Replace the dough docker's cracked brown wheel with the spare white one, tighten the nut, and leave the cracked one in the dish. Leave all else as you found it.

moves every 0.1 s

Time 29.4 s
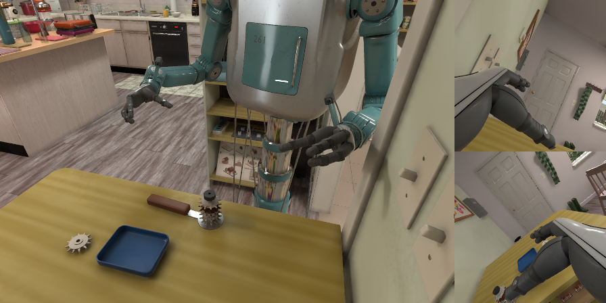C532 R445579432560519422420504440096t515488623i521606624m504606625e481578540 L532564355405514473481543588096t515512623i521394624m504394625e617581444

hold
B502497500
B509491500
B517482499
B525473498
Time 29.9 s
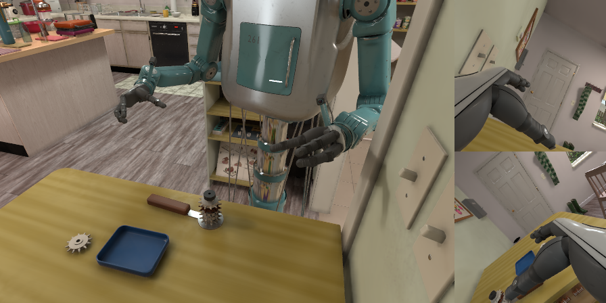C532 R438579431560519422420503440096t515488623i521606624m504606625e475578540 L525564354405513473481543588096t515512623i521394624m504394625e612581444

B532466498
B537461498
B541457498
B543454498
B543454498
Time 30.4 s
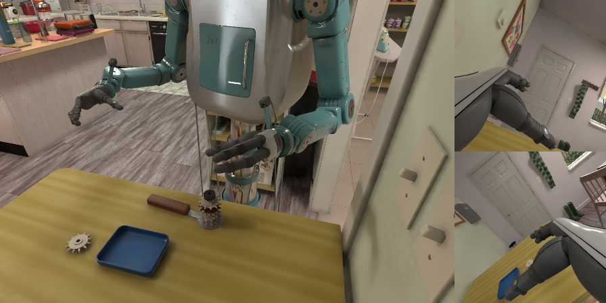C532 R405579428559519422420504440096t515488623i521606624m504606625e446578537 L492564350405514474482543589096t515512623i521394624m504394625e581581439

B541456498
B538459498
B534464498
B528471499
B520479499
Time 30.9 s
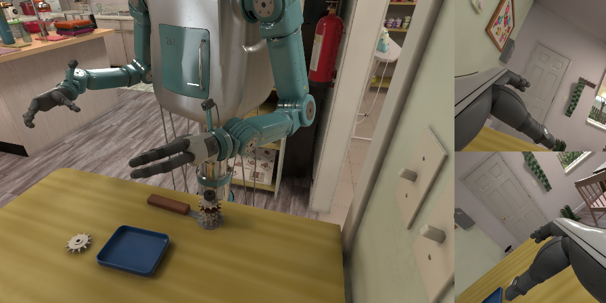C532 R377579426559519421419504441096t515488623i521606624m504606625e417578534 L463564347404514474482543589096t515512623i521394624m504394625e552581436

B512487499
hold
hold
hold
hold
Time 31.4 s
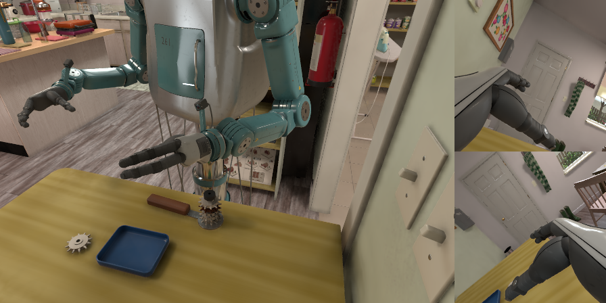C532 R375579426558519421419503441096t515488623i521606624m504606625e413578534 L461564347404514474482543589096t515512623i521394624m504394625e547581435

hold
hold
hold
hold
hold
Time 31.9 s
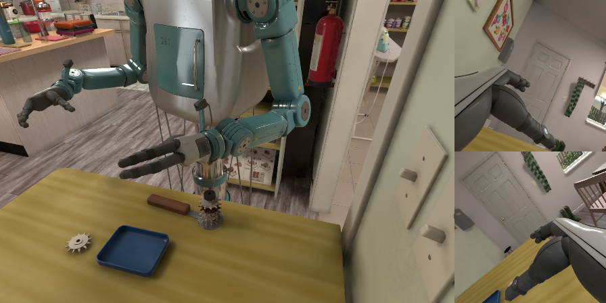C532 R375579426558519421419503441096t515488623i521606624m504606625e412578534 L461564347404514474482543589096t515512623i521394624m504394625e547581435

Li501500500
Li502500500m501500500
Lm502500500
hold
hold
Li501500500
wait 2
R501500499
R505502495501498500500
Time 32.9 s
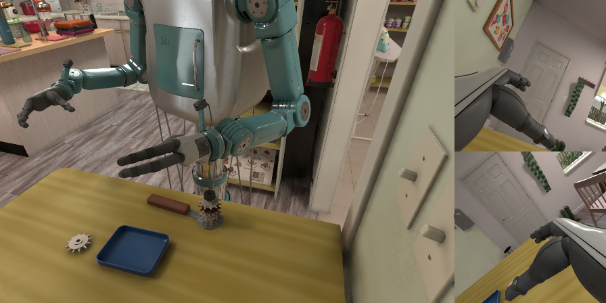C532 R375579426558519421419504441096t515488623i521606624m504606625e412578534 L461564347404514474482543589096t515512623i524395624m506394625e547581435

R513504488503496500500
R522508480505494501500
R532510474506491502500
R539512471507489503500e491502484
R546513469509488505500e488501482
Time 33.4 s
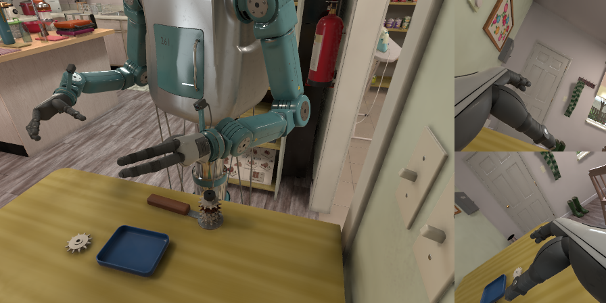C532 R389584415568527432428507431096t515488623i521606624m504606625e409579528 L461564347404514474482543589096t515512623i524395624m506394625e547581435

R550515469510488507500e487501479
R553516471510487509500e486500477
R554516475510488512500e486499476
R552516480509489514500e486498476
R549516485508489515500e486497477
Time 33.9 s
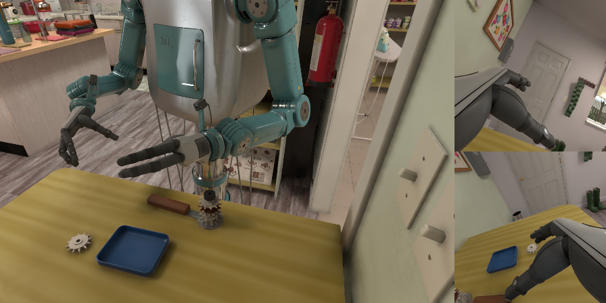C532 R417593402573551454443509419096t515488623i521606624m504606625e402579516 L461564347404514474482543589096t515512623i524395624m506394625e547581435

R544516489506490516500e485495478
R538515492504492516500e486494479
R532513496502493516500e488494482
R526511498501494515500e489494484
R521509499500495513500e490495486
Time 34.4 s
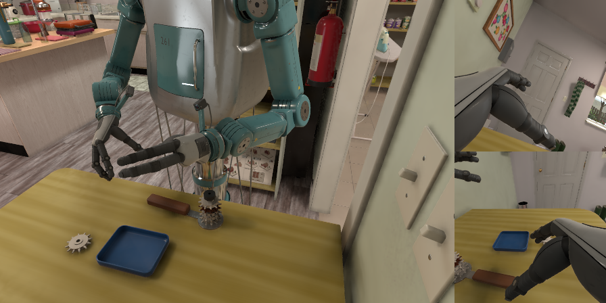C532 R435601399561573468454500411096t515488623i521606624m504606625e396576505 L461564347404514474482543589096t515512623i524395624m506394625e547581435

R516507500499496510500e492496489
R511505501499497507500e494496493
R506503501499498505500e496497496
R503502500e498498498
R501501500
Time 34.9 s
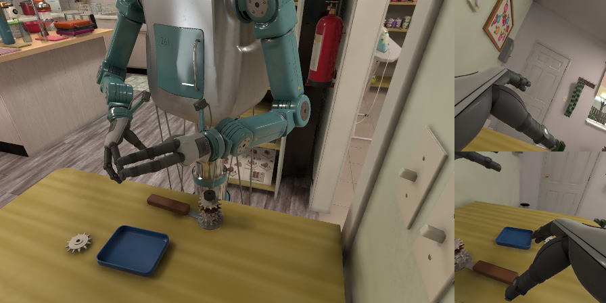C532 R440604399552580470458493409096t515488623i521606624m504606625e393574502 L461564347404514474482543589096t515512623i524395624m506394625e547581435

hold
hold
hold
L500502500500501497500
L499506501499503491500
L498512502498505483500e512496490
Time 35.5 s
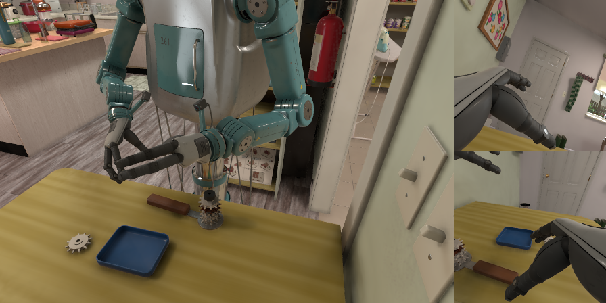C532 R440604399553579470458493409096t515488623i521606624m504606625e393574502 L460566347405519476486544589096t515512623i524395624m506394625e549580434

L499518505497508476500e516494486
L501522510495512469500e522490481
L505527516493517463500e527486477
L511529521491522459500e528482474
L519529526490527458500e529479472
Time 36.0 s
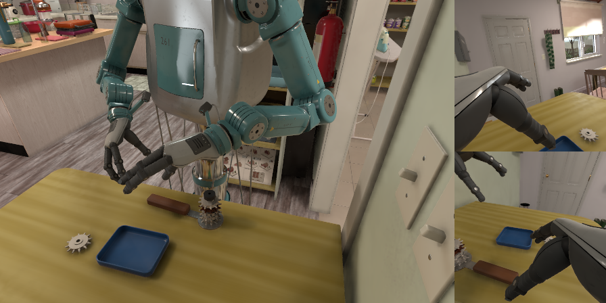C532 R440604399553579470458493409096t515488623i521606624m504606625e393574502 L463580354427568493536547580096t515512623i524395624m506394625e560574424

L526527529489530458500e527476472
L532523530490532461500e524475473
L535518528491532465500e521475476
L534513524493529471500e516478479
L530508519495524477500e512482483
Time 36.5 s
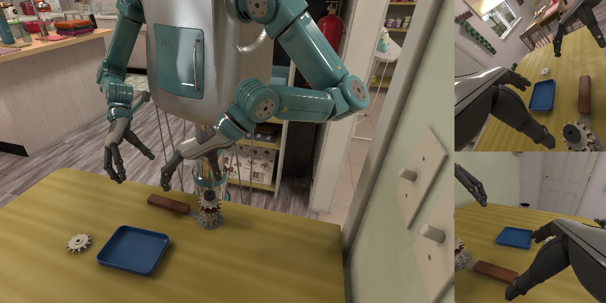C532 R440604399553580470458493409096t515488623i521606624m504606625e393574502 L482592369485599501592514536096t515512623i524395624m506394625e572562411

L522504512497517484500e507488488
L512501506499509492500e503493493
Le500497497
hold
L499500500500500500500
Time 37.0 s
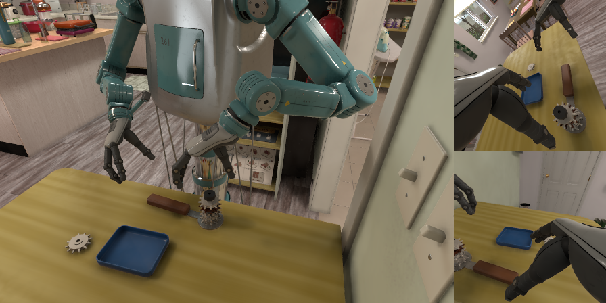C532 R440604399553580470458493409096t515488623i521606624m504606625e393574502 L488593373500600500598500520096t515512623i524395624m506394625e575558408

hold
Rt500501501i500499501m500498500 L500500500500501500500t500499500i500504501m500502500
Rt500507501i500493501m500493500 L500500500500512500500t500493501i500510501m500507500
Rt500511501i500488501m500488500 L500500500500526500500t500489501i500515501m500512500
R500500500t500515501i500486501m500488500 L500500499500538500500t500485501i500512500m500512500e493486470
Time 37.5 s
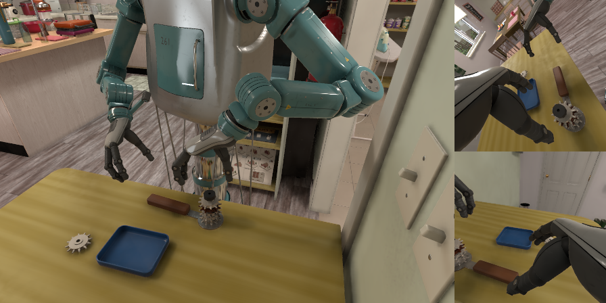C532 R440604399553580470458493409085t515496624i521596626m504598625e393574502 L488593373500600499600500495084t515504624i524407626m506403625e575555404

Rt500513500i500488500m500488500 L500500499501545500500t500487500i500511500m500512500
Rt500512500i500489500m500488500 L500500500501549500500t500488500i500511500m500512500
Rt500506500i500489500m500488500 L500500500500550500500t500487500i500512500m500512500e469501470
Rt500507500i500496500m500495500 L500500500500550500500t500488500i500510500m500512500
Rt500505500i500496500m500495500 L499500500500550500500t500495500i500505500m500505500
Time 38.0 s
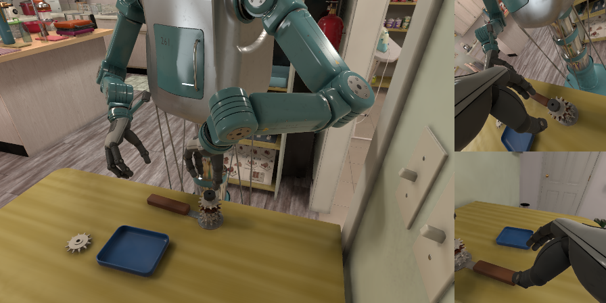C532 R440604399552580470458493409056t515511624i521582626m504583625e393574502 L488594373500600500559500419048t515485624i524423626m506420625e562553387

Rm500497500 L499499500500545500500t500497500i500502500m500505500e467495475
Rt500506500i500495500 L500499500500538500500t500501500i500502500m500501500e476487476
Rt499500500i500499500m500499500 L501500499500524500500t501488499i499507499m500507499
Rt500501500m500499500 L500500499500510500500t500498500i500501500m500502500
Rt500499500 Li500499500
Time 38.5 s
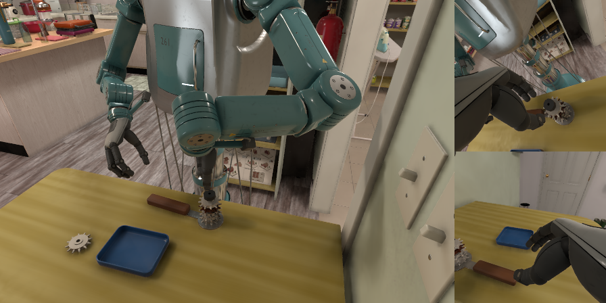C532 R440604399553580470458493409050t515514624i521579626m504580625e393574502 L488593373500600500515500401037t516478624i523428625m506426625e550550378

hold
Li500498500
hold
hold
R503504499t500504500i500496500m500496500 L501505503t500499500i500501500m500501500
R506508497t501510499i500493499m500496499 L502511506t500492499i500504499m500503499e505500502
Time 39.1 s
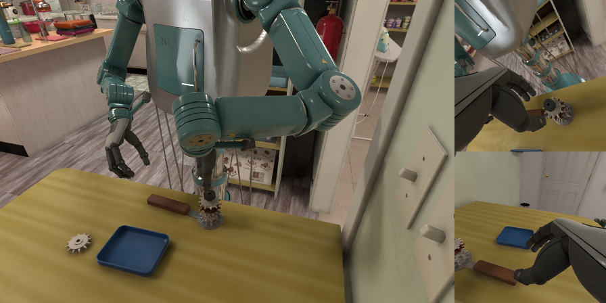C532 R441605399553580470458493409046t515516624i521578626m504577625e393575501 L488595374500600500516500401042t515482624i524425625m506425625e551551379

R512516495t500502500i500498500m500498500 L503520510t500498500i500502500m500502500
R517523493t500508499i500494499m500497499 L503527512t500492499i500503500m500504499
R521529491t499498500i500501500m500499500 L502528511499501500500t500502500i500499500m501500500
R523531490 L501524507
R520528492 L501518503i500499500
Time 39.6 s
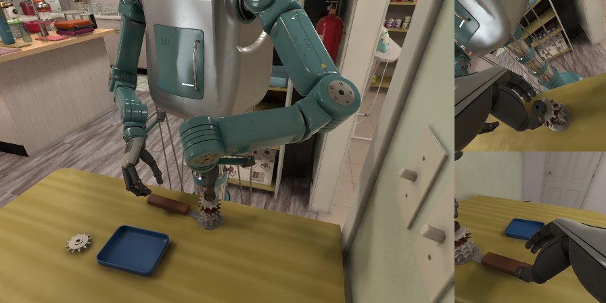C532 R450617395553579470458493409039t515520624i521574625m504575625e404579498 L489606378500600500515499401036t515478624i524427625m507428625e552554382

R516522493 L501513501
R512517494 L500507500
R510514495
R508512496
R506510497 L500500500
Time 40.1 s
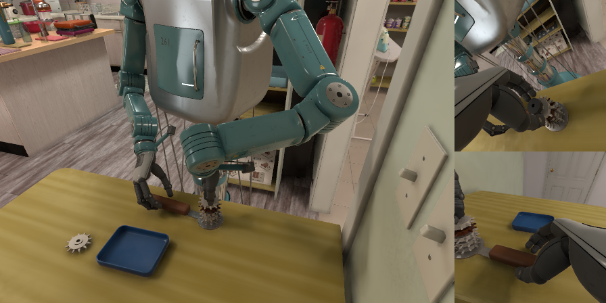C532 R456626392553579470458493409041t515519624i521575625m504575625e412581495 L489610378500600499515499401038t515480624i524427625m507427625e552555383

R503505498
hold
hold
R500500500
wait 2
Rt500505500i500495500m500495500 Lt500495500i500505500m500505500
Rt500510500i500490500m500490500 Lt500490500i500510500m500510500
Rt500511500i500489500m500489500 Lt500497500i500501500m499501500
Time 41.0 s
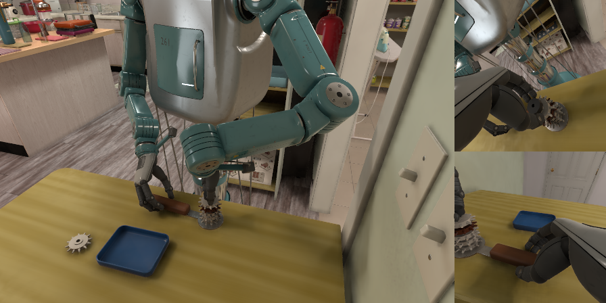C532 R457628391553580470458493409037t515521624i521573625m504573625e413581494 L489610378500600499515499401034t515478624i524429625m507429625e552555383

Rt501503500i500499500m499500500 Lt501489498i499504499m499504499
Rt501510498i500495499m500499499 Lt502481495i499507498m499507497
Rt502520494i499489496m500496497 Lt502475492i499511497m500511496
Rt503524492i499485495m501492497 Lt501482494i499509498m500508497
Lt500485496i499508498m500507498
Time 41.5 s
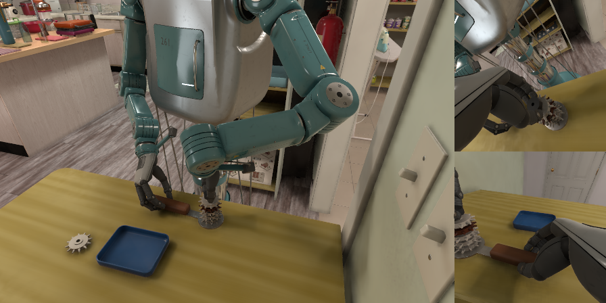C532 R457628391553580470458493409025t515528624i521567625m504568624e413581494 L490610378500600499515499401022t516470623i524433625m506434624e552555383

Rt503523492i500484495m500491497 L500500500501492500500i499509498m500508498
L500500500501478500500t500484495
L500500500500465500500t501484495
L500500500499456500500t503482494m500509497
L499500500500451501500t505480493i498509497m499510496
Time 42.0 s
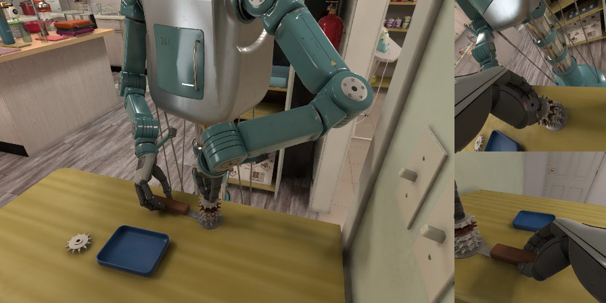C532 R457628391553580470458493409024t515528624i521567625m504568624e413581494 L490610378501600500557499418022t513470624i524434625m507433625e562553387

L499500500500449501500t506479493i498510497m499511496
L500500500500448500500t505477492
L500500500500449500500e528488523
L499500501500449501500e521501530
L499500501500449501500e512521543
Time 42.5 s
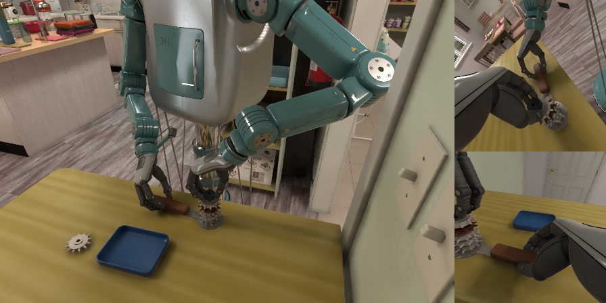C532 R457628391553580470458493409024t515528624i521567625m504568624e413581494 L490610378501600500599499487021t516470624i524434625m506435624e579547399

L498500501500449501500
L499500500500448500500
L499500500500448500500
L499500500500448500500
L499500500500448500500
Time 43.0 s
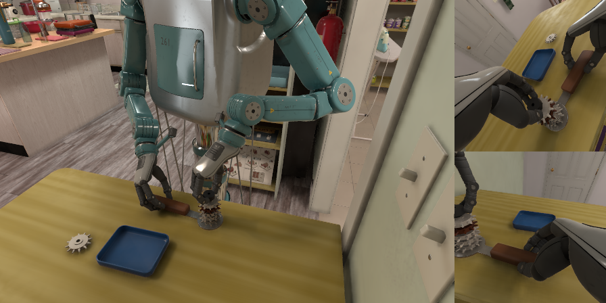C532 R457628391553580470458493409024t515528624i521567625m504568624e413581494 L490610378499600500562500578021t516470624i524434625m506435625e569570431

L499500500500448499500
L499500501501452499500e443523529
L499500501501458499500e461514503
L499500500500470500500e478508491
L499500500500485500500
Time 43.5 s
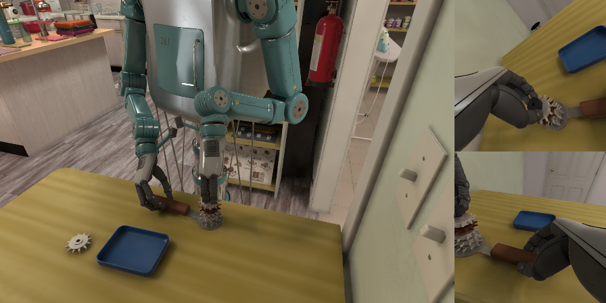C532 R457628391553579470458493409024t515528624i521567625m504568624e414581494 L490610378500600500489500599021t516470624i524434625m506435625e546581443

hold
hold
hold
L499500500500501500500t501488497i499506499m500505498e504499495
L500500500500502500500t500501500i500501500m500501500e507498491
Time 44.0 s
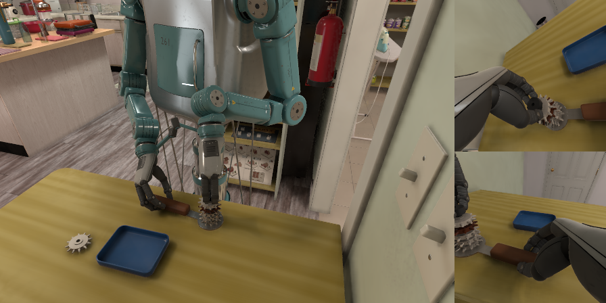C532 R457628391553580470458493409024t515528624i521567625m504568624e414581494 L489610378500600500485500599021t516470624i524434625m506434625e545581442

L500500500500503500500i500499500m500499500e507498493
L500500501500504500500t500501500i500498500m500498500e506499496
L500500501500507500500t500501500i500498500m500498500e509497497
L500500500500512500500t500502500i500497500m500497500
L500500500500522500500t499507500i500494500m500494500
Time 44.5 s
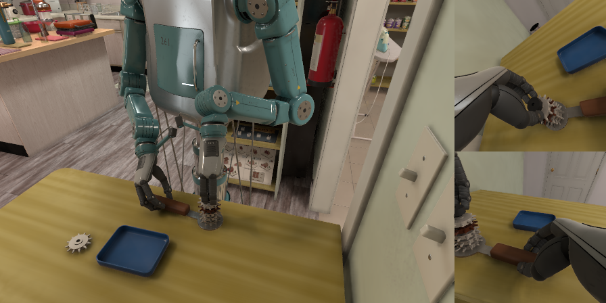C532 R457628391553580470458493409024t515528624i521567625m504568624e413581494 L489610378500600500497500600027t516473624i524431625m506431625e551579439

L500501500500534500500i500495500m501494500
Rt501524492m501492498 L500501500500545500500i500498500m501497500e555468463
L500500500500552500500
L500499500500555500500
L500500500501555501500
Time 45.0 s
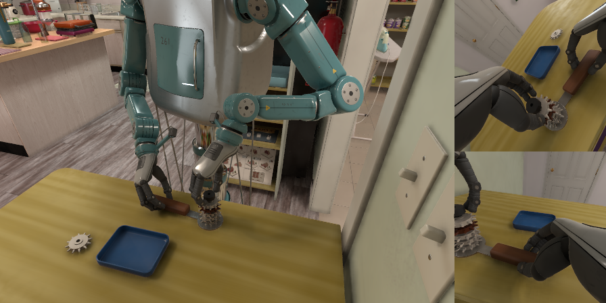C532 R457628391552580470458493409024t515528624i521567625m504568625e413581494 L489610378501600499571500571038t515479624i524427625m507427625e576561418

L500500501501553501500
L500499500501550501500
L501499498501547500500
L502499496500544500500e487481469
L501500497500544500500e484503483
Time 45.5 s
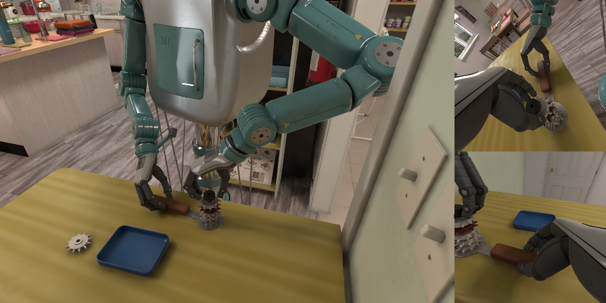C532 R457628391553580470458493409024t515528624i521567625m504568625e414581494 L490610378501600499599499489038t515479624i524427625m507427625e578537390

L500500500501549501500
L499499501501554501500
L499499501501556501500
L501501498500501500500i500499500
hold
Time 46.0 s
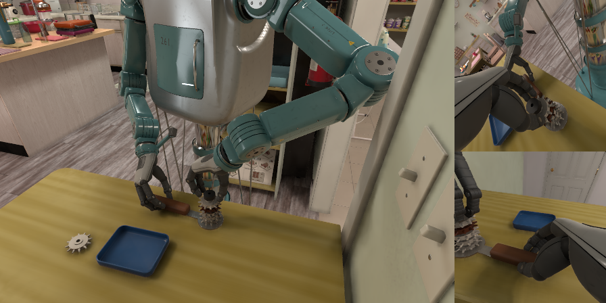C532 R457628391553580470458493409024t515528624i522567625m505568625e414581494 L490610378500600500587500451038t515479624i524427625m507427625e573541387

hold
hold
hold
L500500499
Le500510507
Le499519514
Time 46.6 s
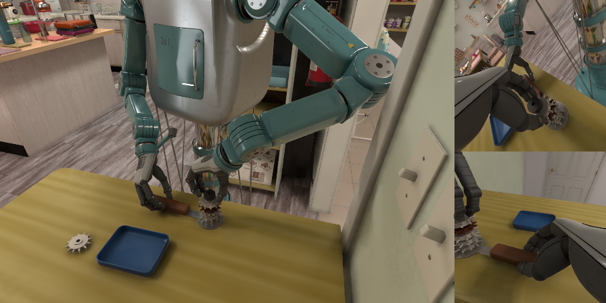C532 R457628391553580470458493409024t515528624i522567625m505568625e414581494 L490610378500600500587500450038t515480624i524426625m507427625e572543388

R499500500 Le498524517
Le496525518
Le494526520
R500500500 Le491526521
Le491522518
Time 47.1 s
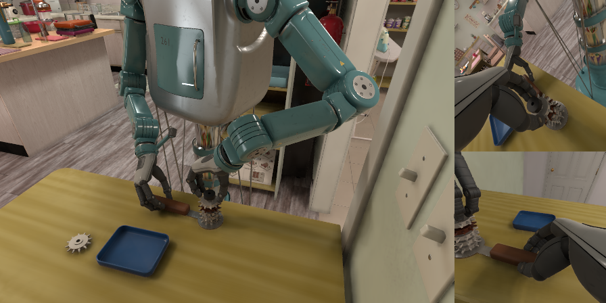C532 R457628391553580470458493409024t515528624i522567625m505568625e413581494 L490610378500600500587500450038t515480624i524426625m507427625e570556398

hold
hold
hold
hold
B500500501
R500500500500501500500 L500500499 B500498504
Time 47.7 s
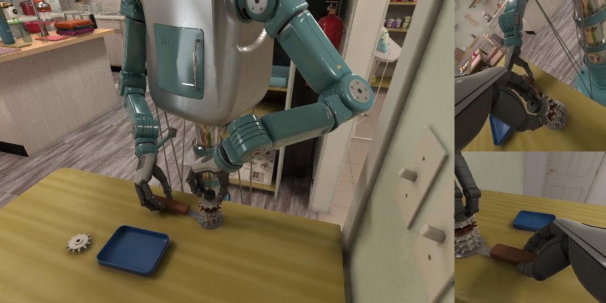C532 R457628391553580470458493409024t515528624i522567625m505568625e413581494 L490610378500600500587500451038t515480624i524426625m507427625e569559401

R500500500500502500500t503524492 L499500497500501500500 B501496507
R500500500500502500500 L498500497500503500500 B502493510
R500500499500503500500 L498500496500503500500 B503491513
R499500499500504500500 L498500495500503500500 B503490516
R499500499500504500500 L498500495500504500500 B503489519
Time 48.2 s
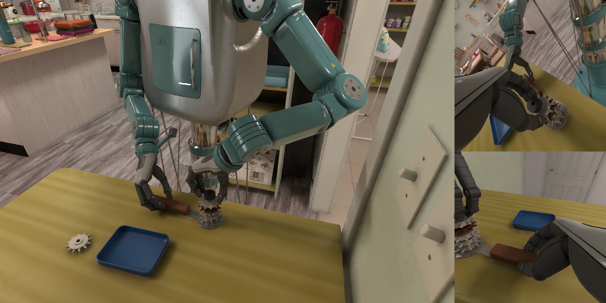C532 R457628391552580470458494410024t515528624i522567625m505568625e412582494 L490610378500600500587500451038t515480624i524426625m507427625e567559404

R499500498500504500500 L498500494500505500500 B503488520
R500500498500504500500 L497500493500504500500 B503487521
R500500499500504500500 L496500493500504500500 B504487521
R500500499500505500500 L497500494500504500500 B504487521
R500500499499505500500 L498500494500505499500 B504488521
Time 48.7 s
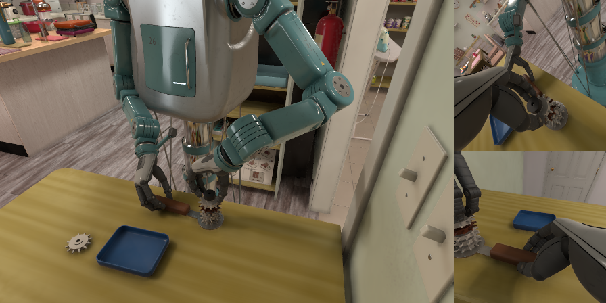C532 R457628391553580470458494409024t515528624i522567625m505568625e409582493 L490610378500600500587500451038t515480624i524426625m507427625e562560410

R500500499499504500500 L498500494500504499500 B503489519
R500500499500503500500 L498500494500503500500 B503490517
R500500499500503500500 L498500495500503500500 B502491515
R500500499500503500500 L499500496500503500500 B502492512
B502494509
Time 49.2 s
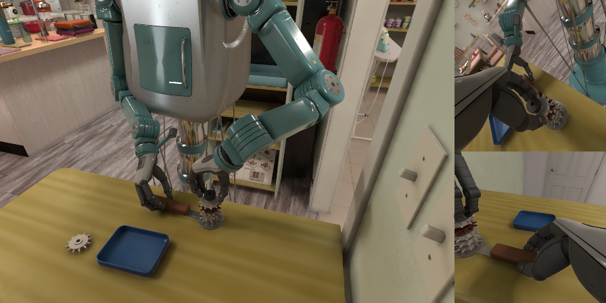C532 R457628391553580470458493409024t515528624i522567625m505568625e407583492 L490610378501600500587499451038t515480624i524426625m507427625e558560414

L499500499500501500500 B501497505
R500500499
hold
hold
R500500500
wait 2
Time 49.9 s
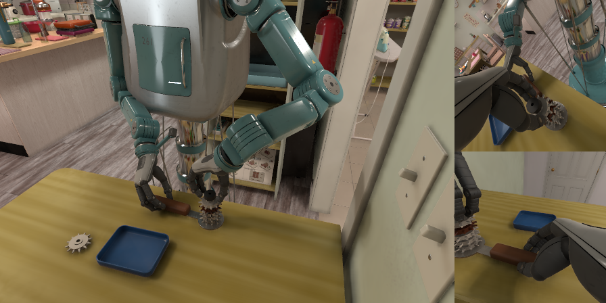C532 R457628391553580470459493409024t515528624i522567625m505568625e407583491 L490610378501600500587499451038t515480624i524426625m507427625e557560414

L500500500500499500500t500497500i500503500m500503500
L499499501500498501500t500492500i500509500m500508500
L499499501500498501500t500499500i500501500m499500500
L499499501500498500500t500494499i499503499m500502499
L499500501500496500500t500498500i500504500m500503500
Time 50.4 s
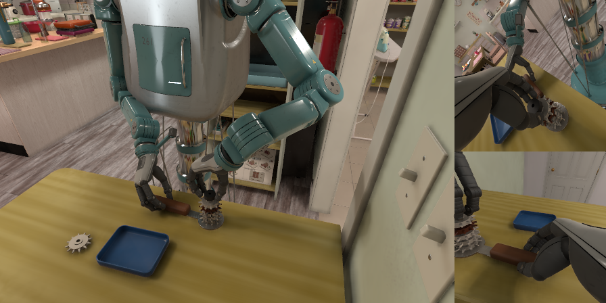C532 R457628391553580470459493409024t515528624i522567625m505568625e407583491 L490610378500600500589500454030t515475624i524431625m506430625e558560415

L499500500500493500500i500504500m500504500
L500500500500482500500t500503501i500503501m500503501
L500500500500470500500t500501500i500501500
L500500501500459500500t500494499i499503499m500502499
L500500500500451500500t501487497i499505498m500505498e511509541
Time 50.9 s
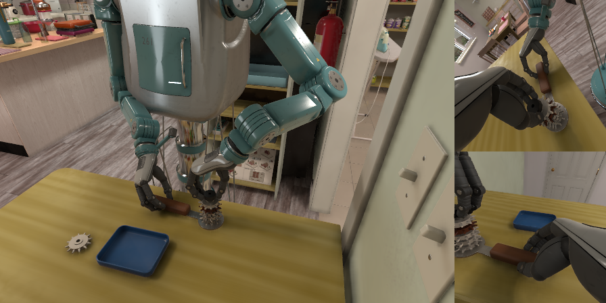C532 R457628391553580470459493409024t515528624i522567625m505568625e407583491 L490610378501600500600499502025t515474624i524435625m506434625e563560423

L500500500500448500500t501484496i499507498m500507497
L500500500500448501500e487525550
L499499500499448501500i499507498m499507497
L499499500500447500500
L500500500500447499500e441533546
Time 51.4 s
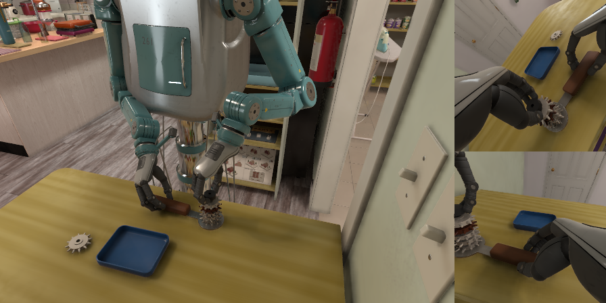C532 R457628391553580470459493409024t516528624i522567625m505568625e407583491 L490610378499600500556500583022t515472624i524436625m506434625e554573449

L500500500500447499500m500507498e439526535
L500500501500447499500e455516513
L499499500500448500500e472509492
L500499499500454500500e479506481
L500499499500462499500e482504478
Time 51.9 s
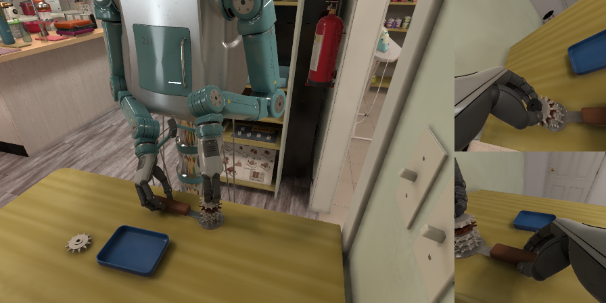C532 R457628391553580470459493409024t515528624i522567625m505568625e407583491 L490610378499600500470499595022t515472624i524436625m506434625e532582454

L500499500500478499500
L500499500500492500500e496501493
hold
L500499500500500500500
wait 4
L500499499
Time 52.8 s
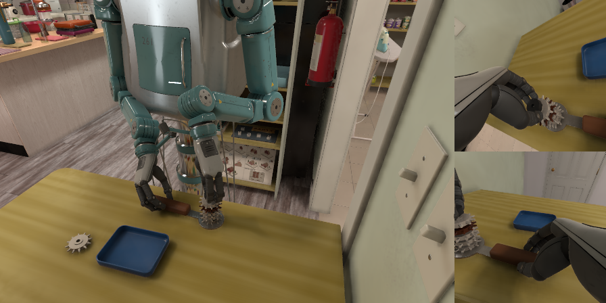C532 R457628391553580470459493409024t515528624i522567625m505568625e407583491 L490610378500600500457500590022t515472624i524436625m506434625e530582450

hold
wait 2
Lt501493498i499504499m500503499
L500499500500501500500t499500500i500501500m500501500
L500499500500502500500t500501500i500499500m500499500
L500499500500504500500t500501500i500498500m500498500
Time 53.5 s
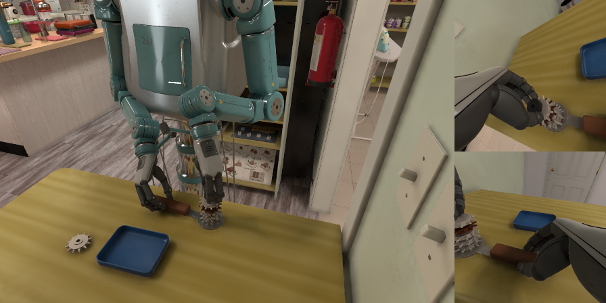C532 R457628391553580470459493409024t515528624i522567625m505568625e407583491 L490610378500600500459500591025t515474624i524435625m506434625e530582450

L500499501500507500500t500502500i500497500m500497500
L500500501500512500500t500502500i500497500m500497500
L500500500500521500500t500505500i500494500m500495500
L501500500500531500500
L501500500500541500500i500496500m500497500e555478486
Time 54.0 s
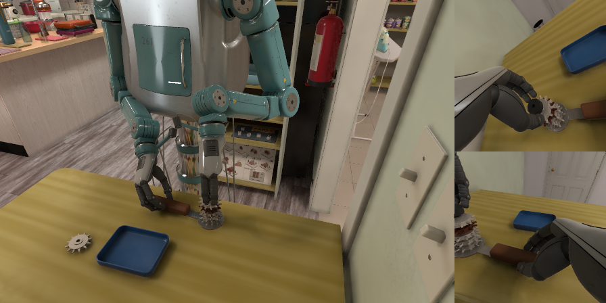C532 R457628391553580470459493409024t515528624i522567625m505568625e407583491 L490610378500600500489500599035t515478624i524429625m506428625e541579449

L500501500500547500500i500498500m500498500
L500500500500550501500
L500500500501551501500
L500500500501551500500
L499500500500550501500
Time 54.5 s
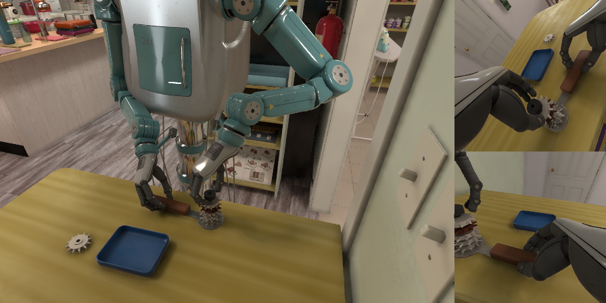C532 R457628391553580470459493409024t515528624i522567625m505568625e407583491 L489610378501600500577499563038t515480624i524427625m506426625e569558432

L500500500501549501500
L501500499501548501500
L502500497500547500500e493479465
L501499498500548501500
L500499499501549501500
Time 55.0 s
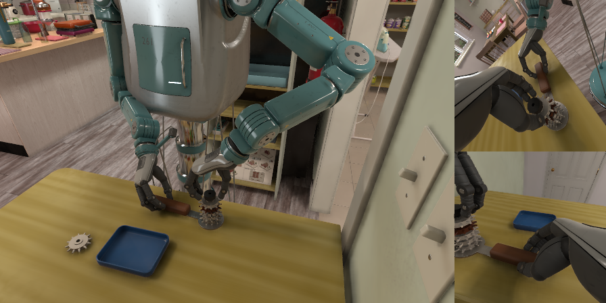C532 R457628391553580470459493409024t515528624i522567625m505568625e407583491 L490610378500600500598500481038t515480624i524427625m506426625e570543411

L499500501501551501500
L499500501500551500500
L499500500500551500500
L500500500500546499500
L500500500500539499500
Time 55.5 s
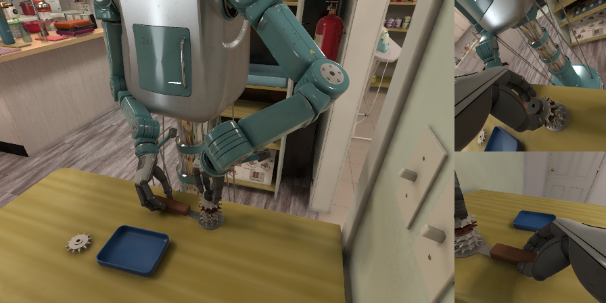C532 R457628391553580470459493409024t515528624i522567625m505568625e407583491 L490610378499600500548500412038t515480624i524427625m506426625e553550400

L500500500500525499500
hold
L500500500
hold
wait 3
L500501500
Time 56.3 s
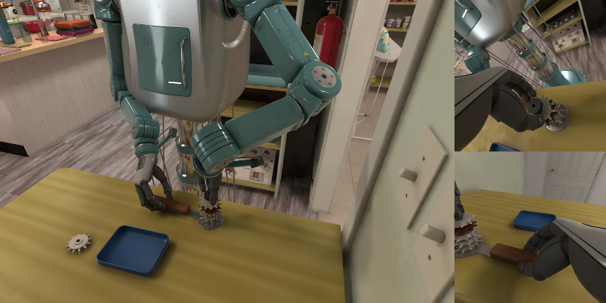C532 R457628391553580470459493409024t515528624i522567625m505568625e407583491 L490610378500600500535500406038t515480624i524427625m506426625e548551397

hold
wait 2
Lt500496500i500504500m500505500
L500500500500499500500t500490500i500509500m500510500
L501500500500498500500t500497500i500501500m500501500
L501500501500497500500t501493499i500503500m500503499
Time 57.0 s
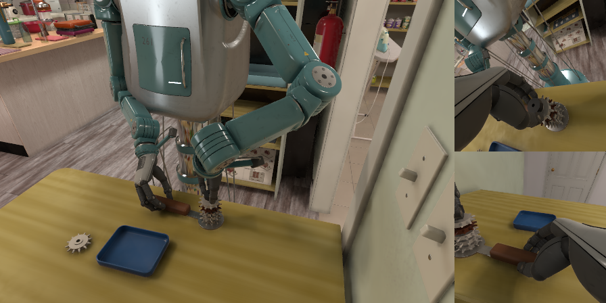C532 R457628391553580470459493409024t515528624i522567625m505568625e407583491 L490610378500600500536500407026t515474624i524433625m506433626e548551397

L500500501500496500500t500502500i500503500m500504500
L500500500500494500500m500505500
L500500500500483501500i500505500m500504500
L500500500499470500500t501495499i499501499m500501499
L501500500500459500500t501488498i499503499m500503498
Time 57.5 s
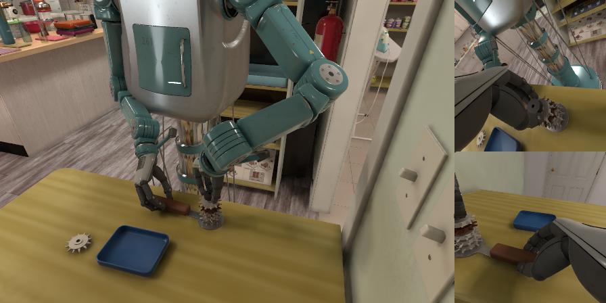C532 R457628391553580470459493409024t516528624i522567625m505568625e407583491 L490610378500600500559500419025t515475624i524436625m506435625e554550401

L501500499500452500500t502483496i499505498m500505497
L500500500500449500500t501486496m500506497
L500500500500448501500t501486496i499508498m500508497
L500500500499448501500t501487497
L499500501500449501500e520499529
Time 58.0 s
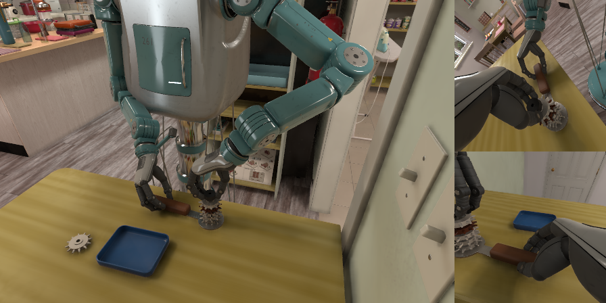C532 R457628391553579470459493409024t516528624i522567625m505568625e407583491 L490610378501600500600499497022t515472624i524435625m506435625e571543412

L499500501500450501500e509520538
L499500501500451500500e498535544
L500500500499450500500
L500500499499448500500
L501500499499447500500
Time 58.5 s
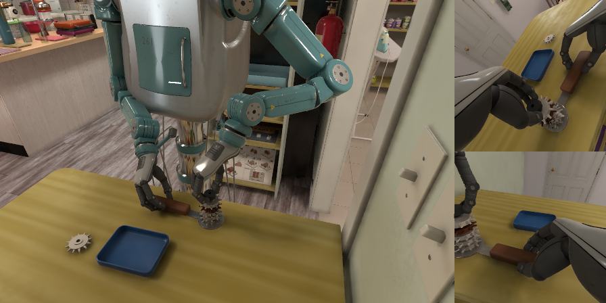C532 R457628391553580470459493409024t515528624i522567625m505568625e407583491 L490610378500600500564500577022t514473624i524436625m506435625e568561435

L501500499500447500500
L501500500500448499500
L500500500500449499500
L500500500500454499500
L500500500500462499500e455514502
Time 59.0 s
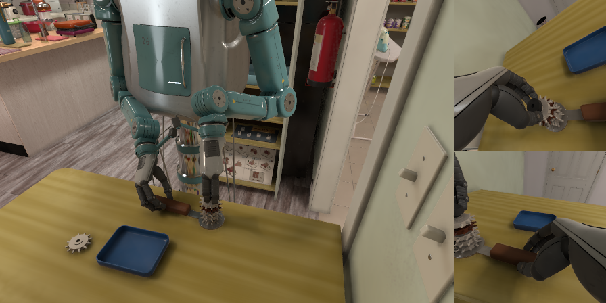C532 R458628391553580470459493409024t515528624i522567625m505568625e407583491 L490610378499600500485499599022t515473624i524436625m506435624e537581451

L500500500499477499500
L500499500499491499500
hold
hold
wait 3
L500499499
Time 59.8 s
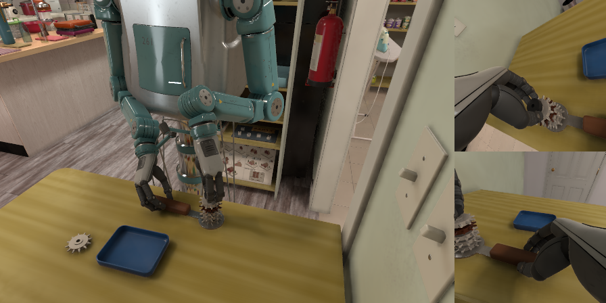C532 R457628391553580470459493409024t515528624i522567625m505568625e407583491 L490610378500600500457500591022t515473624i524436625m506435625e530582450

hold
Lt501485496i499506498m500506498
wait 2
L501499500500501500500t501492498i499504499m500504499
Lt500499500i500501500m500501500
L500499500500502500500t500501500i500499500m500499500
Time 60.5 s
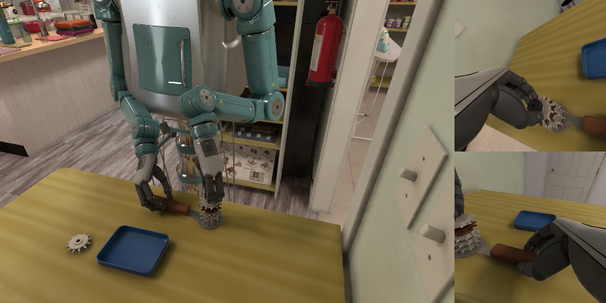C532 R457628391553580470459493409024t515528624i522567625m505568625e407583491 L490610378500600500459500591024t515474624i524435625m507434625e530582450

L500500500500504500500t500502500i500499500m500498500
L500500500500507500500t500502500i500498500
L500500500500511500500t500502500i500497500m500497500
L500500500500521500500t500505500i500493500m500494500
L500500500500531500500e543486492
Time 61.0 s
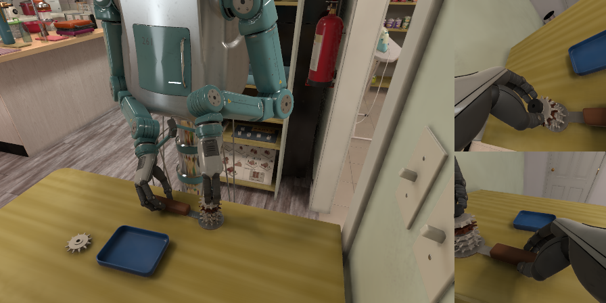C532 R457628391553580470459493409024t515528624i522567625m505568625e407583491 L490609378500600500483500598033t515478624i524430625m507429625e537581449

L500500500500541500500m500496500
L500500501500547500500
L500500501501550501500i500499500
L500500501501551501500
L500500500500551501500
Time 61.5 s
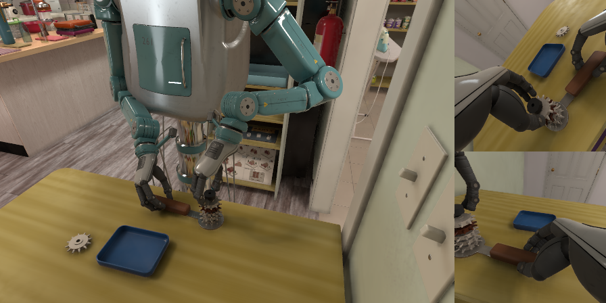C532 R457628391553580470459493409024t515528624i522567625m505568625e407583491 L490610378501600500557500582038t515480624i524427625m507427625e566563436

L499500500500551501500
L500500499501549500500
L501500498501548500500e503460454
L502500498501548500500e493475462
L502499498500548501500
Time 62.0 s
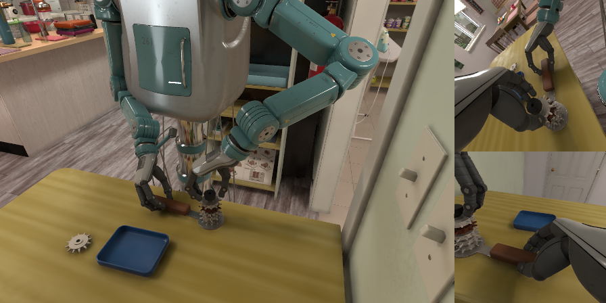C532 R457628391553580470459493409024t515528624i522567625m505568625e407583491 L490610378501600500600499498039t515480624i524427625m507427625e572541413

L500499499500549501500
L499500501501550501500
L499500500501551500500
L499500500500551500500
L499499500500546499500
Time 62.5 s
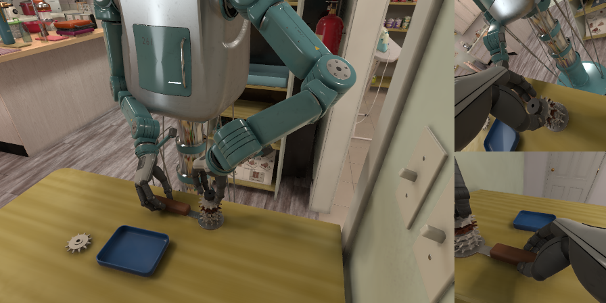C532 R457628391553580470459493409024t515528624i522567625m505568625e407583491 L490610378499600500560501420039t515480624i524427625m507427625e557548401

L500500500500539499500
L500500499499525499500
L500500500
hold
hold
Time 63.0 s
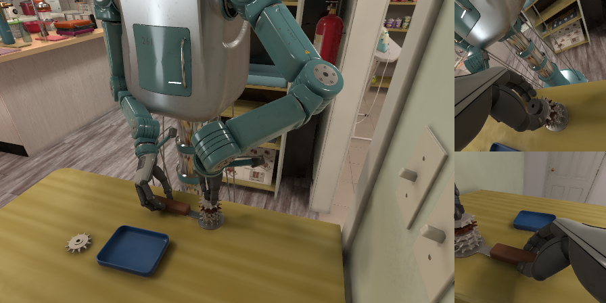C532 R457628391553580470459493409024t515528624i522567625m505568625e407583491 L490609378500600500534500406039t515480624i524427625m507427625e549550397

L500500500500500500500
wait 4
L500501500
hold
hold
hold
L499500500500499500500t500495500i500504500m500505500
L499500500501498500500t500489500i500510500m500510500
L500500500501497500500t500497500i500501500m500501500
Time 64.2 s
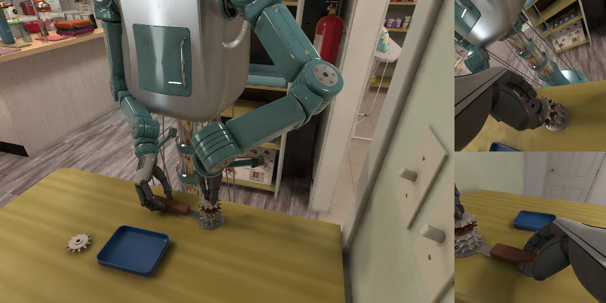C532 R457628391553580470459493409024t515528624i522567625m505568625e407583491 L490610378500600500535500406035t515478624i524428625m507429625e549550397

L500500500500497500500t501492499i499503500m500503499
L500500501500497500500t501488497i499504499m499505498
L500500500500494500500t501484495i499508498m499508497
L500500500500483500500t501486496
L500500501500470500500t501486496i499507498m500506498
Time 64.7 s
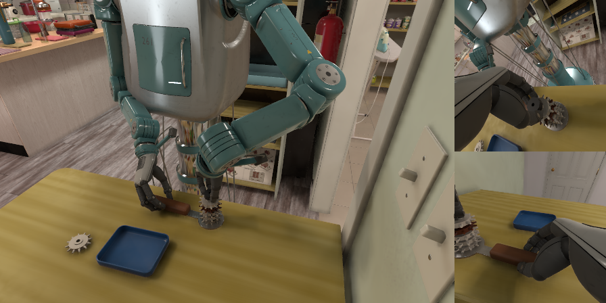C532 R457628391553580470459493409024t515528624i522567625m505568625e407583491 L490610378500600500548500412022t515471624i524434625m506434624e551550398

Rt504524492i499485496m499491497 L500500501500459500500e532490518
L500500500500452500500
L500500500500449500500
L500500500500449500500
L500500500499451500500
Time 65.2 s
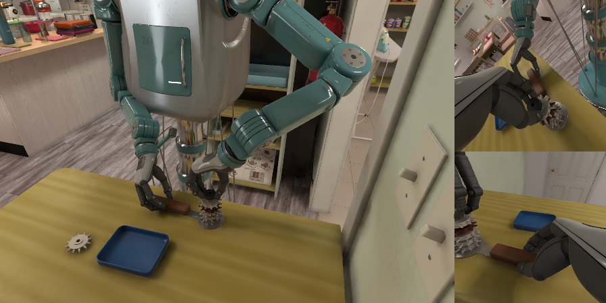C532 R457628391553579470459493409024t515528624i522567625m503568625e407583491 L490610378501600500598499479022t515471624i524434625m506435624e568543409

L499500501499453501500e519495523
L499500501500453501500e511518534
L499500501501452501500e501535542
L499500500500450500500
L499500499499448500500
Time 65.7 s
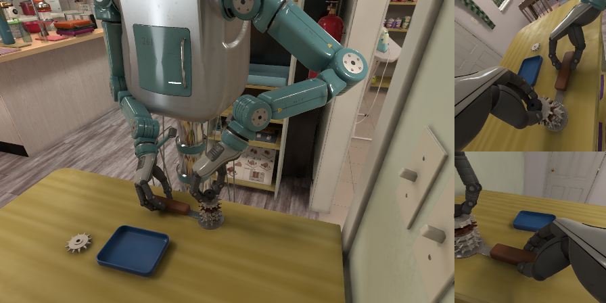C532 R457628391553580470459493409024t515528624i522567625m503568625e406583491 L490610379500600501585499553022t514471624i524434625m506434624e572552426

L500500499499447500500
L500500499500447500500
L500500499500447500500
L500500500500448499500
L500500501501452499500
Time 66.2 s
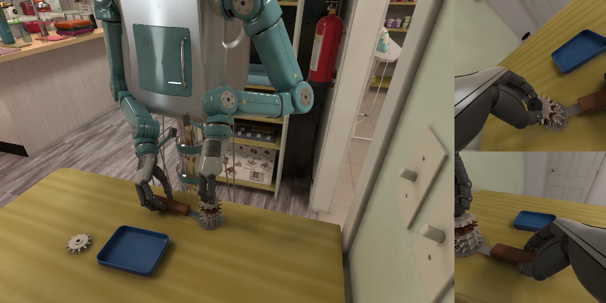C532 R457628391553579470459493409024t516528624i522567625m503567625e407583491 L490610378499600499507501600022t515471624i524434625m506434624e547577447

L499500501501459499500
L499499501500473499500
hold
L500500500500498500500
hold
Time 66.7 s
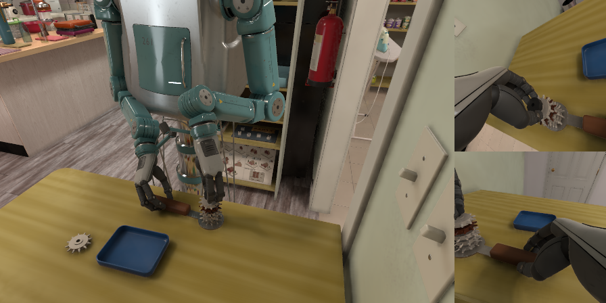C532 R457628391553580470459493409024t516528624i522567625m503567625e407583491 L490610378500600500457500590022t515471624i524434625m506434624e531582449

hold
Rt502524492i499485495m501492497 Lt501491498i499504499m500504499
L500500500500501500500t500498500i500501500m500501500
L500500500500502500500t500501500i500499500m500499500
L500500500500504500500t500501500i500498500m500498500
L500500500500507500500t500502500i500498500m500498500e511497497
L500500500500512500500t500502500i500497500m500497500
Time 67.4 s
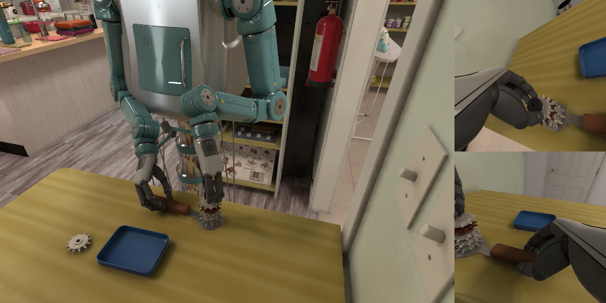C532 R457628391553580470459493409024t516528624i521567625m504567625e407583491 L490610378500600500461500592026t515473624i524432625m506433625e533582449

L500500500500521500500t500506500i500495500m500495500
L501500500500531500500t500506500i500496500m500495500
L501500500500541500500
L500500500500547500500e559467477
L500500500501550500500
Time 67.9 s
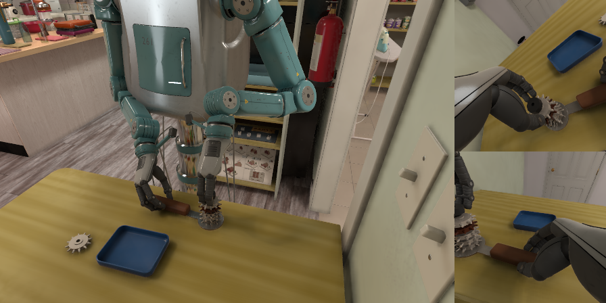C532 R457628391553580470459493409024t516528624i521567625m504567625e407583491 L490610378500600499523500597038t515480624i524427625m506427625e555572443

L500500500501551500500
L500500500501551501500i500499500
L499500500501551501500
L500499499500549501500
L501499499500548501500e503458455
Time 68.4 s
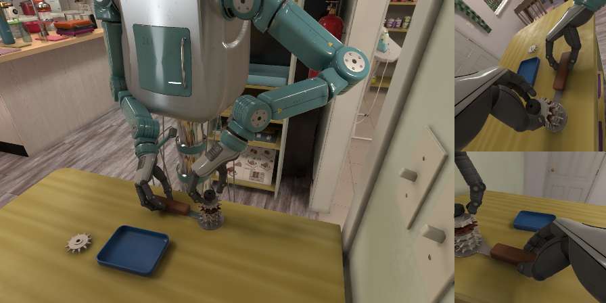C532 R457628391553580470459493409024t516528624i521567625m504567625e407583491 L489610379501600500591499540039t515480624i524426625m506427625e574546420

L502500498500547500500e493475464
L502500497500546500500
L500500499501547501500
L499499501501549501500
L499499500501551500500
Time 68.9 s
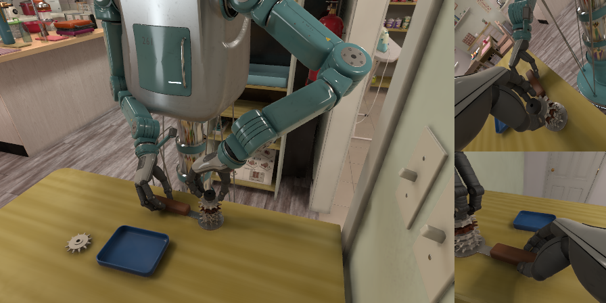C532 R457628391553580470459493409024t516528624i521567625m504567625e407583491 L490610378500600500590500457039t515480624i524426625m506427625e565544406

L499500500500551500500
L499500500500547500500
L500500500500540499500
L500500500500526499500
L500500500500511499500
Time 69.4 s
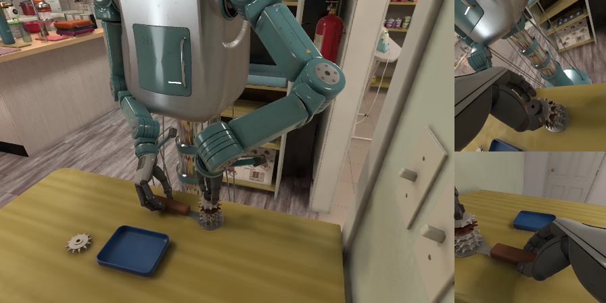C532 R457628391553580470459493409024t516528624i521567625m504567625e407583491 L490610378499600500537501407039t515480624i524426625m506427625e549550397

hold
hold
hold
Lt500496500i500503500m500503500
L500500499499498500500t500491500i500509500m500509500
Lt500498500i500501500m501500500
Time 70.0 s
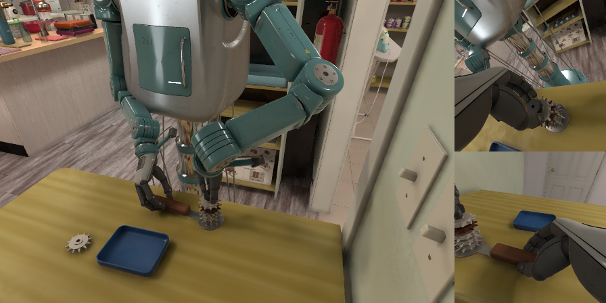C532 R457628391553580470459493409024t516528624i521567625m504567625e407583491 L490609378500600500536500407032t515477624i524429625m506430625e549550396

L500500499500497500500t500494499i499502500m500502500
L500501500500496500500t500501500i500503500m500503500
L500500500500494500500t500501500i500504500m500504500
L500500500500483500500i500504500m500504500
L500500500500470500500t500499500i500499500m500501500
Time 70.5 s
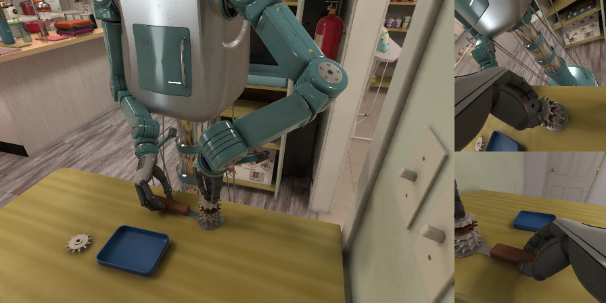C532 R457628391553579470459493409024t516528624i521567625m504567625e407583491 L490610378501600500553500415027t515476624i524434625m506434625e551549398

L500500500500459501500t501493499i500502499m500502499
L500500500500452501500t501488498i499504499m500504498
Rt501524492 L501500500500449500500t501485496i499507498m500507497e537481522
L500500500500449500500
L500500500500450500500t501486496i499507498m499508497
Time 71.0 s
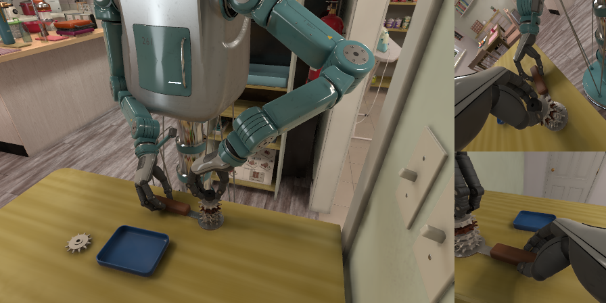C532 R457628391553579470459493409024t515528624i521567625m504567625e407583491 L490610378501600500599499487023t515472624i524434625m507434625e568542408

L500500501500452501500m499508498e520494523
L498499501499453501500e511520537
L499500501499451501500e500540547
L500500500500448500500
L501499499500447500500
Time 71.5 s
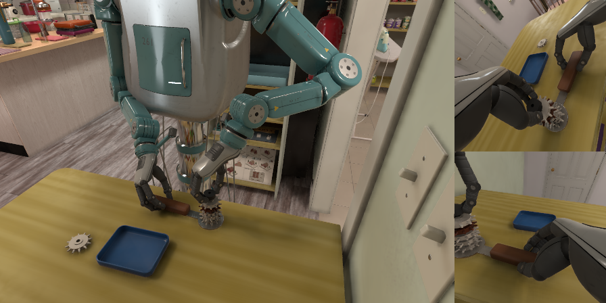C532 R457628391553580470459493409024t515528624i521567625m504568625e407583491 L489610378500600501578500562023t514473624i523435625m506435625e572553427

L501500499499447500500
L501500499499447500500
L500499499500448499500
L500499499500449499500
L500499500500453499500
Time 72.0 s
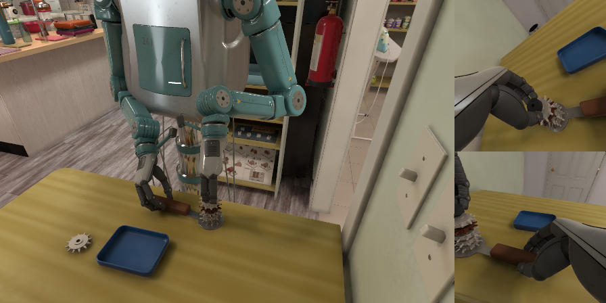C532 R458628391553579470459493409024t515528624i521567625m504568625e407583491 L490610378499600500486500599023t515473624i523435625m506436625e545578447

L500500500500460499500
L499499500500475499500
L500499500
hold
hold
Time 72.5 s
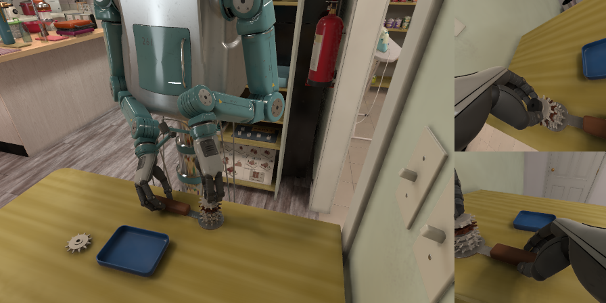C532 R457628391553580470459493409024t515528624i521567625m504568625e407583491 L490610378500600500457500590023t515473624i523435625m506436625e530583449

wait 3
L501499499
hold
hold
Lt500488497i500506499m500505498
L500499500499501500500t500495499i500502500m500502499
L500499500499502500500t500501500i500499500m500499500
L500499500500504500500t500501500m500499500
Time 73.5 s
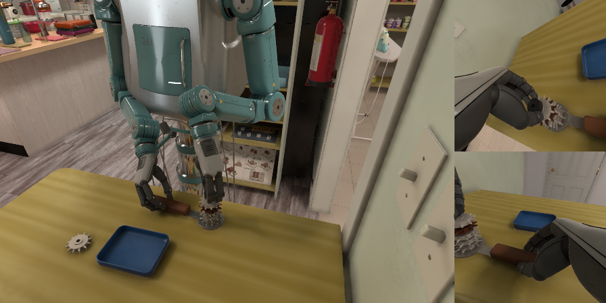C532 R457628391553579470459493409024t515528624i521567625m504568625e407583491 L490609378500600499459501591024t515474624i524434625m506435625e531582449

L500499500501507500500t500501500i500498500m500498500
L500500500500511500500t500502500i500498500m500498500
L500500500500521500500t500504500i500495500m500495500
L500500500500531500500t500506500i500495500m500493500e542485493
L501500500500541500500t500504500
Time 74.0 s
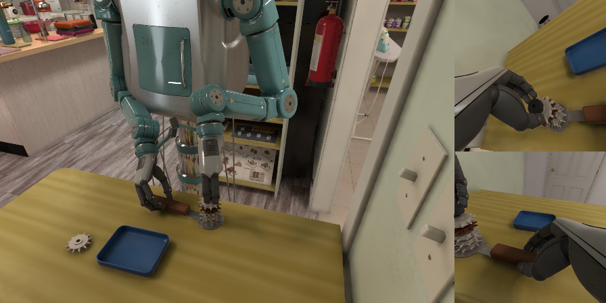C532 R457628391553580470459493409024t515528624i521567625m504568625e407583491 L490609378501600500489501599034t515478624i524429625m506430625e542579447

L500501500501547501500t500502500i500497500
L500501500501550501500
L500500500500551501500
L500500501500551500500
L499500501501551500500
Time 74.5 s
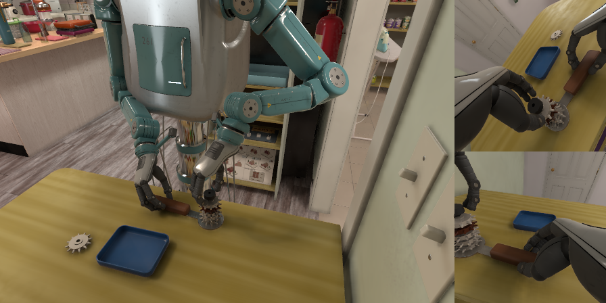C532 R457628391553580470458493409024t515528624i521567625m504568625e407583491 L490609378501600499571500570039t515480624i524426625m506426625e570557431

L500500500501549501500
L501500498501548501500e504460456
L502500498501548500500e493475462
L501499498500548500500
L500499499500549501500
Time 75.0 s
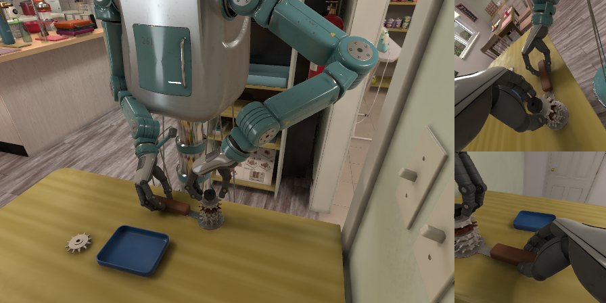C532 R457628391553580470458493409024t515528624i521567625m504568625e407583491 L490610378501600499600499498039t515480624i524426625m506426625e570541410

L499500501501550501500
L499500500501551500500
L499500500500551500500
L500500500500546500500
L500500500500539499500
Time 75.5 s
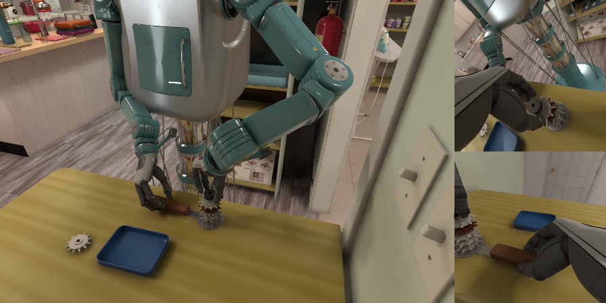C532 R457628391553580470458493409024t515528624i521567625m504568625e407583491 L490609378499600500560501420039t515480624i524426625m506426625e553549399

L500500499500525499500
hold
hold
hold
hold
hold
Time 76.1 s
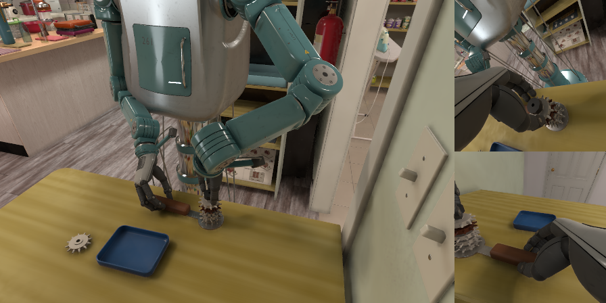C532 R457628391553580470459493409024t515528624i521567625m504568625e407583491 L490609378500600500535500406039t515480624i524426625m506426625e548550396

hold
L500501501
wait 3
Lt500495500i500504500m500504500
L500500500500498500500t500490500i500509500m500510500
L500500501t500498500i500500501m500501500
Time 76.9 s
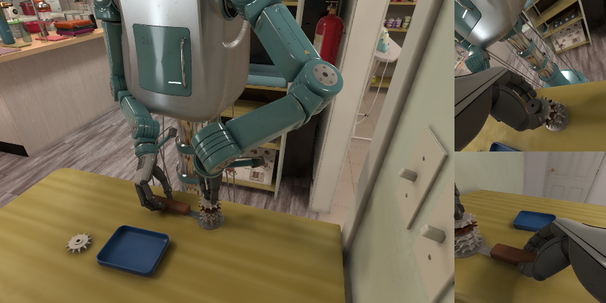C532 R457628391553580470459493409024t515528624i521567625m504568625e407583491 L490610378500600500536500407032t515476624i524430625m506430625e549550397

L500500501499497500500t500493499i500502500m500503499
L500500500500496500500t500502500i500503500m500503500
L500500500500494500500i500506500
L500500500500483500500i500505500m500504500
L500500500500470500500t500496499i500501499m500500499
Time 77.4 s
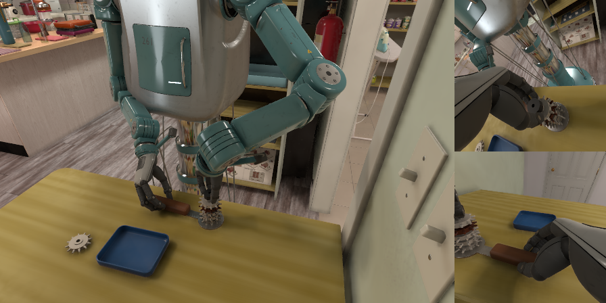C532 R457628391553579470459493409024t515528624i521567625m504568625e407583491 L490610378500600500548500412026t515476624i524435626m506435625e552550398

L500500500500459500500t501490498i499503498m500503498
L500500500500452500500t501484496i499505498m500505497e536486521
L500500500500449500500m500506498
L500499500500449501500i499506499m500507498
L500500500499450501500i499507498e527484521
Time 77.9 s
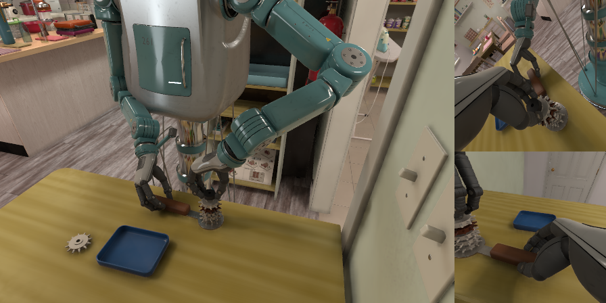C532 R457628391553579470459493409024t515528624i521567625m504568625e407583491 L490610378501600500598499478023t515473624i524435625m506434625e569543409

L499500501500451501500e519501528
L499499501500451501500i499507498e509524540
L499500501500449500500e498540548
L500500500500448500500
L500499499500447500500
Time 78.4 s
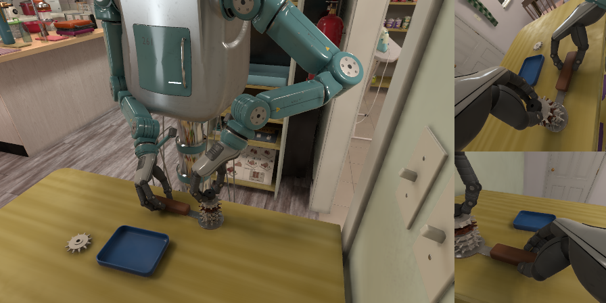C532 R457628391553580470459493409024t515528624i521567625m504568625e407583491 L489610379500600500577500563023t514473624i524436625m506435625e571555429

L501499499499447500500
L501498499499447499500
L500498499500448499500
L500497499500449500500
L500497500500454500500
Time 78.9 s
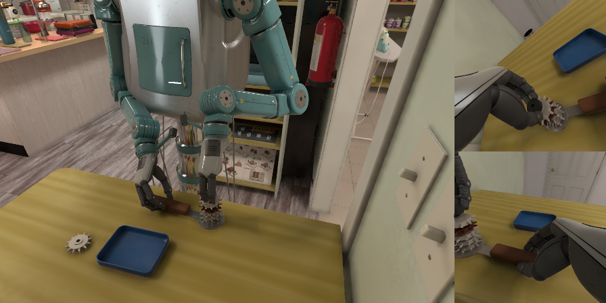C532 R458628391553579470459493409024t515528624i521567625m504568625e407583491 L490609378499600500493500600023t515473624i524435625m506435625e544578448

L500498500500461499500e453515502
L500498500500477499500
L500498500499491499500
hold
hold
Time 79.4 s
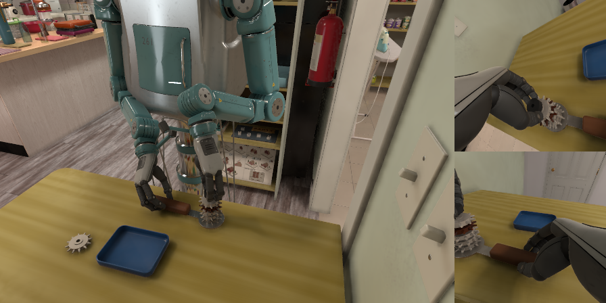C532 R458628391553579470459493409024t515528624i521567625m504568625e407583491 L490609378500600500457500590023t515473624i524435625m506435625e531582449

L500499499
L500499499500501500500t501492498i500503499m500504498
L500500500t500499500i500501500m500501500
L501500500500502500500t500501500i500499500m500499500
L500501500500503500500t500501500i500498500m500498500
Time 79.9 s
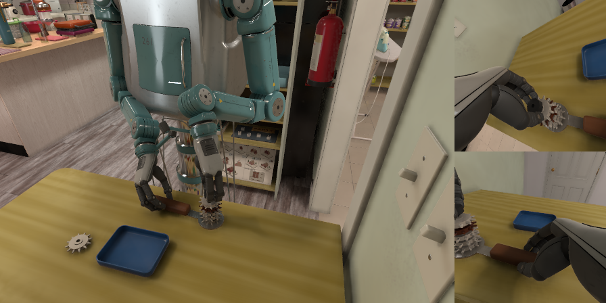C532 R457628391553580470459493409024t515528624i521567625m504568625e407583491 L490609378500600500458500591025t515475624i524435625m506434625e531582449

L500500500500505500500t500502500i500498500m500498500
L500501500501508500500t500502500i500497500m500497500
L500501500501515500500t500505500i500494500m500494500
L500500500500525500500t500504500m500494500e535489494
L500500500500535500500i500496500
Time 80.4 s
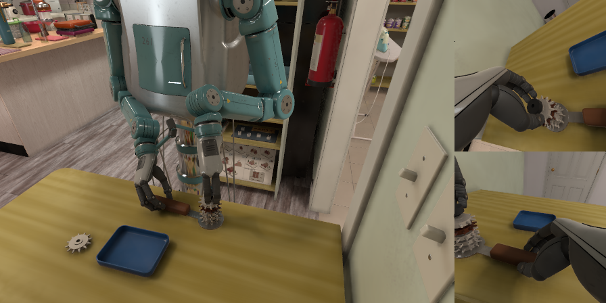C532 R457628391553580470459493409024t515528624i521567625m504568625e407583491 L490609378500600500481500598036t515479624i524429625m506428625e540580448

L500500500500544500500
L500500500500549501500
L500500501501551501500i500499500
L500500501501551500500
L500500500500551500500
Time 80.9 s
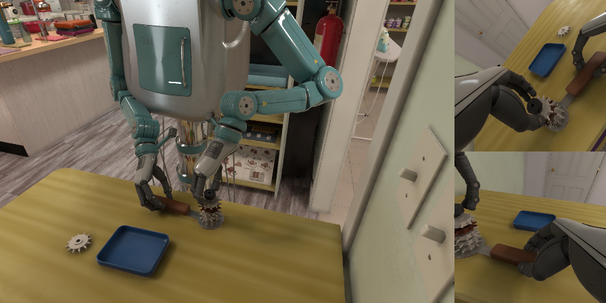C532 R457628391553580470459493409024t515528624i521567625m504568625e407583491 L490609379501600500563499578039t515480624i524427625m507426625e568560434

L500500500501550501500
L500500499501549501500e511451451
L501500498500547501500e499462456
L502500497500546500500
L502499498501546500500
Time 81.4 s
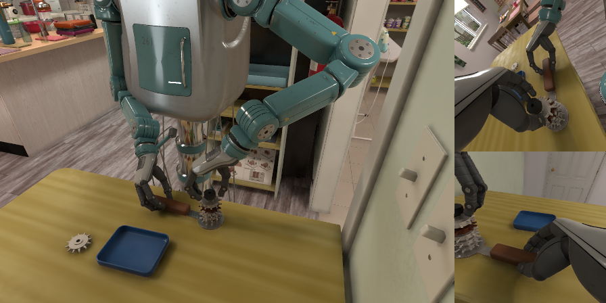C532 R457628391553580470458493409024t515528624i521567625m504568625e407583491 L490610378501600499600499501039t515480624i524426625m507426625e572540411

L499499500501549501500
L499500501500550501500
L499500500500551500500
L499500500500550499500
L499500500500544499500
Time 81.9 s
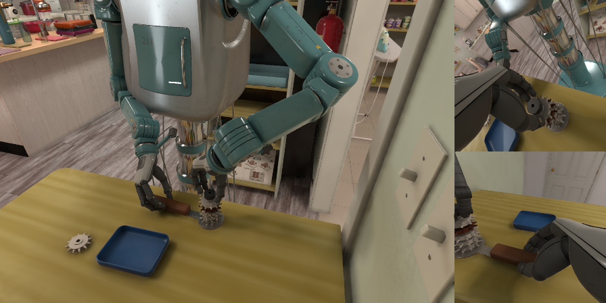C532 R457628391553580470458493409024t515528624i521567625m504568625e407583491 L490609378500600500563500422039t515480624i524426625m507426625e556548400

L500500500500535499500
L500500499500520500500
L500500500500507500500
hold
hold
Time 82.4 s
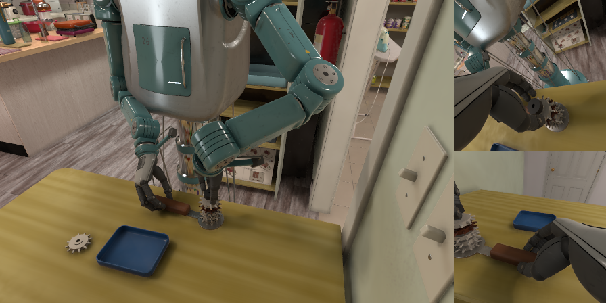C532 R457628391553580470459493409024t515528624i521567625m504568625e407583491 L490609378500600500534500406039t515480624i524426625m507426625e549550396

hold
L500500500500499499500t500495500i500505500m500506500
L500500500500498499500t500489500i500511500m500511500
L500500500500497500500t500497500i500501500m500501500
Rt503524492m500493498 Li499500500m500501500
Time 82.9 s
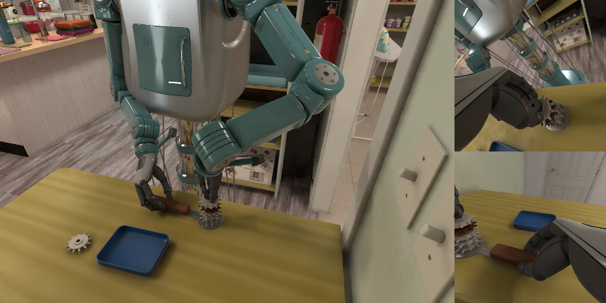C532 R457628391553580470459493409024t515528624i521567625m504568625e407583491 L490609378500600500537500407028t515475624i524432625m507432625e549550397

L501500500500497500500t500503500i500503500m500501500
L500500500500493500500t500496500i500503500
L500500500500482500500t501490498i500505499m500505498
L500500500500470500500t501484496i499506498m500507497
L500500500500459500500
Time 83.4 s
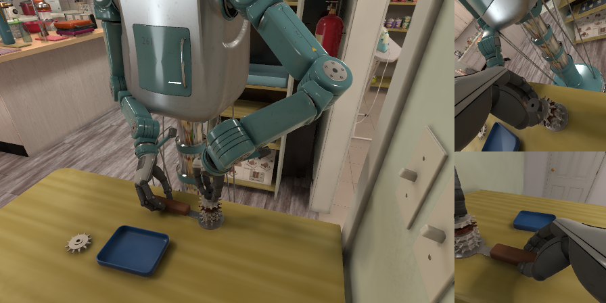C532 R457628391553580470459493409024t515528624i521567625m504568625e407583491 L490610378501600500565499424023t515473624i524435625m507434625e554549400

L500500500500452501500t501486497i499506499m499507498e536485521
L500500500499450501500
L500500500500449500500
L501500500500450500500
L500500501500453501500e519495523
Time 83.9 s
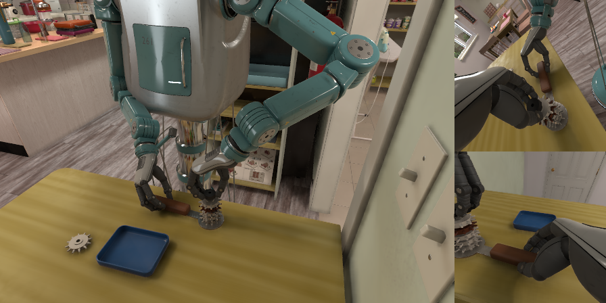C532 R457628391553579470459493409024t515528624i521567625m504568625e407583491 L490609378501600500600499496023t515472624i524435625m506434625e571540410

L498500501500453501500e510521536
L499500501500450500500e500541547
L500500500499448500500
L501500498499447500500
L501500498499447500500
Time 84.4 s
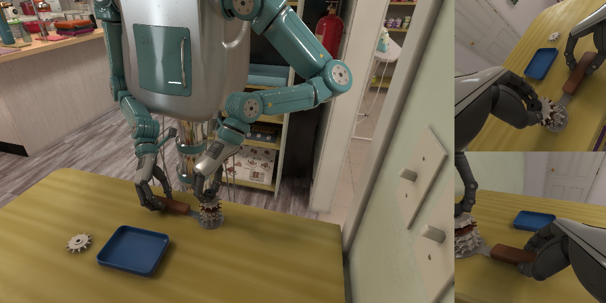C532 R457628391553580470459493409024t515528624i521567625m504568625e407583491 L490609379499600500558500581023t514472624i524435625m506434625e569558432

L501499498499447499500
L501498499500447499500
L500498500500448499500
L500498500500453499500
L500498500500461499500
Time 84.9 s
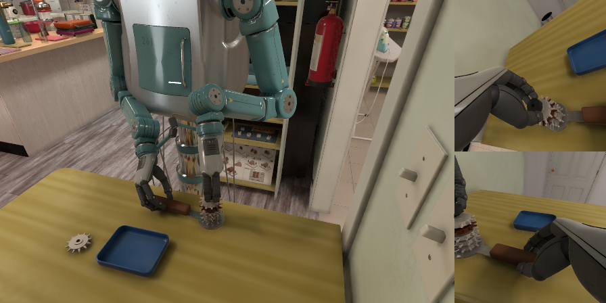C532 R458628391553579470459493409024t515528624i521567625m504568625e407583491 L490609378500600500478500598023t515473624i524435625m506434625e539580448

L500498500499475500500
hold
hold
L500499499500501499500t501488497m500506498
L500500499t500495499i500502499m500503499
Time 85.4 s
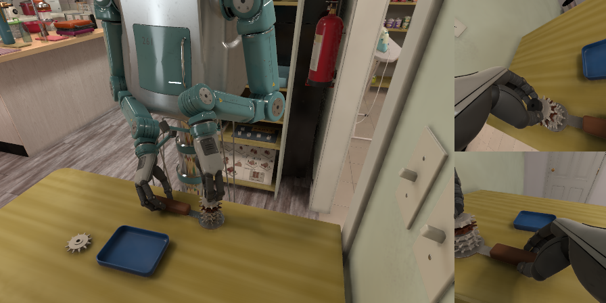C532 R457628391553579470459493409024t515528624i521567625m504568625e407583491 L490609378500600500458500591023t515473624i524435625m506434625e531582449

L500501500500502500500t500501500i500499500m500499500
L501501500500504500500t500501500m500499500
L501500500500507500500t500502500i500498500m500498500
L500500501501512500500t500502500i500497500m500497500
L500501501500521500500t500504500i500495500m500495500e530492495
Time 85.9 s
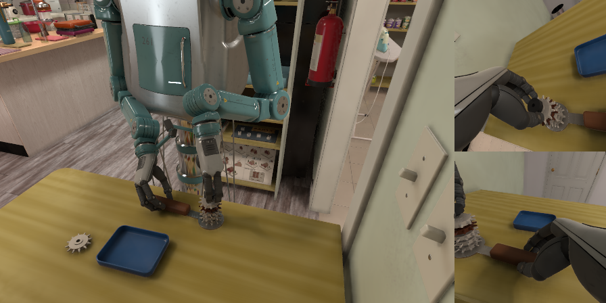C532 R457628391553580470459493409024t515528624i521567625m504568625e407583491 L490609378500600500471500596029t515476625i524432625m506432625e535581449

L500501500500531500500t500505500i500494500m500494500
L500500500500541500500
L500500500500547500500
L500500500501550500500
L500500500501551501500
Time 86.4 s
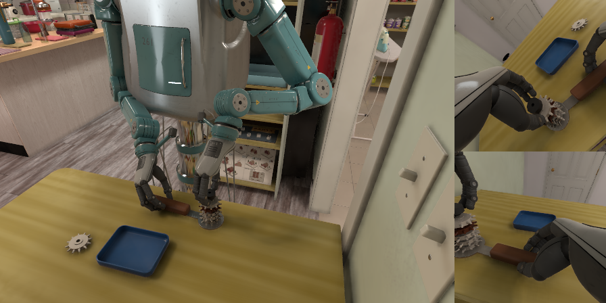C532 R457628391553580470459493409024t515528624i521567625m504568625e407583491 L490609378501600500540500592039t515480625i524427625m506426625e561568440

L500500501501551501500
L500500501501551501500
L500500499501550501500
L501499498500548501500e503457454
L501499498500546500500e493474463
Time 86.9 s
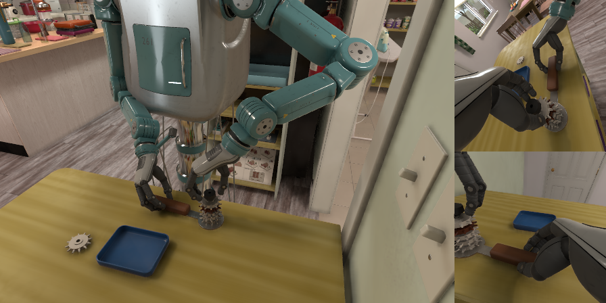C532 R457628391553580470459493409024t515528624i521567625m504568625e407583491 L490609379501600499599499516039t515480625i524427625m506426625e574542416

L501500498500544500500
L500500499501546501500
L499499500501549501500
L499499500500550500500
L499500500500551500500
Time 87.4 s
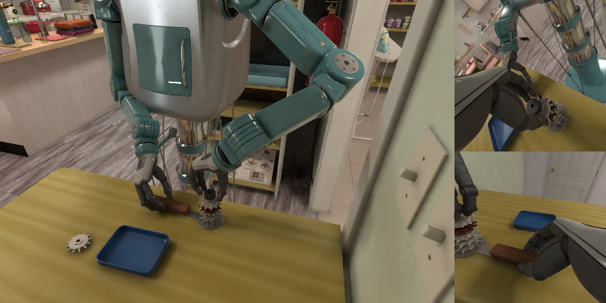C532 R457628391553580470459493409024t515528624i521567625m504568625e407583491 L490609378500600499576500435039t515480625i524427625m506426625e562546404

L499500500500547500500
L499500500500541499500
L500500500500528499500
L500500500500513499500
hold
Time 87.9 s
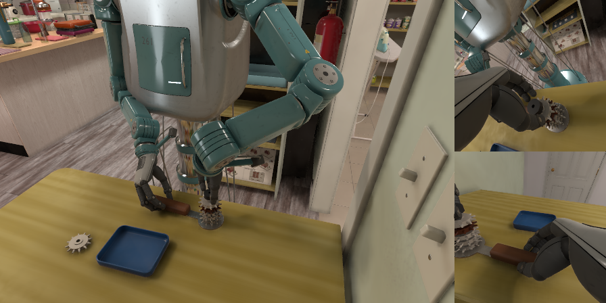C532 R457628391553580470459493409024t515528624i521567625m504568625e407583491 L490609378500600500534500406039t515480625i524427625m506426625e549550396

hold
L500500500500498500500t500495500i500503500m500504500
L500500499500497500500t500493500i500509500m500509500
L500500499500497500500i500510500m500510500
L500500499500497500500t500495500i500505500m500505500
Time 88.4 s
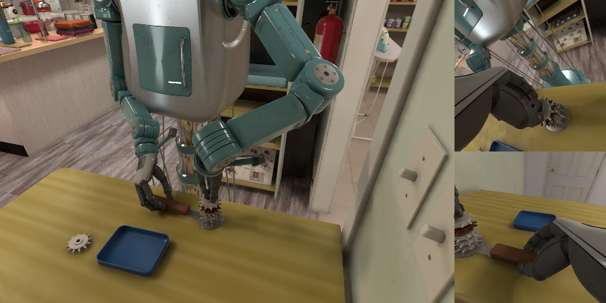C532 R457628391553580470459493409024t515528624i521567625m504568625e407583491 L490609378500600500537500407026t515475625i524435625m506434626e549550397

L500500500500497500500t500499500i499500500m500500499
L501500500500494500500t500493498i499501499m500502498
L500500500500483500500t501487497i499505499m500505498
L500500500500470500500t502484496i499507498m500507498
L500500501500459500500t502486496
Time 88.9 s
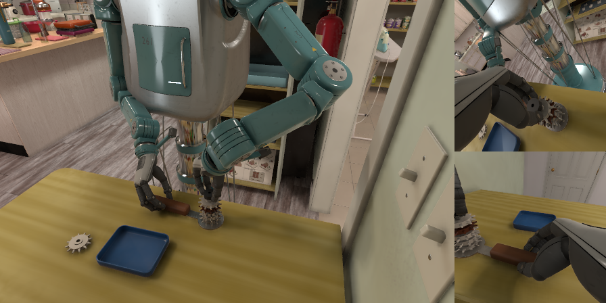C532 R457628391553580470459493409024t515528624i521567625m504568625e407583491 L490609378501600500565500424023t515472624i524435625m506434625e554549400

L500500500500452500500t502485496i499508498m500509497
L500500500499449500500e537481522
L500500500499449501500
L501501500500451501500t501485496
L500500500500453501500e519495523
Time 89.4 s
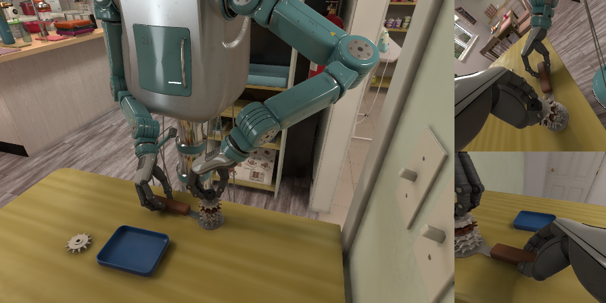C532 R457628391553579470459493409024t515528624i521567625m504568625e407583491 L490609378501600500600499504022t515472624i524435625m507435625e571540410

L499500501500452500500e510521536
L499500501500450500500e500540547
L500500500500448500500
Rt501524492i499484495m500492497 L501500499499447500500
L501500498499447500500
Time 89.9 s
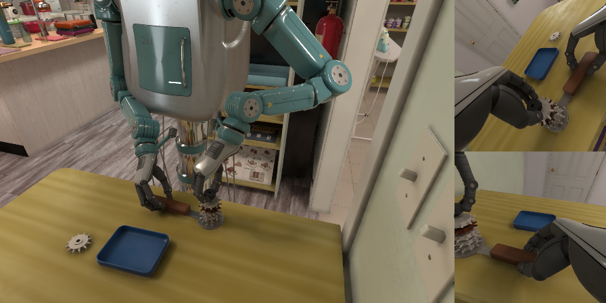C532 R457628391553580470459493409024t515528624i521567625m504568625e407583491 L490609378500600500565500576022t515472624i524436625m507435625e569559432

L501499499499448499500
L501499499500448499500
L500498499500448499500
L500498500500453499500
L500499500499461499500
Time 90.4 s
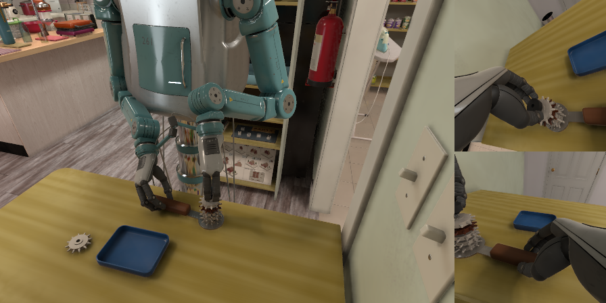C532 R458628391553579470459493409024t515528624i521567625m504568625e407583491 L490608378499600500471500596022t516473624i524436625m507435625e539580448

L500500500499476499500t501486496i499506498m499507498
L500500500500490499500t501488497i499505499m499506498
Lt501489498i499504499
Lt501489497
L500500500500501500500t500489497
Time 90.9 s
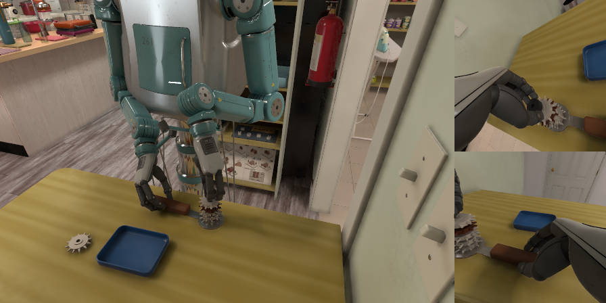C532 R457628391553579470459493409024t515528624i521567625m504568625e407583491 L490608378500600500457500590023t516473624i523435625m506435625e530582449

Rt501515496i500490498m500495499 L500498500
Rt500502500i500498500m500499500 L501494500
Rt500499500i500501500m500501500 L502491496500502500500
Rt500499500i500501500m500502500 L503492487500507500500
Rt500499500i500502500m500502500 L504495479500512500500
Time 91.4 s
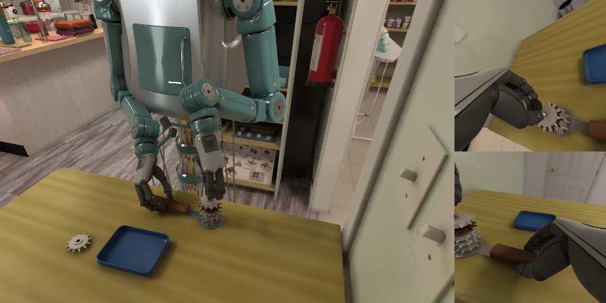C532 R457628391553580470459493409029t515525624i521569625m504570625e407583491 L491605375500600500463500593023t515473624i523435625m506435625e531582446

Rt500498500i500502500m500503500 L505499474500516500500
R499498500t500492500i500508500m500507500 L506503472500517500500
R497494502t500491500m500506500 L506507472500517500500i500505498e523491481
R491488505t500494500i500505500 L506510472500517500500t500487497i500506498
R484479509 L507516471500517501500t501485496i499507498m500507497
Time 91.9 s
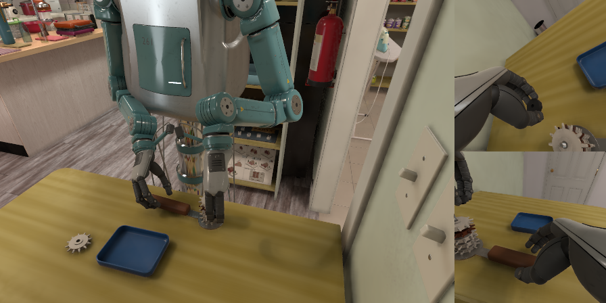C532 R455624393553580470458493409044t515518624i521576626m504576625e405583493 L494609360501600501494500600023t515473624i524436625m506435625e541578436

R474474512500500501500 L507522470499517501500m500508497
R465476514499501505500 L506525470499518500500
R458481515498503508500 L506526472500517500500
R454485515497503510500e471495521 L506526476500514501500
R452489516497503511500e469493521 L505526482499511501500
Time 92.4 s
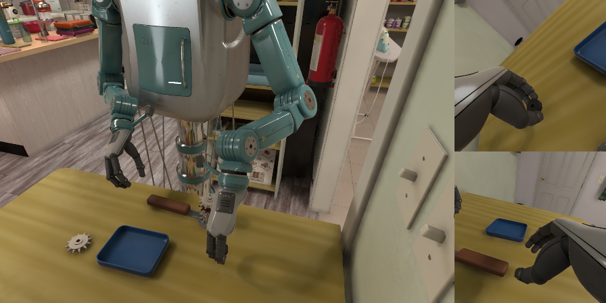C532 R436614399543584466457487411044t515517624i521576626m504576625e391582502 L497621347500600500520499598022t515473624i524436625m506435625e548573427

R451490516497503511500e470491521 L502523491499506500500
R451491515497504511500e473490522 L500519498
R452491515497504511500 L499512500t501489497i500505499m500506498
R452491515497503511500 L500507500i500504499m500505498
R452490515497503511500
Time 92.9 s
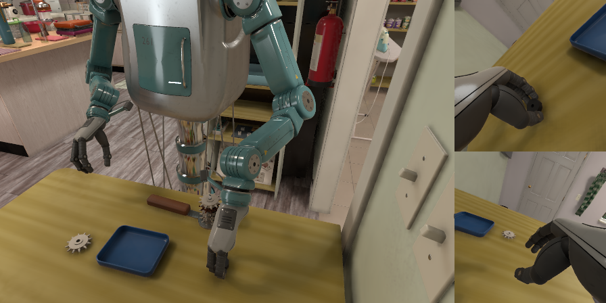C532 R407609408522589459456471415044t515517624i521576626m504576625e376576514 L497629344500600500526500597023t515473624i524436625m506435625e546573426

R452491515497503510500
R452491515497504510500e475481521
R452491515497504511500
R451491515498504511500
R451491515498503511500
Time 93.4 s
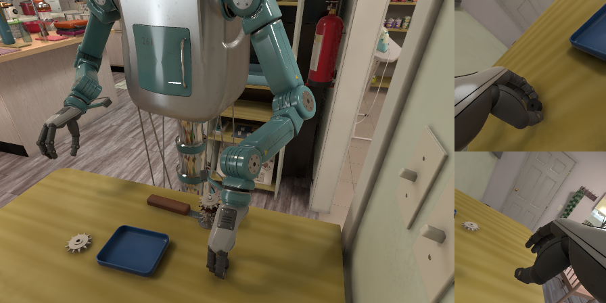C532 R380604416502589454457459420044t515517624i521576626m504576625e364566525 L497629344500600500526500597023t515473624i524435625m506434625e547573426

R452492515497503511500
R452492515497504511500e486477519
R452492515497504511500e487477517
R453492514497504511500e489479516
R458493513497503509500e493483514
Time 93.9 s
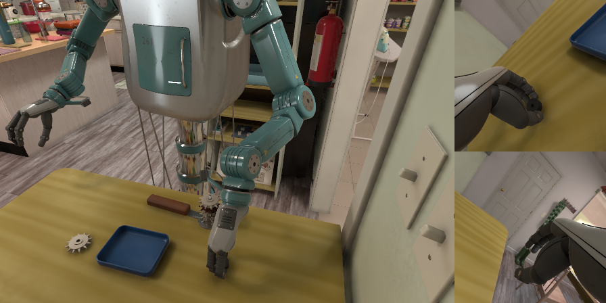C532 R357600423483585450461448424044t515517624i521576626m504576625e356554535 L497629344500600500526500597023t515472624i524435625m506434625e546573426

R465493511498502508500 Li499505499
R476496508499502506500
R487498504
R495499502500501501500
R498499500
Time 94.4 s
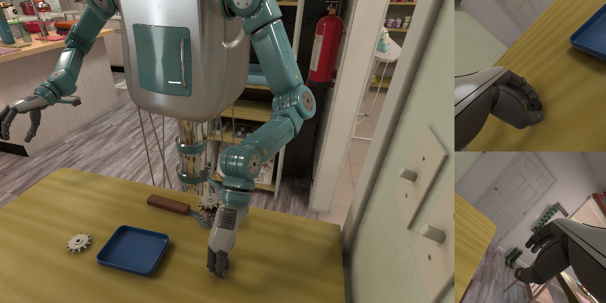C532 R345597427475582449464443426044t515517624i521576626m504576625e355550538 L497629344500600500526500597023t515473624i524436625m506434625e546573426

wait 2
Lt501491498i499504499m500505499
Lt500496499i500502499m500502499
Lt500501500i500499500m500499500
Lt500501500i500499500
Lt500502500i500498500m500498500
Lt500502500i500497500m500498500
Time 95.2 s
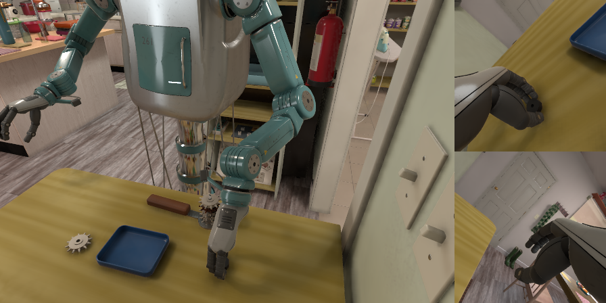C532 R345597427475582449464443426044t515517624i521576626m504576625e355550538 L497629344500600500526500597027t515475624i524434625m506433625e546573426

Lt500504500i500495500m500495500
Lt500509500i500489500m500490500
Lt500509500i500490500m500490500
hold
hold
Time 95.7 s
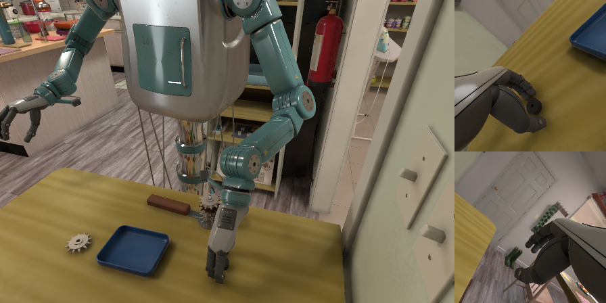C532 R345597427475582449464443426044t515517624i521576626m504576625e355550538 L497629344500600500525500597048t515484624i524422625m506421625e546573426

hold
hold
L500496500
L500491500
L500482501
L500473503
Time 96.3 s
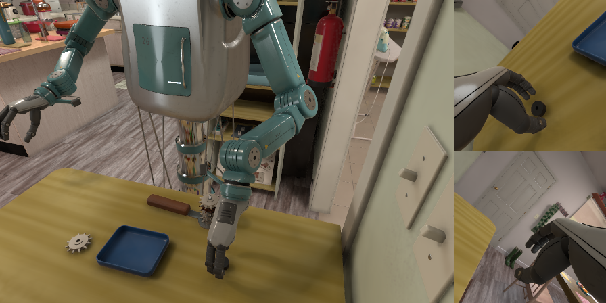C532 R345597427475582449464443426044t515517624i521576626m504576625e355550538 L497625344500600500526500597048t515485624i524422625m506421625e548572426

L498467513501504500500
L497465525501508501500
L496468534501510501500
L496473538501511501500
L495482542502513501500
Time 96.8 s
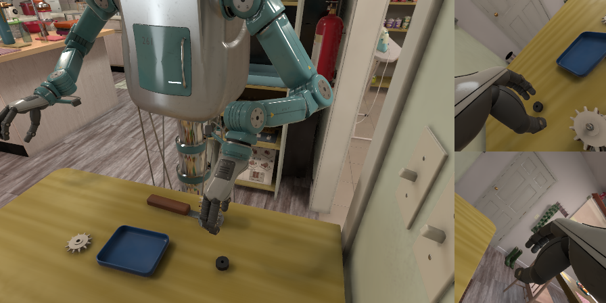C532 R345597427475582449464443426044t515517624i521576626m504576625e355550538 L495607360499600500540500591048t515485624i524422625m506421625e558567430

L494490545502514501500
L495496543502513501500
L496499537501511501500
L497500526501508501500
L498501517501505501500
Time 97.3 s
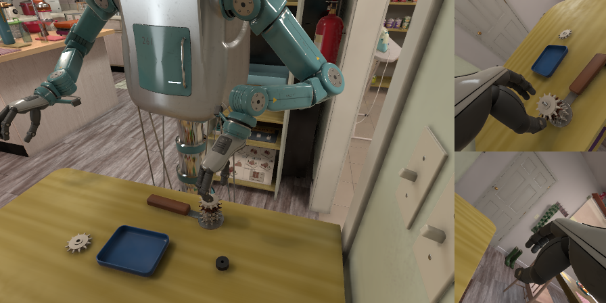C532 R345597427475582449464443426044t515517624i521576626m504576625e355550538 L493606379498600503558499582048t515485624i524422625m506421625e567562439

L499501508501503500500
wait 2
L500500500
hold
Li499499500
Lt500505501i498493501m500508497
Lt500514501i496484501m499522484
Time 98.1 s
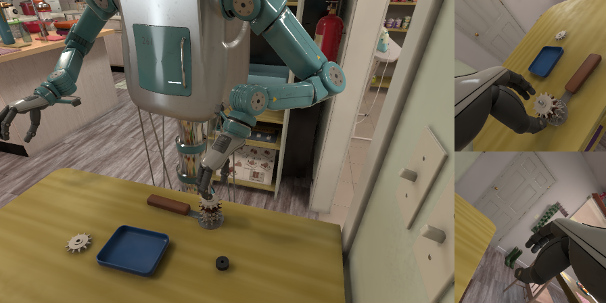C532 R345597427475582449464443426044t515517624i521576626m504576625e355550538 L493606380498600503559498581049t515485624i524421625m506421625e568561439

Lt501522500i495477500m499531466
Lt501522498i494481498m500526455
Li495488497m501514469
hold
Lt500503499m501501494
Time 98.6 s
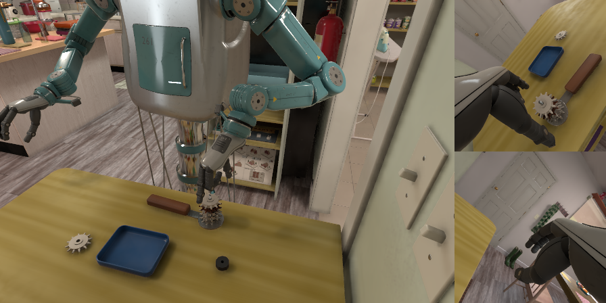C532 R345597427475582449464443426044t515517624i521576626m504576625e355550538 L493606380498600503559498581069t515511623i516397625m506456579e568561439

Lm500500495
hold
hold
hold
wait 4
L499502500t500492501i500501500
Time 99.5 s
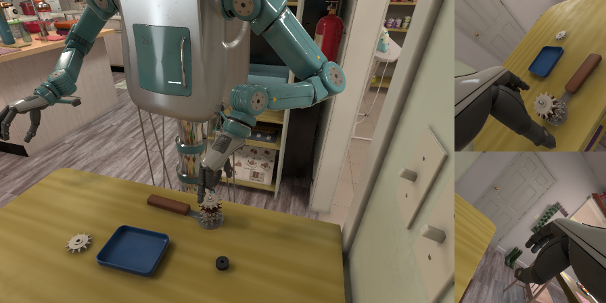C532 R345597427475582449464443426044t515517624i521576626m504576625e355550538 L493606380498600503559498581070t515512623i516399625m506456574e568561439

L498503499t500487501i500507500
L498504499t500485500i500510500
L498504498t500486494
L498505498t500487486i500509491
L498505499t500488484i499511484
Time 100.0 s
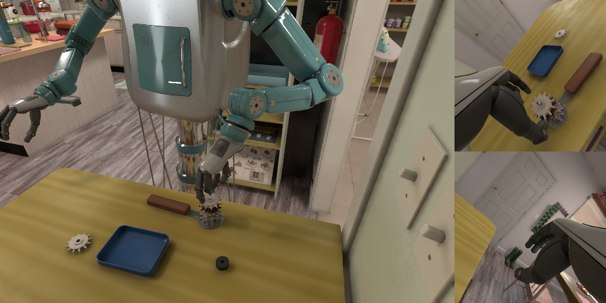C532 R345597427475582449464443426044t515517624i521576626m504576625e355550538 L492608379498600504559498581039t516489615i516414622m506456574e567562439

L498504499t499495491i500511483
L498504499t500495494i500503492
L498504499i501503496
L498505499t500498499i500501501
L498505498t500500499i500501498
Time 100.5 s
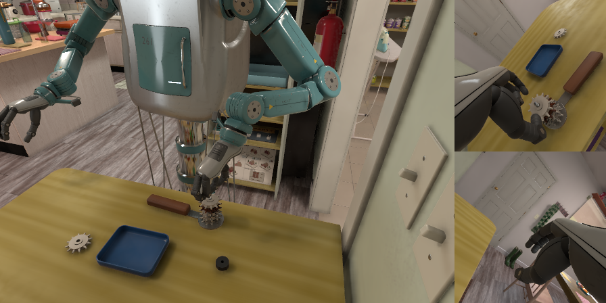C532 R345597427475582449464443426044t515517624i521576626m504576625e355550538 L491610379498600504559498581029t516483607i516423609m506456574e566564439

L498504499t500497499i500501500
L498504499t501494498i501504498m500500498
L499505499t500499500i500499500m500500501
L499507499t500502500i500500499m500500501
L498509499
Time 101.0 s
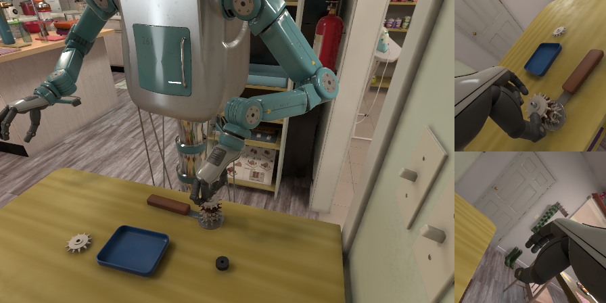C532 R345597427475582449464443426044t515517624i521576626m504576625e355550538 L490613378498600504559498581027t516481606i516423608m506456574e564565439

L499510499
L500510500
L500507501
hold
L500500500
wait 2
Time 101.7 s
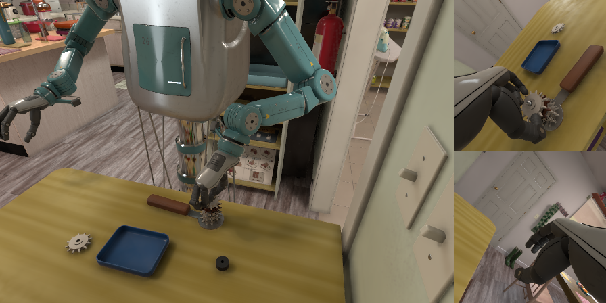C532 R345597427475582449464443426044t515517624i521576626m504576625e355550538 L490617378498600503559498581028t516483606i516424607m506456575e563566440

hold
Lt500497500i500503500
Lt501492500i501508500
Lt501491500i501507500
Lt500498500i500501500m500500499
Lt500497499i500503499m500500497
hold
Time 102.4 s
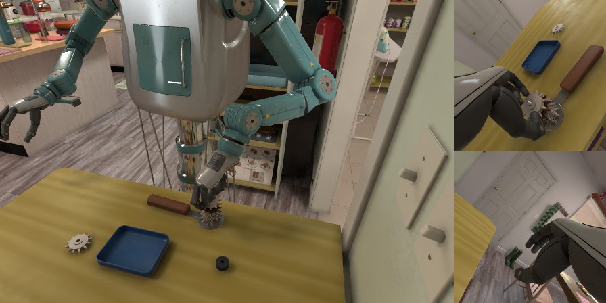C532 R345597427475582449464443426044t515517624i521576626m504576625e355550538 L490617378498600503559499581022t516479607i517428608m506456573e563566440

L500500500t501496498i501504498m500500497
L500495500i501505499m500500497
L500489500m500500497
L500482500t500495499m500500497
L501478500
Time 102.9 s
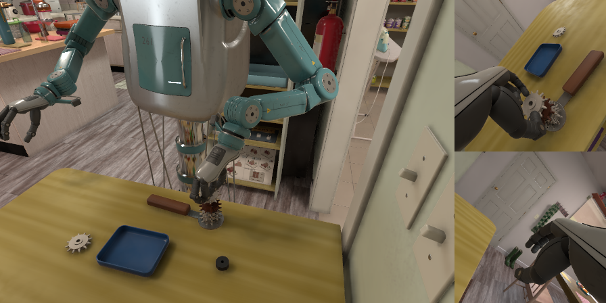C532 R345597427475582449464443426044t515517624i521576626m504576625e355550538 L490612378498600504559499581022t517479606i517428608m506456569e564565439

L508482497500496500500m500500497
L516489495500490501500
L523496493500485500500m500500497
L526501492500483500500
L526506491500482500500m500499497
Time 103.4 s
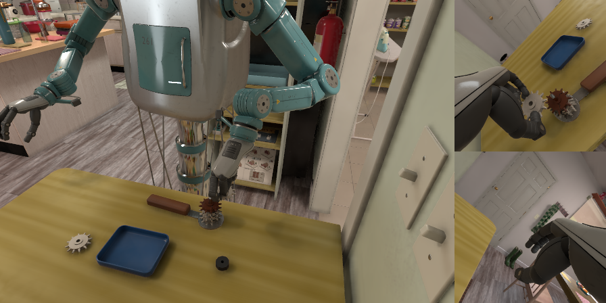C532 R345597427475582449464443426044t515517624i521576626m504576625e355550538 L499607375496600503543499590022t517479607i517428608m506456565e566564443

L525512492500483500500
L525523493500485500500
L524532493500486499500
L521536494500488499500
L516536495500490500500
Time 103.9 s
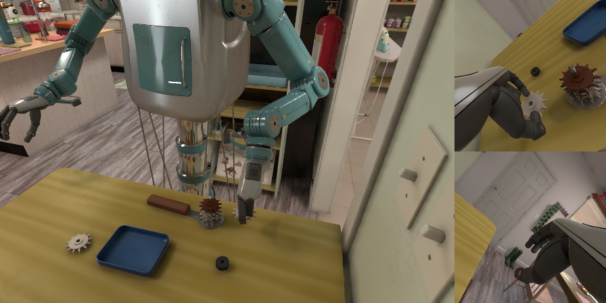C532 R345597427475582449464443426044t515517624i521576626m504576625e355550538 L511620371496600502517498599022t517479607i517428608m506455563e563567451

L510531497499494500500
L503524499
L500516500
L500509500
hold
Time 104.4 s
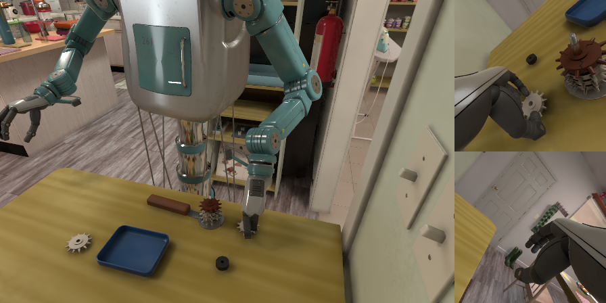C532 R345597427475582449464443426044t515517624i521576626m504576625e355550538 L514632371496600501511499599022t517479607i517428608m506455563e559570454

hold
L500501500
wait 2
Lt500498499i500502499
Lt500501500i500501500
Li500499500
Lt500502500i500498500
Lt499503500i500497500
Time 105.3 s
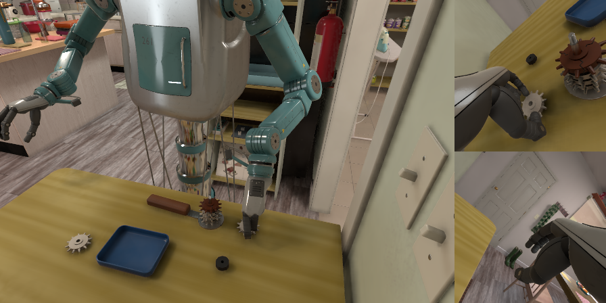C532 R345597427475582449464443426044t515517624i521576626m504576625e355550538 L514632371496600501511499599024t517480606i517427608m506455563e559570454

Lt499503500i499496500
Lt500503500i500496500
hold
L500497500i500498500
L500492500
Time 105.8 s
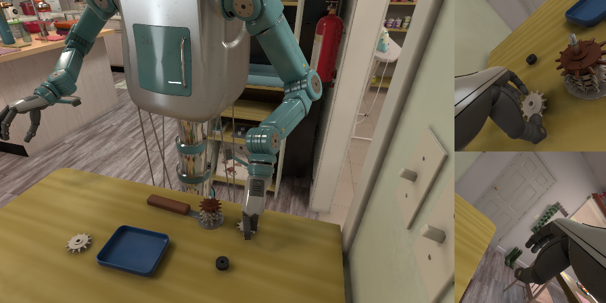C532 R345597427475582449464443426044t515517624i521576626m504576625e355550538 L514632371496600501511499599029t516483607i517423608m506455563e559570454

L499483500i500501500m500501503
L498473500i500501500m500500506
L495465502501503500500m500500506e514490492
L490462505501508500500t500499500m500500506
L485466507500511500500m500500505
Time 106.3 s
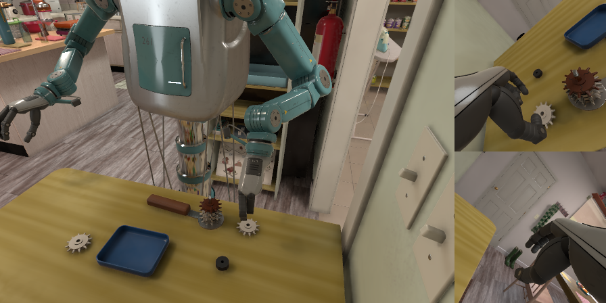C532 R345597427475582449464443426044t515517624i521576626m504576625e355550538 L511615372496600502519499598028t516483607i517423608m506456570e564566451

L482476508500513500500m500501505
L480486510500515500500
L478493510500517500500
L476497511500517500500
L475499511500518500500
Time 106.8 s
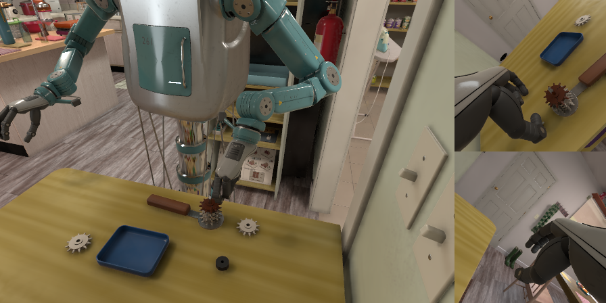C532 R345597427475582449464443426044t515517624i521576626m504576625e355550538 L499609378497600503546499589027t516482607i517423608m506457574e568562445

L477499510500516500500
L484500507501512500500
L490500504501507501500
hold
hold
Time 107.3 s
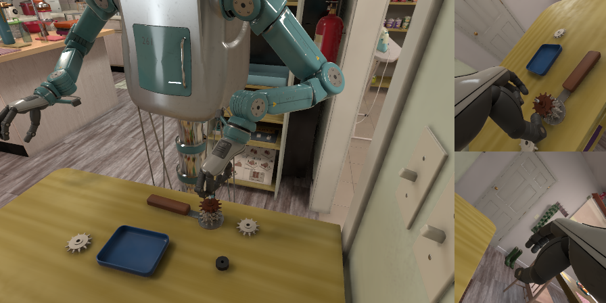C532 R345597427475582449464443426044t515517624i521576626m504576625e355550538 L493609380497600504559499581027t516482607i517423608m506457574e568562440

hold
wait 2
L498503499
L496507498
L494513496500501500500
L493517495
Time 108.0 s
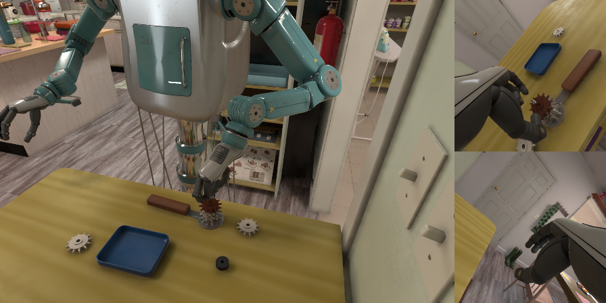C532 R345597427475582449464443426044t515517624i521576626m504576625e355550538 L491613379497600504559498580027t516482607i517423608m506457574e566563440

L494518496499501500500
L496516497
L499513499
L500509500
L500505500
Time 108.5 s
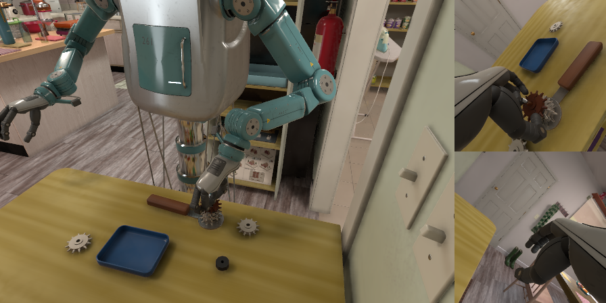C532 R345597427475582449464443426044t515517624i521576626m504576625e355550538 L490620378497600503560499580027t516482607i517423608m506457574e563566440

hold
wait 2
Lt500494500i500506500
Lt501489500i501511500
Lt501492500i501507500
Lt500499499i500500499m500500499
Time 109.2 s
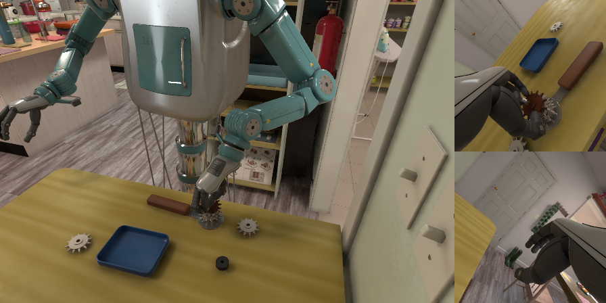C532 R345597427475582449464443426044t515517624i521576626m504576625e355550538 L490620378497600503560499580021t516479607i517428608m506457574e563566440

Lt500497498i500502498m500500497
hold
L500498500t500496499i500505499m500500497
L500493500i501505499m500500497
L500486500m500500497
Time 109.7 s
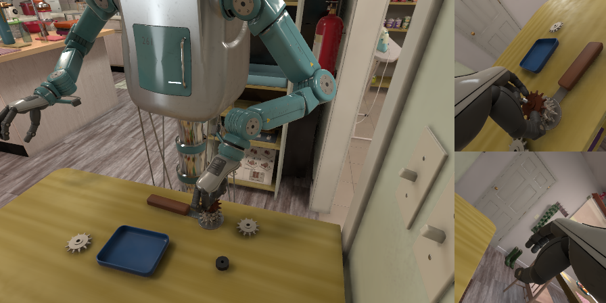C532 R345597427475582449464443426044t515517624i521576626m504576625e355550538 L490619378497600503560499580022t516478607i517427608m506457570e563566440

L500480500m500500497
L500477500
L500476500m500500497
L494481496501502500500
L484489489501504500500m500500497
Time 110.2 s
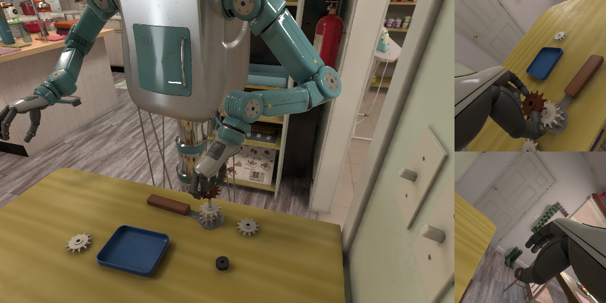C532 R345597427475582449464443426044t515517624i521576626m504576625e355550538 L489608378497600504561499580022t516479607i517428608m506457566e565564436

L472497483500506500500
L464504478500508500500m500499498
L460509476500509500500
L459513475500508500500
L459516476500508500500
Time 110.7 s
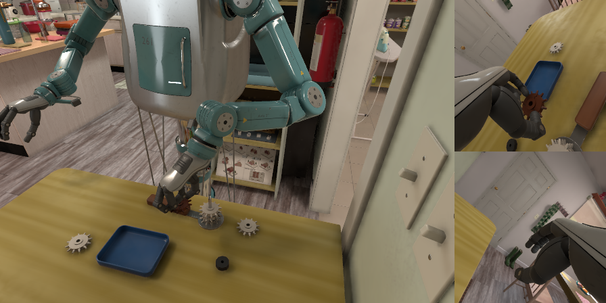C532 R345597427475582449464443426044t515517624i521576626m504576625e355550538 L473610368498600504570498572022t516479607i517428608m506456564e549570421

L460518476500508500500
L462518476499508501500
L463518477499508501500
L469519482499507500500
L479521488499504500500
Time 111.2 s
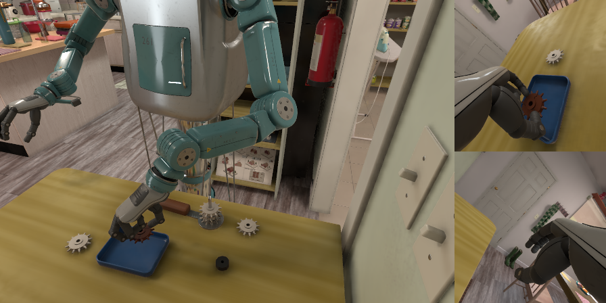C532 R345597427475582449464443426044t515517624i521576626m504576625e355550538 L451620355499600504580498560022t516479607i517428608m506456563e528571410

L489522493500502501500
L496522497
L499517499
L501512501
L500506501
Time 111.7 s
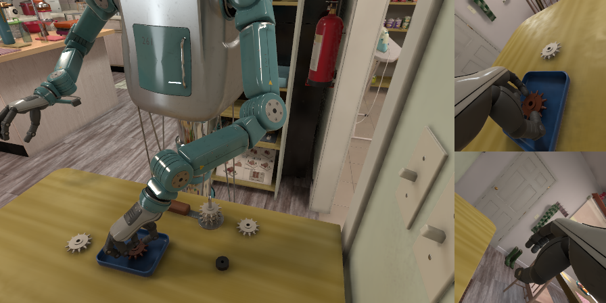C532 R345597427475582449464443426044t515517624i521576626m504576625e355550538 L448630353498600505581499558022t516479607i517428608m506456563e523572410

hold
hold
hold
Lt500498499i500502499
Lt500501500i500501500
Li500499500
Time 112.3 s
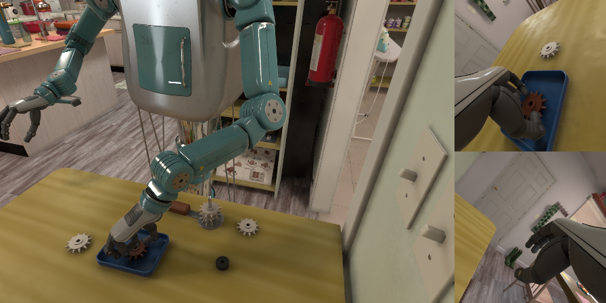C532 R345597427475582449464443426044t515517624i521576626m504576625e355550538 L448631353498600504581499558022t516479607i517428608m506456563e523572410

Lt500502500i500498500
Lt500503500i500497500m500500501
Lt500503500i500496500m500501505
Lm500500506
Lm500500506
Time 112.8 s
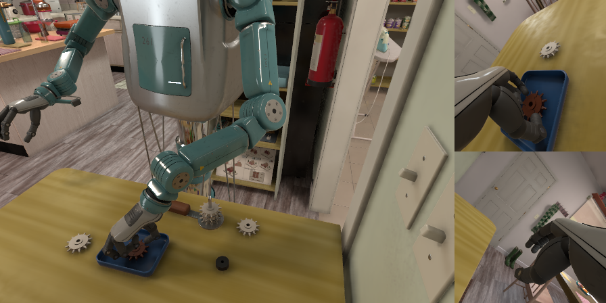C532 R345597427475582449464443426044t515517624i521576626m504576625e355550538 L448631353498600504581499558027t516482607i517424608m506456567e523572410

L500498500m500500506
L500494500
L497486500i499500500m500500503
L492478501
L481480504500499499500m500500501
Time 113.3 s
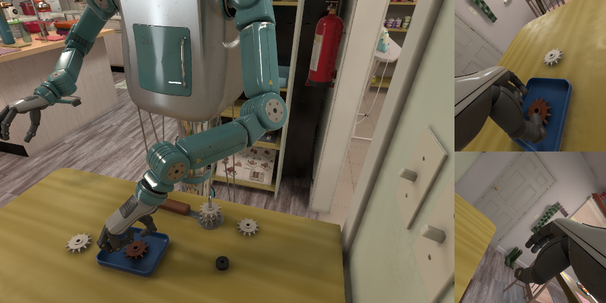C532 R345597427475582449464443426044t515517624i521576626m504576625e355550538 L446624353498600504581499558028t516482607i516423608m506456574e523571409

L466489508500498499500
L455497510500498500500
L453500510500498500500
L456501510500498500500
L462501509499498500500
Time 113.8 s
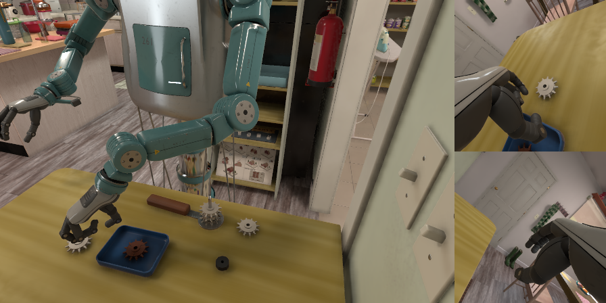C532 R345597427475582449464443426044t515517624i521576626m504576625e355550538 L423623358499600505579498561028t516482607i516423608m506456574e506571409

L471501507
L481500505500499501500
L490500502
hold
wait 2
L500500500
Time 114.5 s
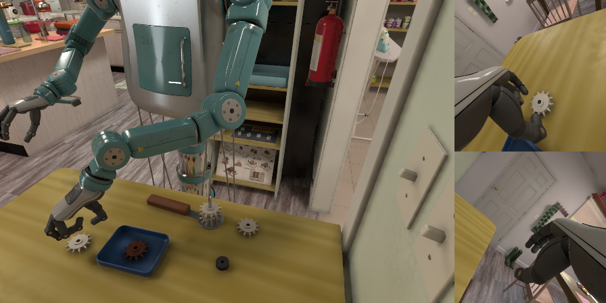C532 R345597427475582449464443426044t515517624i521576626m504576625e355550538 L416623360498600504578499562028t516482607i516423608m506456574e498570410

hold
hold
L497504498500499500500
L493509497500497500500
L491514497500496499500
L491517497500497500500
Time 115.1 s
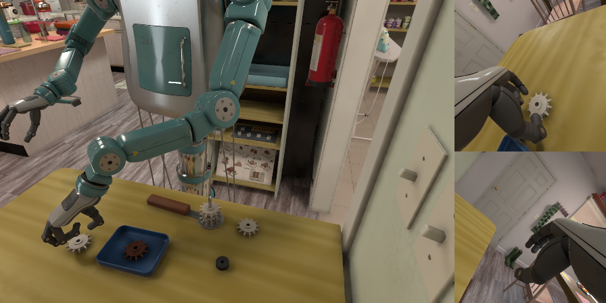C532 R345597427475582449464443426044t515517624i521576626m504576625e355550538 L413627359499600504576498565028t516482607i516423608m506456574e494569411

L494516498
L498513499
L500507500
hold
hold
L500500500
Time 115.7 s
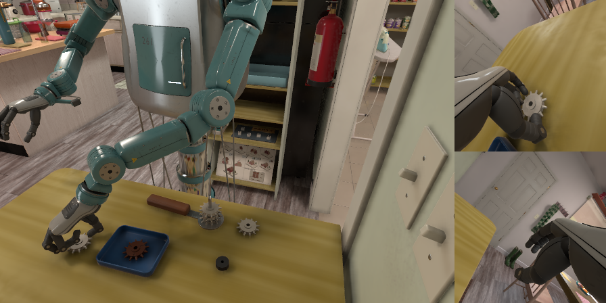C532 R345597427475582449464443426044t515517624i521576626m504576625e355550538 L412632359498600504575499566028t516482607i516423608m506456574e491568411

hold
Lt501494500i501506500
Lt501488500i501511500
Lt501493500i501504500
Lt499499499i500500499m500500499
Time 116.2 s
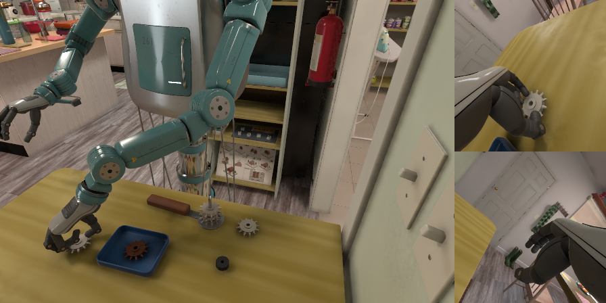C532 R345597427475582449464443426044t515517624i521576626m504576625e355550538 L412631359498600504575499566021t517478608i516427609m506456574e491568411

Lt500498498i501502498m500500497
hold
L500497500t500496499i500505499m500500497
L500492500t500496499m500500497
L504484501500499500500i500505499m500500497
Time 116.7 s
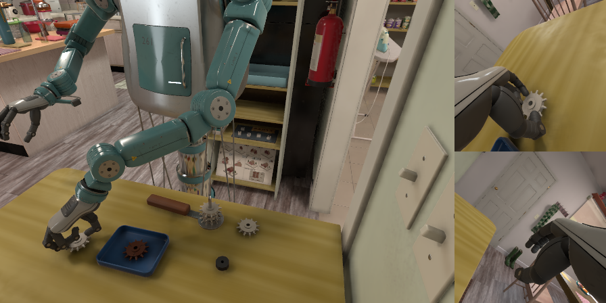C532 R345597427475582449464443426044t515517624i521576626m504576625e355550538 L413629359498600504575499566022t517478606i516427608m506456570e491568411

L512476503500498500500m500500497
L525474506500496500500m500500497e532511501
L538480509500494499500m500500497e547510498
L547486513500493499500e552509501
L549488514501492500500m500500497
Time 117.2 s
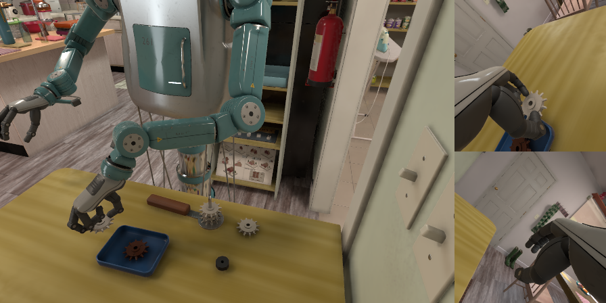C532 R345597427475582449464443426044t515517624i521576626m504576625e355550538 L430619363498600503568499573022t517478606i517427608m506456566e510573411

L549488513501492500500
L550489513500493500500
L550489513500493500500m500499499
L550488513501492499500
L550488512501492499500
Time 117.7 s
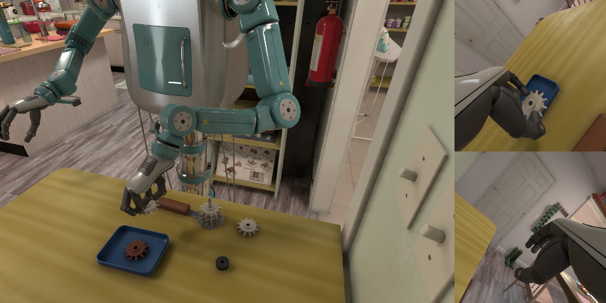C532 R345597427475582449464443426044t515517624i521576626m504576625e355550538 L456612370497600503558499582022t517478606i517427608m506455563e534575419

L549488512500492500500
L549490512500492500500
L550492513501493499500
L548495512501493499500
L543497511500493500500
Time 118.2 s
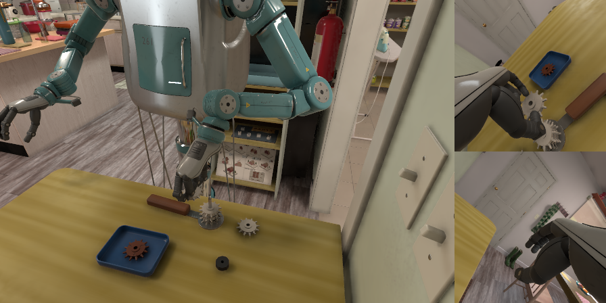C532 R345597427475582449464443426044t515517624i521576626m504576625e355550538 L482608376496600503546499589022t517478606i517427608m506455563e557568430

L533500508500495500500
L521503505500497499500i501504499
L510504503t500498499i500503499m500500501
L504503501i500502499m500500503
Lm500501503
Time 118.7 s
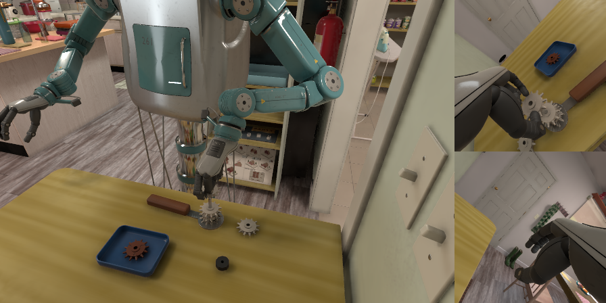C532 R345597427475582449464443426044t515517624i521576626m504576625e355550538 L490608378497600503542499591022t517478606i517427608m506455565e566563435

Lm500501503
hold
hold
L499503500
L499505500
L500507500
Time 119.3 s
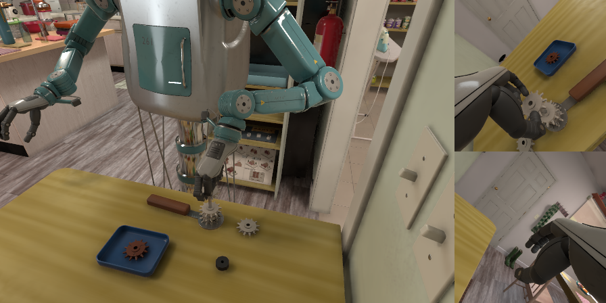C532 R345597427475582449464443426044t515517624i521576626m504576625e355550538 L490610378497600503542499591022t517478606i517427608m506456567e565563435

L500508501
L500508501
L500506500
L500505500
L500503500
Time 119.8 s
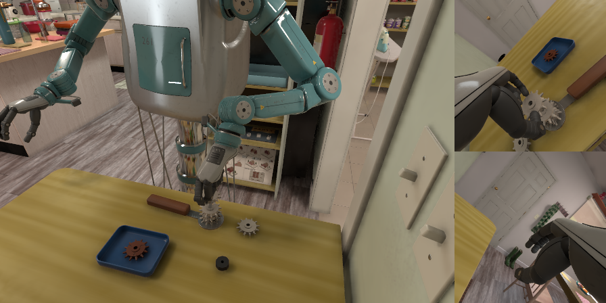C532 R345597427475582449464443426044t515517624i521576626m504576625e355550538 L490613378497600503542499591022t517478606i517427608m506456567e565564437

L500502500
hold
hold
hold
L500503500
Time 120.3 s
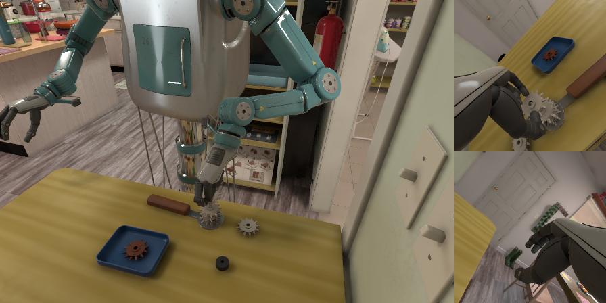C532 R345597427475582449464443426044t515517624i521576626m504576625e355550538 L490614378497600503542499591022t517478606i517427608m506456567e565564437

L500508500
L500512500
L500513500e499501501
L500511500
L500508500
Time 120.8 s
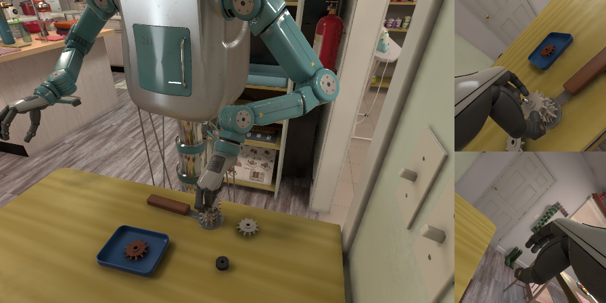C532 R345597427475582449464443426044t515517624i521576626m504576625e355550538 L490619378497600503542499591022t517478606i517427608m506456567e564565437

hold
hold
hold
Lt500499500i500501500
Lt499500500i500501500
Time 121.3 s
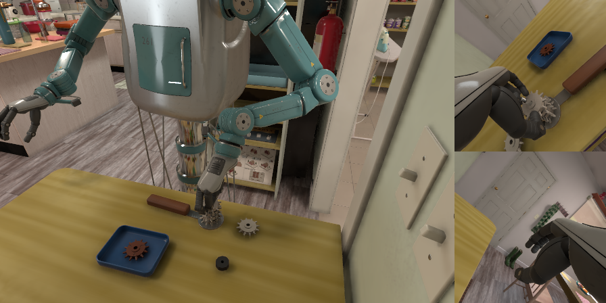C532 R345597427475582449464443426044t515517624i521576626m504576625e355550538 L490620378497600503542499591022t517478606i517427608m506456567e564565438

Lt500501500i500499500
Lt500502500i500498500
Lt500503500i500497500
Lt500503500i500497500
Lm500500502
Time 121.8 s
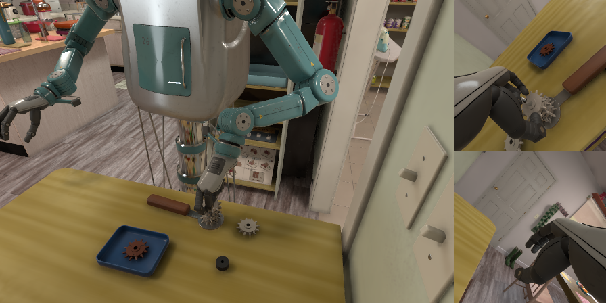C532 R345597427475582449464443426044t515517624i521576626m504576625e355550538 L490620378497600503542499591026t516481606i516424608m506456567e564565438

Lm500500505
L500497500t500501500m500500506
L500492500
L501482500m500500503
L502472499
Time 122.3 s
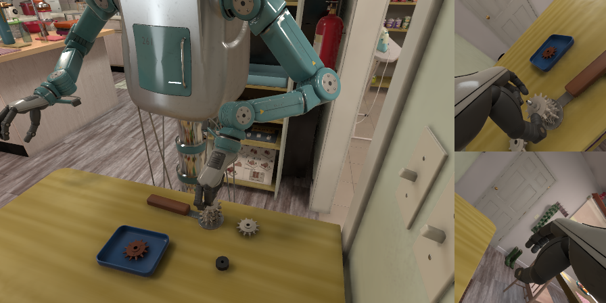C532 R345597427475582449464443426044t515517624i521576626m504576625e355550538 L490615378497600503542499591027t516482606i516424608m506456574e565564437

L513473498500495500500
L531484495500488500500
L543499493500484500500
L545511493500483500500
L539521494500486500500
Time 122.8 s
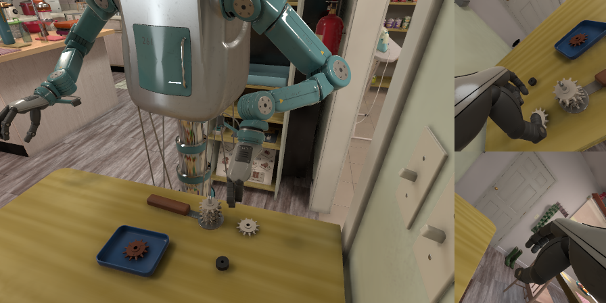C532 R345597427475582449464443426044t515517624i521576626m504576625e355550538 L508612375496600502520499598027t516482606i516424608m506457574e572558442

L529529495500490500500
L519529497500493500500
L511521499
L506512499500498499500
hold
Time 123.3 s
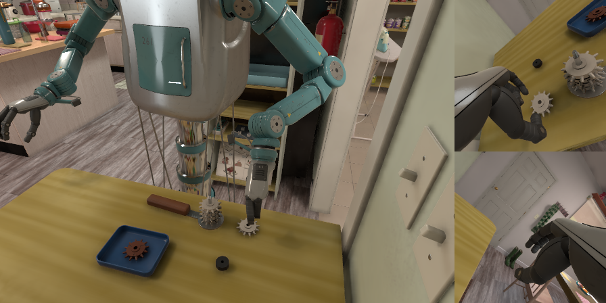C532 R345597427475582449464443426044t515517624i521576626m504576625e355550538 L515623374496600502511498599028t516482606i516424608m506457574e571559448

hold
hold
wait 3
L498504497500502500500
L497509494500503500500
L496515492500503500500
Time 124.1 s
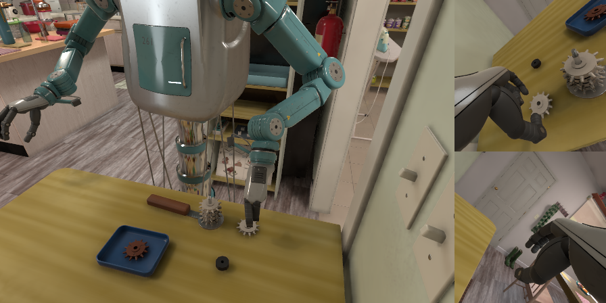C532 R345597427475582449464443426044t515517624i521576626m504576625e355550538 L515624373496600502513499599028t516482606i516424608m506457574e570560447

L496517492500503501500
L498516495
L499513498500501500500
L499507500
hold
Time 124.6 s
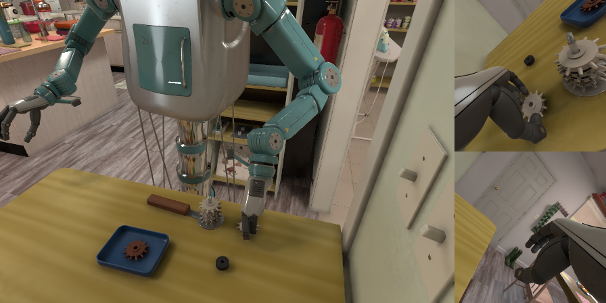C532 R345597427475582449464443426044t515517624i521576626m504576625e355550538 L513632371496600502517498599028t516482606i516424608m506457574e568563445

hold
hold
Lt500495500i500506500
Lt501489500i501511500
Lt500497500i500501499
Lt500498499i500502499m500500498
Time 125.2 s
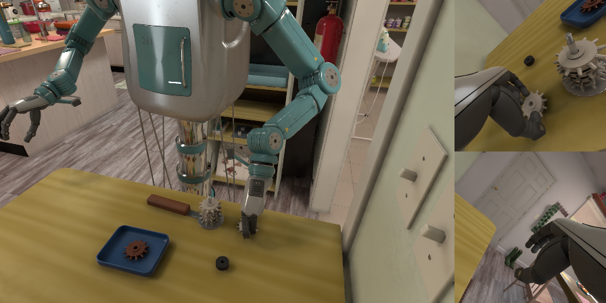C532 R345597427475582449464443426044t515517624i521576626m504576625e355550538 L513631371496600502517499599022t517478607i517427608m506457574e568563445

Lt500497498i501503498m500500497
Lm500500497
L500498500t501496499i501504499m500500497
L500493500t500496499i500505499m500500497e504496497
L499484500m500500497e508492496
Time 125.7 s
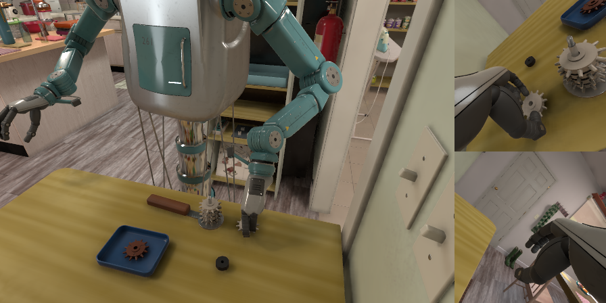C532 R345597427475582449464443426044t515517624i521576626m504576625e355550538 L513630371496600502517499599022t517479606i517428608m506456569e568562445

L497474501500501500500m500500497
L491465503500503500500
L483460505500505500500m500500497
L474462508500508500500
L466469510500511500500m500500497
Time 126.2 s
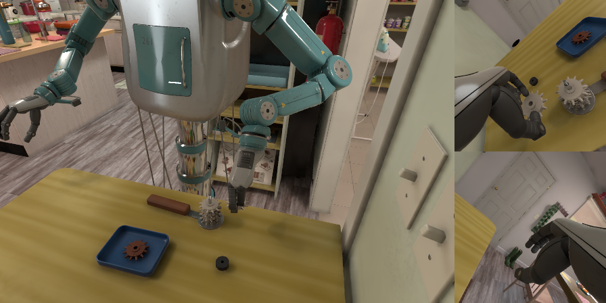C532 R345597427475582449464443426044t515517624i521576626m504576625e355550538 L505611373496600502526499597022t517479606i517428608m506456565e572557441

L462480511500512500500
L463491510500512500500
L471498509501510500500m500499499
L481502506501506500500
L490503503500503501500
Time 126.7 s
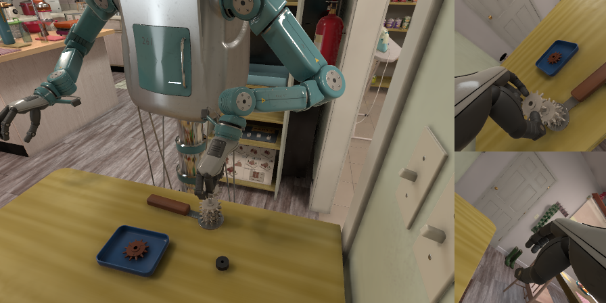C532 R345597427475582449464443426044t515517624i521576626m504576625e355550538 L490608378497600503541498591022t517479606i517428608m506455563e566562434

hold
hold
hold
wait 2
L501503500
L501506500
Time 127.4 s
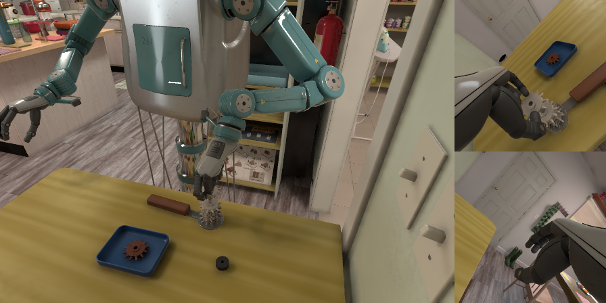C532 R345597427475582449464443426044t515517624i521576626m504576625e355550538 L490609378496600503542499591022t517479606i517428608m506455563e566562434

L500508501
L500508501
L500508500
L500506500
L500504500
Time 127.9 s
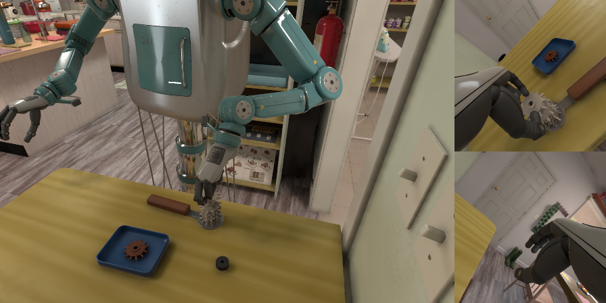C532 R345597427475582449464443426044t515517624i521576626m504576625e355550538 L490613378496600503542499591022t517479606i517428608m506455563e565563436

L500504500
hold
hold
hold
L500503500
L500506500
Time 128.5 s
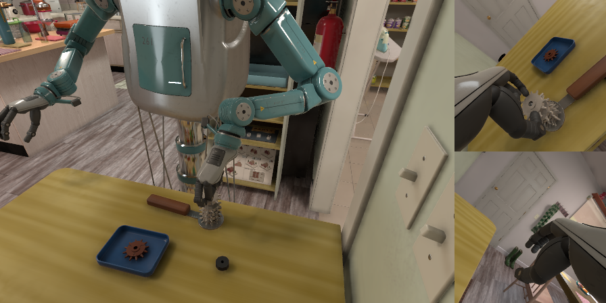C532 R345597427475582449464443426044t515517624i521576626m504576625e355550538 L490614378496600503542499591022t517479606i517428608m506455563e565564436

L500507500
L500506500
hold
hold
hold
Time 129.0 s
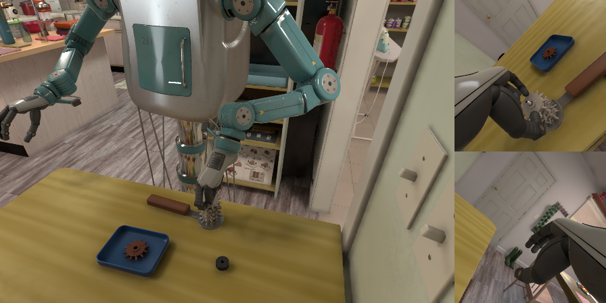C532 R345597427475582449464443426044t515517624i521576626m504576625e355550538 L490617378496600503542499591022t517479606i517428608m506455563e564564437

Lt500498499i501502499
Lt500500499i500501500
Lt500501500i500499500
Lt500502500i500498500
Lt499503501i500497500
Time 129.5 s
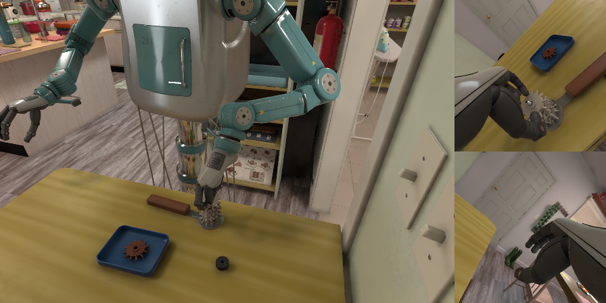C532 R345597427475582449464443426044t515517624i521576626m504576625e355550538 L490617378496600503542499591024t517480606i517426608m506455563e564564437

Lt499503500i499497500m500500501
Lt500502500m500501505
Lm500500506
L500498500t500501500i500499500m500500506
L500493500m500500506
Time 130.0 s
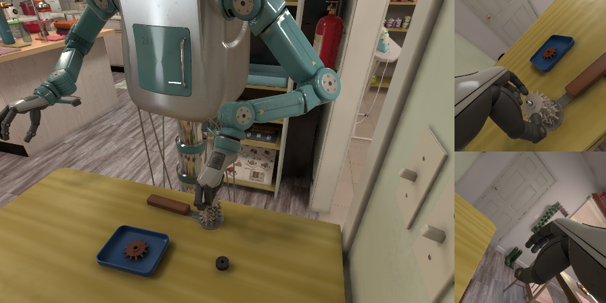C532 R345597427475582449464443426044t515517624i521576626m504576625e355550538 L490616378496600503542499591027t516482606i516424608m506456569e565564437

L501486497m500501505
L503479490500499499500
L507481478499496499500m500500502
L511492464499494499500
L514504456499493498500
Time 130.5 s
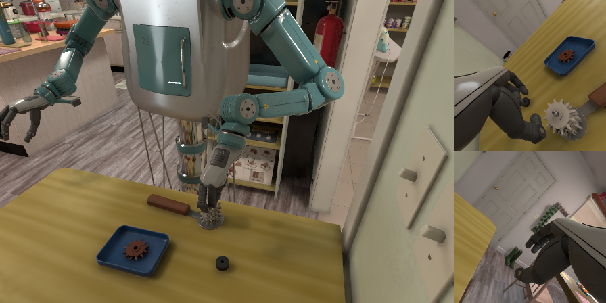C532 R345597427475582449464443426044t515517624i521576626m504576625e355550538 L493609367498600502536499593028t516483606i516423608m506456574e565562431

L515511454499492498500
L513517459499493499500
L511521466499494499500
L508519476499496499500
L505513484499498499500
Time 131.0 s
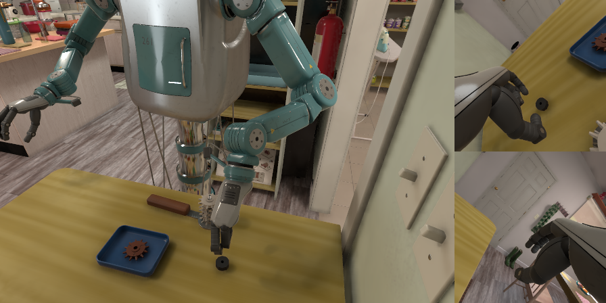C532 R345597427475582449464443426044t515517624i521576626m504576625e355550538 L499617350500600501527499596028t516483606i516423608m506456574e558565424

L503507491499499500500
L502503497499499500500
hold
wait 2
Lt500501501i500499502m500500501
Lt501505508i500493510m500499511
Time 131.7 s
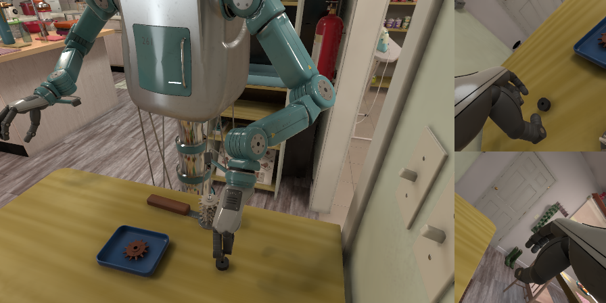C532 R345597427475582449464443426044t515517624i521576626m504576625e355550538 L500619347500600500525500597028t516483606i516423608m506456574e557565423

Lt503513515i502482516m499486535
Lt498523516i505476514m499463547
Lt498523509i507480506m500442538
Lt498516502i506492501m501455518
Li504496499m501472502
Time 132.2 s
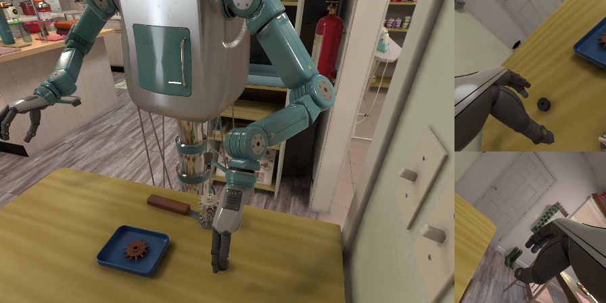C532 R345597427475582449464443426044t515517624i521576626m504576625e355550538 L500619347500600500525500597092t515508624i522396625m505407626e557566423

Lt500504500m501487500
Lm501492500
hold
hold
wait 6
L499501499t500489502i500509502m500505500
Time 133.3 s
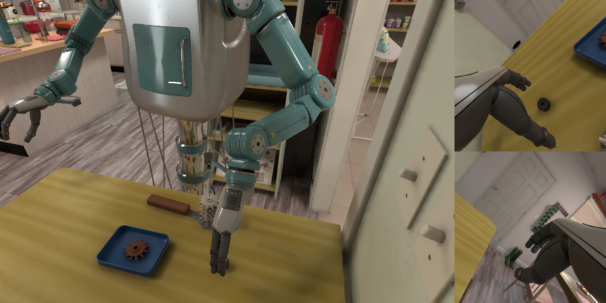C532 R345597427475582449464443426044t515517624i521576626m504576625e355550538 L500619347500600500525500597096t515512623i524394624m507394625e557565423

L499503498t500484502i500515502m500510500
L498503498t500483501i500515501m500512500
L498503498t500487500i500511500m500512500
L498504498t500489500i500510500m500512500
L499504498i500511500m500512500
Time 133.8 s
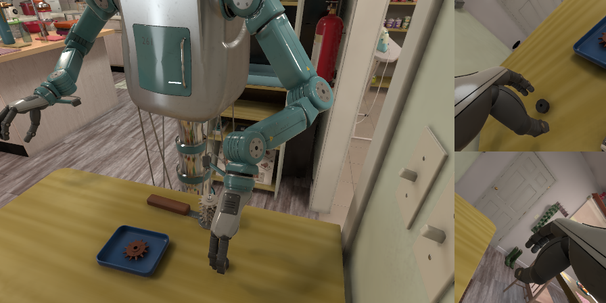C532 R345597427475582449464443426044t515517624i521576626m504576625e355550538 L499621346500600500525500597062t516490624i524415626m507411625e555566423

L499504498t500492500i500511500m500512500
L499503498i500504500m500511500
L499503498i500504500m500505500
L499503497t500497500m500504500
L499504498t500499500m500501500
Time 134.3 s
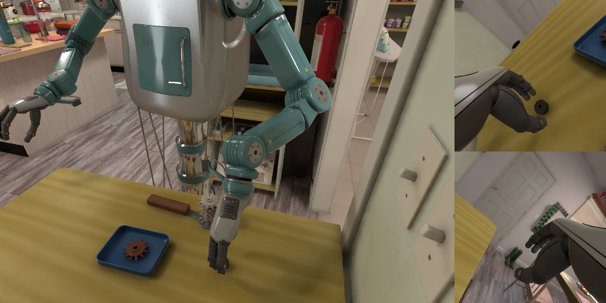C532 R345597427475582449464443426044t515517624i521576626m504576625e355550538 L498623345500600500525500597045t516484624i524423626m506423625e554567422

L498504498t500495499i500504499m500504499
L499504499t499500500i500501500m500501500
L499504499t500499500
L499507499
L499509498
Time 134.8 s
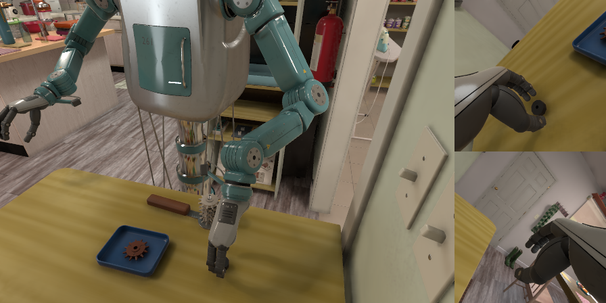C532 R345597427475582449464443426044t515517624i521576626m504576625e355550538 L498626344500600500525500597042t515482624i524425626m506425625e552568422

L499510498
L500509499
L500506500
hold
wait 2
Lt500495500i500507500m500506500
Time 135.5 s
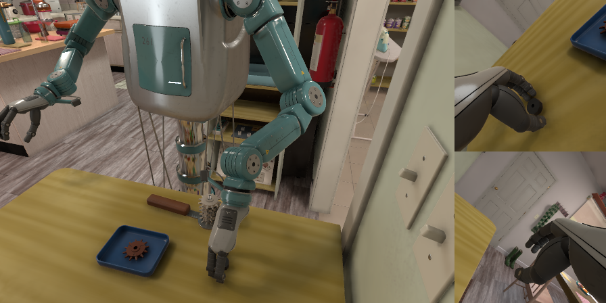C532 R345597427475582449464443426044t515517624i521576626m504576625e355550538 L498629344500600500525500597042t515482624i524425626m506424625e551569422

Lt500489500i500512500m500511500
Lt500489500m500512500
Lt500494500m500506500
Lt500501500m500501500
Lt500495498i499504498m500503498
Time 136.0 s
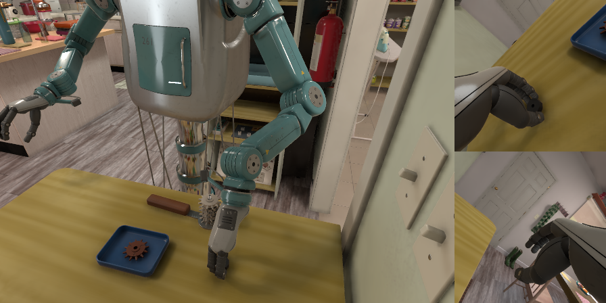C532 R345597427475582449464443426044t515517624i521576626m504576625e355550538 L498629344500600500525500597025t515474625i524435626m507434626e551569422

Lt501488497i499506498m500505498
Lt501483496i499507498m500507497
R503501499 L500498500
R508502498500499498500 L500493500i499508498m499508497e504496497
R517503495501499496500 L500485501
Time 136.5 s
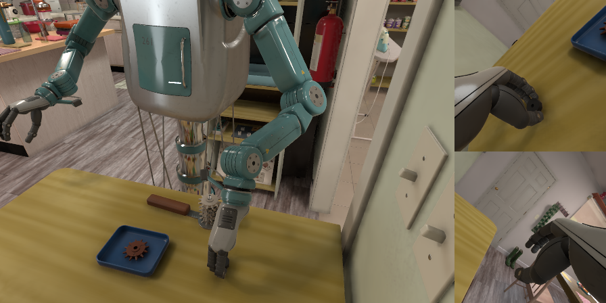C532 R347598426476582449464443426044t515517624i521576626m504576625e355550538 L498628344500600500525500597022t515473624i524436625m507435625e552568422

R528506491502498494500 L499476504
R538508488502497492500 L497471512500496500500
R544509486502497490500 L494469523500491500500
R547510485503497490500e510521482 L492470532500488500500
R549510485503496490500e511521480 L491472536500486500500
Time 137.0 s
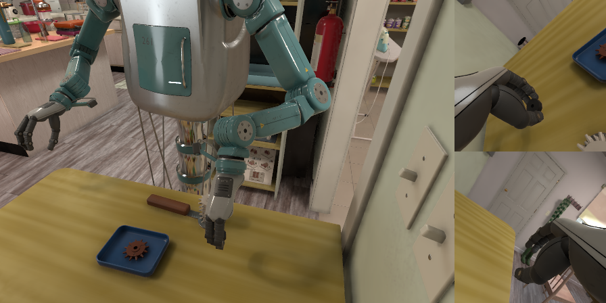C532 R367602420491587451459452422044t515517624i521576626m504576625e360559531 L495613353500600499515501599022t515473624i524437625m506435625e555568426

R549510484503496489500e514522480 L491477539501485500500
R548510484503497489500e517522480 L490483541501485500500
R548510485503497489500e519521479 L490490540501485499500
R548510485503496489500e520520479 L491496536500487499500
R548511485503496489500e522519479 L493500528500490500500
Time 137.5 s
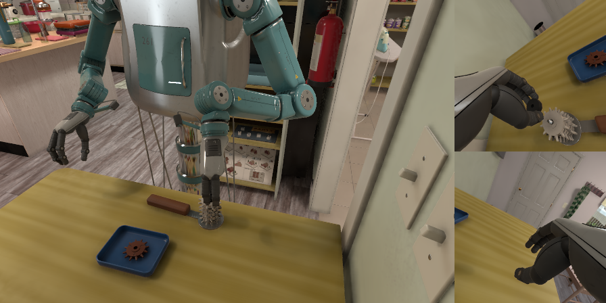C532 R394608412511589456456465417044t515517624i521576626m504576625e369571520 L491605373500600499488501599022t515473624i524437625m506435625e549575436

R548511484503497489500e523518478 L496503518501494500500
R549510484502497489500e524516478 L498503509501493500500
R549510484502496490500 L499502503500488500500
R548510485503496490500 L499500500500484500500
R548511485503497489500 L499500500500482500500
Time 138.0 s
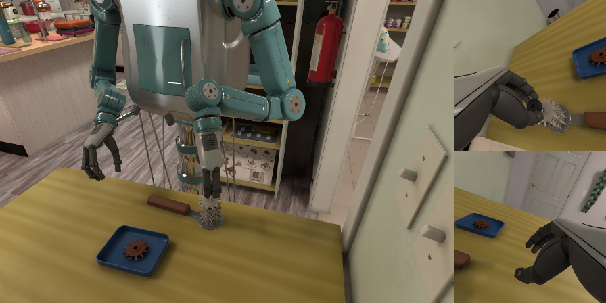C532 R420613404530587462456477413044t515517624i521576626m504576625e382579509 L489606378500600500469500595022t515473624i524437625m506435625e542579440

R548511484503497489500 L500500500500486499500
R549511484503496489500e525506477
R546510485502497490500e523504478
R541509487502497491500 L500501500500500500500
R533507490502498493500
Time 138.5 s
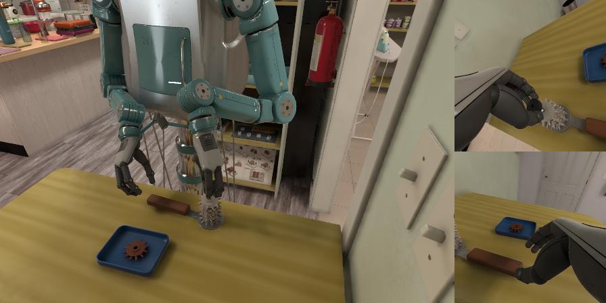C532 R446619396548582468458490410044t515517624i521576626m504576625e396583497 L490606378500600500458501591022t515473624i524437625m506435625e537580440

R522504493501498495500
R512502497
R504501499500500499500
hold
hold
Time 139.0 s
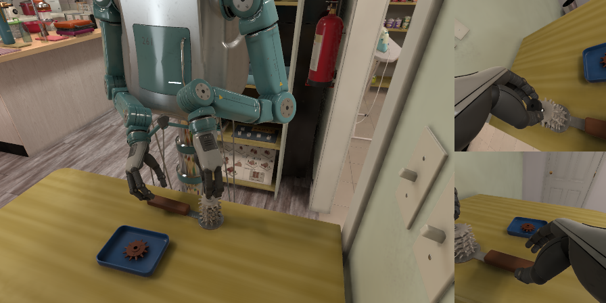C532 R452620394552580470459493409044t515517624i521576626m504576625e400583495 L489606378500600500458500591022t515473624i524437625m506435625e537580440

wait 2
L500503500
L499506500
L499507500
L500506500t502484496
L500505500
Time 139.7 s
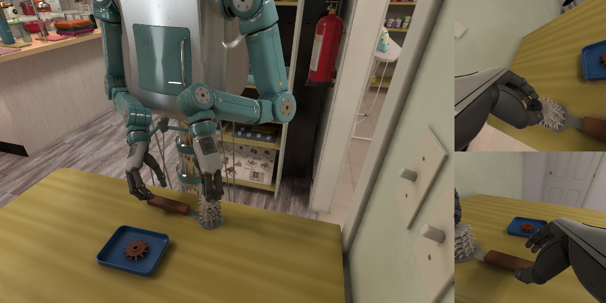C532 R452620394552580470459493409044t515517624i521576626m504576625e400583495 L489608378500600500458500591022t515473624i524437625m506435625e537580441

L500504500
Le502499498
hold
hold
R502504498t501502500i500499500m501499500 L500501500
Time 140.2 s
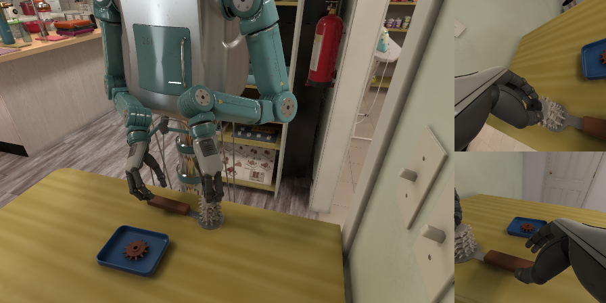C532 R452620394552580470459493409044t515517624i521576626m504576625e400583495 L489609378500600500458500591022t515472624i524436625m506435625e538580441

R505509497t500501500
R509513495
R512516494
R511515494
R508511496
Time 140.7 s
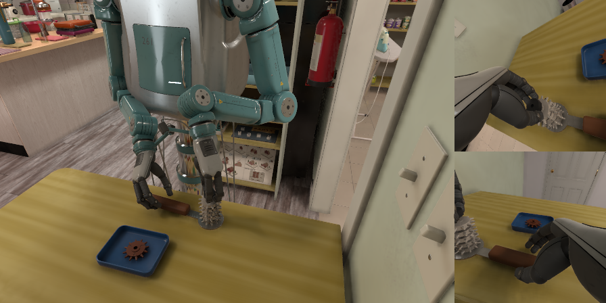C532 R457626392552580470459493409042t515518624i521576626m505576625e406583492 L489609378500600500458500591022t515472624i524436625m506435625e538580441

R503506498
hold
hold
hold
Rt500505500i500494500m500494500 Lt502478492i498512496m500511496
Rt500511500i500488500m500489500 Lt503475491i498513496m500512495
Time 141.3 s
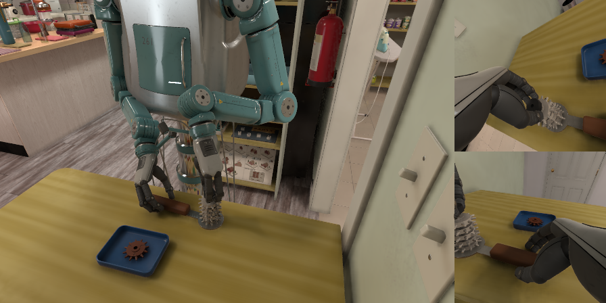C532 R457628391552580470459493409040t515519624i521575626m505575625e407583492 L489609378500600500458500591022t515472624i524437625m506435625e538580441

Rt500511500i500488500m500488500 Lt503474491i497514496m500513496
Rt500503499i500497499m500499499 Lm499513495
Rt501509497i499494497m500498498
Rt502520494i499489496m500496497 Lt503476492i498513496m499512495
Rt502524492i499485495m500493497 Lt502478493i499512496m500511496
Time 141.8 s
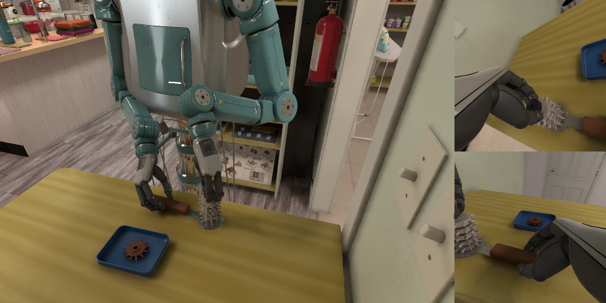C532 R457628391552580470459493409025t515527624i521567625m504568625e407583492 L489609378500600500458501591021t515472624i523437626m506435625e538580441

Rt502523493m500493498 Lt502480494i499511497m500510497
Ri500484496m500491498 L500501500500508500500t502481494i499510497m500509497
Ri500484495 L500501500500522500500t501482495
L501502500501536500500t501484495i498509497m500508497
Rt502523492m500492497 L501502500501546500500t501485496e557468485
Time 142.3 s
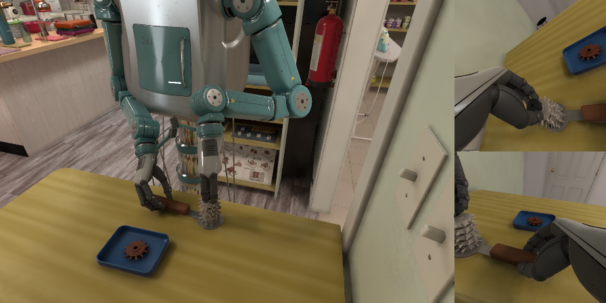C532 R457628391552580470458493409024t515527624i522566625m504567625e407583492 L489610378500600500493500600022t515473624i524437626m506435625e547576440

L501502500500551500500i498508498
L501501500500553500500t502481494i499509497m500508497
L500501500501554500500t502478494i499510497m500509497
L500502501501554500500t502478493
L500502501501550501500i498510497m499510496
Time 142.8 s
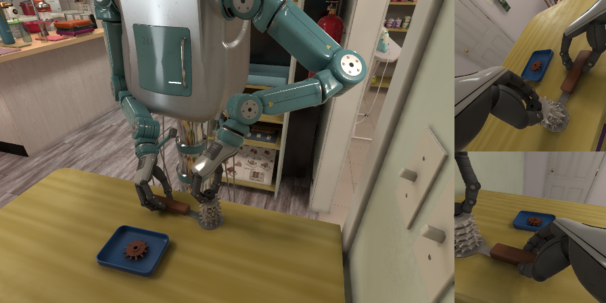C532 R457628391552580470458493409024t515527624i522566625m504567625e407583492 L489610378501600500578499563021t515473624i524438625m507435625e572550423

L501501500501544501500
L502501499501540500500t503479494
L502502499500540500500
L501502499500540500500
L501501499501542500500
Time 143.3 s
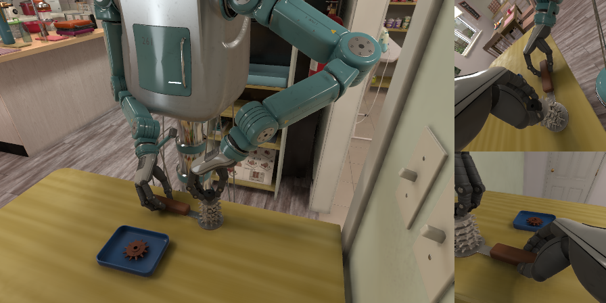C532 R457628391552580470458493409024t515527624i522566625m504567625e407583492 L489610378501600499600499502021t516473624i524437626m506436625e572539410

L500501499501547500500
L500502499500552501500
L500501500500554501500
L499501500500552500500
L499501500500546499500t501480494m500509497
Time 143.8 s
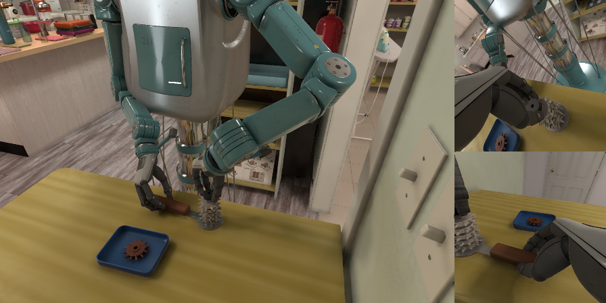C532 R457628391552580470458493409024t515527624i522566625m504567625e407583492 L489610378499600500563500423021t516473624i524437626m506436625e556547400

L499501500500536499500
L500501500500520500500
L500501500500507500500
Lt500480494i498510497m500508497
hold
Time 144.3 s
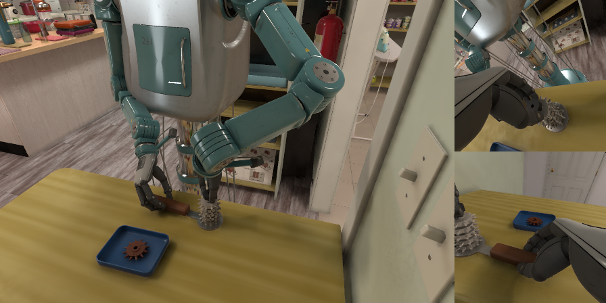C532 R457628391552580470458493409024t515527624i522566625m504567625e407583492 L489610378500600500535500406021t516473624i524437626m506436625e549549396

Lt500483495i499509497m500507497
Lt500492498i500504499m500503499
L499501500500499500500t501500500i500499500m499500500
L499501500500498500500t501501500m500499500
L500501500500497500500t501501500i499498500m500498500
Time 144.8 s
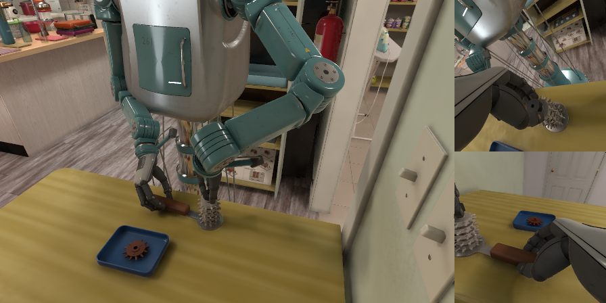C532 R457628391552580470458493409024t515527624i522566625m504567625e407583492 L489610378500600500536500407025t516475624i524436626m506434625e549549396

L500501500500494500500t500502500i500498500m500498500
L500501500500491500500t500503500i500496500m500496500
L500500500500482500500t499508500i500490500m500493500
L500500501500472500500t499505500i500492500
L501500500500462500500t500502500
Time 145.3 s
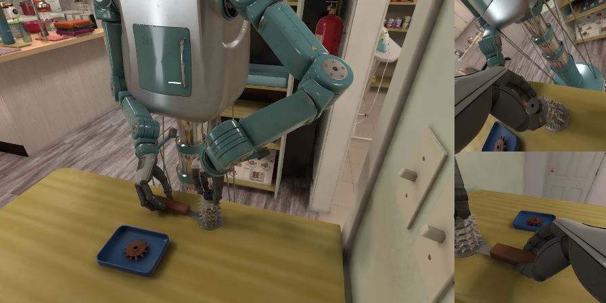C532 R457628391552580470458493409024t515527624i522566625m504567625e407583492 L489610378501600500565499424039t515481624i524427626m507427625e554548399

L500500500500455501500t500499500e534486519
L500500500500451501500
L500500500500449500500
L501500500500450500500
L500500501500453501500e520493522
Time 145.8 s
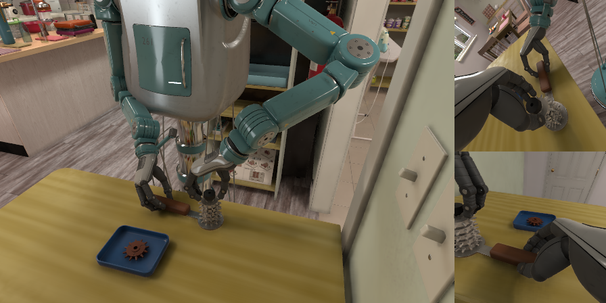C532 R457628391552580470458493409024t515527624i522566625m504567625e407583492 L490610378501600500600499503039t515480624i524426626m507426625e571539409

L498499502499454501500e512516532
L498500502500453501500e504532540
L500500500500451500500
L501500498499450500500
L501500498499449500500
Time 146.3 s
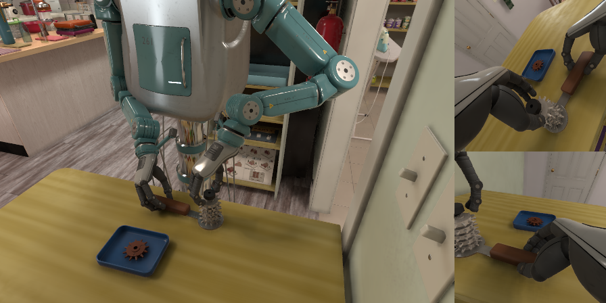C532 R457628391552580470458493409024t515527624i522566625m504567625e407583492 L489610378499600500562500578039t515480624i524426626m507426625e571555428

L501500499500448499500
L500500500500448499500
L499500500500448499500
L499501501500452499500
L499501501501458499500
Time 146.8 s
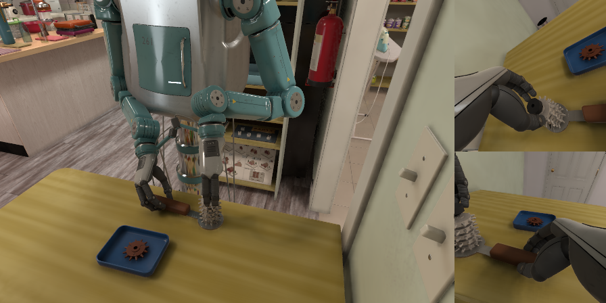C532 R457628391552580470458493409024t515527624i522566625m504567625e407583492 L490610378499600499477500597039t515480624i524426626m507426625e544578445

L498500501501469499500
L498500501501484500500
hold
L500501501500500499500
hold
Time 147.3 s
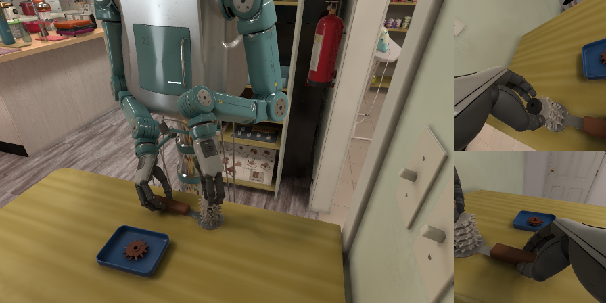C532 R457628391552580470458493409024t515527624i522566625m504567625e407583492 L490610378500600500457500590039t515480624i524426626m507426625e533582447

L499500500
Lt500497500i500504500m500503500
L499500500500501500500t500492500i500506500m500508500
L500499500500502500500t500490500i500507500m500505500
L500499500500503500500t500495500i500507500m500506500
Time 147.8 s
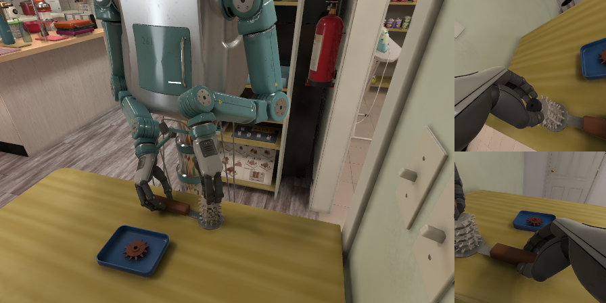C532 R457628391552580470458493409024t515527624i522566625m504567625e407583492 L489610378500600500459500591026t516473625i524432626m507432626e533582446

L501499500t499500500i500504500m500502500
L501499500500503500500t500496499i500503499m500503499
L500499500500506500500t500490497i499503498m500505498
L500499500500516500500t501485496i499505498m500506497
L500499500500529500500e539487493
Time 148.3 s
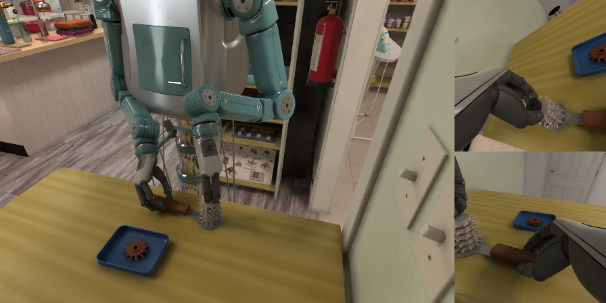C532 R457628391552580470458493409024t515527624i522566625m504567625e407583492 L489610378500600500471500596023t516472624i524435625m507434625e537580446

L501499500500540500500t500485496i499507498m499508497
L501499500500547501500
L501499500500551501500
L500499500500552500500
L500499500501552500500
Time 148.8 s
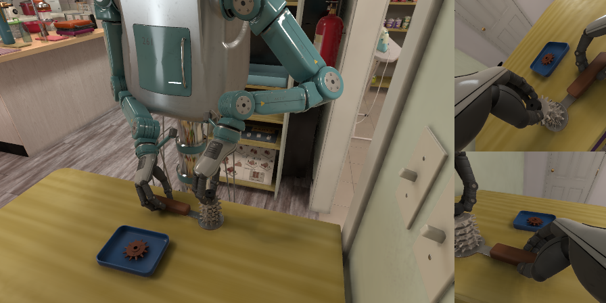C532 R457628391552580470458493409024t515527624i522566625m504567625e407583492 L489610378501600500559500580022t516472624i524435625m506434625e565563435

Rt501524492 L499499500501552501500
L500499499501549501500
L501499499500545501500
L501499499500542500500
L501499498500543500500
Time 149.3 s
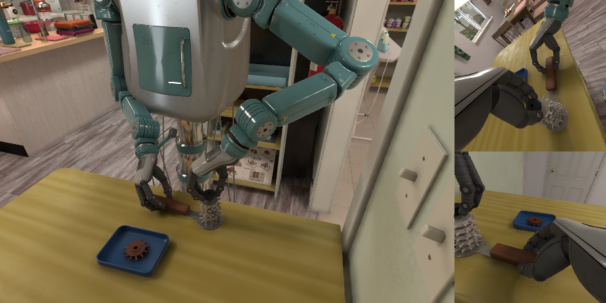C532 R457628391552580470458493409024t515527624i522566625m504567625e407583492 L490610378501600500600499509022t515472624i524436625m506434625e573541414

L500499499501546501500
L499499499501549501500
L499499500500551500500
L499499500500552500500
L499499501501550500500
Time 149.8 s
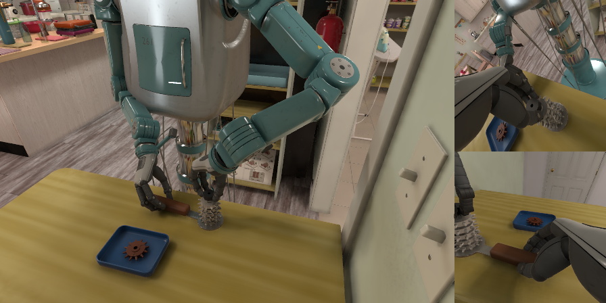C532 R457628391552580470458493409024t515527624i522566625m504567625e407583492 L490610378499600500569500428022t516472624i524436625m506434625e559548403

L499499501501544500500
L499499500500535499500e473500481
L499499500500520499500
hold
hold
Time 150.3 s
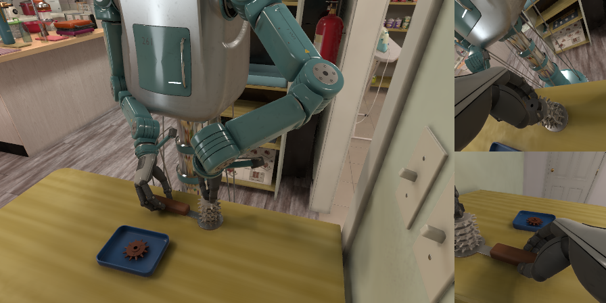C532 R457628391552580470458493409024t515527624i522566625m504567625e407583492 L490610378500600500535500406022t516472624i524436625m506434625e548549396

hold
Lt500486496i499505499m500507498
L499499500500499500500t500494498i500502499m500503499
L499499500500498500500t500501500i500499500m500499500
L499499501500496500500t500501500
L500499501500493500500t500501500i500498500m500498500
L500500500500489500500t500501500i500498500m500498500
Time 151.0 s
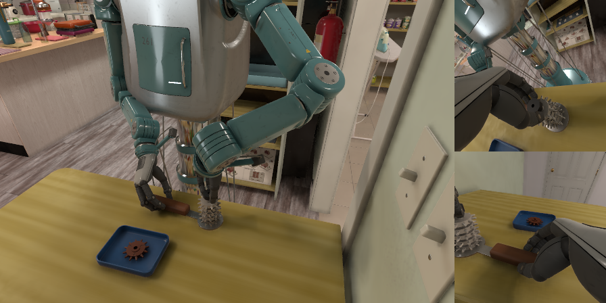C532 R457628391552580470458493409024t515527624i522566625m504567625e407583492 L489609378500600500540500409026t516475624i524434625m506433625e550549397

L500500500500479500500t500503500i500496500m500496500
L500500500500469500500t499506500i500494500m500495500
L502500500500459500500m500495500
L501500500500453500500t499503500
L501500500500450500500t500501500i500498501
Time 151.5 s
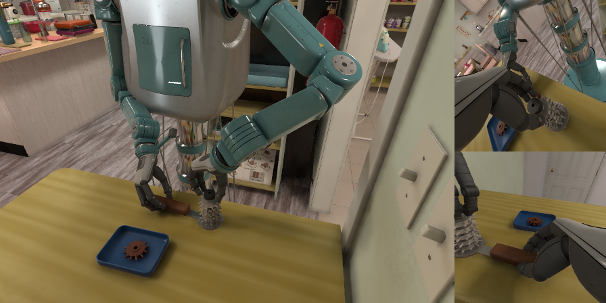C532 R457628391552580470458493409024t515527624i522566625m504567625e407583492 L489610378501600500585500448038t515480624i524428625m506427625e562546405

L500500500499450500500
L500500500499451500500
L499500501500452501500e518500526
L498500502500451501500e508526540
L499500501500450501500e498542548
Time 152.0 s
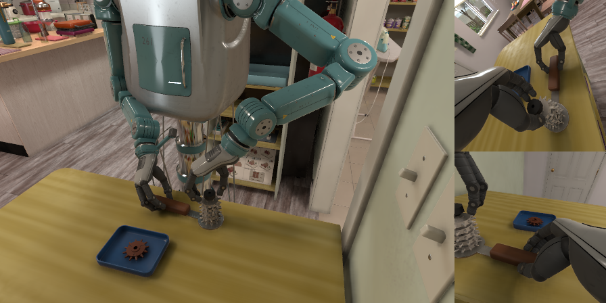C532 R457628391553580470458493409024t515527624i522566625m504567625e407583492 L489610378501600500597499525039t515480624i524426626m506426625e573545418

L501500499499449500500
L502500499500448500500
L501500499500448500500
L501501499500448499500
L500501500500448499500
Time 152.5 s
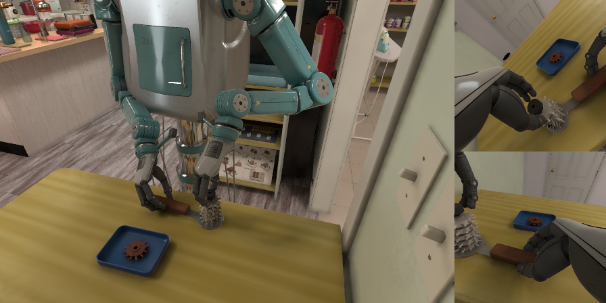C532 R457628391552580470458493409024t515527624i522566625m504567625e407583492 L490609378499600500529500596039t515480624i524426626m506426625e558570442

L500501501500449499500
L499500501501454499500
L498501501501462499500
L498501502501477499500
hold
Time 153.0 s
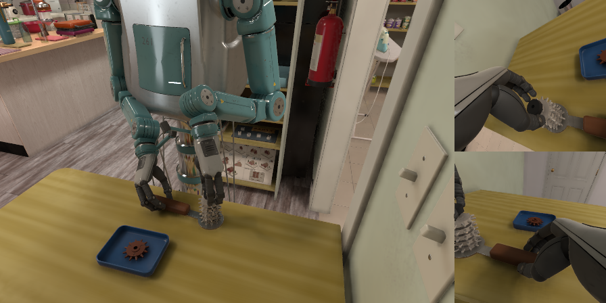C532 R457628391552580470458493409024t515527624i522566625m504567625e407583492 L489609378499600500460500592039t515480624i524426626m506426625e531582449

hold
hold
Lt500494500i500507500m500505500
L500500500500502500500t500489500m500510500
L500500501500503500500t500495500i500507500m500510500
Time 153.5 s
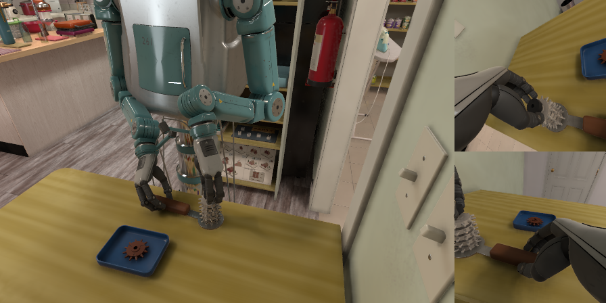C532 R457628391552580470458493409024t515527624i522566625m504567625e407583492 L489609378500600500459500591027t515474625i524432626m506433625e531582449

L500500501500503500500t500495500i500506500m500505500
L500500500500503500500t500497499i500503499m500500499e506498497
L500500500500506500500t500490497i499504498m500503498
L500500500500517500500t501485496i499506498m500506497
L500500500500530500500t500489497i499504498m500505498
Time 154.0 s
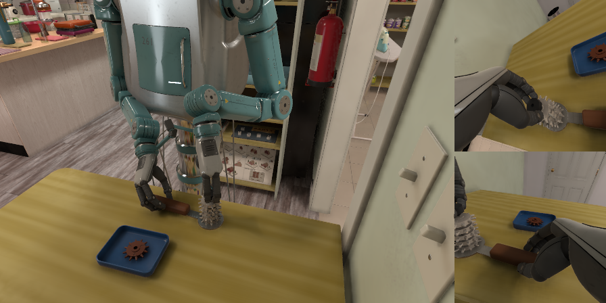C532 R457628391552580470458493409024t515527624i522566625m504567625e407583492 L489610378500600500471500596023t516472624i524435625m506434625e536581448

L501500500500541500500i499505499
L501500500500548500500t500488497i499506498m500506498e562469479
L500500500500551500500t500487497
L500500500500552500500t500486496i499507498
L500500500501552501500
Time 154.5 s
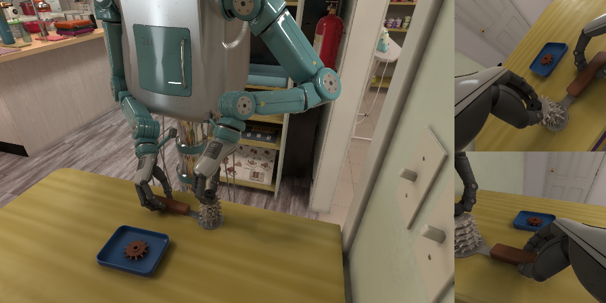C532 R457628391552580470458493409024t515527624i522566625m504567625e407583492 L489610378501600500561500579022t515472624i523435625m506434625e565564436

L500500501501552501500
L500500500501549501500
L500499499501546501500
L501500499500544500500
L501500499500545500500
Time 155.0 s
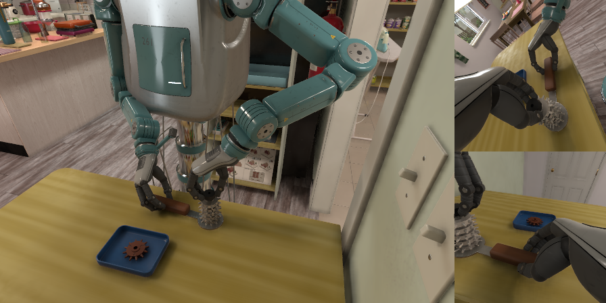C532 R457628391552580470458493409024t515527624i522566625m504567625e407583492 L490610378501600499600499506022t515472624i523435625m506434625e573543414

L500500500501548500500
L499500500501551501500
L499500500501552501500
L499500501500552500500
L499499501500549499500
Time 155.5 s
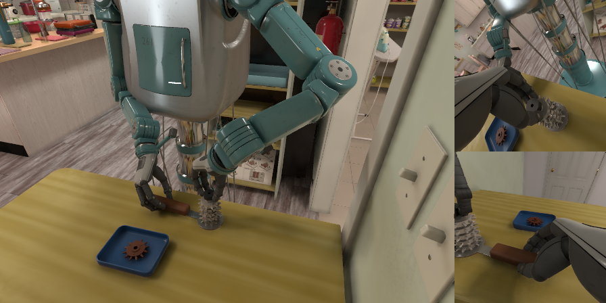C532 R457628391552580470458493409024t515527624i522566625m504567625e407583492 L490610378499600499566500425022t515472624i523435625m506434625e558549403

L499499501500543499500e467504478
L499499501501531499500
L499499501501515499500
hold
Lt501489497i500505499
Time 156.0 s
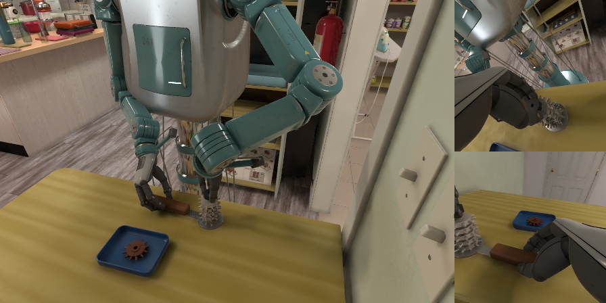C532 R457628391552580470458493409024t515527624i522566625m504567625e407583492 L490610378500600500535500406022t515472624i523435625m506434625e548550397

Lt501491498i500504499m500505498
Lt500493499i500503500m500504499
Lt500498500i499501500m500501500
L499500501500499500500t499500500i499500500m500499500
L499500500500498500500t500501500i499499500m500499500
L500500500500496500500i500498500m500498500
L500500500500493500500t500501500i500497500m500497500
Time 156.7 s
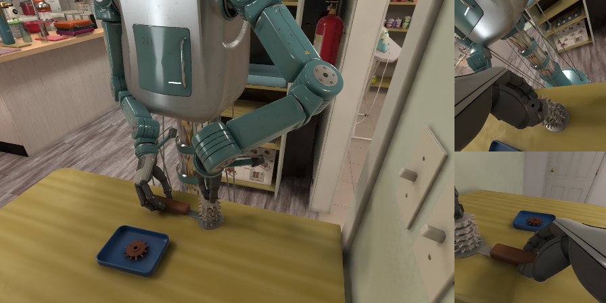C532 R457628391552580470458493409024t515527624i522566625m504567625e407583492 L489610378500600500538500407026t516474625i523434625m506433625e549550397

L500500500499489500500t499505500i500494500m500494500
L500500500499479500500t499506500i500494500
L501500500500469500500
L501500501500459500500t500502500
L501500501500453500500
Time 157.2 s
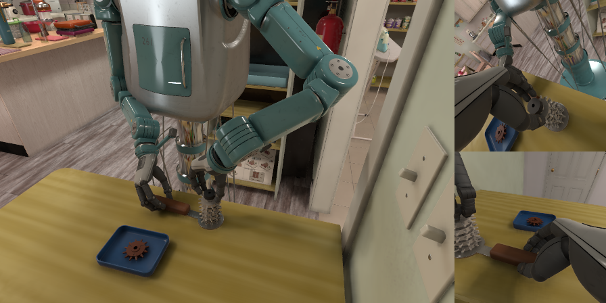C532 R457628391553580470458493409024t514527624i522566625m504567625e407583492 L489610378501600500580499441038t515480625i523427625m506427625e559549403

L501500500500450501500
L500500499500450501500
L500501500500451500500
L499500501500452501500e517502528
L498499502500452501500e508523539
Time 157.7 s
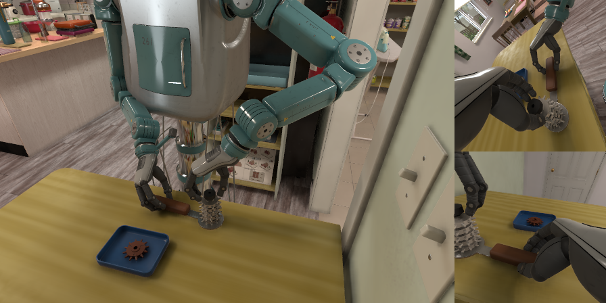C532 R457628391553580470459493409024t515527624i522566625m504567625e407583492 L489610378501600500599499517038t515480625i523427625m506427625e573543415

L500500501500452500500
L500500499499450500500i500499500e486545546
L500500499499449500500
L501500499500448500500
L501500499500448499500
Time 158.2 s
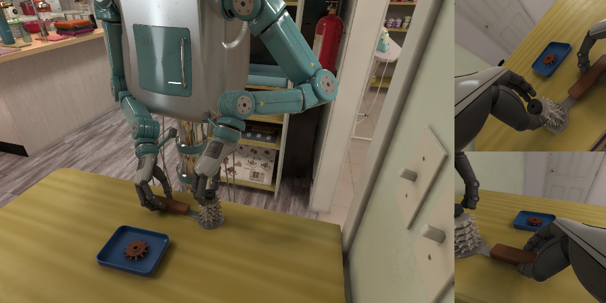C532 R457628391552580470458493409024t515527624i522566625m504567625e407583492 L489609378499600500540500592039t515480625i523426625m506427625e563566438

L500501500500449499500
L499501501500449499500
L499501501501454499500
L499500501501461499500
L498500501501475499500
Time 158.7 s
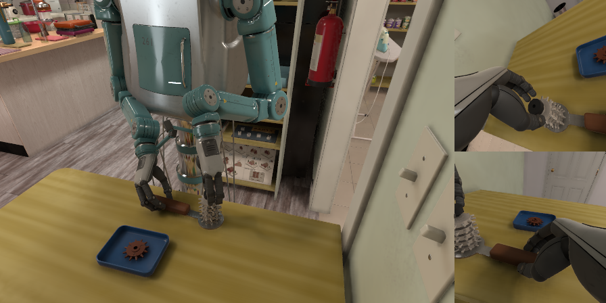C532 R457628391552580470458493409024t514527624i522566625m504567625e407583492 L490609378500600500466500594039t515480625i523426625m506427625e533582450

hold
L499501501
L499501501500500500500
hold
hold
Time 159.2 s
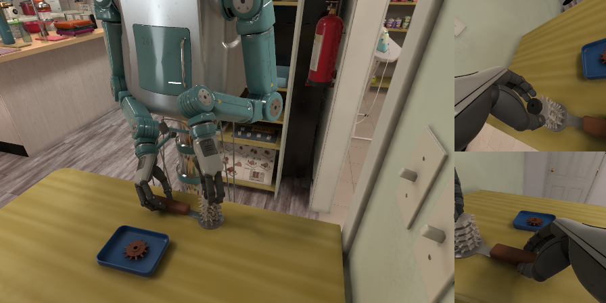C532 R457628391552580470458493409024t515527624i522566625m504567625e407583492 L489610378500600500457500590039t515480625i523426625m506427625e529583450

L500500500500501500500t500495500i500505500m500504500
L500500500500502500500t500494500i500510500m500510500
L500500500500503500500i500510500m500510500
L500500500500503500500t500495500i500506500m500505500
L500500500500503500500t500495500i500503500m500499500
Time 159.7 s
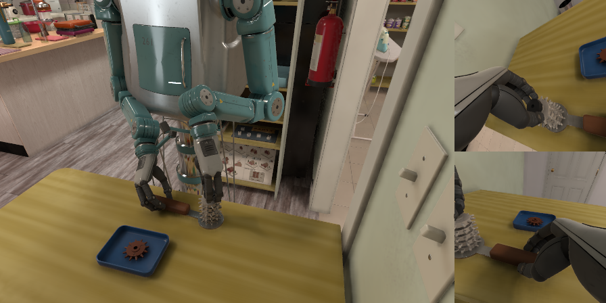C532 R457628391552580470458493409024t514527624i522566625m504567625e407583492 L489610378500600500461500592025t515474625i524435626m506434626e530582450

L500500500500506500500t500497499i500502499m500502499
L500500500500518500500t500491498i500505499m500506498e525493496
L500500500500530500500t500490497i499506498m500508497
L500500500500541500500
L500500500500548500500t501488497
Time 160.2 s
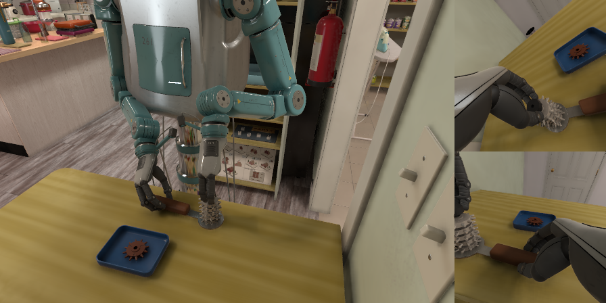C532 R457628391552580470458493409024t514527624i522566625m504567625e407583492 L489610378501600500509500600023t515473624i524437625m507435625e546578447

L500500500501551500500t501486496i499506498m499507498e563460470
L500500500501551501500t501485496
L500500500501552501500
L500500501500552501500m500507497
L500500500500550501500
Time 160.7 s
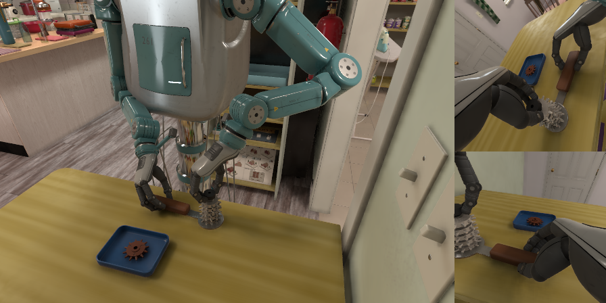C532 R457628391552580470458493409024t514527624i522566625m504567625e407583492 L489610379501600500581500559022t516473624i523437625m506435625e572553427

L500500500501549501500
L501500499501548500500e494473460
Rt503524492i498485495m501492497 L501500499500548500500
L501500499500550500500
L500500500501552500500
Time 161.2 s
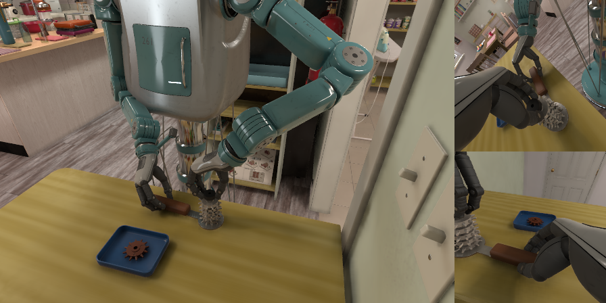C532 R457628391552580470458493409024t515527624i520566625m505567625e407583492 L490610378500600499594499465022t516473624i524436625m506435625e568543409

L499500500501552500500
L499500500501552500500
L499499501500547500500
L499499501500540499500t499486496i499507498
L499500501500526499500
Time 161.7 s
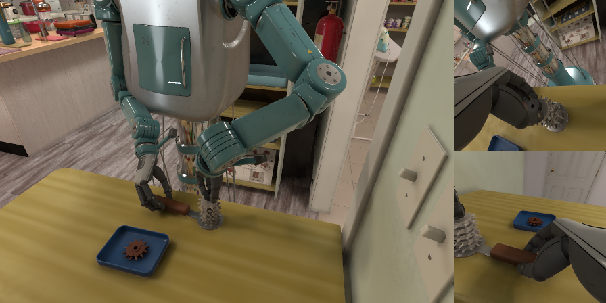C532 R457628391552580470459493409024t515527624i520566625m505567625e407583492 L490610378500600500539500408022t516473624i524436625m506435625e551550398

hold
Lt499487496i499506498m500507498
Lt499491498i500504499m500505499
L499499500
Lt499494499i500502500m500503499
Lt500498500i499500500m500501500
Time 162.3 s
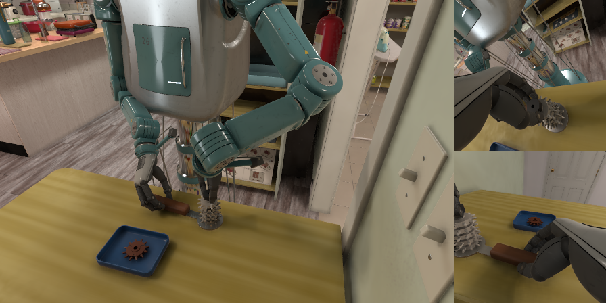C532 R457628391552580470459493409024t515527624i520566625m505567625e407583492 L489610378500600500535500406023t515474624i524437625m506435625e548550397

L500500500500499500500t500500499i499499500m500499500
L500500500500498500500t500501500i500498500m500498500
L500500500500496500500t500501500i500498500m500498500
L500500500500492500500t500502500i500497500m500497500
L500500501500486500500t500506500i500493500m500493500
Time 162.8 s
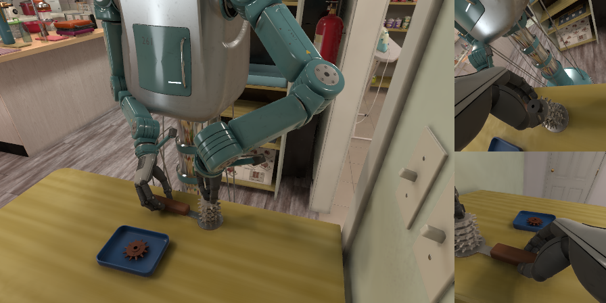C532 R457628391552580470459493409024t515527624i520566625m505567625e407583492 L489610378500600500544500410029t515477624i523433625m506432626e549550397

L500500501500476500500t500505500i500493500
L501500500500466500500t500503500
L501500500500457500500i500497500
L501500500500452500500e536484521
L500500500500450500500
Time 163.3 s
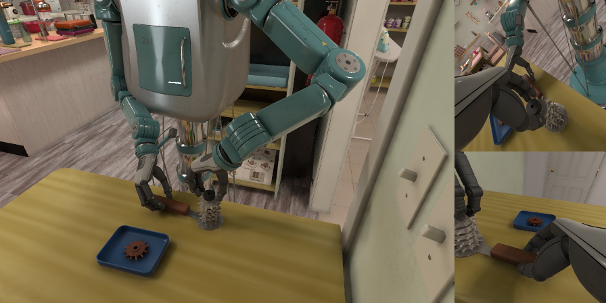C532 R457628391552580470459493409024t515527624i520566625m505567625e407583492 L490610378501600500592499461039t515481624i524427625m506426626e563546406

L500500500500450500500
L500500500499451501500e523490523
L498500501499452501500e515512534
L498500502500451501500e504533544
L500500500500449500500e493544550
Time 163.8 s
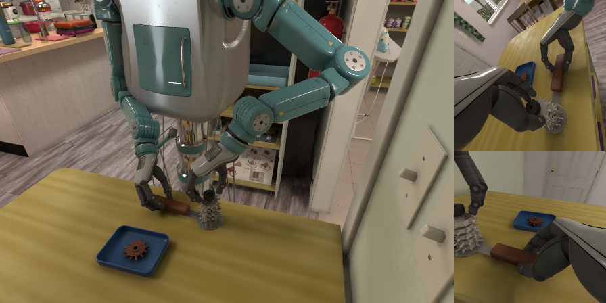C532 R457628391552580470459493409024t515527624i520566625m505567625e407583492 L489610379500600501588500547039t515481624i524426625m506426626e573548421

L502500499500448500500
L501500498499448500500
Rt501524492i500486496 L501501499499448499500
L500500500500448499500
L500500500500449499500
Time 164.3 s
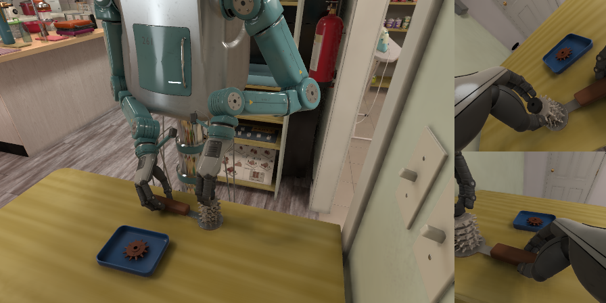C532 R457628391552580470458493409024t514527624i520566625m505567625e407583492 L490610378499600500514500599039t515481624i524426625m506426626e555573445

L499500500500451499500
L498501501501456499500
L498501502501466500500e459512499
L498501502501482499500
L499500501500494499500
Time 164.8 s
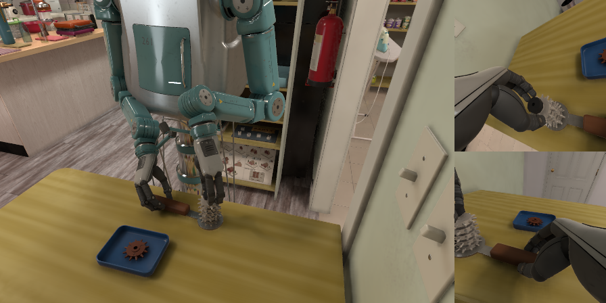C532 R457628391552580470458493409024t514527624i520566625m505567625e407583492 L490610378500600500458500591039t515481624i524426625m506426626e531582449

L499500500
hold
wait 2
L500500500501501500500t500495500i500504500m500505500
L500500499500502500500t500490500i500509500m500510500
L500500498500503500500t500497500i500501500m500502500
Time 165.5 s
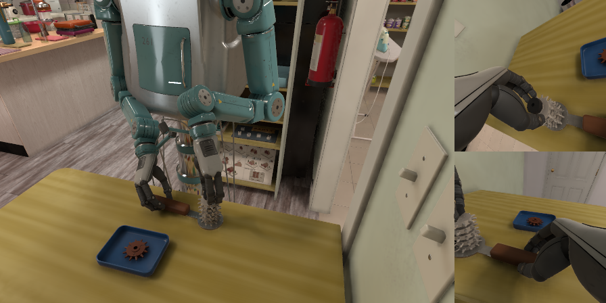C532 R457628391552580470458493409024t514527624i520566625m505567625e407583492 L489610378500600500458500591035t515479624i524428625m506429626e531582449

L499500499500503500500t500492498i500503499m500503498
L499500500500503500500t500501500i500504500m500501500
L500500500500506500500t500501500i500504500m500501500
L500500500500517500500i500503501m500499501
L500500500500530500500t500498500i500501500m500501500e540487493
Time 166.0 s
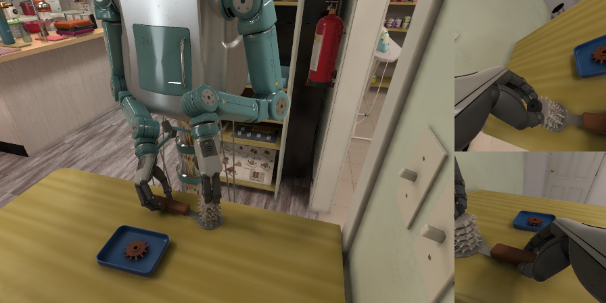C532 R457628391552580470458493409024t514527624i520566625m505567625e407583492 L489610378500600500472500596027t515475624i524434625m506433625e535581449

L501500500500541500500t500491498i500503499m500504498
L501500500500548500500t501485497i499506498m500508498
L500500500500551501500t501484496i499507498m500507498
L500500500501552501500i499507498
L500500500501552500500i499507498m499507497
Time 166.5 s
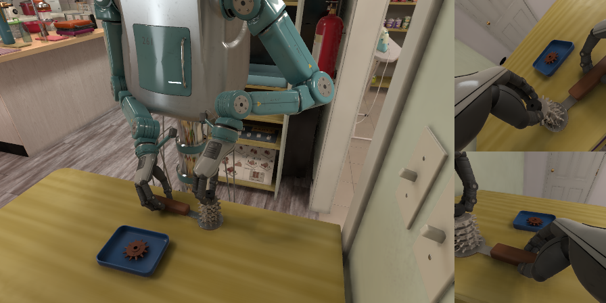C532 R457628391552580470458493409024t514527624i520566625m505567625e407583492 L489610378501600500553500585023t516472624i524435625m507434625e564564437

L500500500501552500500
L500500500501550501500t501485496
L500500499501549501500e506458454
L501500498500548501500e494472460
L501500498500548501500
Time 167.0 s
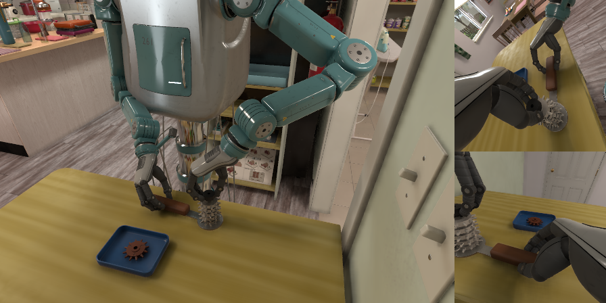C532 R457628391552580469458493409024t514527624i520567625m505567625e407583492 L489610378501600500598499518022t516473624i523436625m506435624e572542413

L501500499500550501500
L500500500501552500500
L499500500501552500500
L499500501501552500500
L499500501500547500500
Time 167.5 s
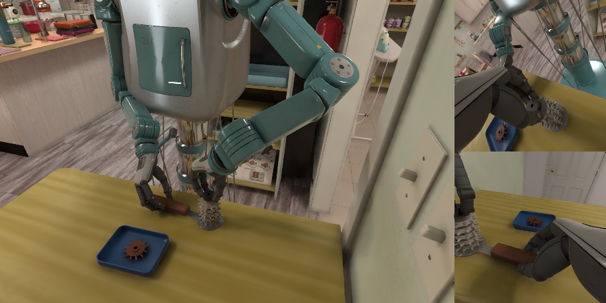C532 R457628391552580469458493409024t514527624i520567625m505567625e407583492 L489610378500600500575500433022t516472624i524436625m506435625e557548401

L499499501500540499500
L499499501500526499500
hold
hold
Lt500487497m500506499
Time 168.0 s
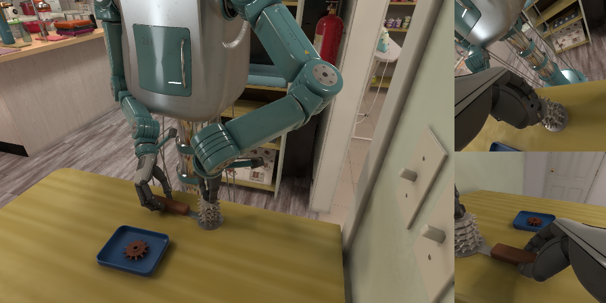C532 R457628391552580470458493409024t514527624i520567625m505567625e407583492 L489610378500600500535500406022t516472624i524436625m506435625e548550396

L499500500t500495499i500503500m500502500
L499500500500498500500t500501500i500499500m500499500
L499500500500496500500t500501500
L499500500500493500500t500501500i500498500m500498500
L500500500500489500500t500502500i500497500m500498500
L500500500500479500500t500504500i500495500m500495500
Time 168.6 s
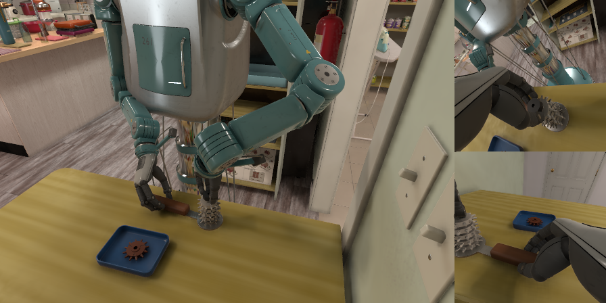C532 R457628391552580470458493409024t514527624i520567625m505567625e407583492 L489610378500600500544500410027t516475624i524433625m506433625e550550397

L501500500500469500500t499506500i500494500m500494500
L501500500500459500500t499504500i500495500
L501500500500453500500e536485521
L500500500500450500500
L500500500500450500500i500499500
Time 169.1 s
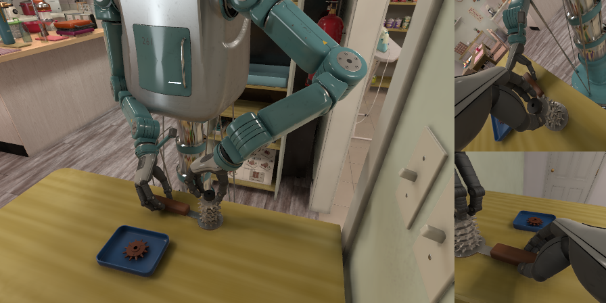C532 R457628391552580470458493409024t514527624i520567625m505567625e407583492 L489610378501600500590499456038t515480624i524427625m506427625e566544407

L500500501500450500500e525486521
L499500501500452501500e518503529
L498500502500452501500e508526541
L499500501500450500500m501500500e497542548
L501500499499448500500
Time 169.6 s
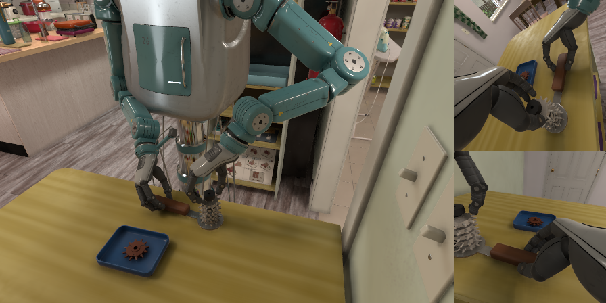C532 R457628391552580470458493409024t514527624i520567625m505567625e407583492 L489610379500600501587499550039t515480624i524426625m506427625e572551424

L502500498499448500500
L501500499499448499500
L500501500500448499500
L500501500500449499500
L499500500500450499500
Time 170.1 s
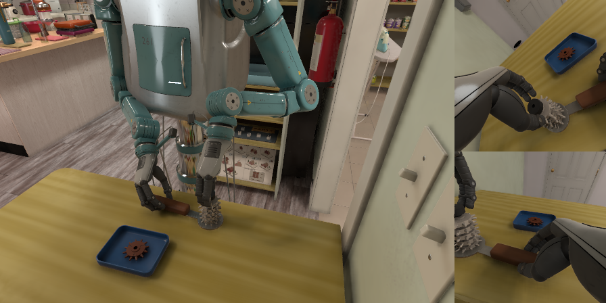C532 R457628391552580470458493409024t514527624i520567625m505567625e407583492 L489610378499600500520500598039t515480624i524426625m507427625e550575446

L498500501501455499500
L498500502501462500500e453515501
L498501502501477499500
L499501500500491499500
L499500500
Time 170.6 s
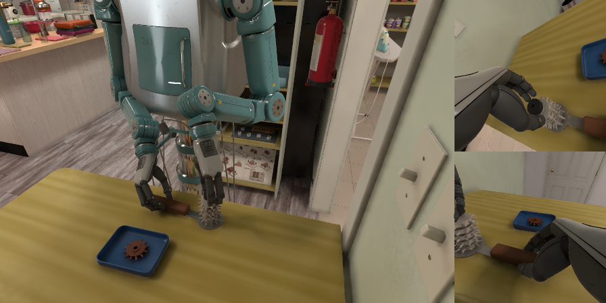C532 R457628391552580470458493409024t514527624i520567625m505567625e407583492 L489610378500600500457500590039t515480624i524426625m507427625e531582448

hold
hold
L499501500500501500500t500495500i500505500m500505500
L500501500500502500500t500489500i500511500m500510500
L500500501501503500500t500496500i500501500m500501500
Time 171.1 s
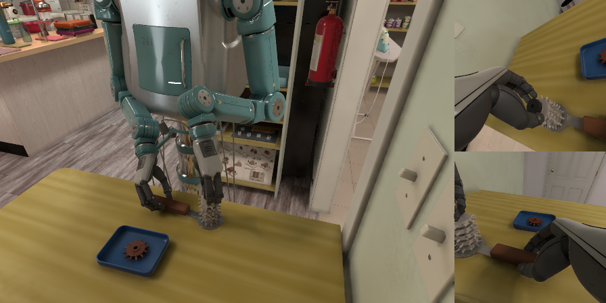C532 R457628391552580470458493409024t514527624i520567625m505567625e407583492 L489610378500600500459500591027t515474625i524433626m507433625e531582448

L500500500500503500500t501491498i499504499m499503499
L500500500500503500500t501488497i499504499m499504498
L500500500500506500500t501485496i499507498m499507498
L501500500500517500500t500489497i500505499e525492496
L501500499500530500500t500488497i500506499
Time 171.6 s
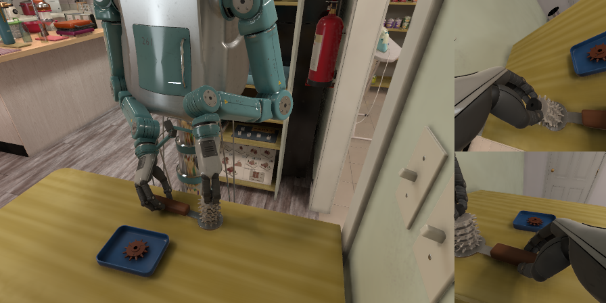C532 R457628391552580470458493409024t514527624i520567625m505567625e407583492 L489610378500600500477500597023t516471624i524434625m506433625e536581448

L501500500500541500500t500487496m500506498
L501500500500548500500t500486496
L500500500500551500500i499506498
L500500500501552501500m500507498
Ri501485496m499492497 L500500500501553501500
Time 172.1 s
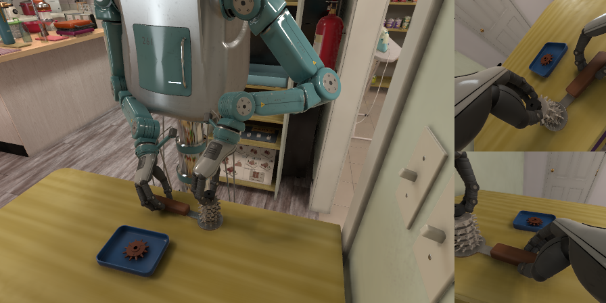C532 R457628391552580470458493409024t514527624i520567625m505567625e407583492 L489610378501600500561500579022t515471624i524435625m506433625e564564436

L500500500501552501500
L500500500501549501500
L500500499501545501500
L501500499500544500500
L501500499500546500500
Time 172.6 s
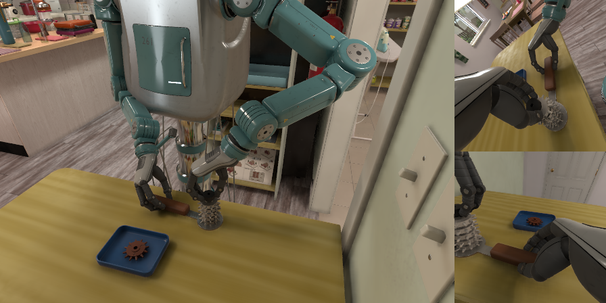C532 R457628391552580469458493409024t514527624i521566625m504567625e407583492 L489610378501600500600499505022t515471624i524435625m506434625e572543414

L500500500501548501500
L499500500501550501500
L499500501500552500500
L498500501500553500500
L498500501501549500500
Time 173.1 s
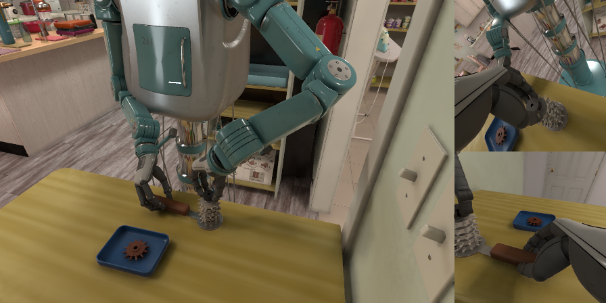C532 R457628391552580469458493409024t514527624i521566625m504567625e407583492 L490610378499600500565500424022t516472624i524435625m506434625e558549403

L498499501501543499500e467503478
L499499501500531499500
L499499501500515499500
hold
hold
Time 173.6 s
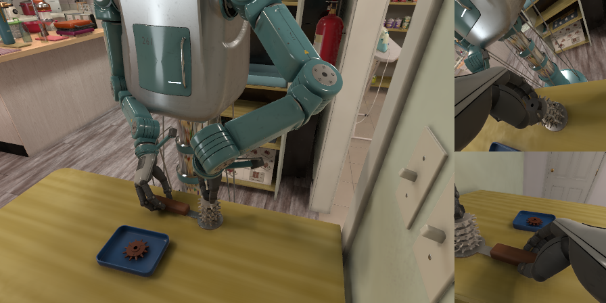C532 R457628391552580470458493409024t514527624i521566625m504567625e407583492 L490610378500600500535500406022t516472624i524435625m506434625e548550396

hold
Lt501489497i499504499m500505498
L499500501500499500500t500496500i500501500m500502500
L499500501500498500500t500501500i500499500m500499500
L499500500500496500500t500501500i500499500
L499500500500493500500t500501500i500498500m500498500
L500500500500488500500t499502500i500497500m500497500
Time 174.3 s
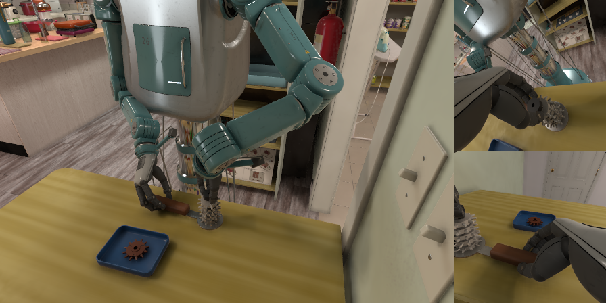C532 R457628391552580470458493409024t514527624i521566625m504567625e407583492 L489610378500600500540500408026t516474624i524433625m506433625e549550397

L500500500500479500500t499505500i500495500m500495500
L501500500500469500500t499506499i500495500m500495500
L501500501500459500500t499504500
L501500501500453500500
L500500500500451500500i500499500
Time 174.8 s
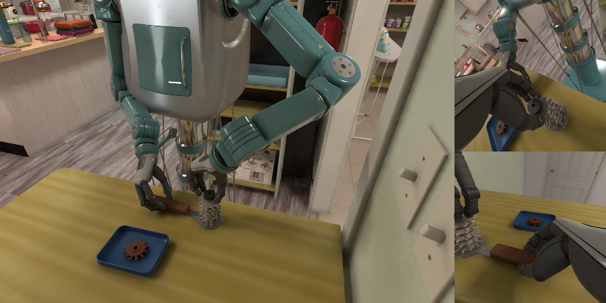C532 R457628391553579470458493409024t514527624i522566625m504567625e407583492 L489610378501600500580499441037t515480624i524428625m506427625e562547405

L500500499500450500500
L500500500500450500500
L499500501500452501500e518502528
L498500502499453501500e509523538
L500500501500452500500e499535543
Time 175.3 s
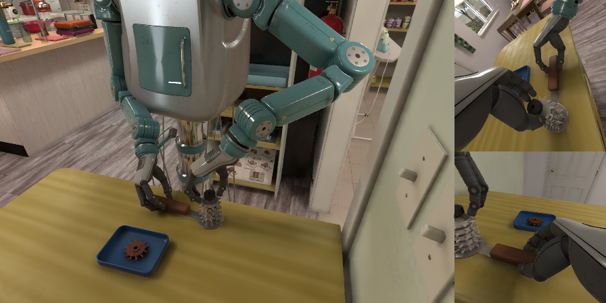C532 R457628391553579470458493409024t514527624i522566625m504567625e407583492 L489610379501600501594499533038t515480624i524427625m506427625e573546419

L501500499500450500500
L501500498499449500500
L501500499499448500500
L500500499500448499500
L500501500500448499500
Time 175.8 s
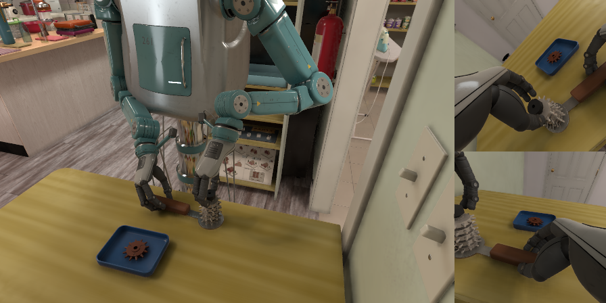C532 R457628391552580470458493409024t514527624i522566625m504567625e407583492 L489610378499600500540500592038t515480624i524427625m506427625e558570442

L499501501500449499500
L499501501501454499500
L498500501501461499500
L497500501501476499500
L497501501500490499500
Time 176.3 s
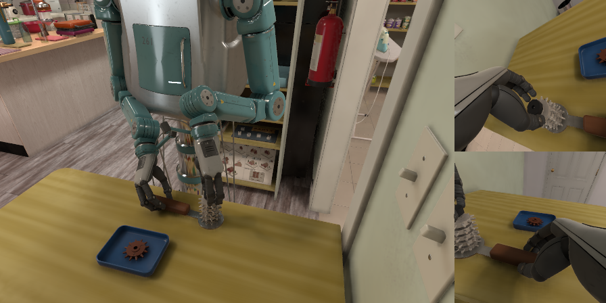C532 R457628391552580470458493409024t514527624i522566625m504567625e407583492 L489610378500600500459500591038t515480624i524427625m506427625e530582450

L499501501500498500500
hold
hold
L500500500500501500500t500495500i500503500m500504500
L500500500500502500500t500489500i500509500m500510500
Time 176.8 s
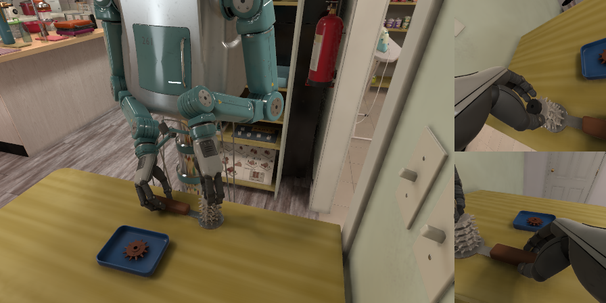C532 R457628391552580470458493409024t514527624i522566625m504567625e407583492 L489610378500600500458500591034t515478624i524428625m506429625e530582450

L501500501500503500500t500497499i500501500m500501500
L501500501500503500500t501489497i499505499m500504498
L501500500500503499500t502482494i499506498m500506497e507499497
L500500500500506500500t502478494i499510498m500510497
L500499500500518500500t501478493i499509498m500509497
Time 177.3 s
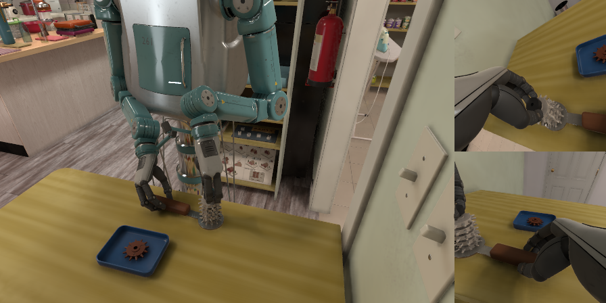C532 R457628391553579470458493409024t514527624i522566625m504567625e407583492 L489610379500600500467500594022t516470623i524433625m507433624e533582449

L500499500500530500500m499509497
L501500500500541500500t501478492i499511497m499512496
L501500499500549500500
L500500500501552500500e563459468
L500500500501552501500
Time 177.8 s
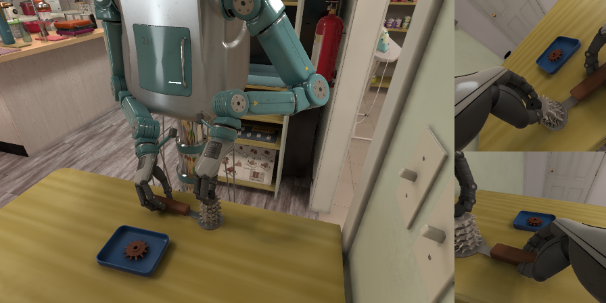C532 R457628391552580469458493409024t514527624i522566625m504567625e407583492 L489610379501600500545500589021t516470624i524434625m506433624e559569441

L499500501501552501500
L499500501501552501500
Rt503524492i499485495m501493498 L499500500501549501500
L500500499500546501500
L501500499500545500500
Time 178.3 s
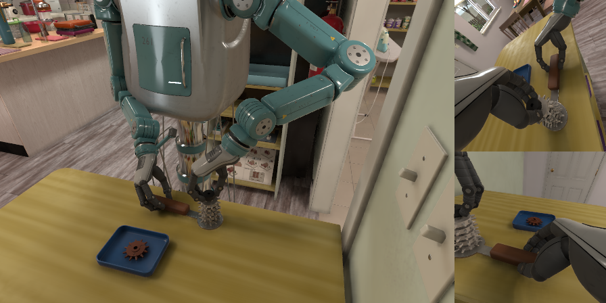C532 R457628391552580470458493409024t514527624i521566625m504567625e407583492 L489610379501600500596500528021t516471624i524435624m506434624e573544417

L501500500501546500500
L500500501501545500500
L499500501501541501500
L498499501501530501500
L498499501500515500500
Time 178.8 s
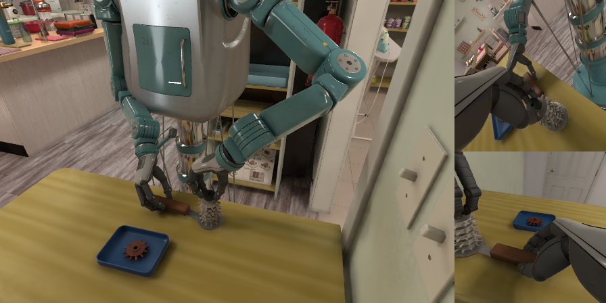C532 R457628391552580470458493409024t515527624i521566625m504567625e407583492 L490610378500600500591500457021t516470624i524435624m506434624e564547407

hold
hold
hold
L499500501500512500500
L499500501500525500500
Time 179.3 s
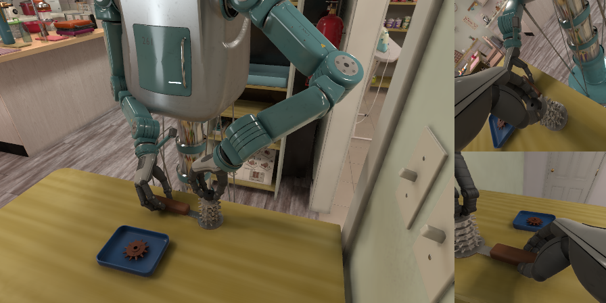C532 R457628391552580470458493409024t515527624i521566625m504567625e407583492 L490610378500600500583500444021t516470624i524435624m506434624e563548406

L498500501501534500500
L498500501501539500500
L499500501500537500500
L499499501500531499500
L499500501500519499500
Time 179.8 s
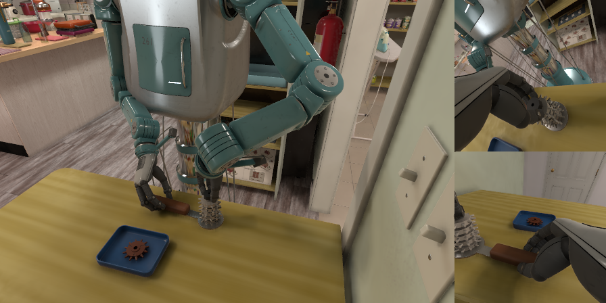C532 R457628391552580470458493409024t515527624i521566625m504567625e407583492 L490610378500600500541500409021t518471624i524435625m506435624e549551398

Lt498476491i498510497
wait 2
Lt498488497i499505499m500505499
L499500501500499500500t501500500i501500500m500501500
L500500501500498500500t500501500i501499500m500499500
L500500501500497500500t500501500i501498500m500498500
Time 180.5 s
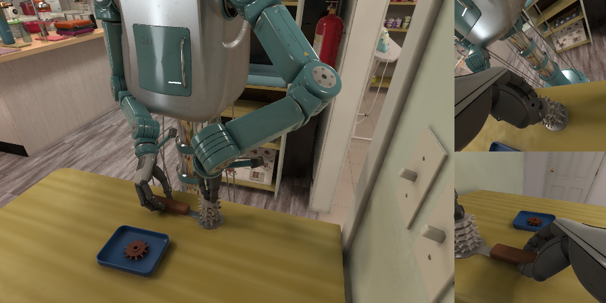C532 R457628391552580470458493409024t515527624i521566625m504567625e407583492 L489610378500600500536500407024t519473624i524433625m506434625e548551397

L500500501500493500500t499501500i500498500m500497500
L500500501500488500500t499502500i500497500m500497500
L500500500500477500500t498507500i500495500m500495500
L500500500500466500500t497507499m500495500
L501500500500455500500t497506500
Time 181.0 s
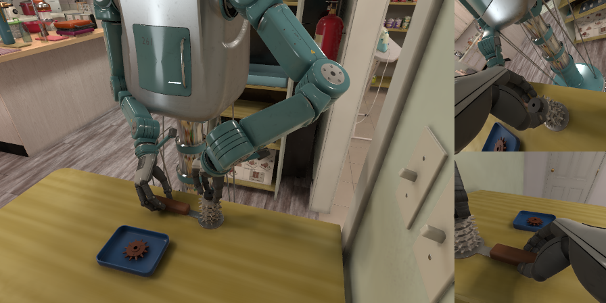C532 R457628391553580470459493409024t515527624i521566625m504567625e407583492 L489610378500600500565500424035t517479624i524428625m506429625e555550402

L501500500500448500500t498502500
L501500500500446500500t499500501
L500500500500446500500i500499500
L499500501500448500500e523495528
L497499501499450501500m501500501e510522542
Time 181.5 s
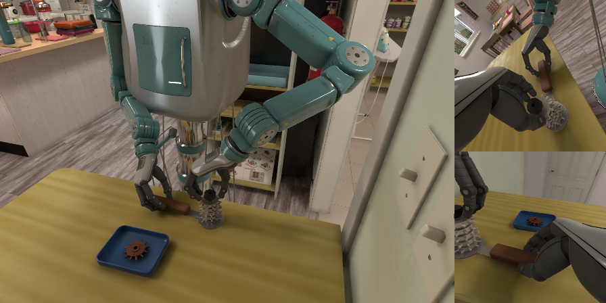C532 R457628391552580470459493409024t515527624i521566625m504567625e407583492 L490610379501600501600499509039t516481625i524427625m506427625e572544415

L498500501499448501500e497542554
L501501499499445500500
L502500498500443499500e466554557
L501500498500442499500
L501500500499447499500
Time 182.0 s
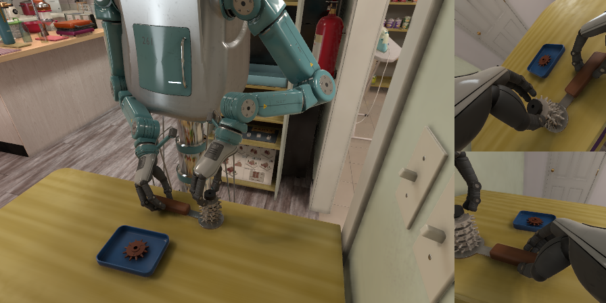C532 R457628391552580470459493409024t515527624i521566625m504567625e407583492 L489610378500600501547500588039t516481625i524426625m507427626e560569442

L500500501499455499500
L500500501500470499500
hold
hold
L499501500500500500500
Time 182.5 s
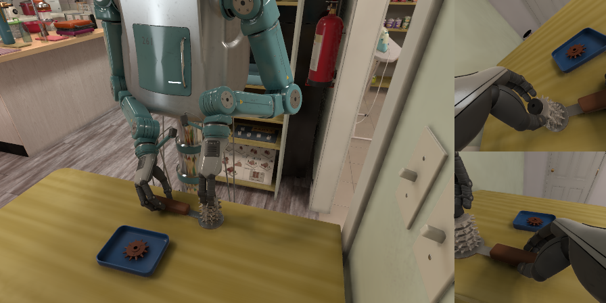C532 R457628391552580470458493409024t515527624i521566625m504567625e407583492 L490610379500600500504500600039t516481625i524426625m507427626e544578451

hold
hold
L500500500500501500500t500495500i499503501m500505500
L500500500500502500500t500489500i500509501m500506500
L500500500500502500500t500494499i500510500m500506499
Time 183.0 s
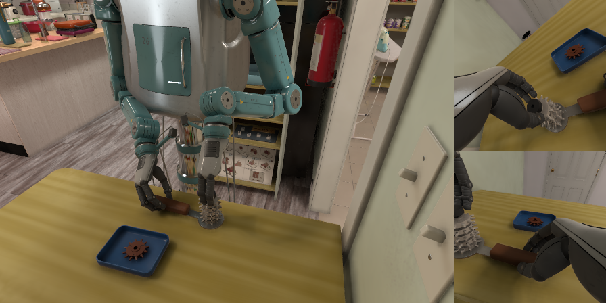C532 R457628391552580470458493409024t515527624i521566625m504567625e407583492 L489610378500600500506500600032t516477625i524429626m507430626e544578451

L500500500500502500500t500494500i500507500m500506500
L500500500500503500500t500497499i499502499m500502499
L500500500500506500500t500488497i499504498m499505498
L500500500500513500500t501480493i499508497m499508496
L500500500500521500500t501477492i499510497m499510496
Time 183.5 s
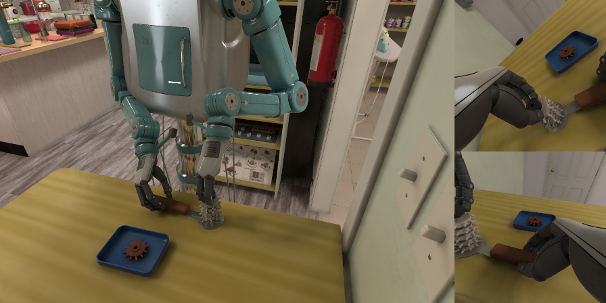C532 R457628391552580470458493409024t515527624i521566625m504567625e407583492 L489610379500600500521500598022t517471624i524435625m506434625e548576450

L500500500500529500500i499511497m500511496
L500500500500533500500t499477492i498513496m500512496
L500499500501531500500t497477492m500511496
L500499501501526500500t494478492
L500499501500516501500t491478492
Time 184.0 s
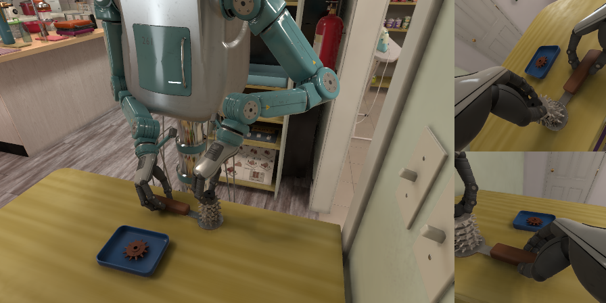C532 R457628391552580470458493409024t515527624i521566625m504567625e407583492 L490610378501600500565500576018t526469623i524435625m505437624e564564438

Lt488478492i498514496m501508497
Lt486478492
L499500501
Lt485478491
Rt501512497i500493498m500496499 Lt494489497i500507498m501504498
Rt499500500i500499500m500499500 Lt501500500i500501500m500501500
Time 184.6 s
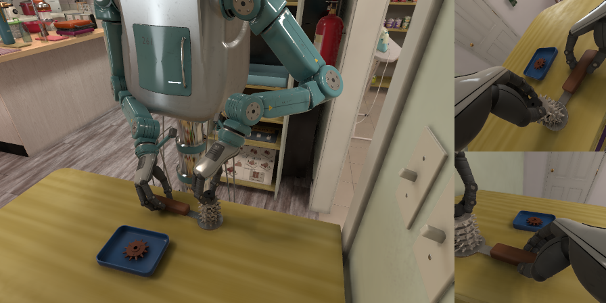C532 R457628391552580469458493409024t515527624i521566625m504567625e407583492 L490610378500600499567501574019t523469624i523434626m505437625e566563437

Rt500499500i500501500m500501500 Lt502501500i500499500m500499500
Rt500499500i500502500m500502500 Lt500501500i500498500m500498500
Rt500499500i500503500m500503500 Lt498502500i500498500m500497500
Rt500498500i500503500m500503500 Lt498503500i500498500m500497500
Rt501492500i500508500m500508500 Lt494510500i500493500m501490500
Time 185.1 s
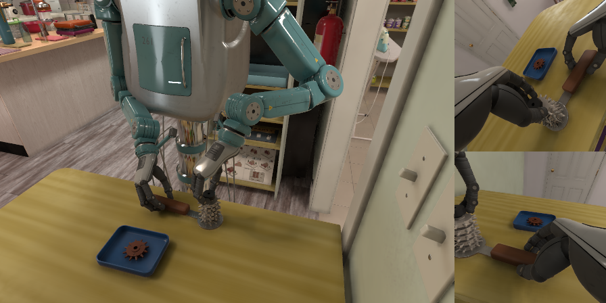C532 R457628391552580470459493409031t514524624i521569625m504570625e407583492 L490610378500600500567500574025t526472624i524431626m504434625e566563437

R500500500t501491500i500509500m500509500 Lt493510500m502488500
Rm500507500 Lt492507500
Rt500497500 L500500500m501497500
Lt496501500
hold
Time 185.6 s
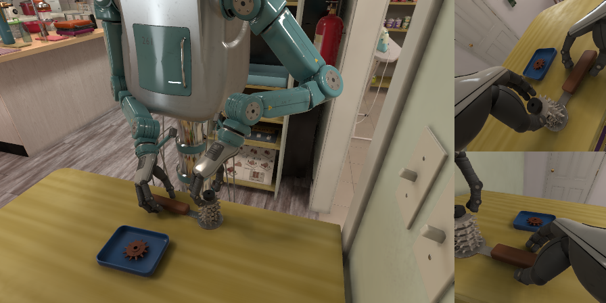C532 R457628391552580470459493409048t515515624i521578625m504578625e407583492 L489610378500600500567500574043t516482624i524425626m506424625e566563437

R499498501 L500498500
R497495502 L500494500
R492489504 L500488500
R487482507 L500481500
R482474510e477500508 L500477500500496499500
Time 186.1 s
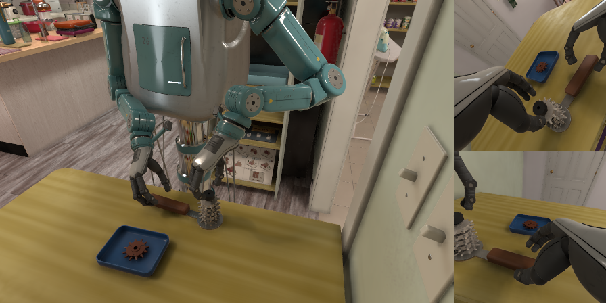C532 R453622393552580470458493409048t515515624i521578625m504578625e404583494 L489604378500600500567500574043t515482624i524425626m506424625e567562436

R479468512 L500477500500489499500
R478467512 L499477500500484500500
R481471511 L500478500500483500500
R486478508 L500481500500486500500
R491486505 L500486499500490500500
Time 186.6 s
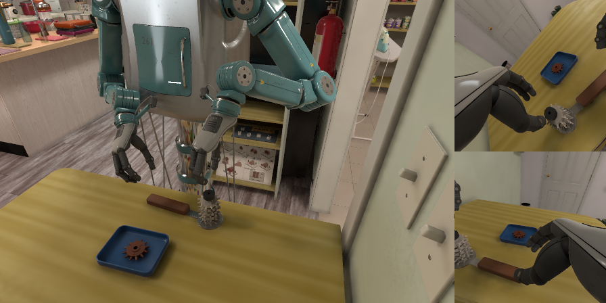C532 R444607399552580469458493409048t515515624i521578625m504578625e392582498 L489593379500600500546500589043t515482624i524425626m506424625e562566435

R495492503 L500491499500493500500
hold
hold
hold
hold
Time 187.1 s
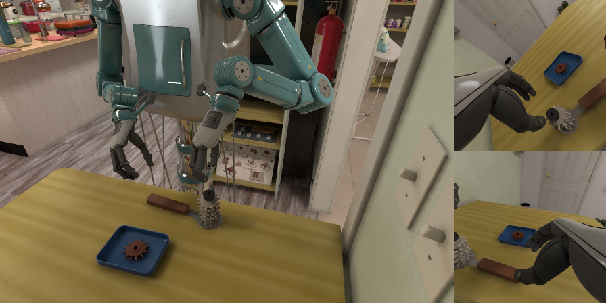C532 R443606399552580470459493409048t515515624i521578625m504578625e391582499 L489591378500600500542500591043t515482624i524425626m506424625e560568435

hold
hold
hold
hold
hold
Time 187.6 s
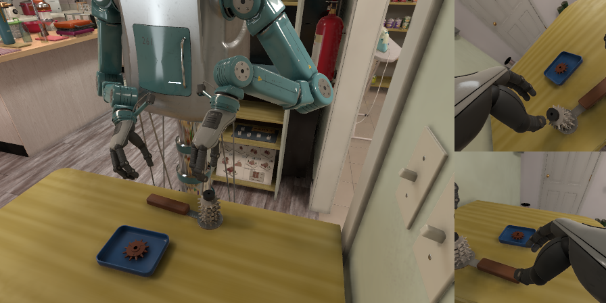C532 R443606399552580470459493409048t515515624i521578625m504578625e391582499 L489591378500600500542500591043t515482624i524425626m506424625e560567435

done
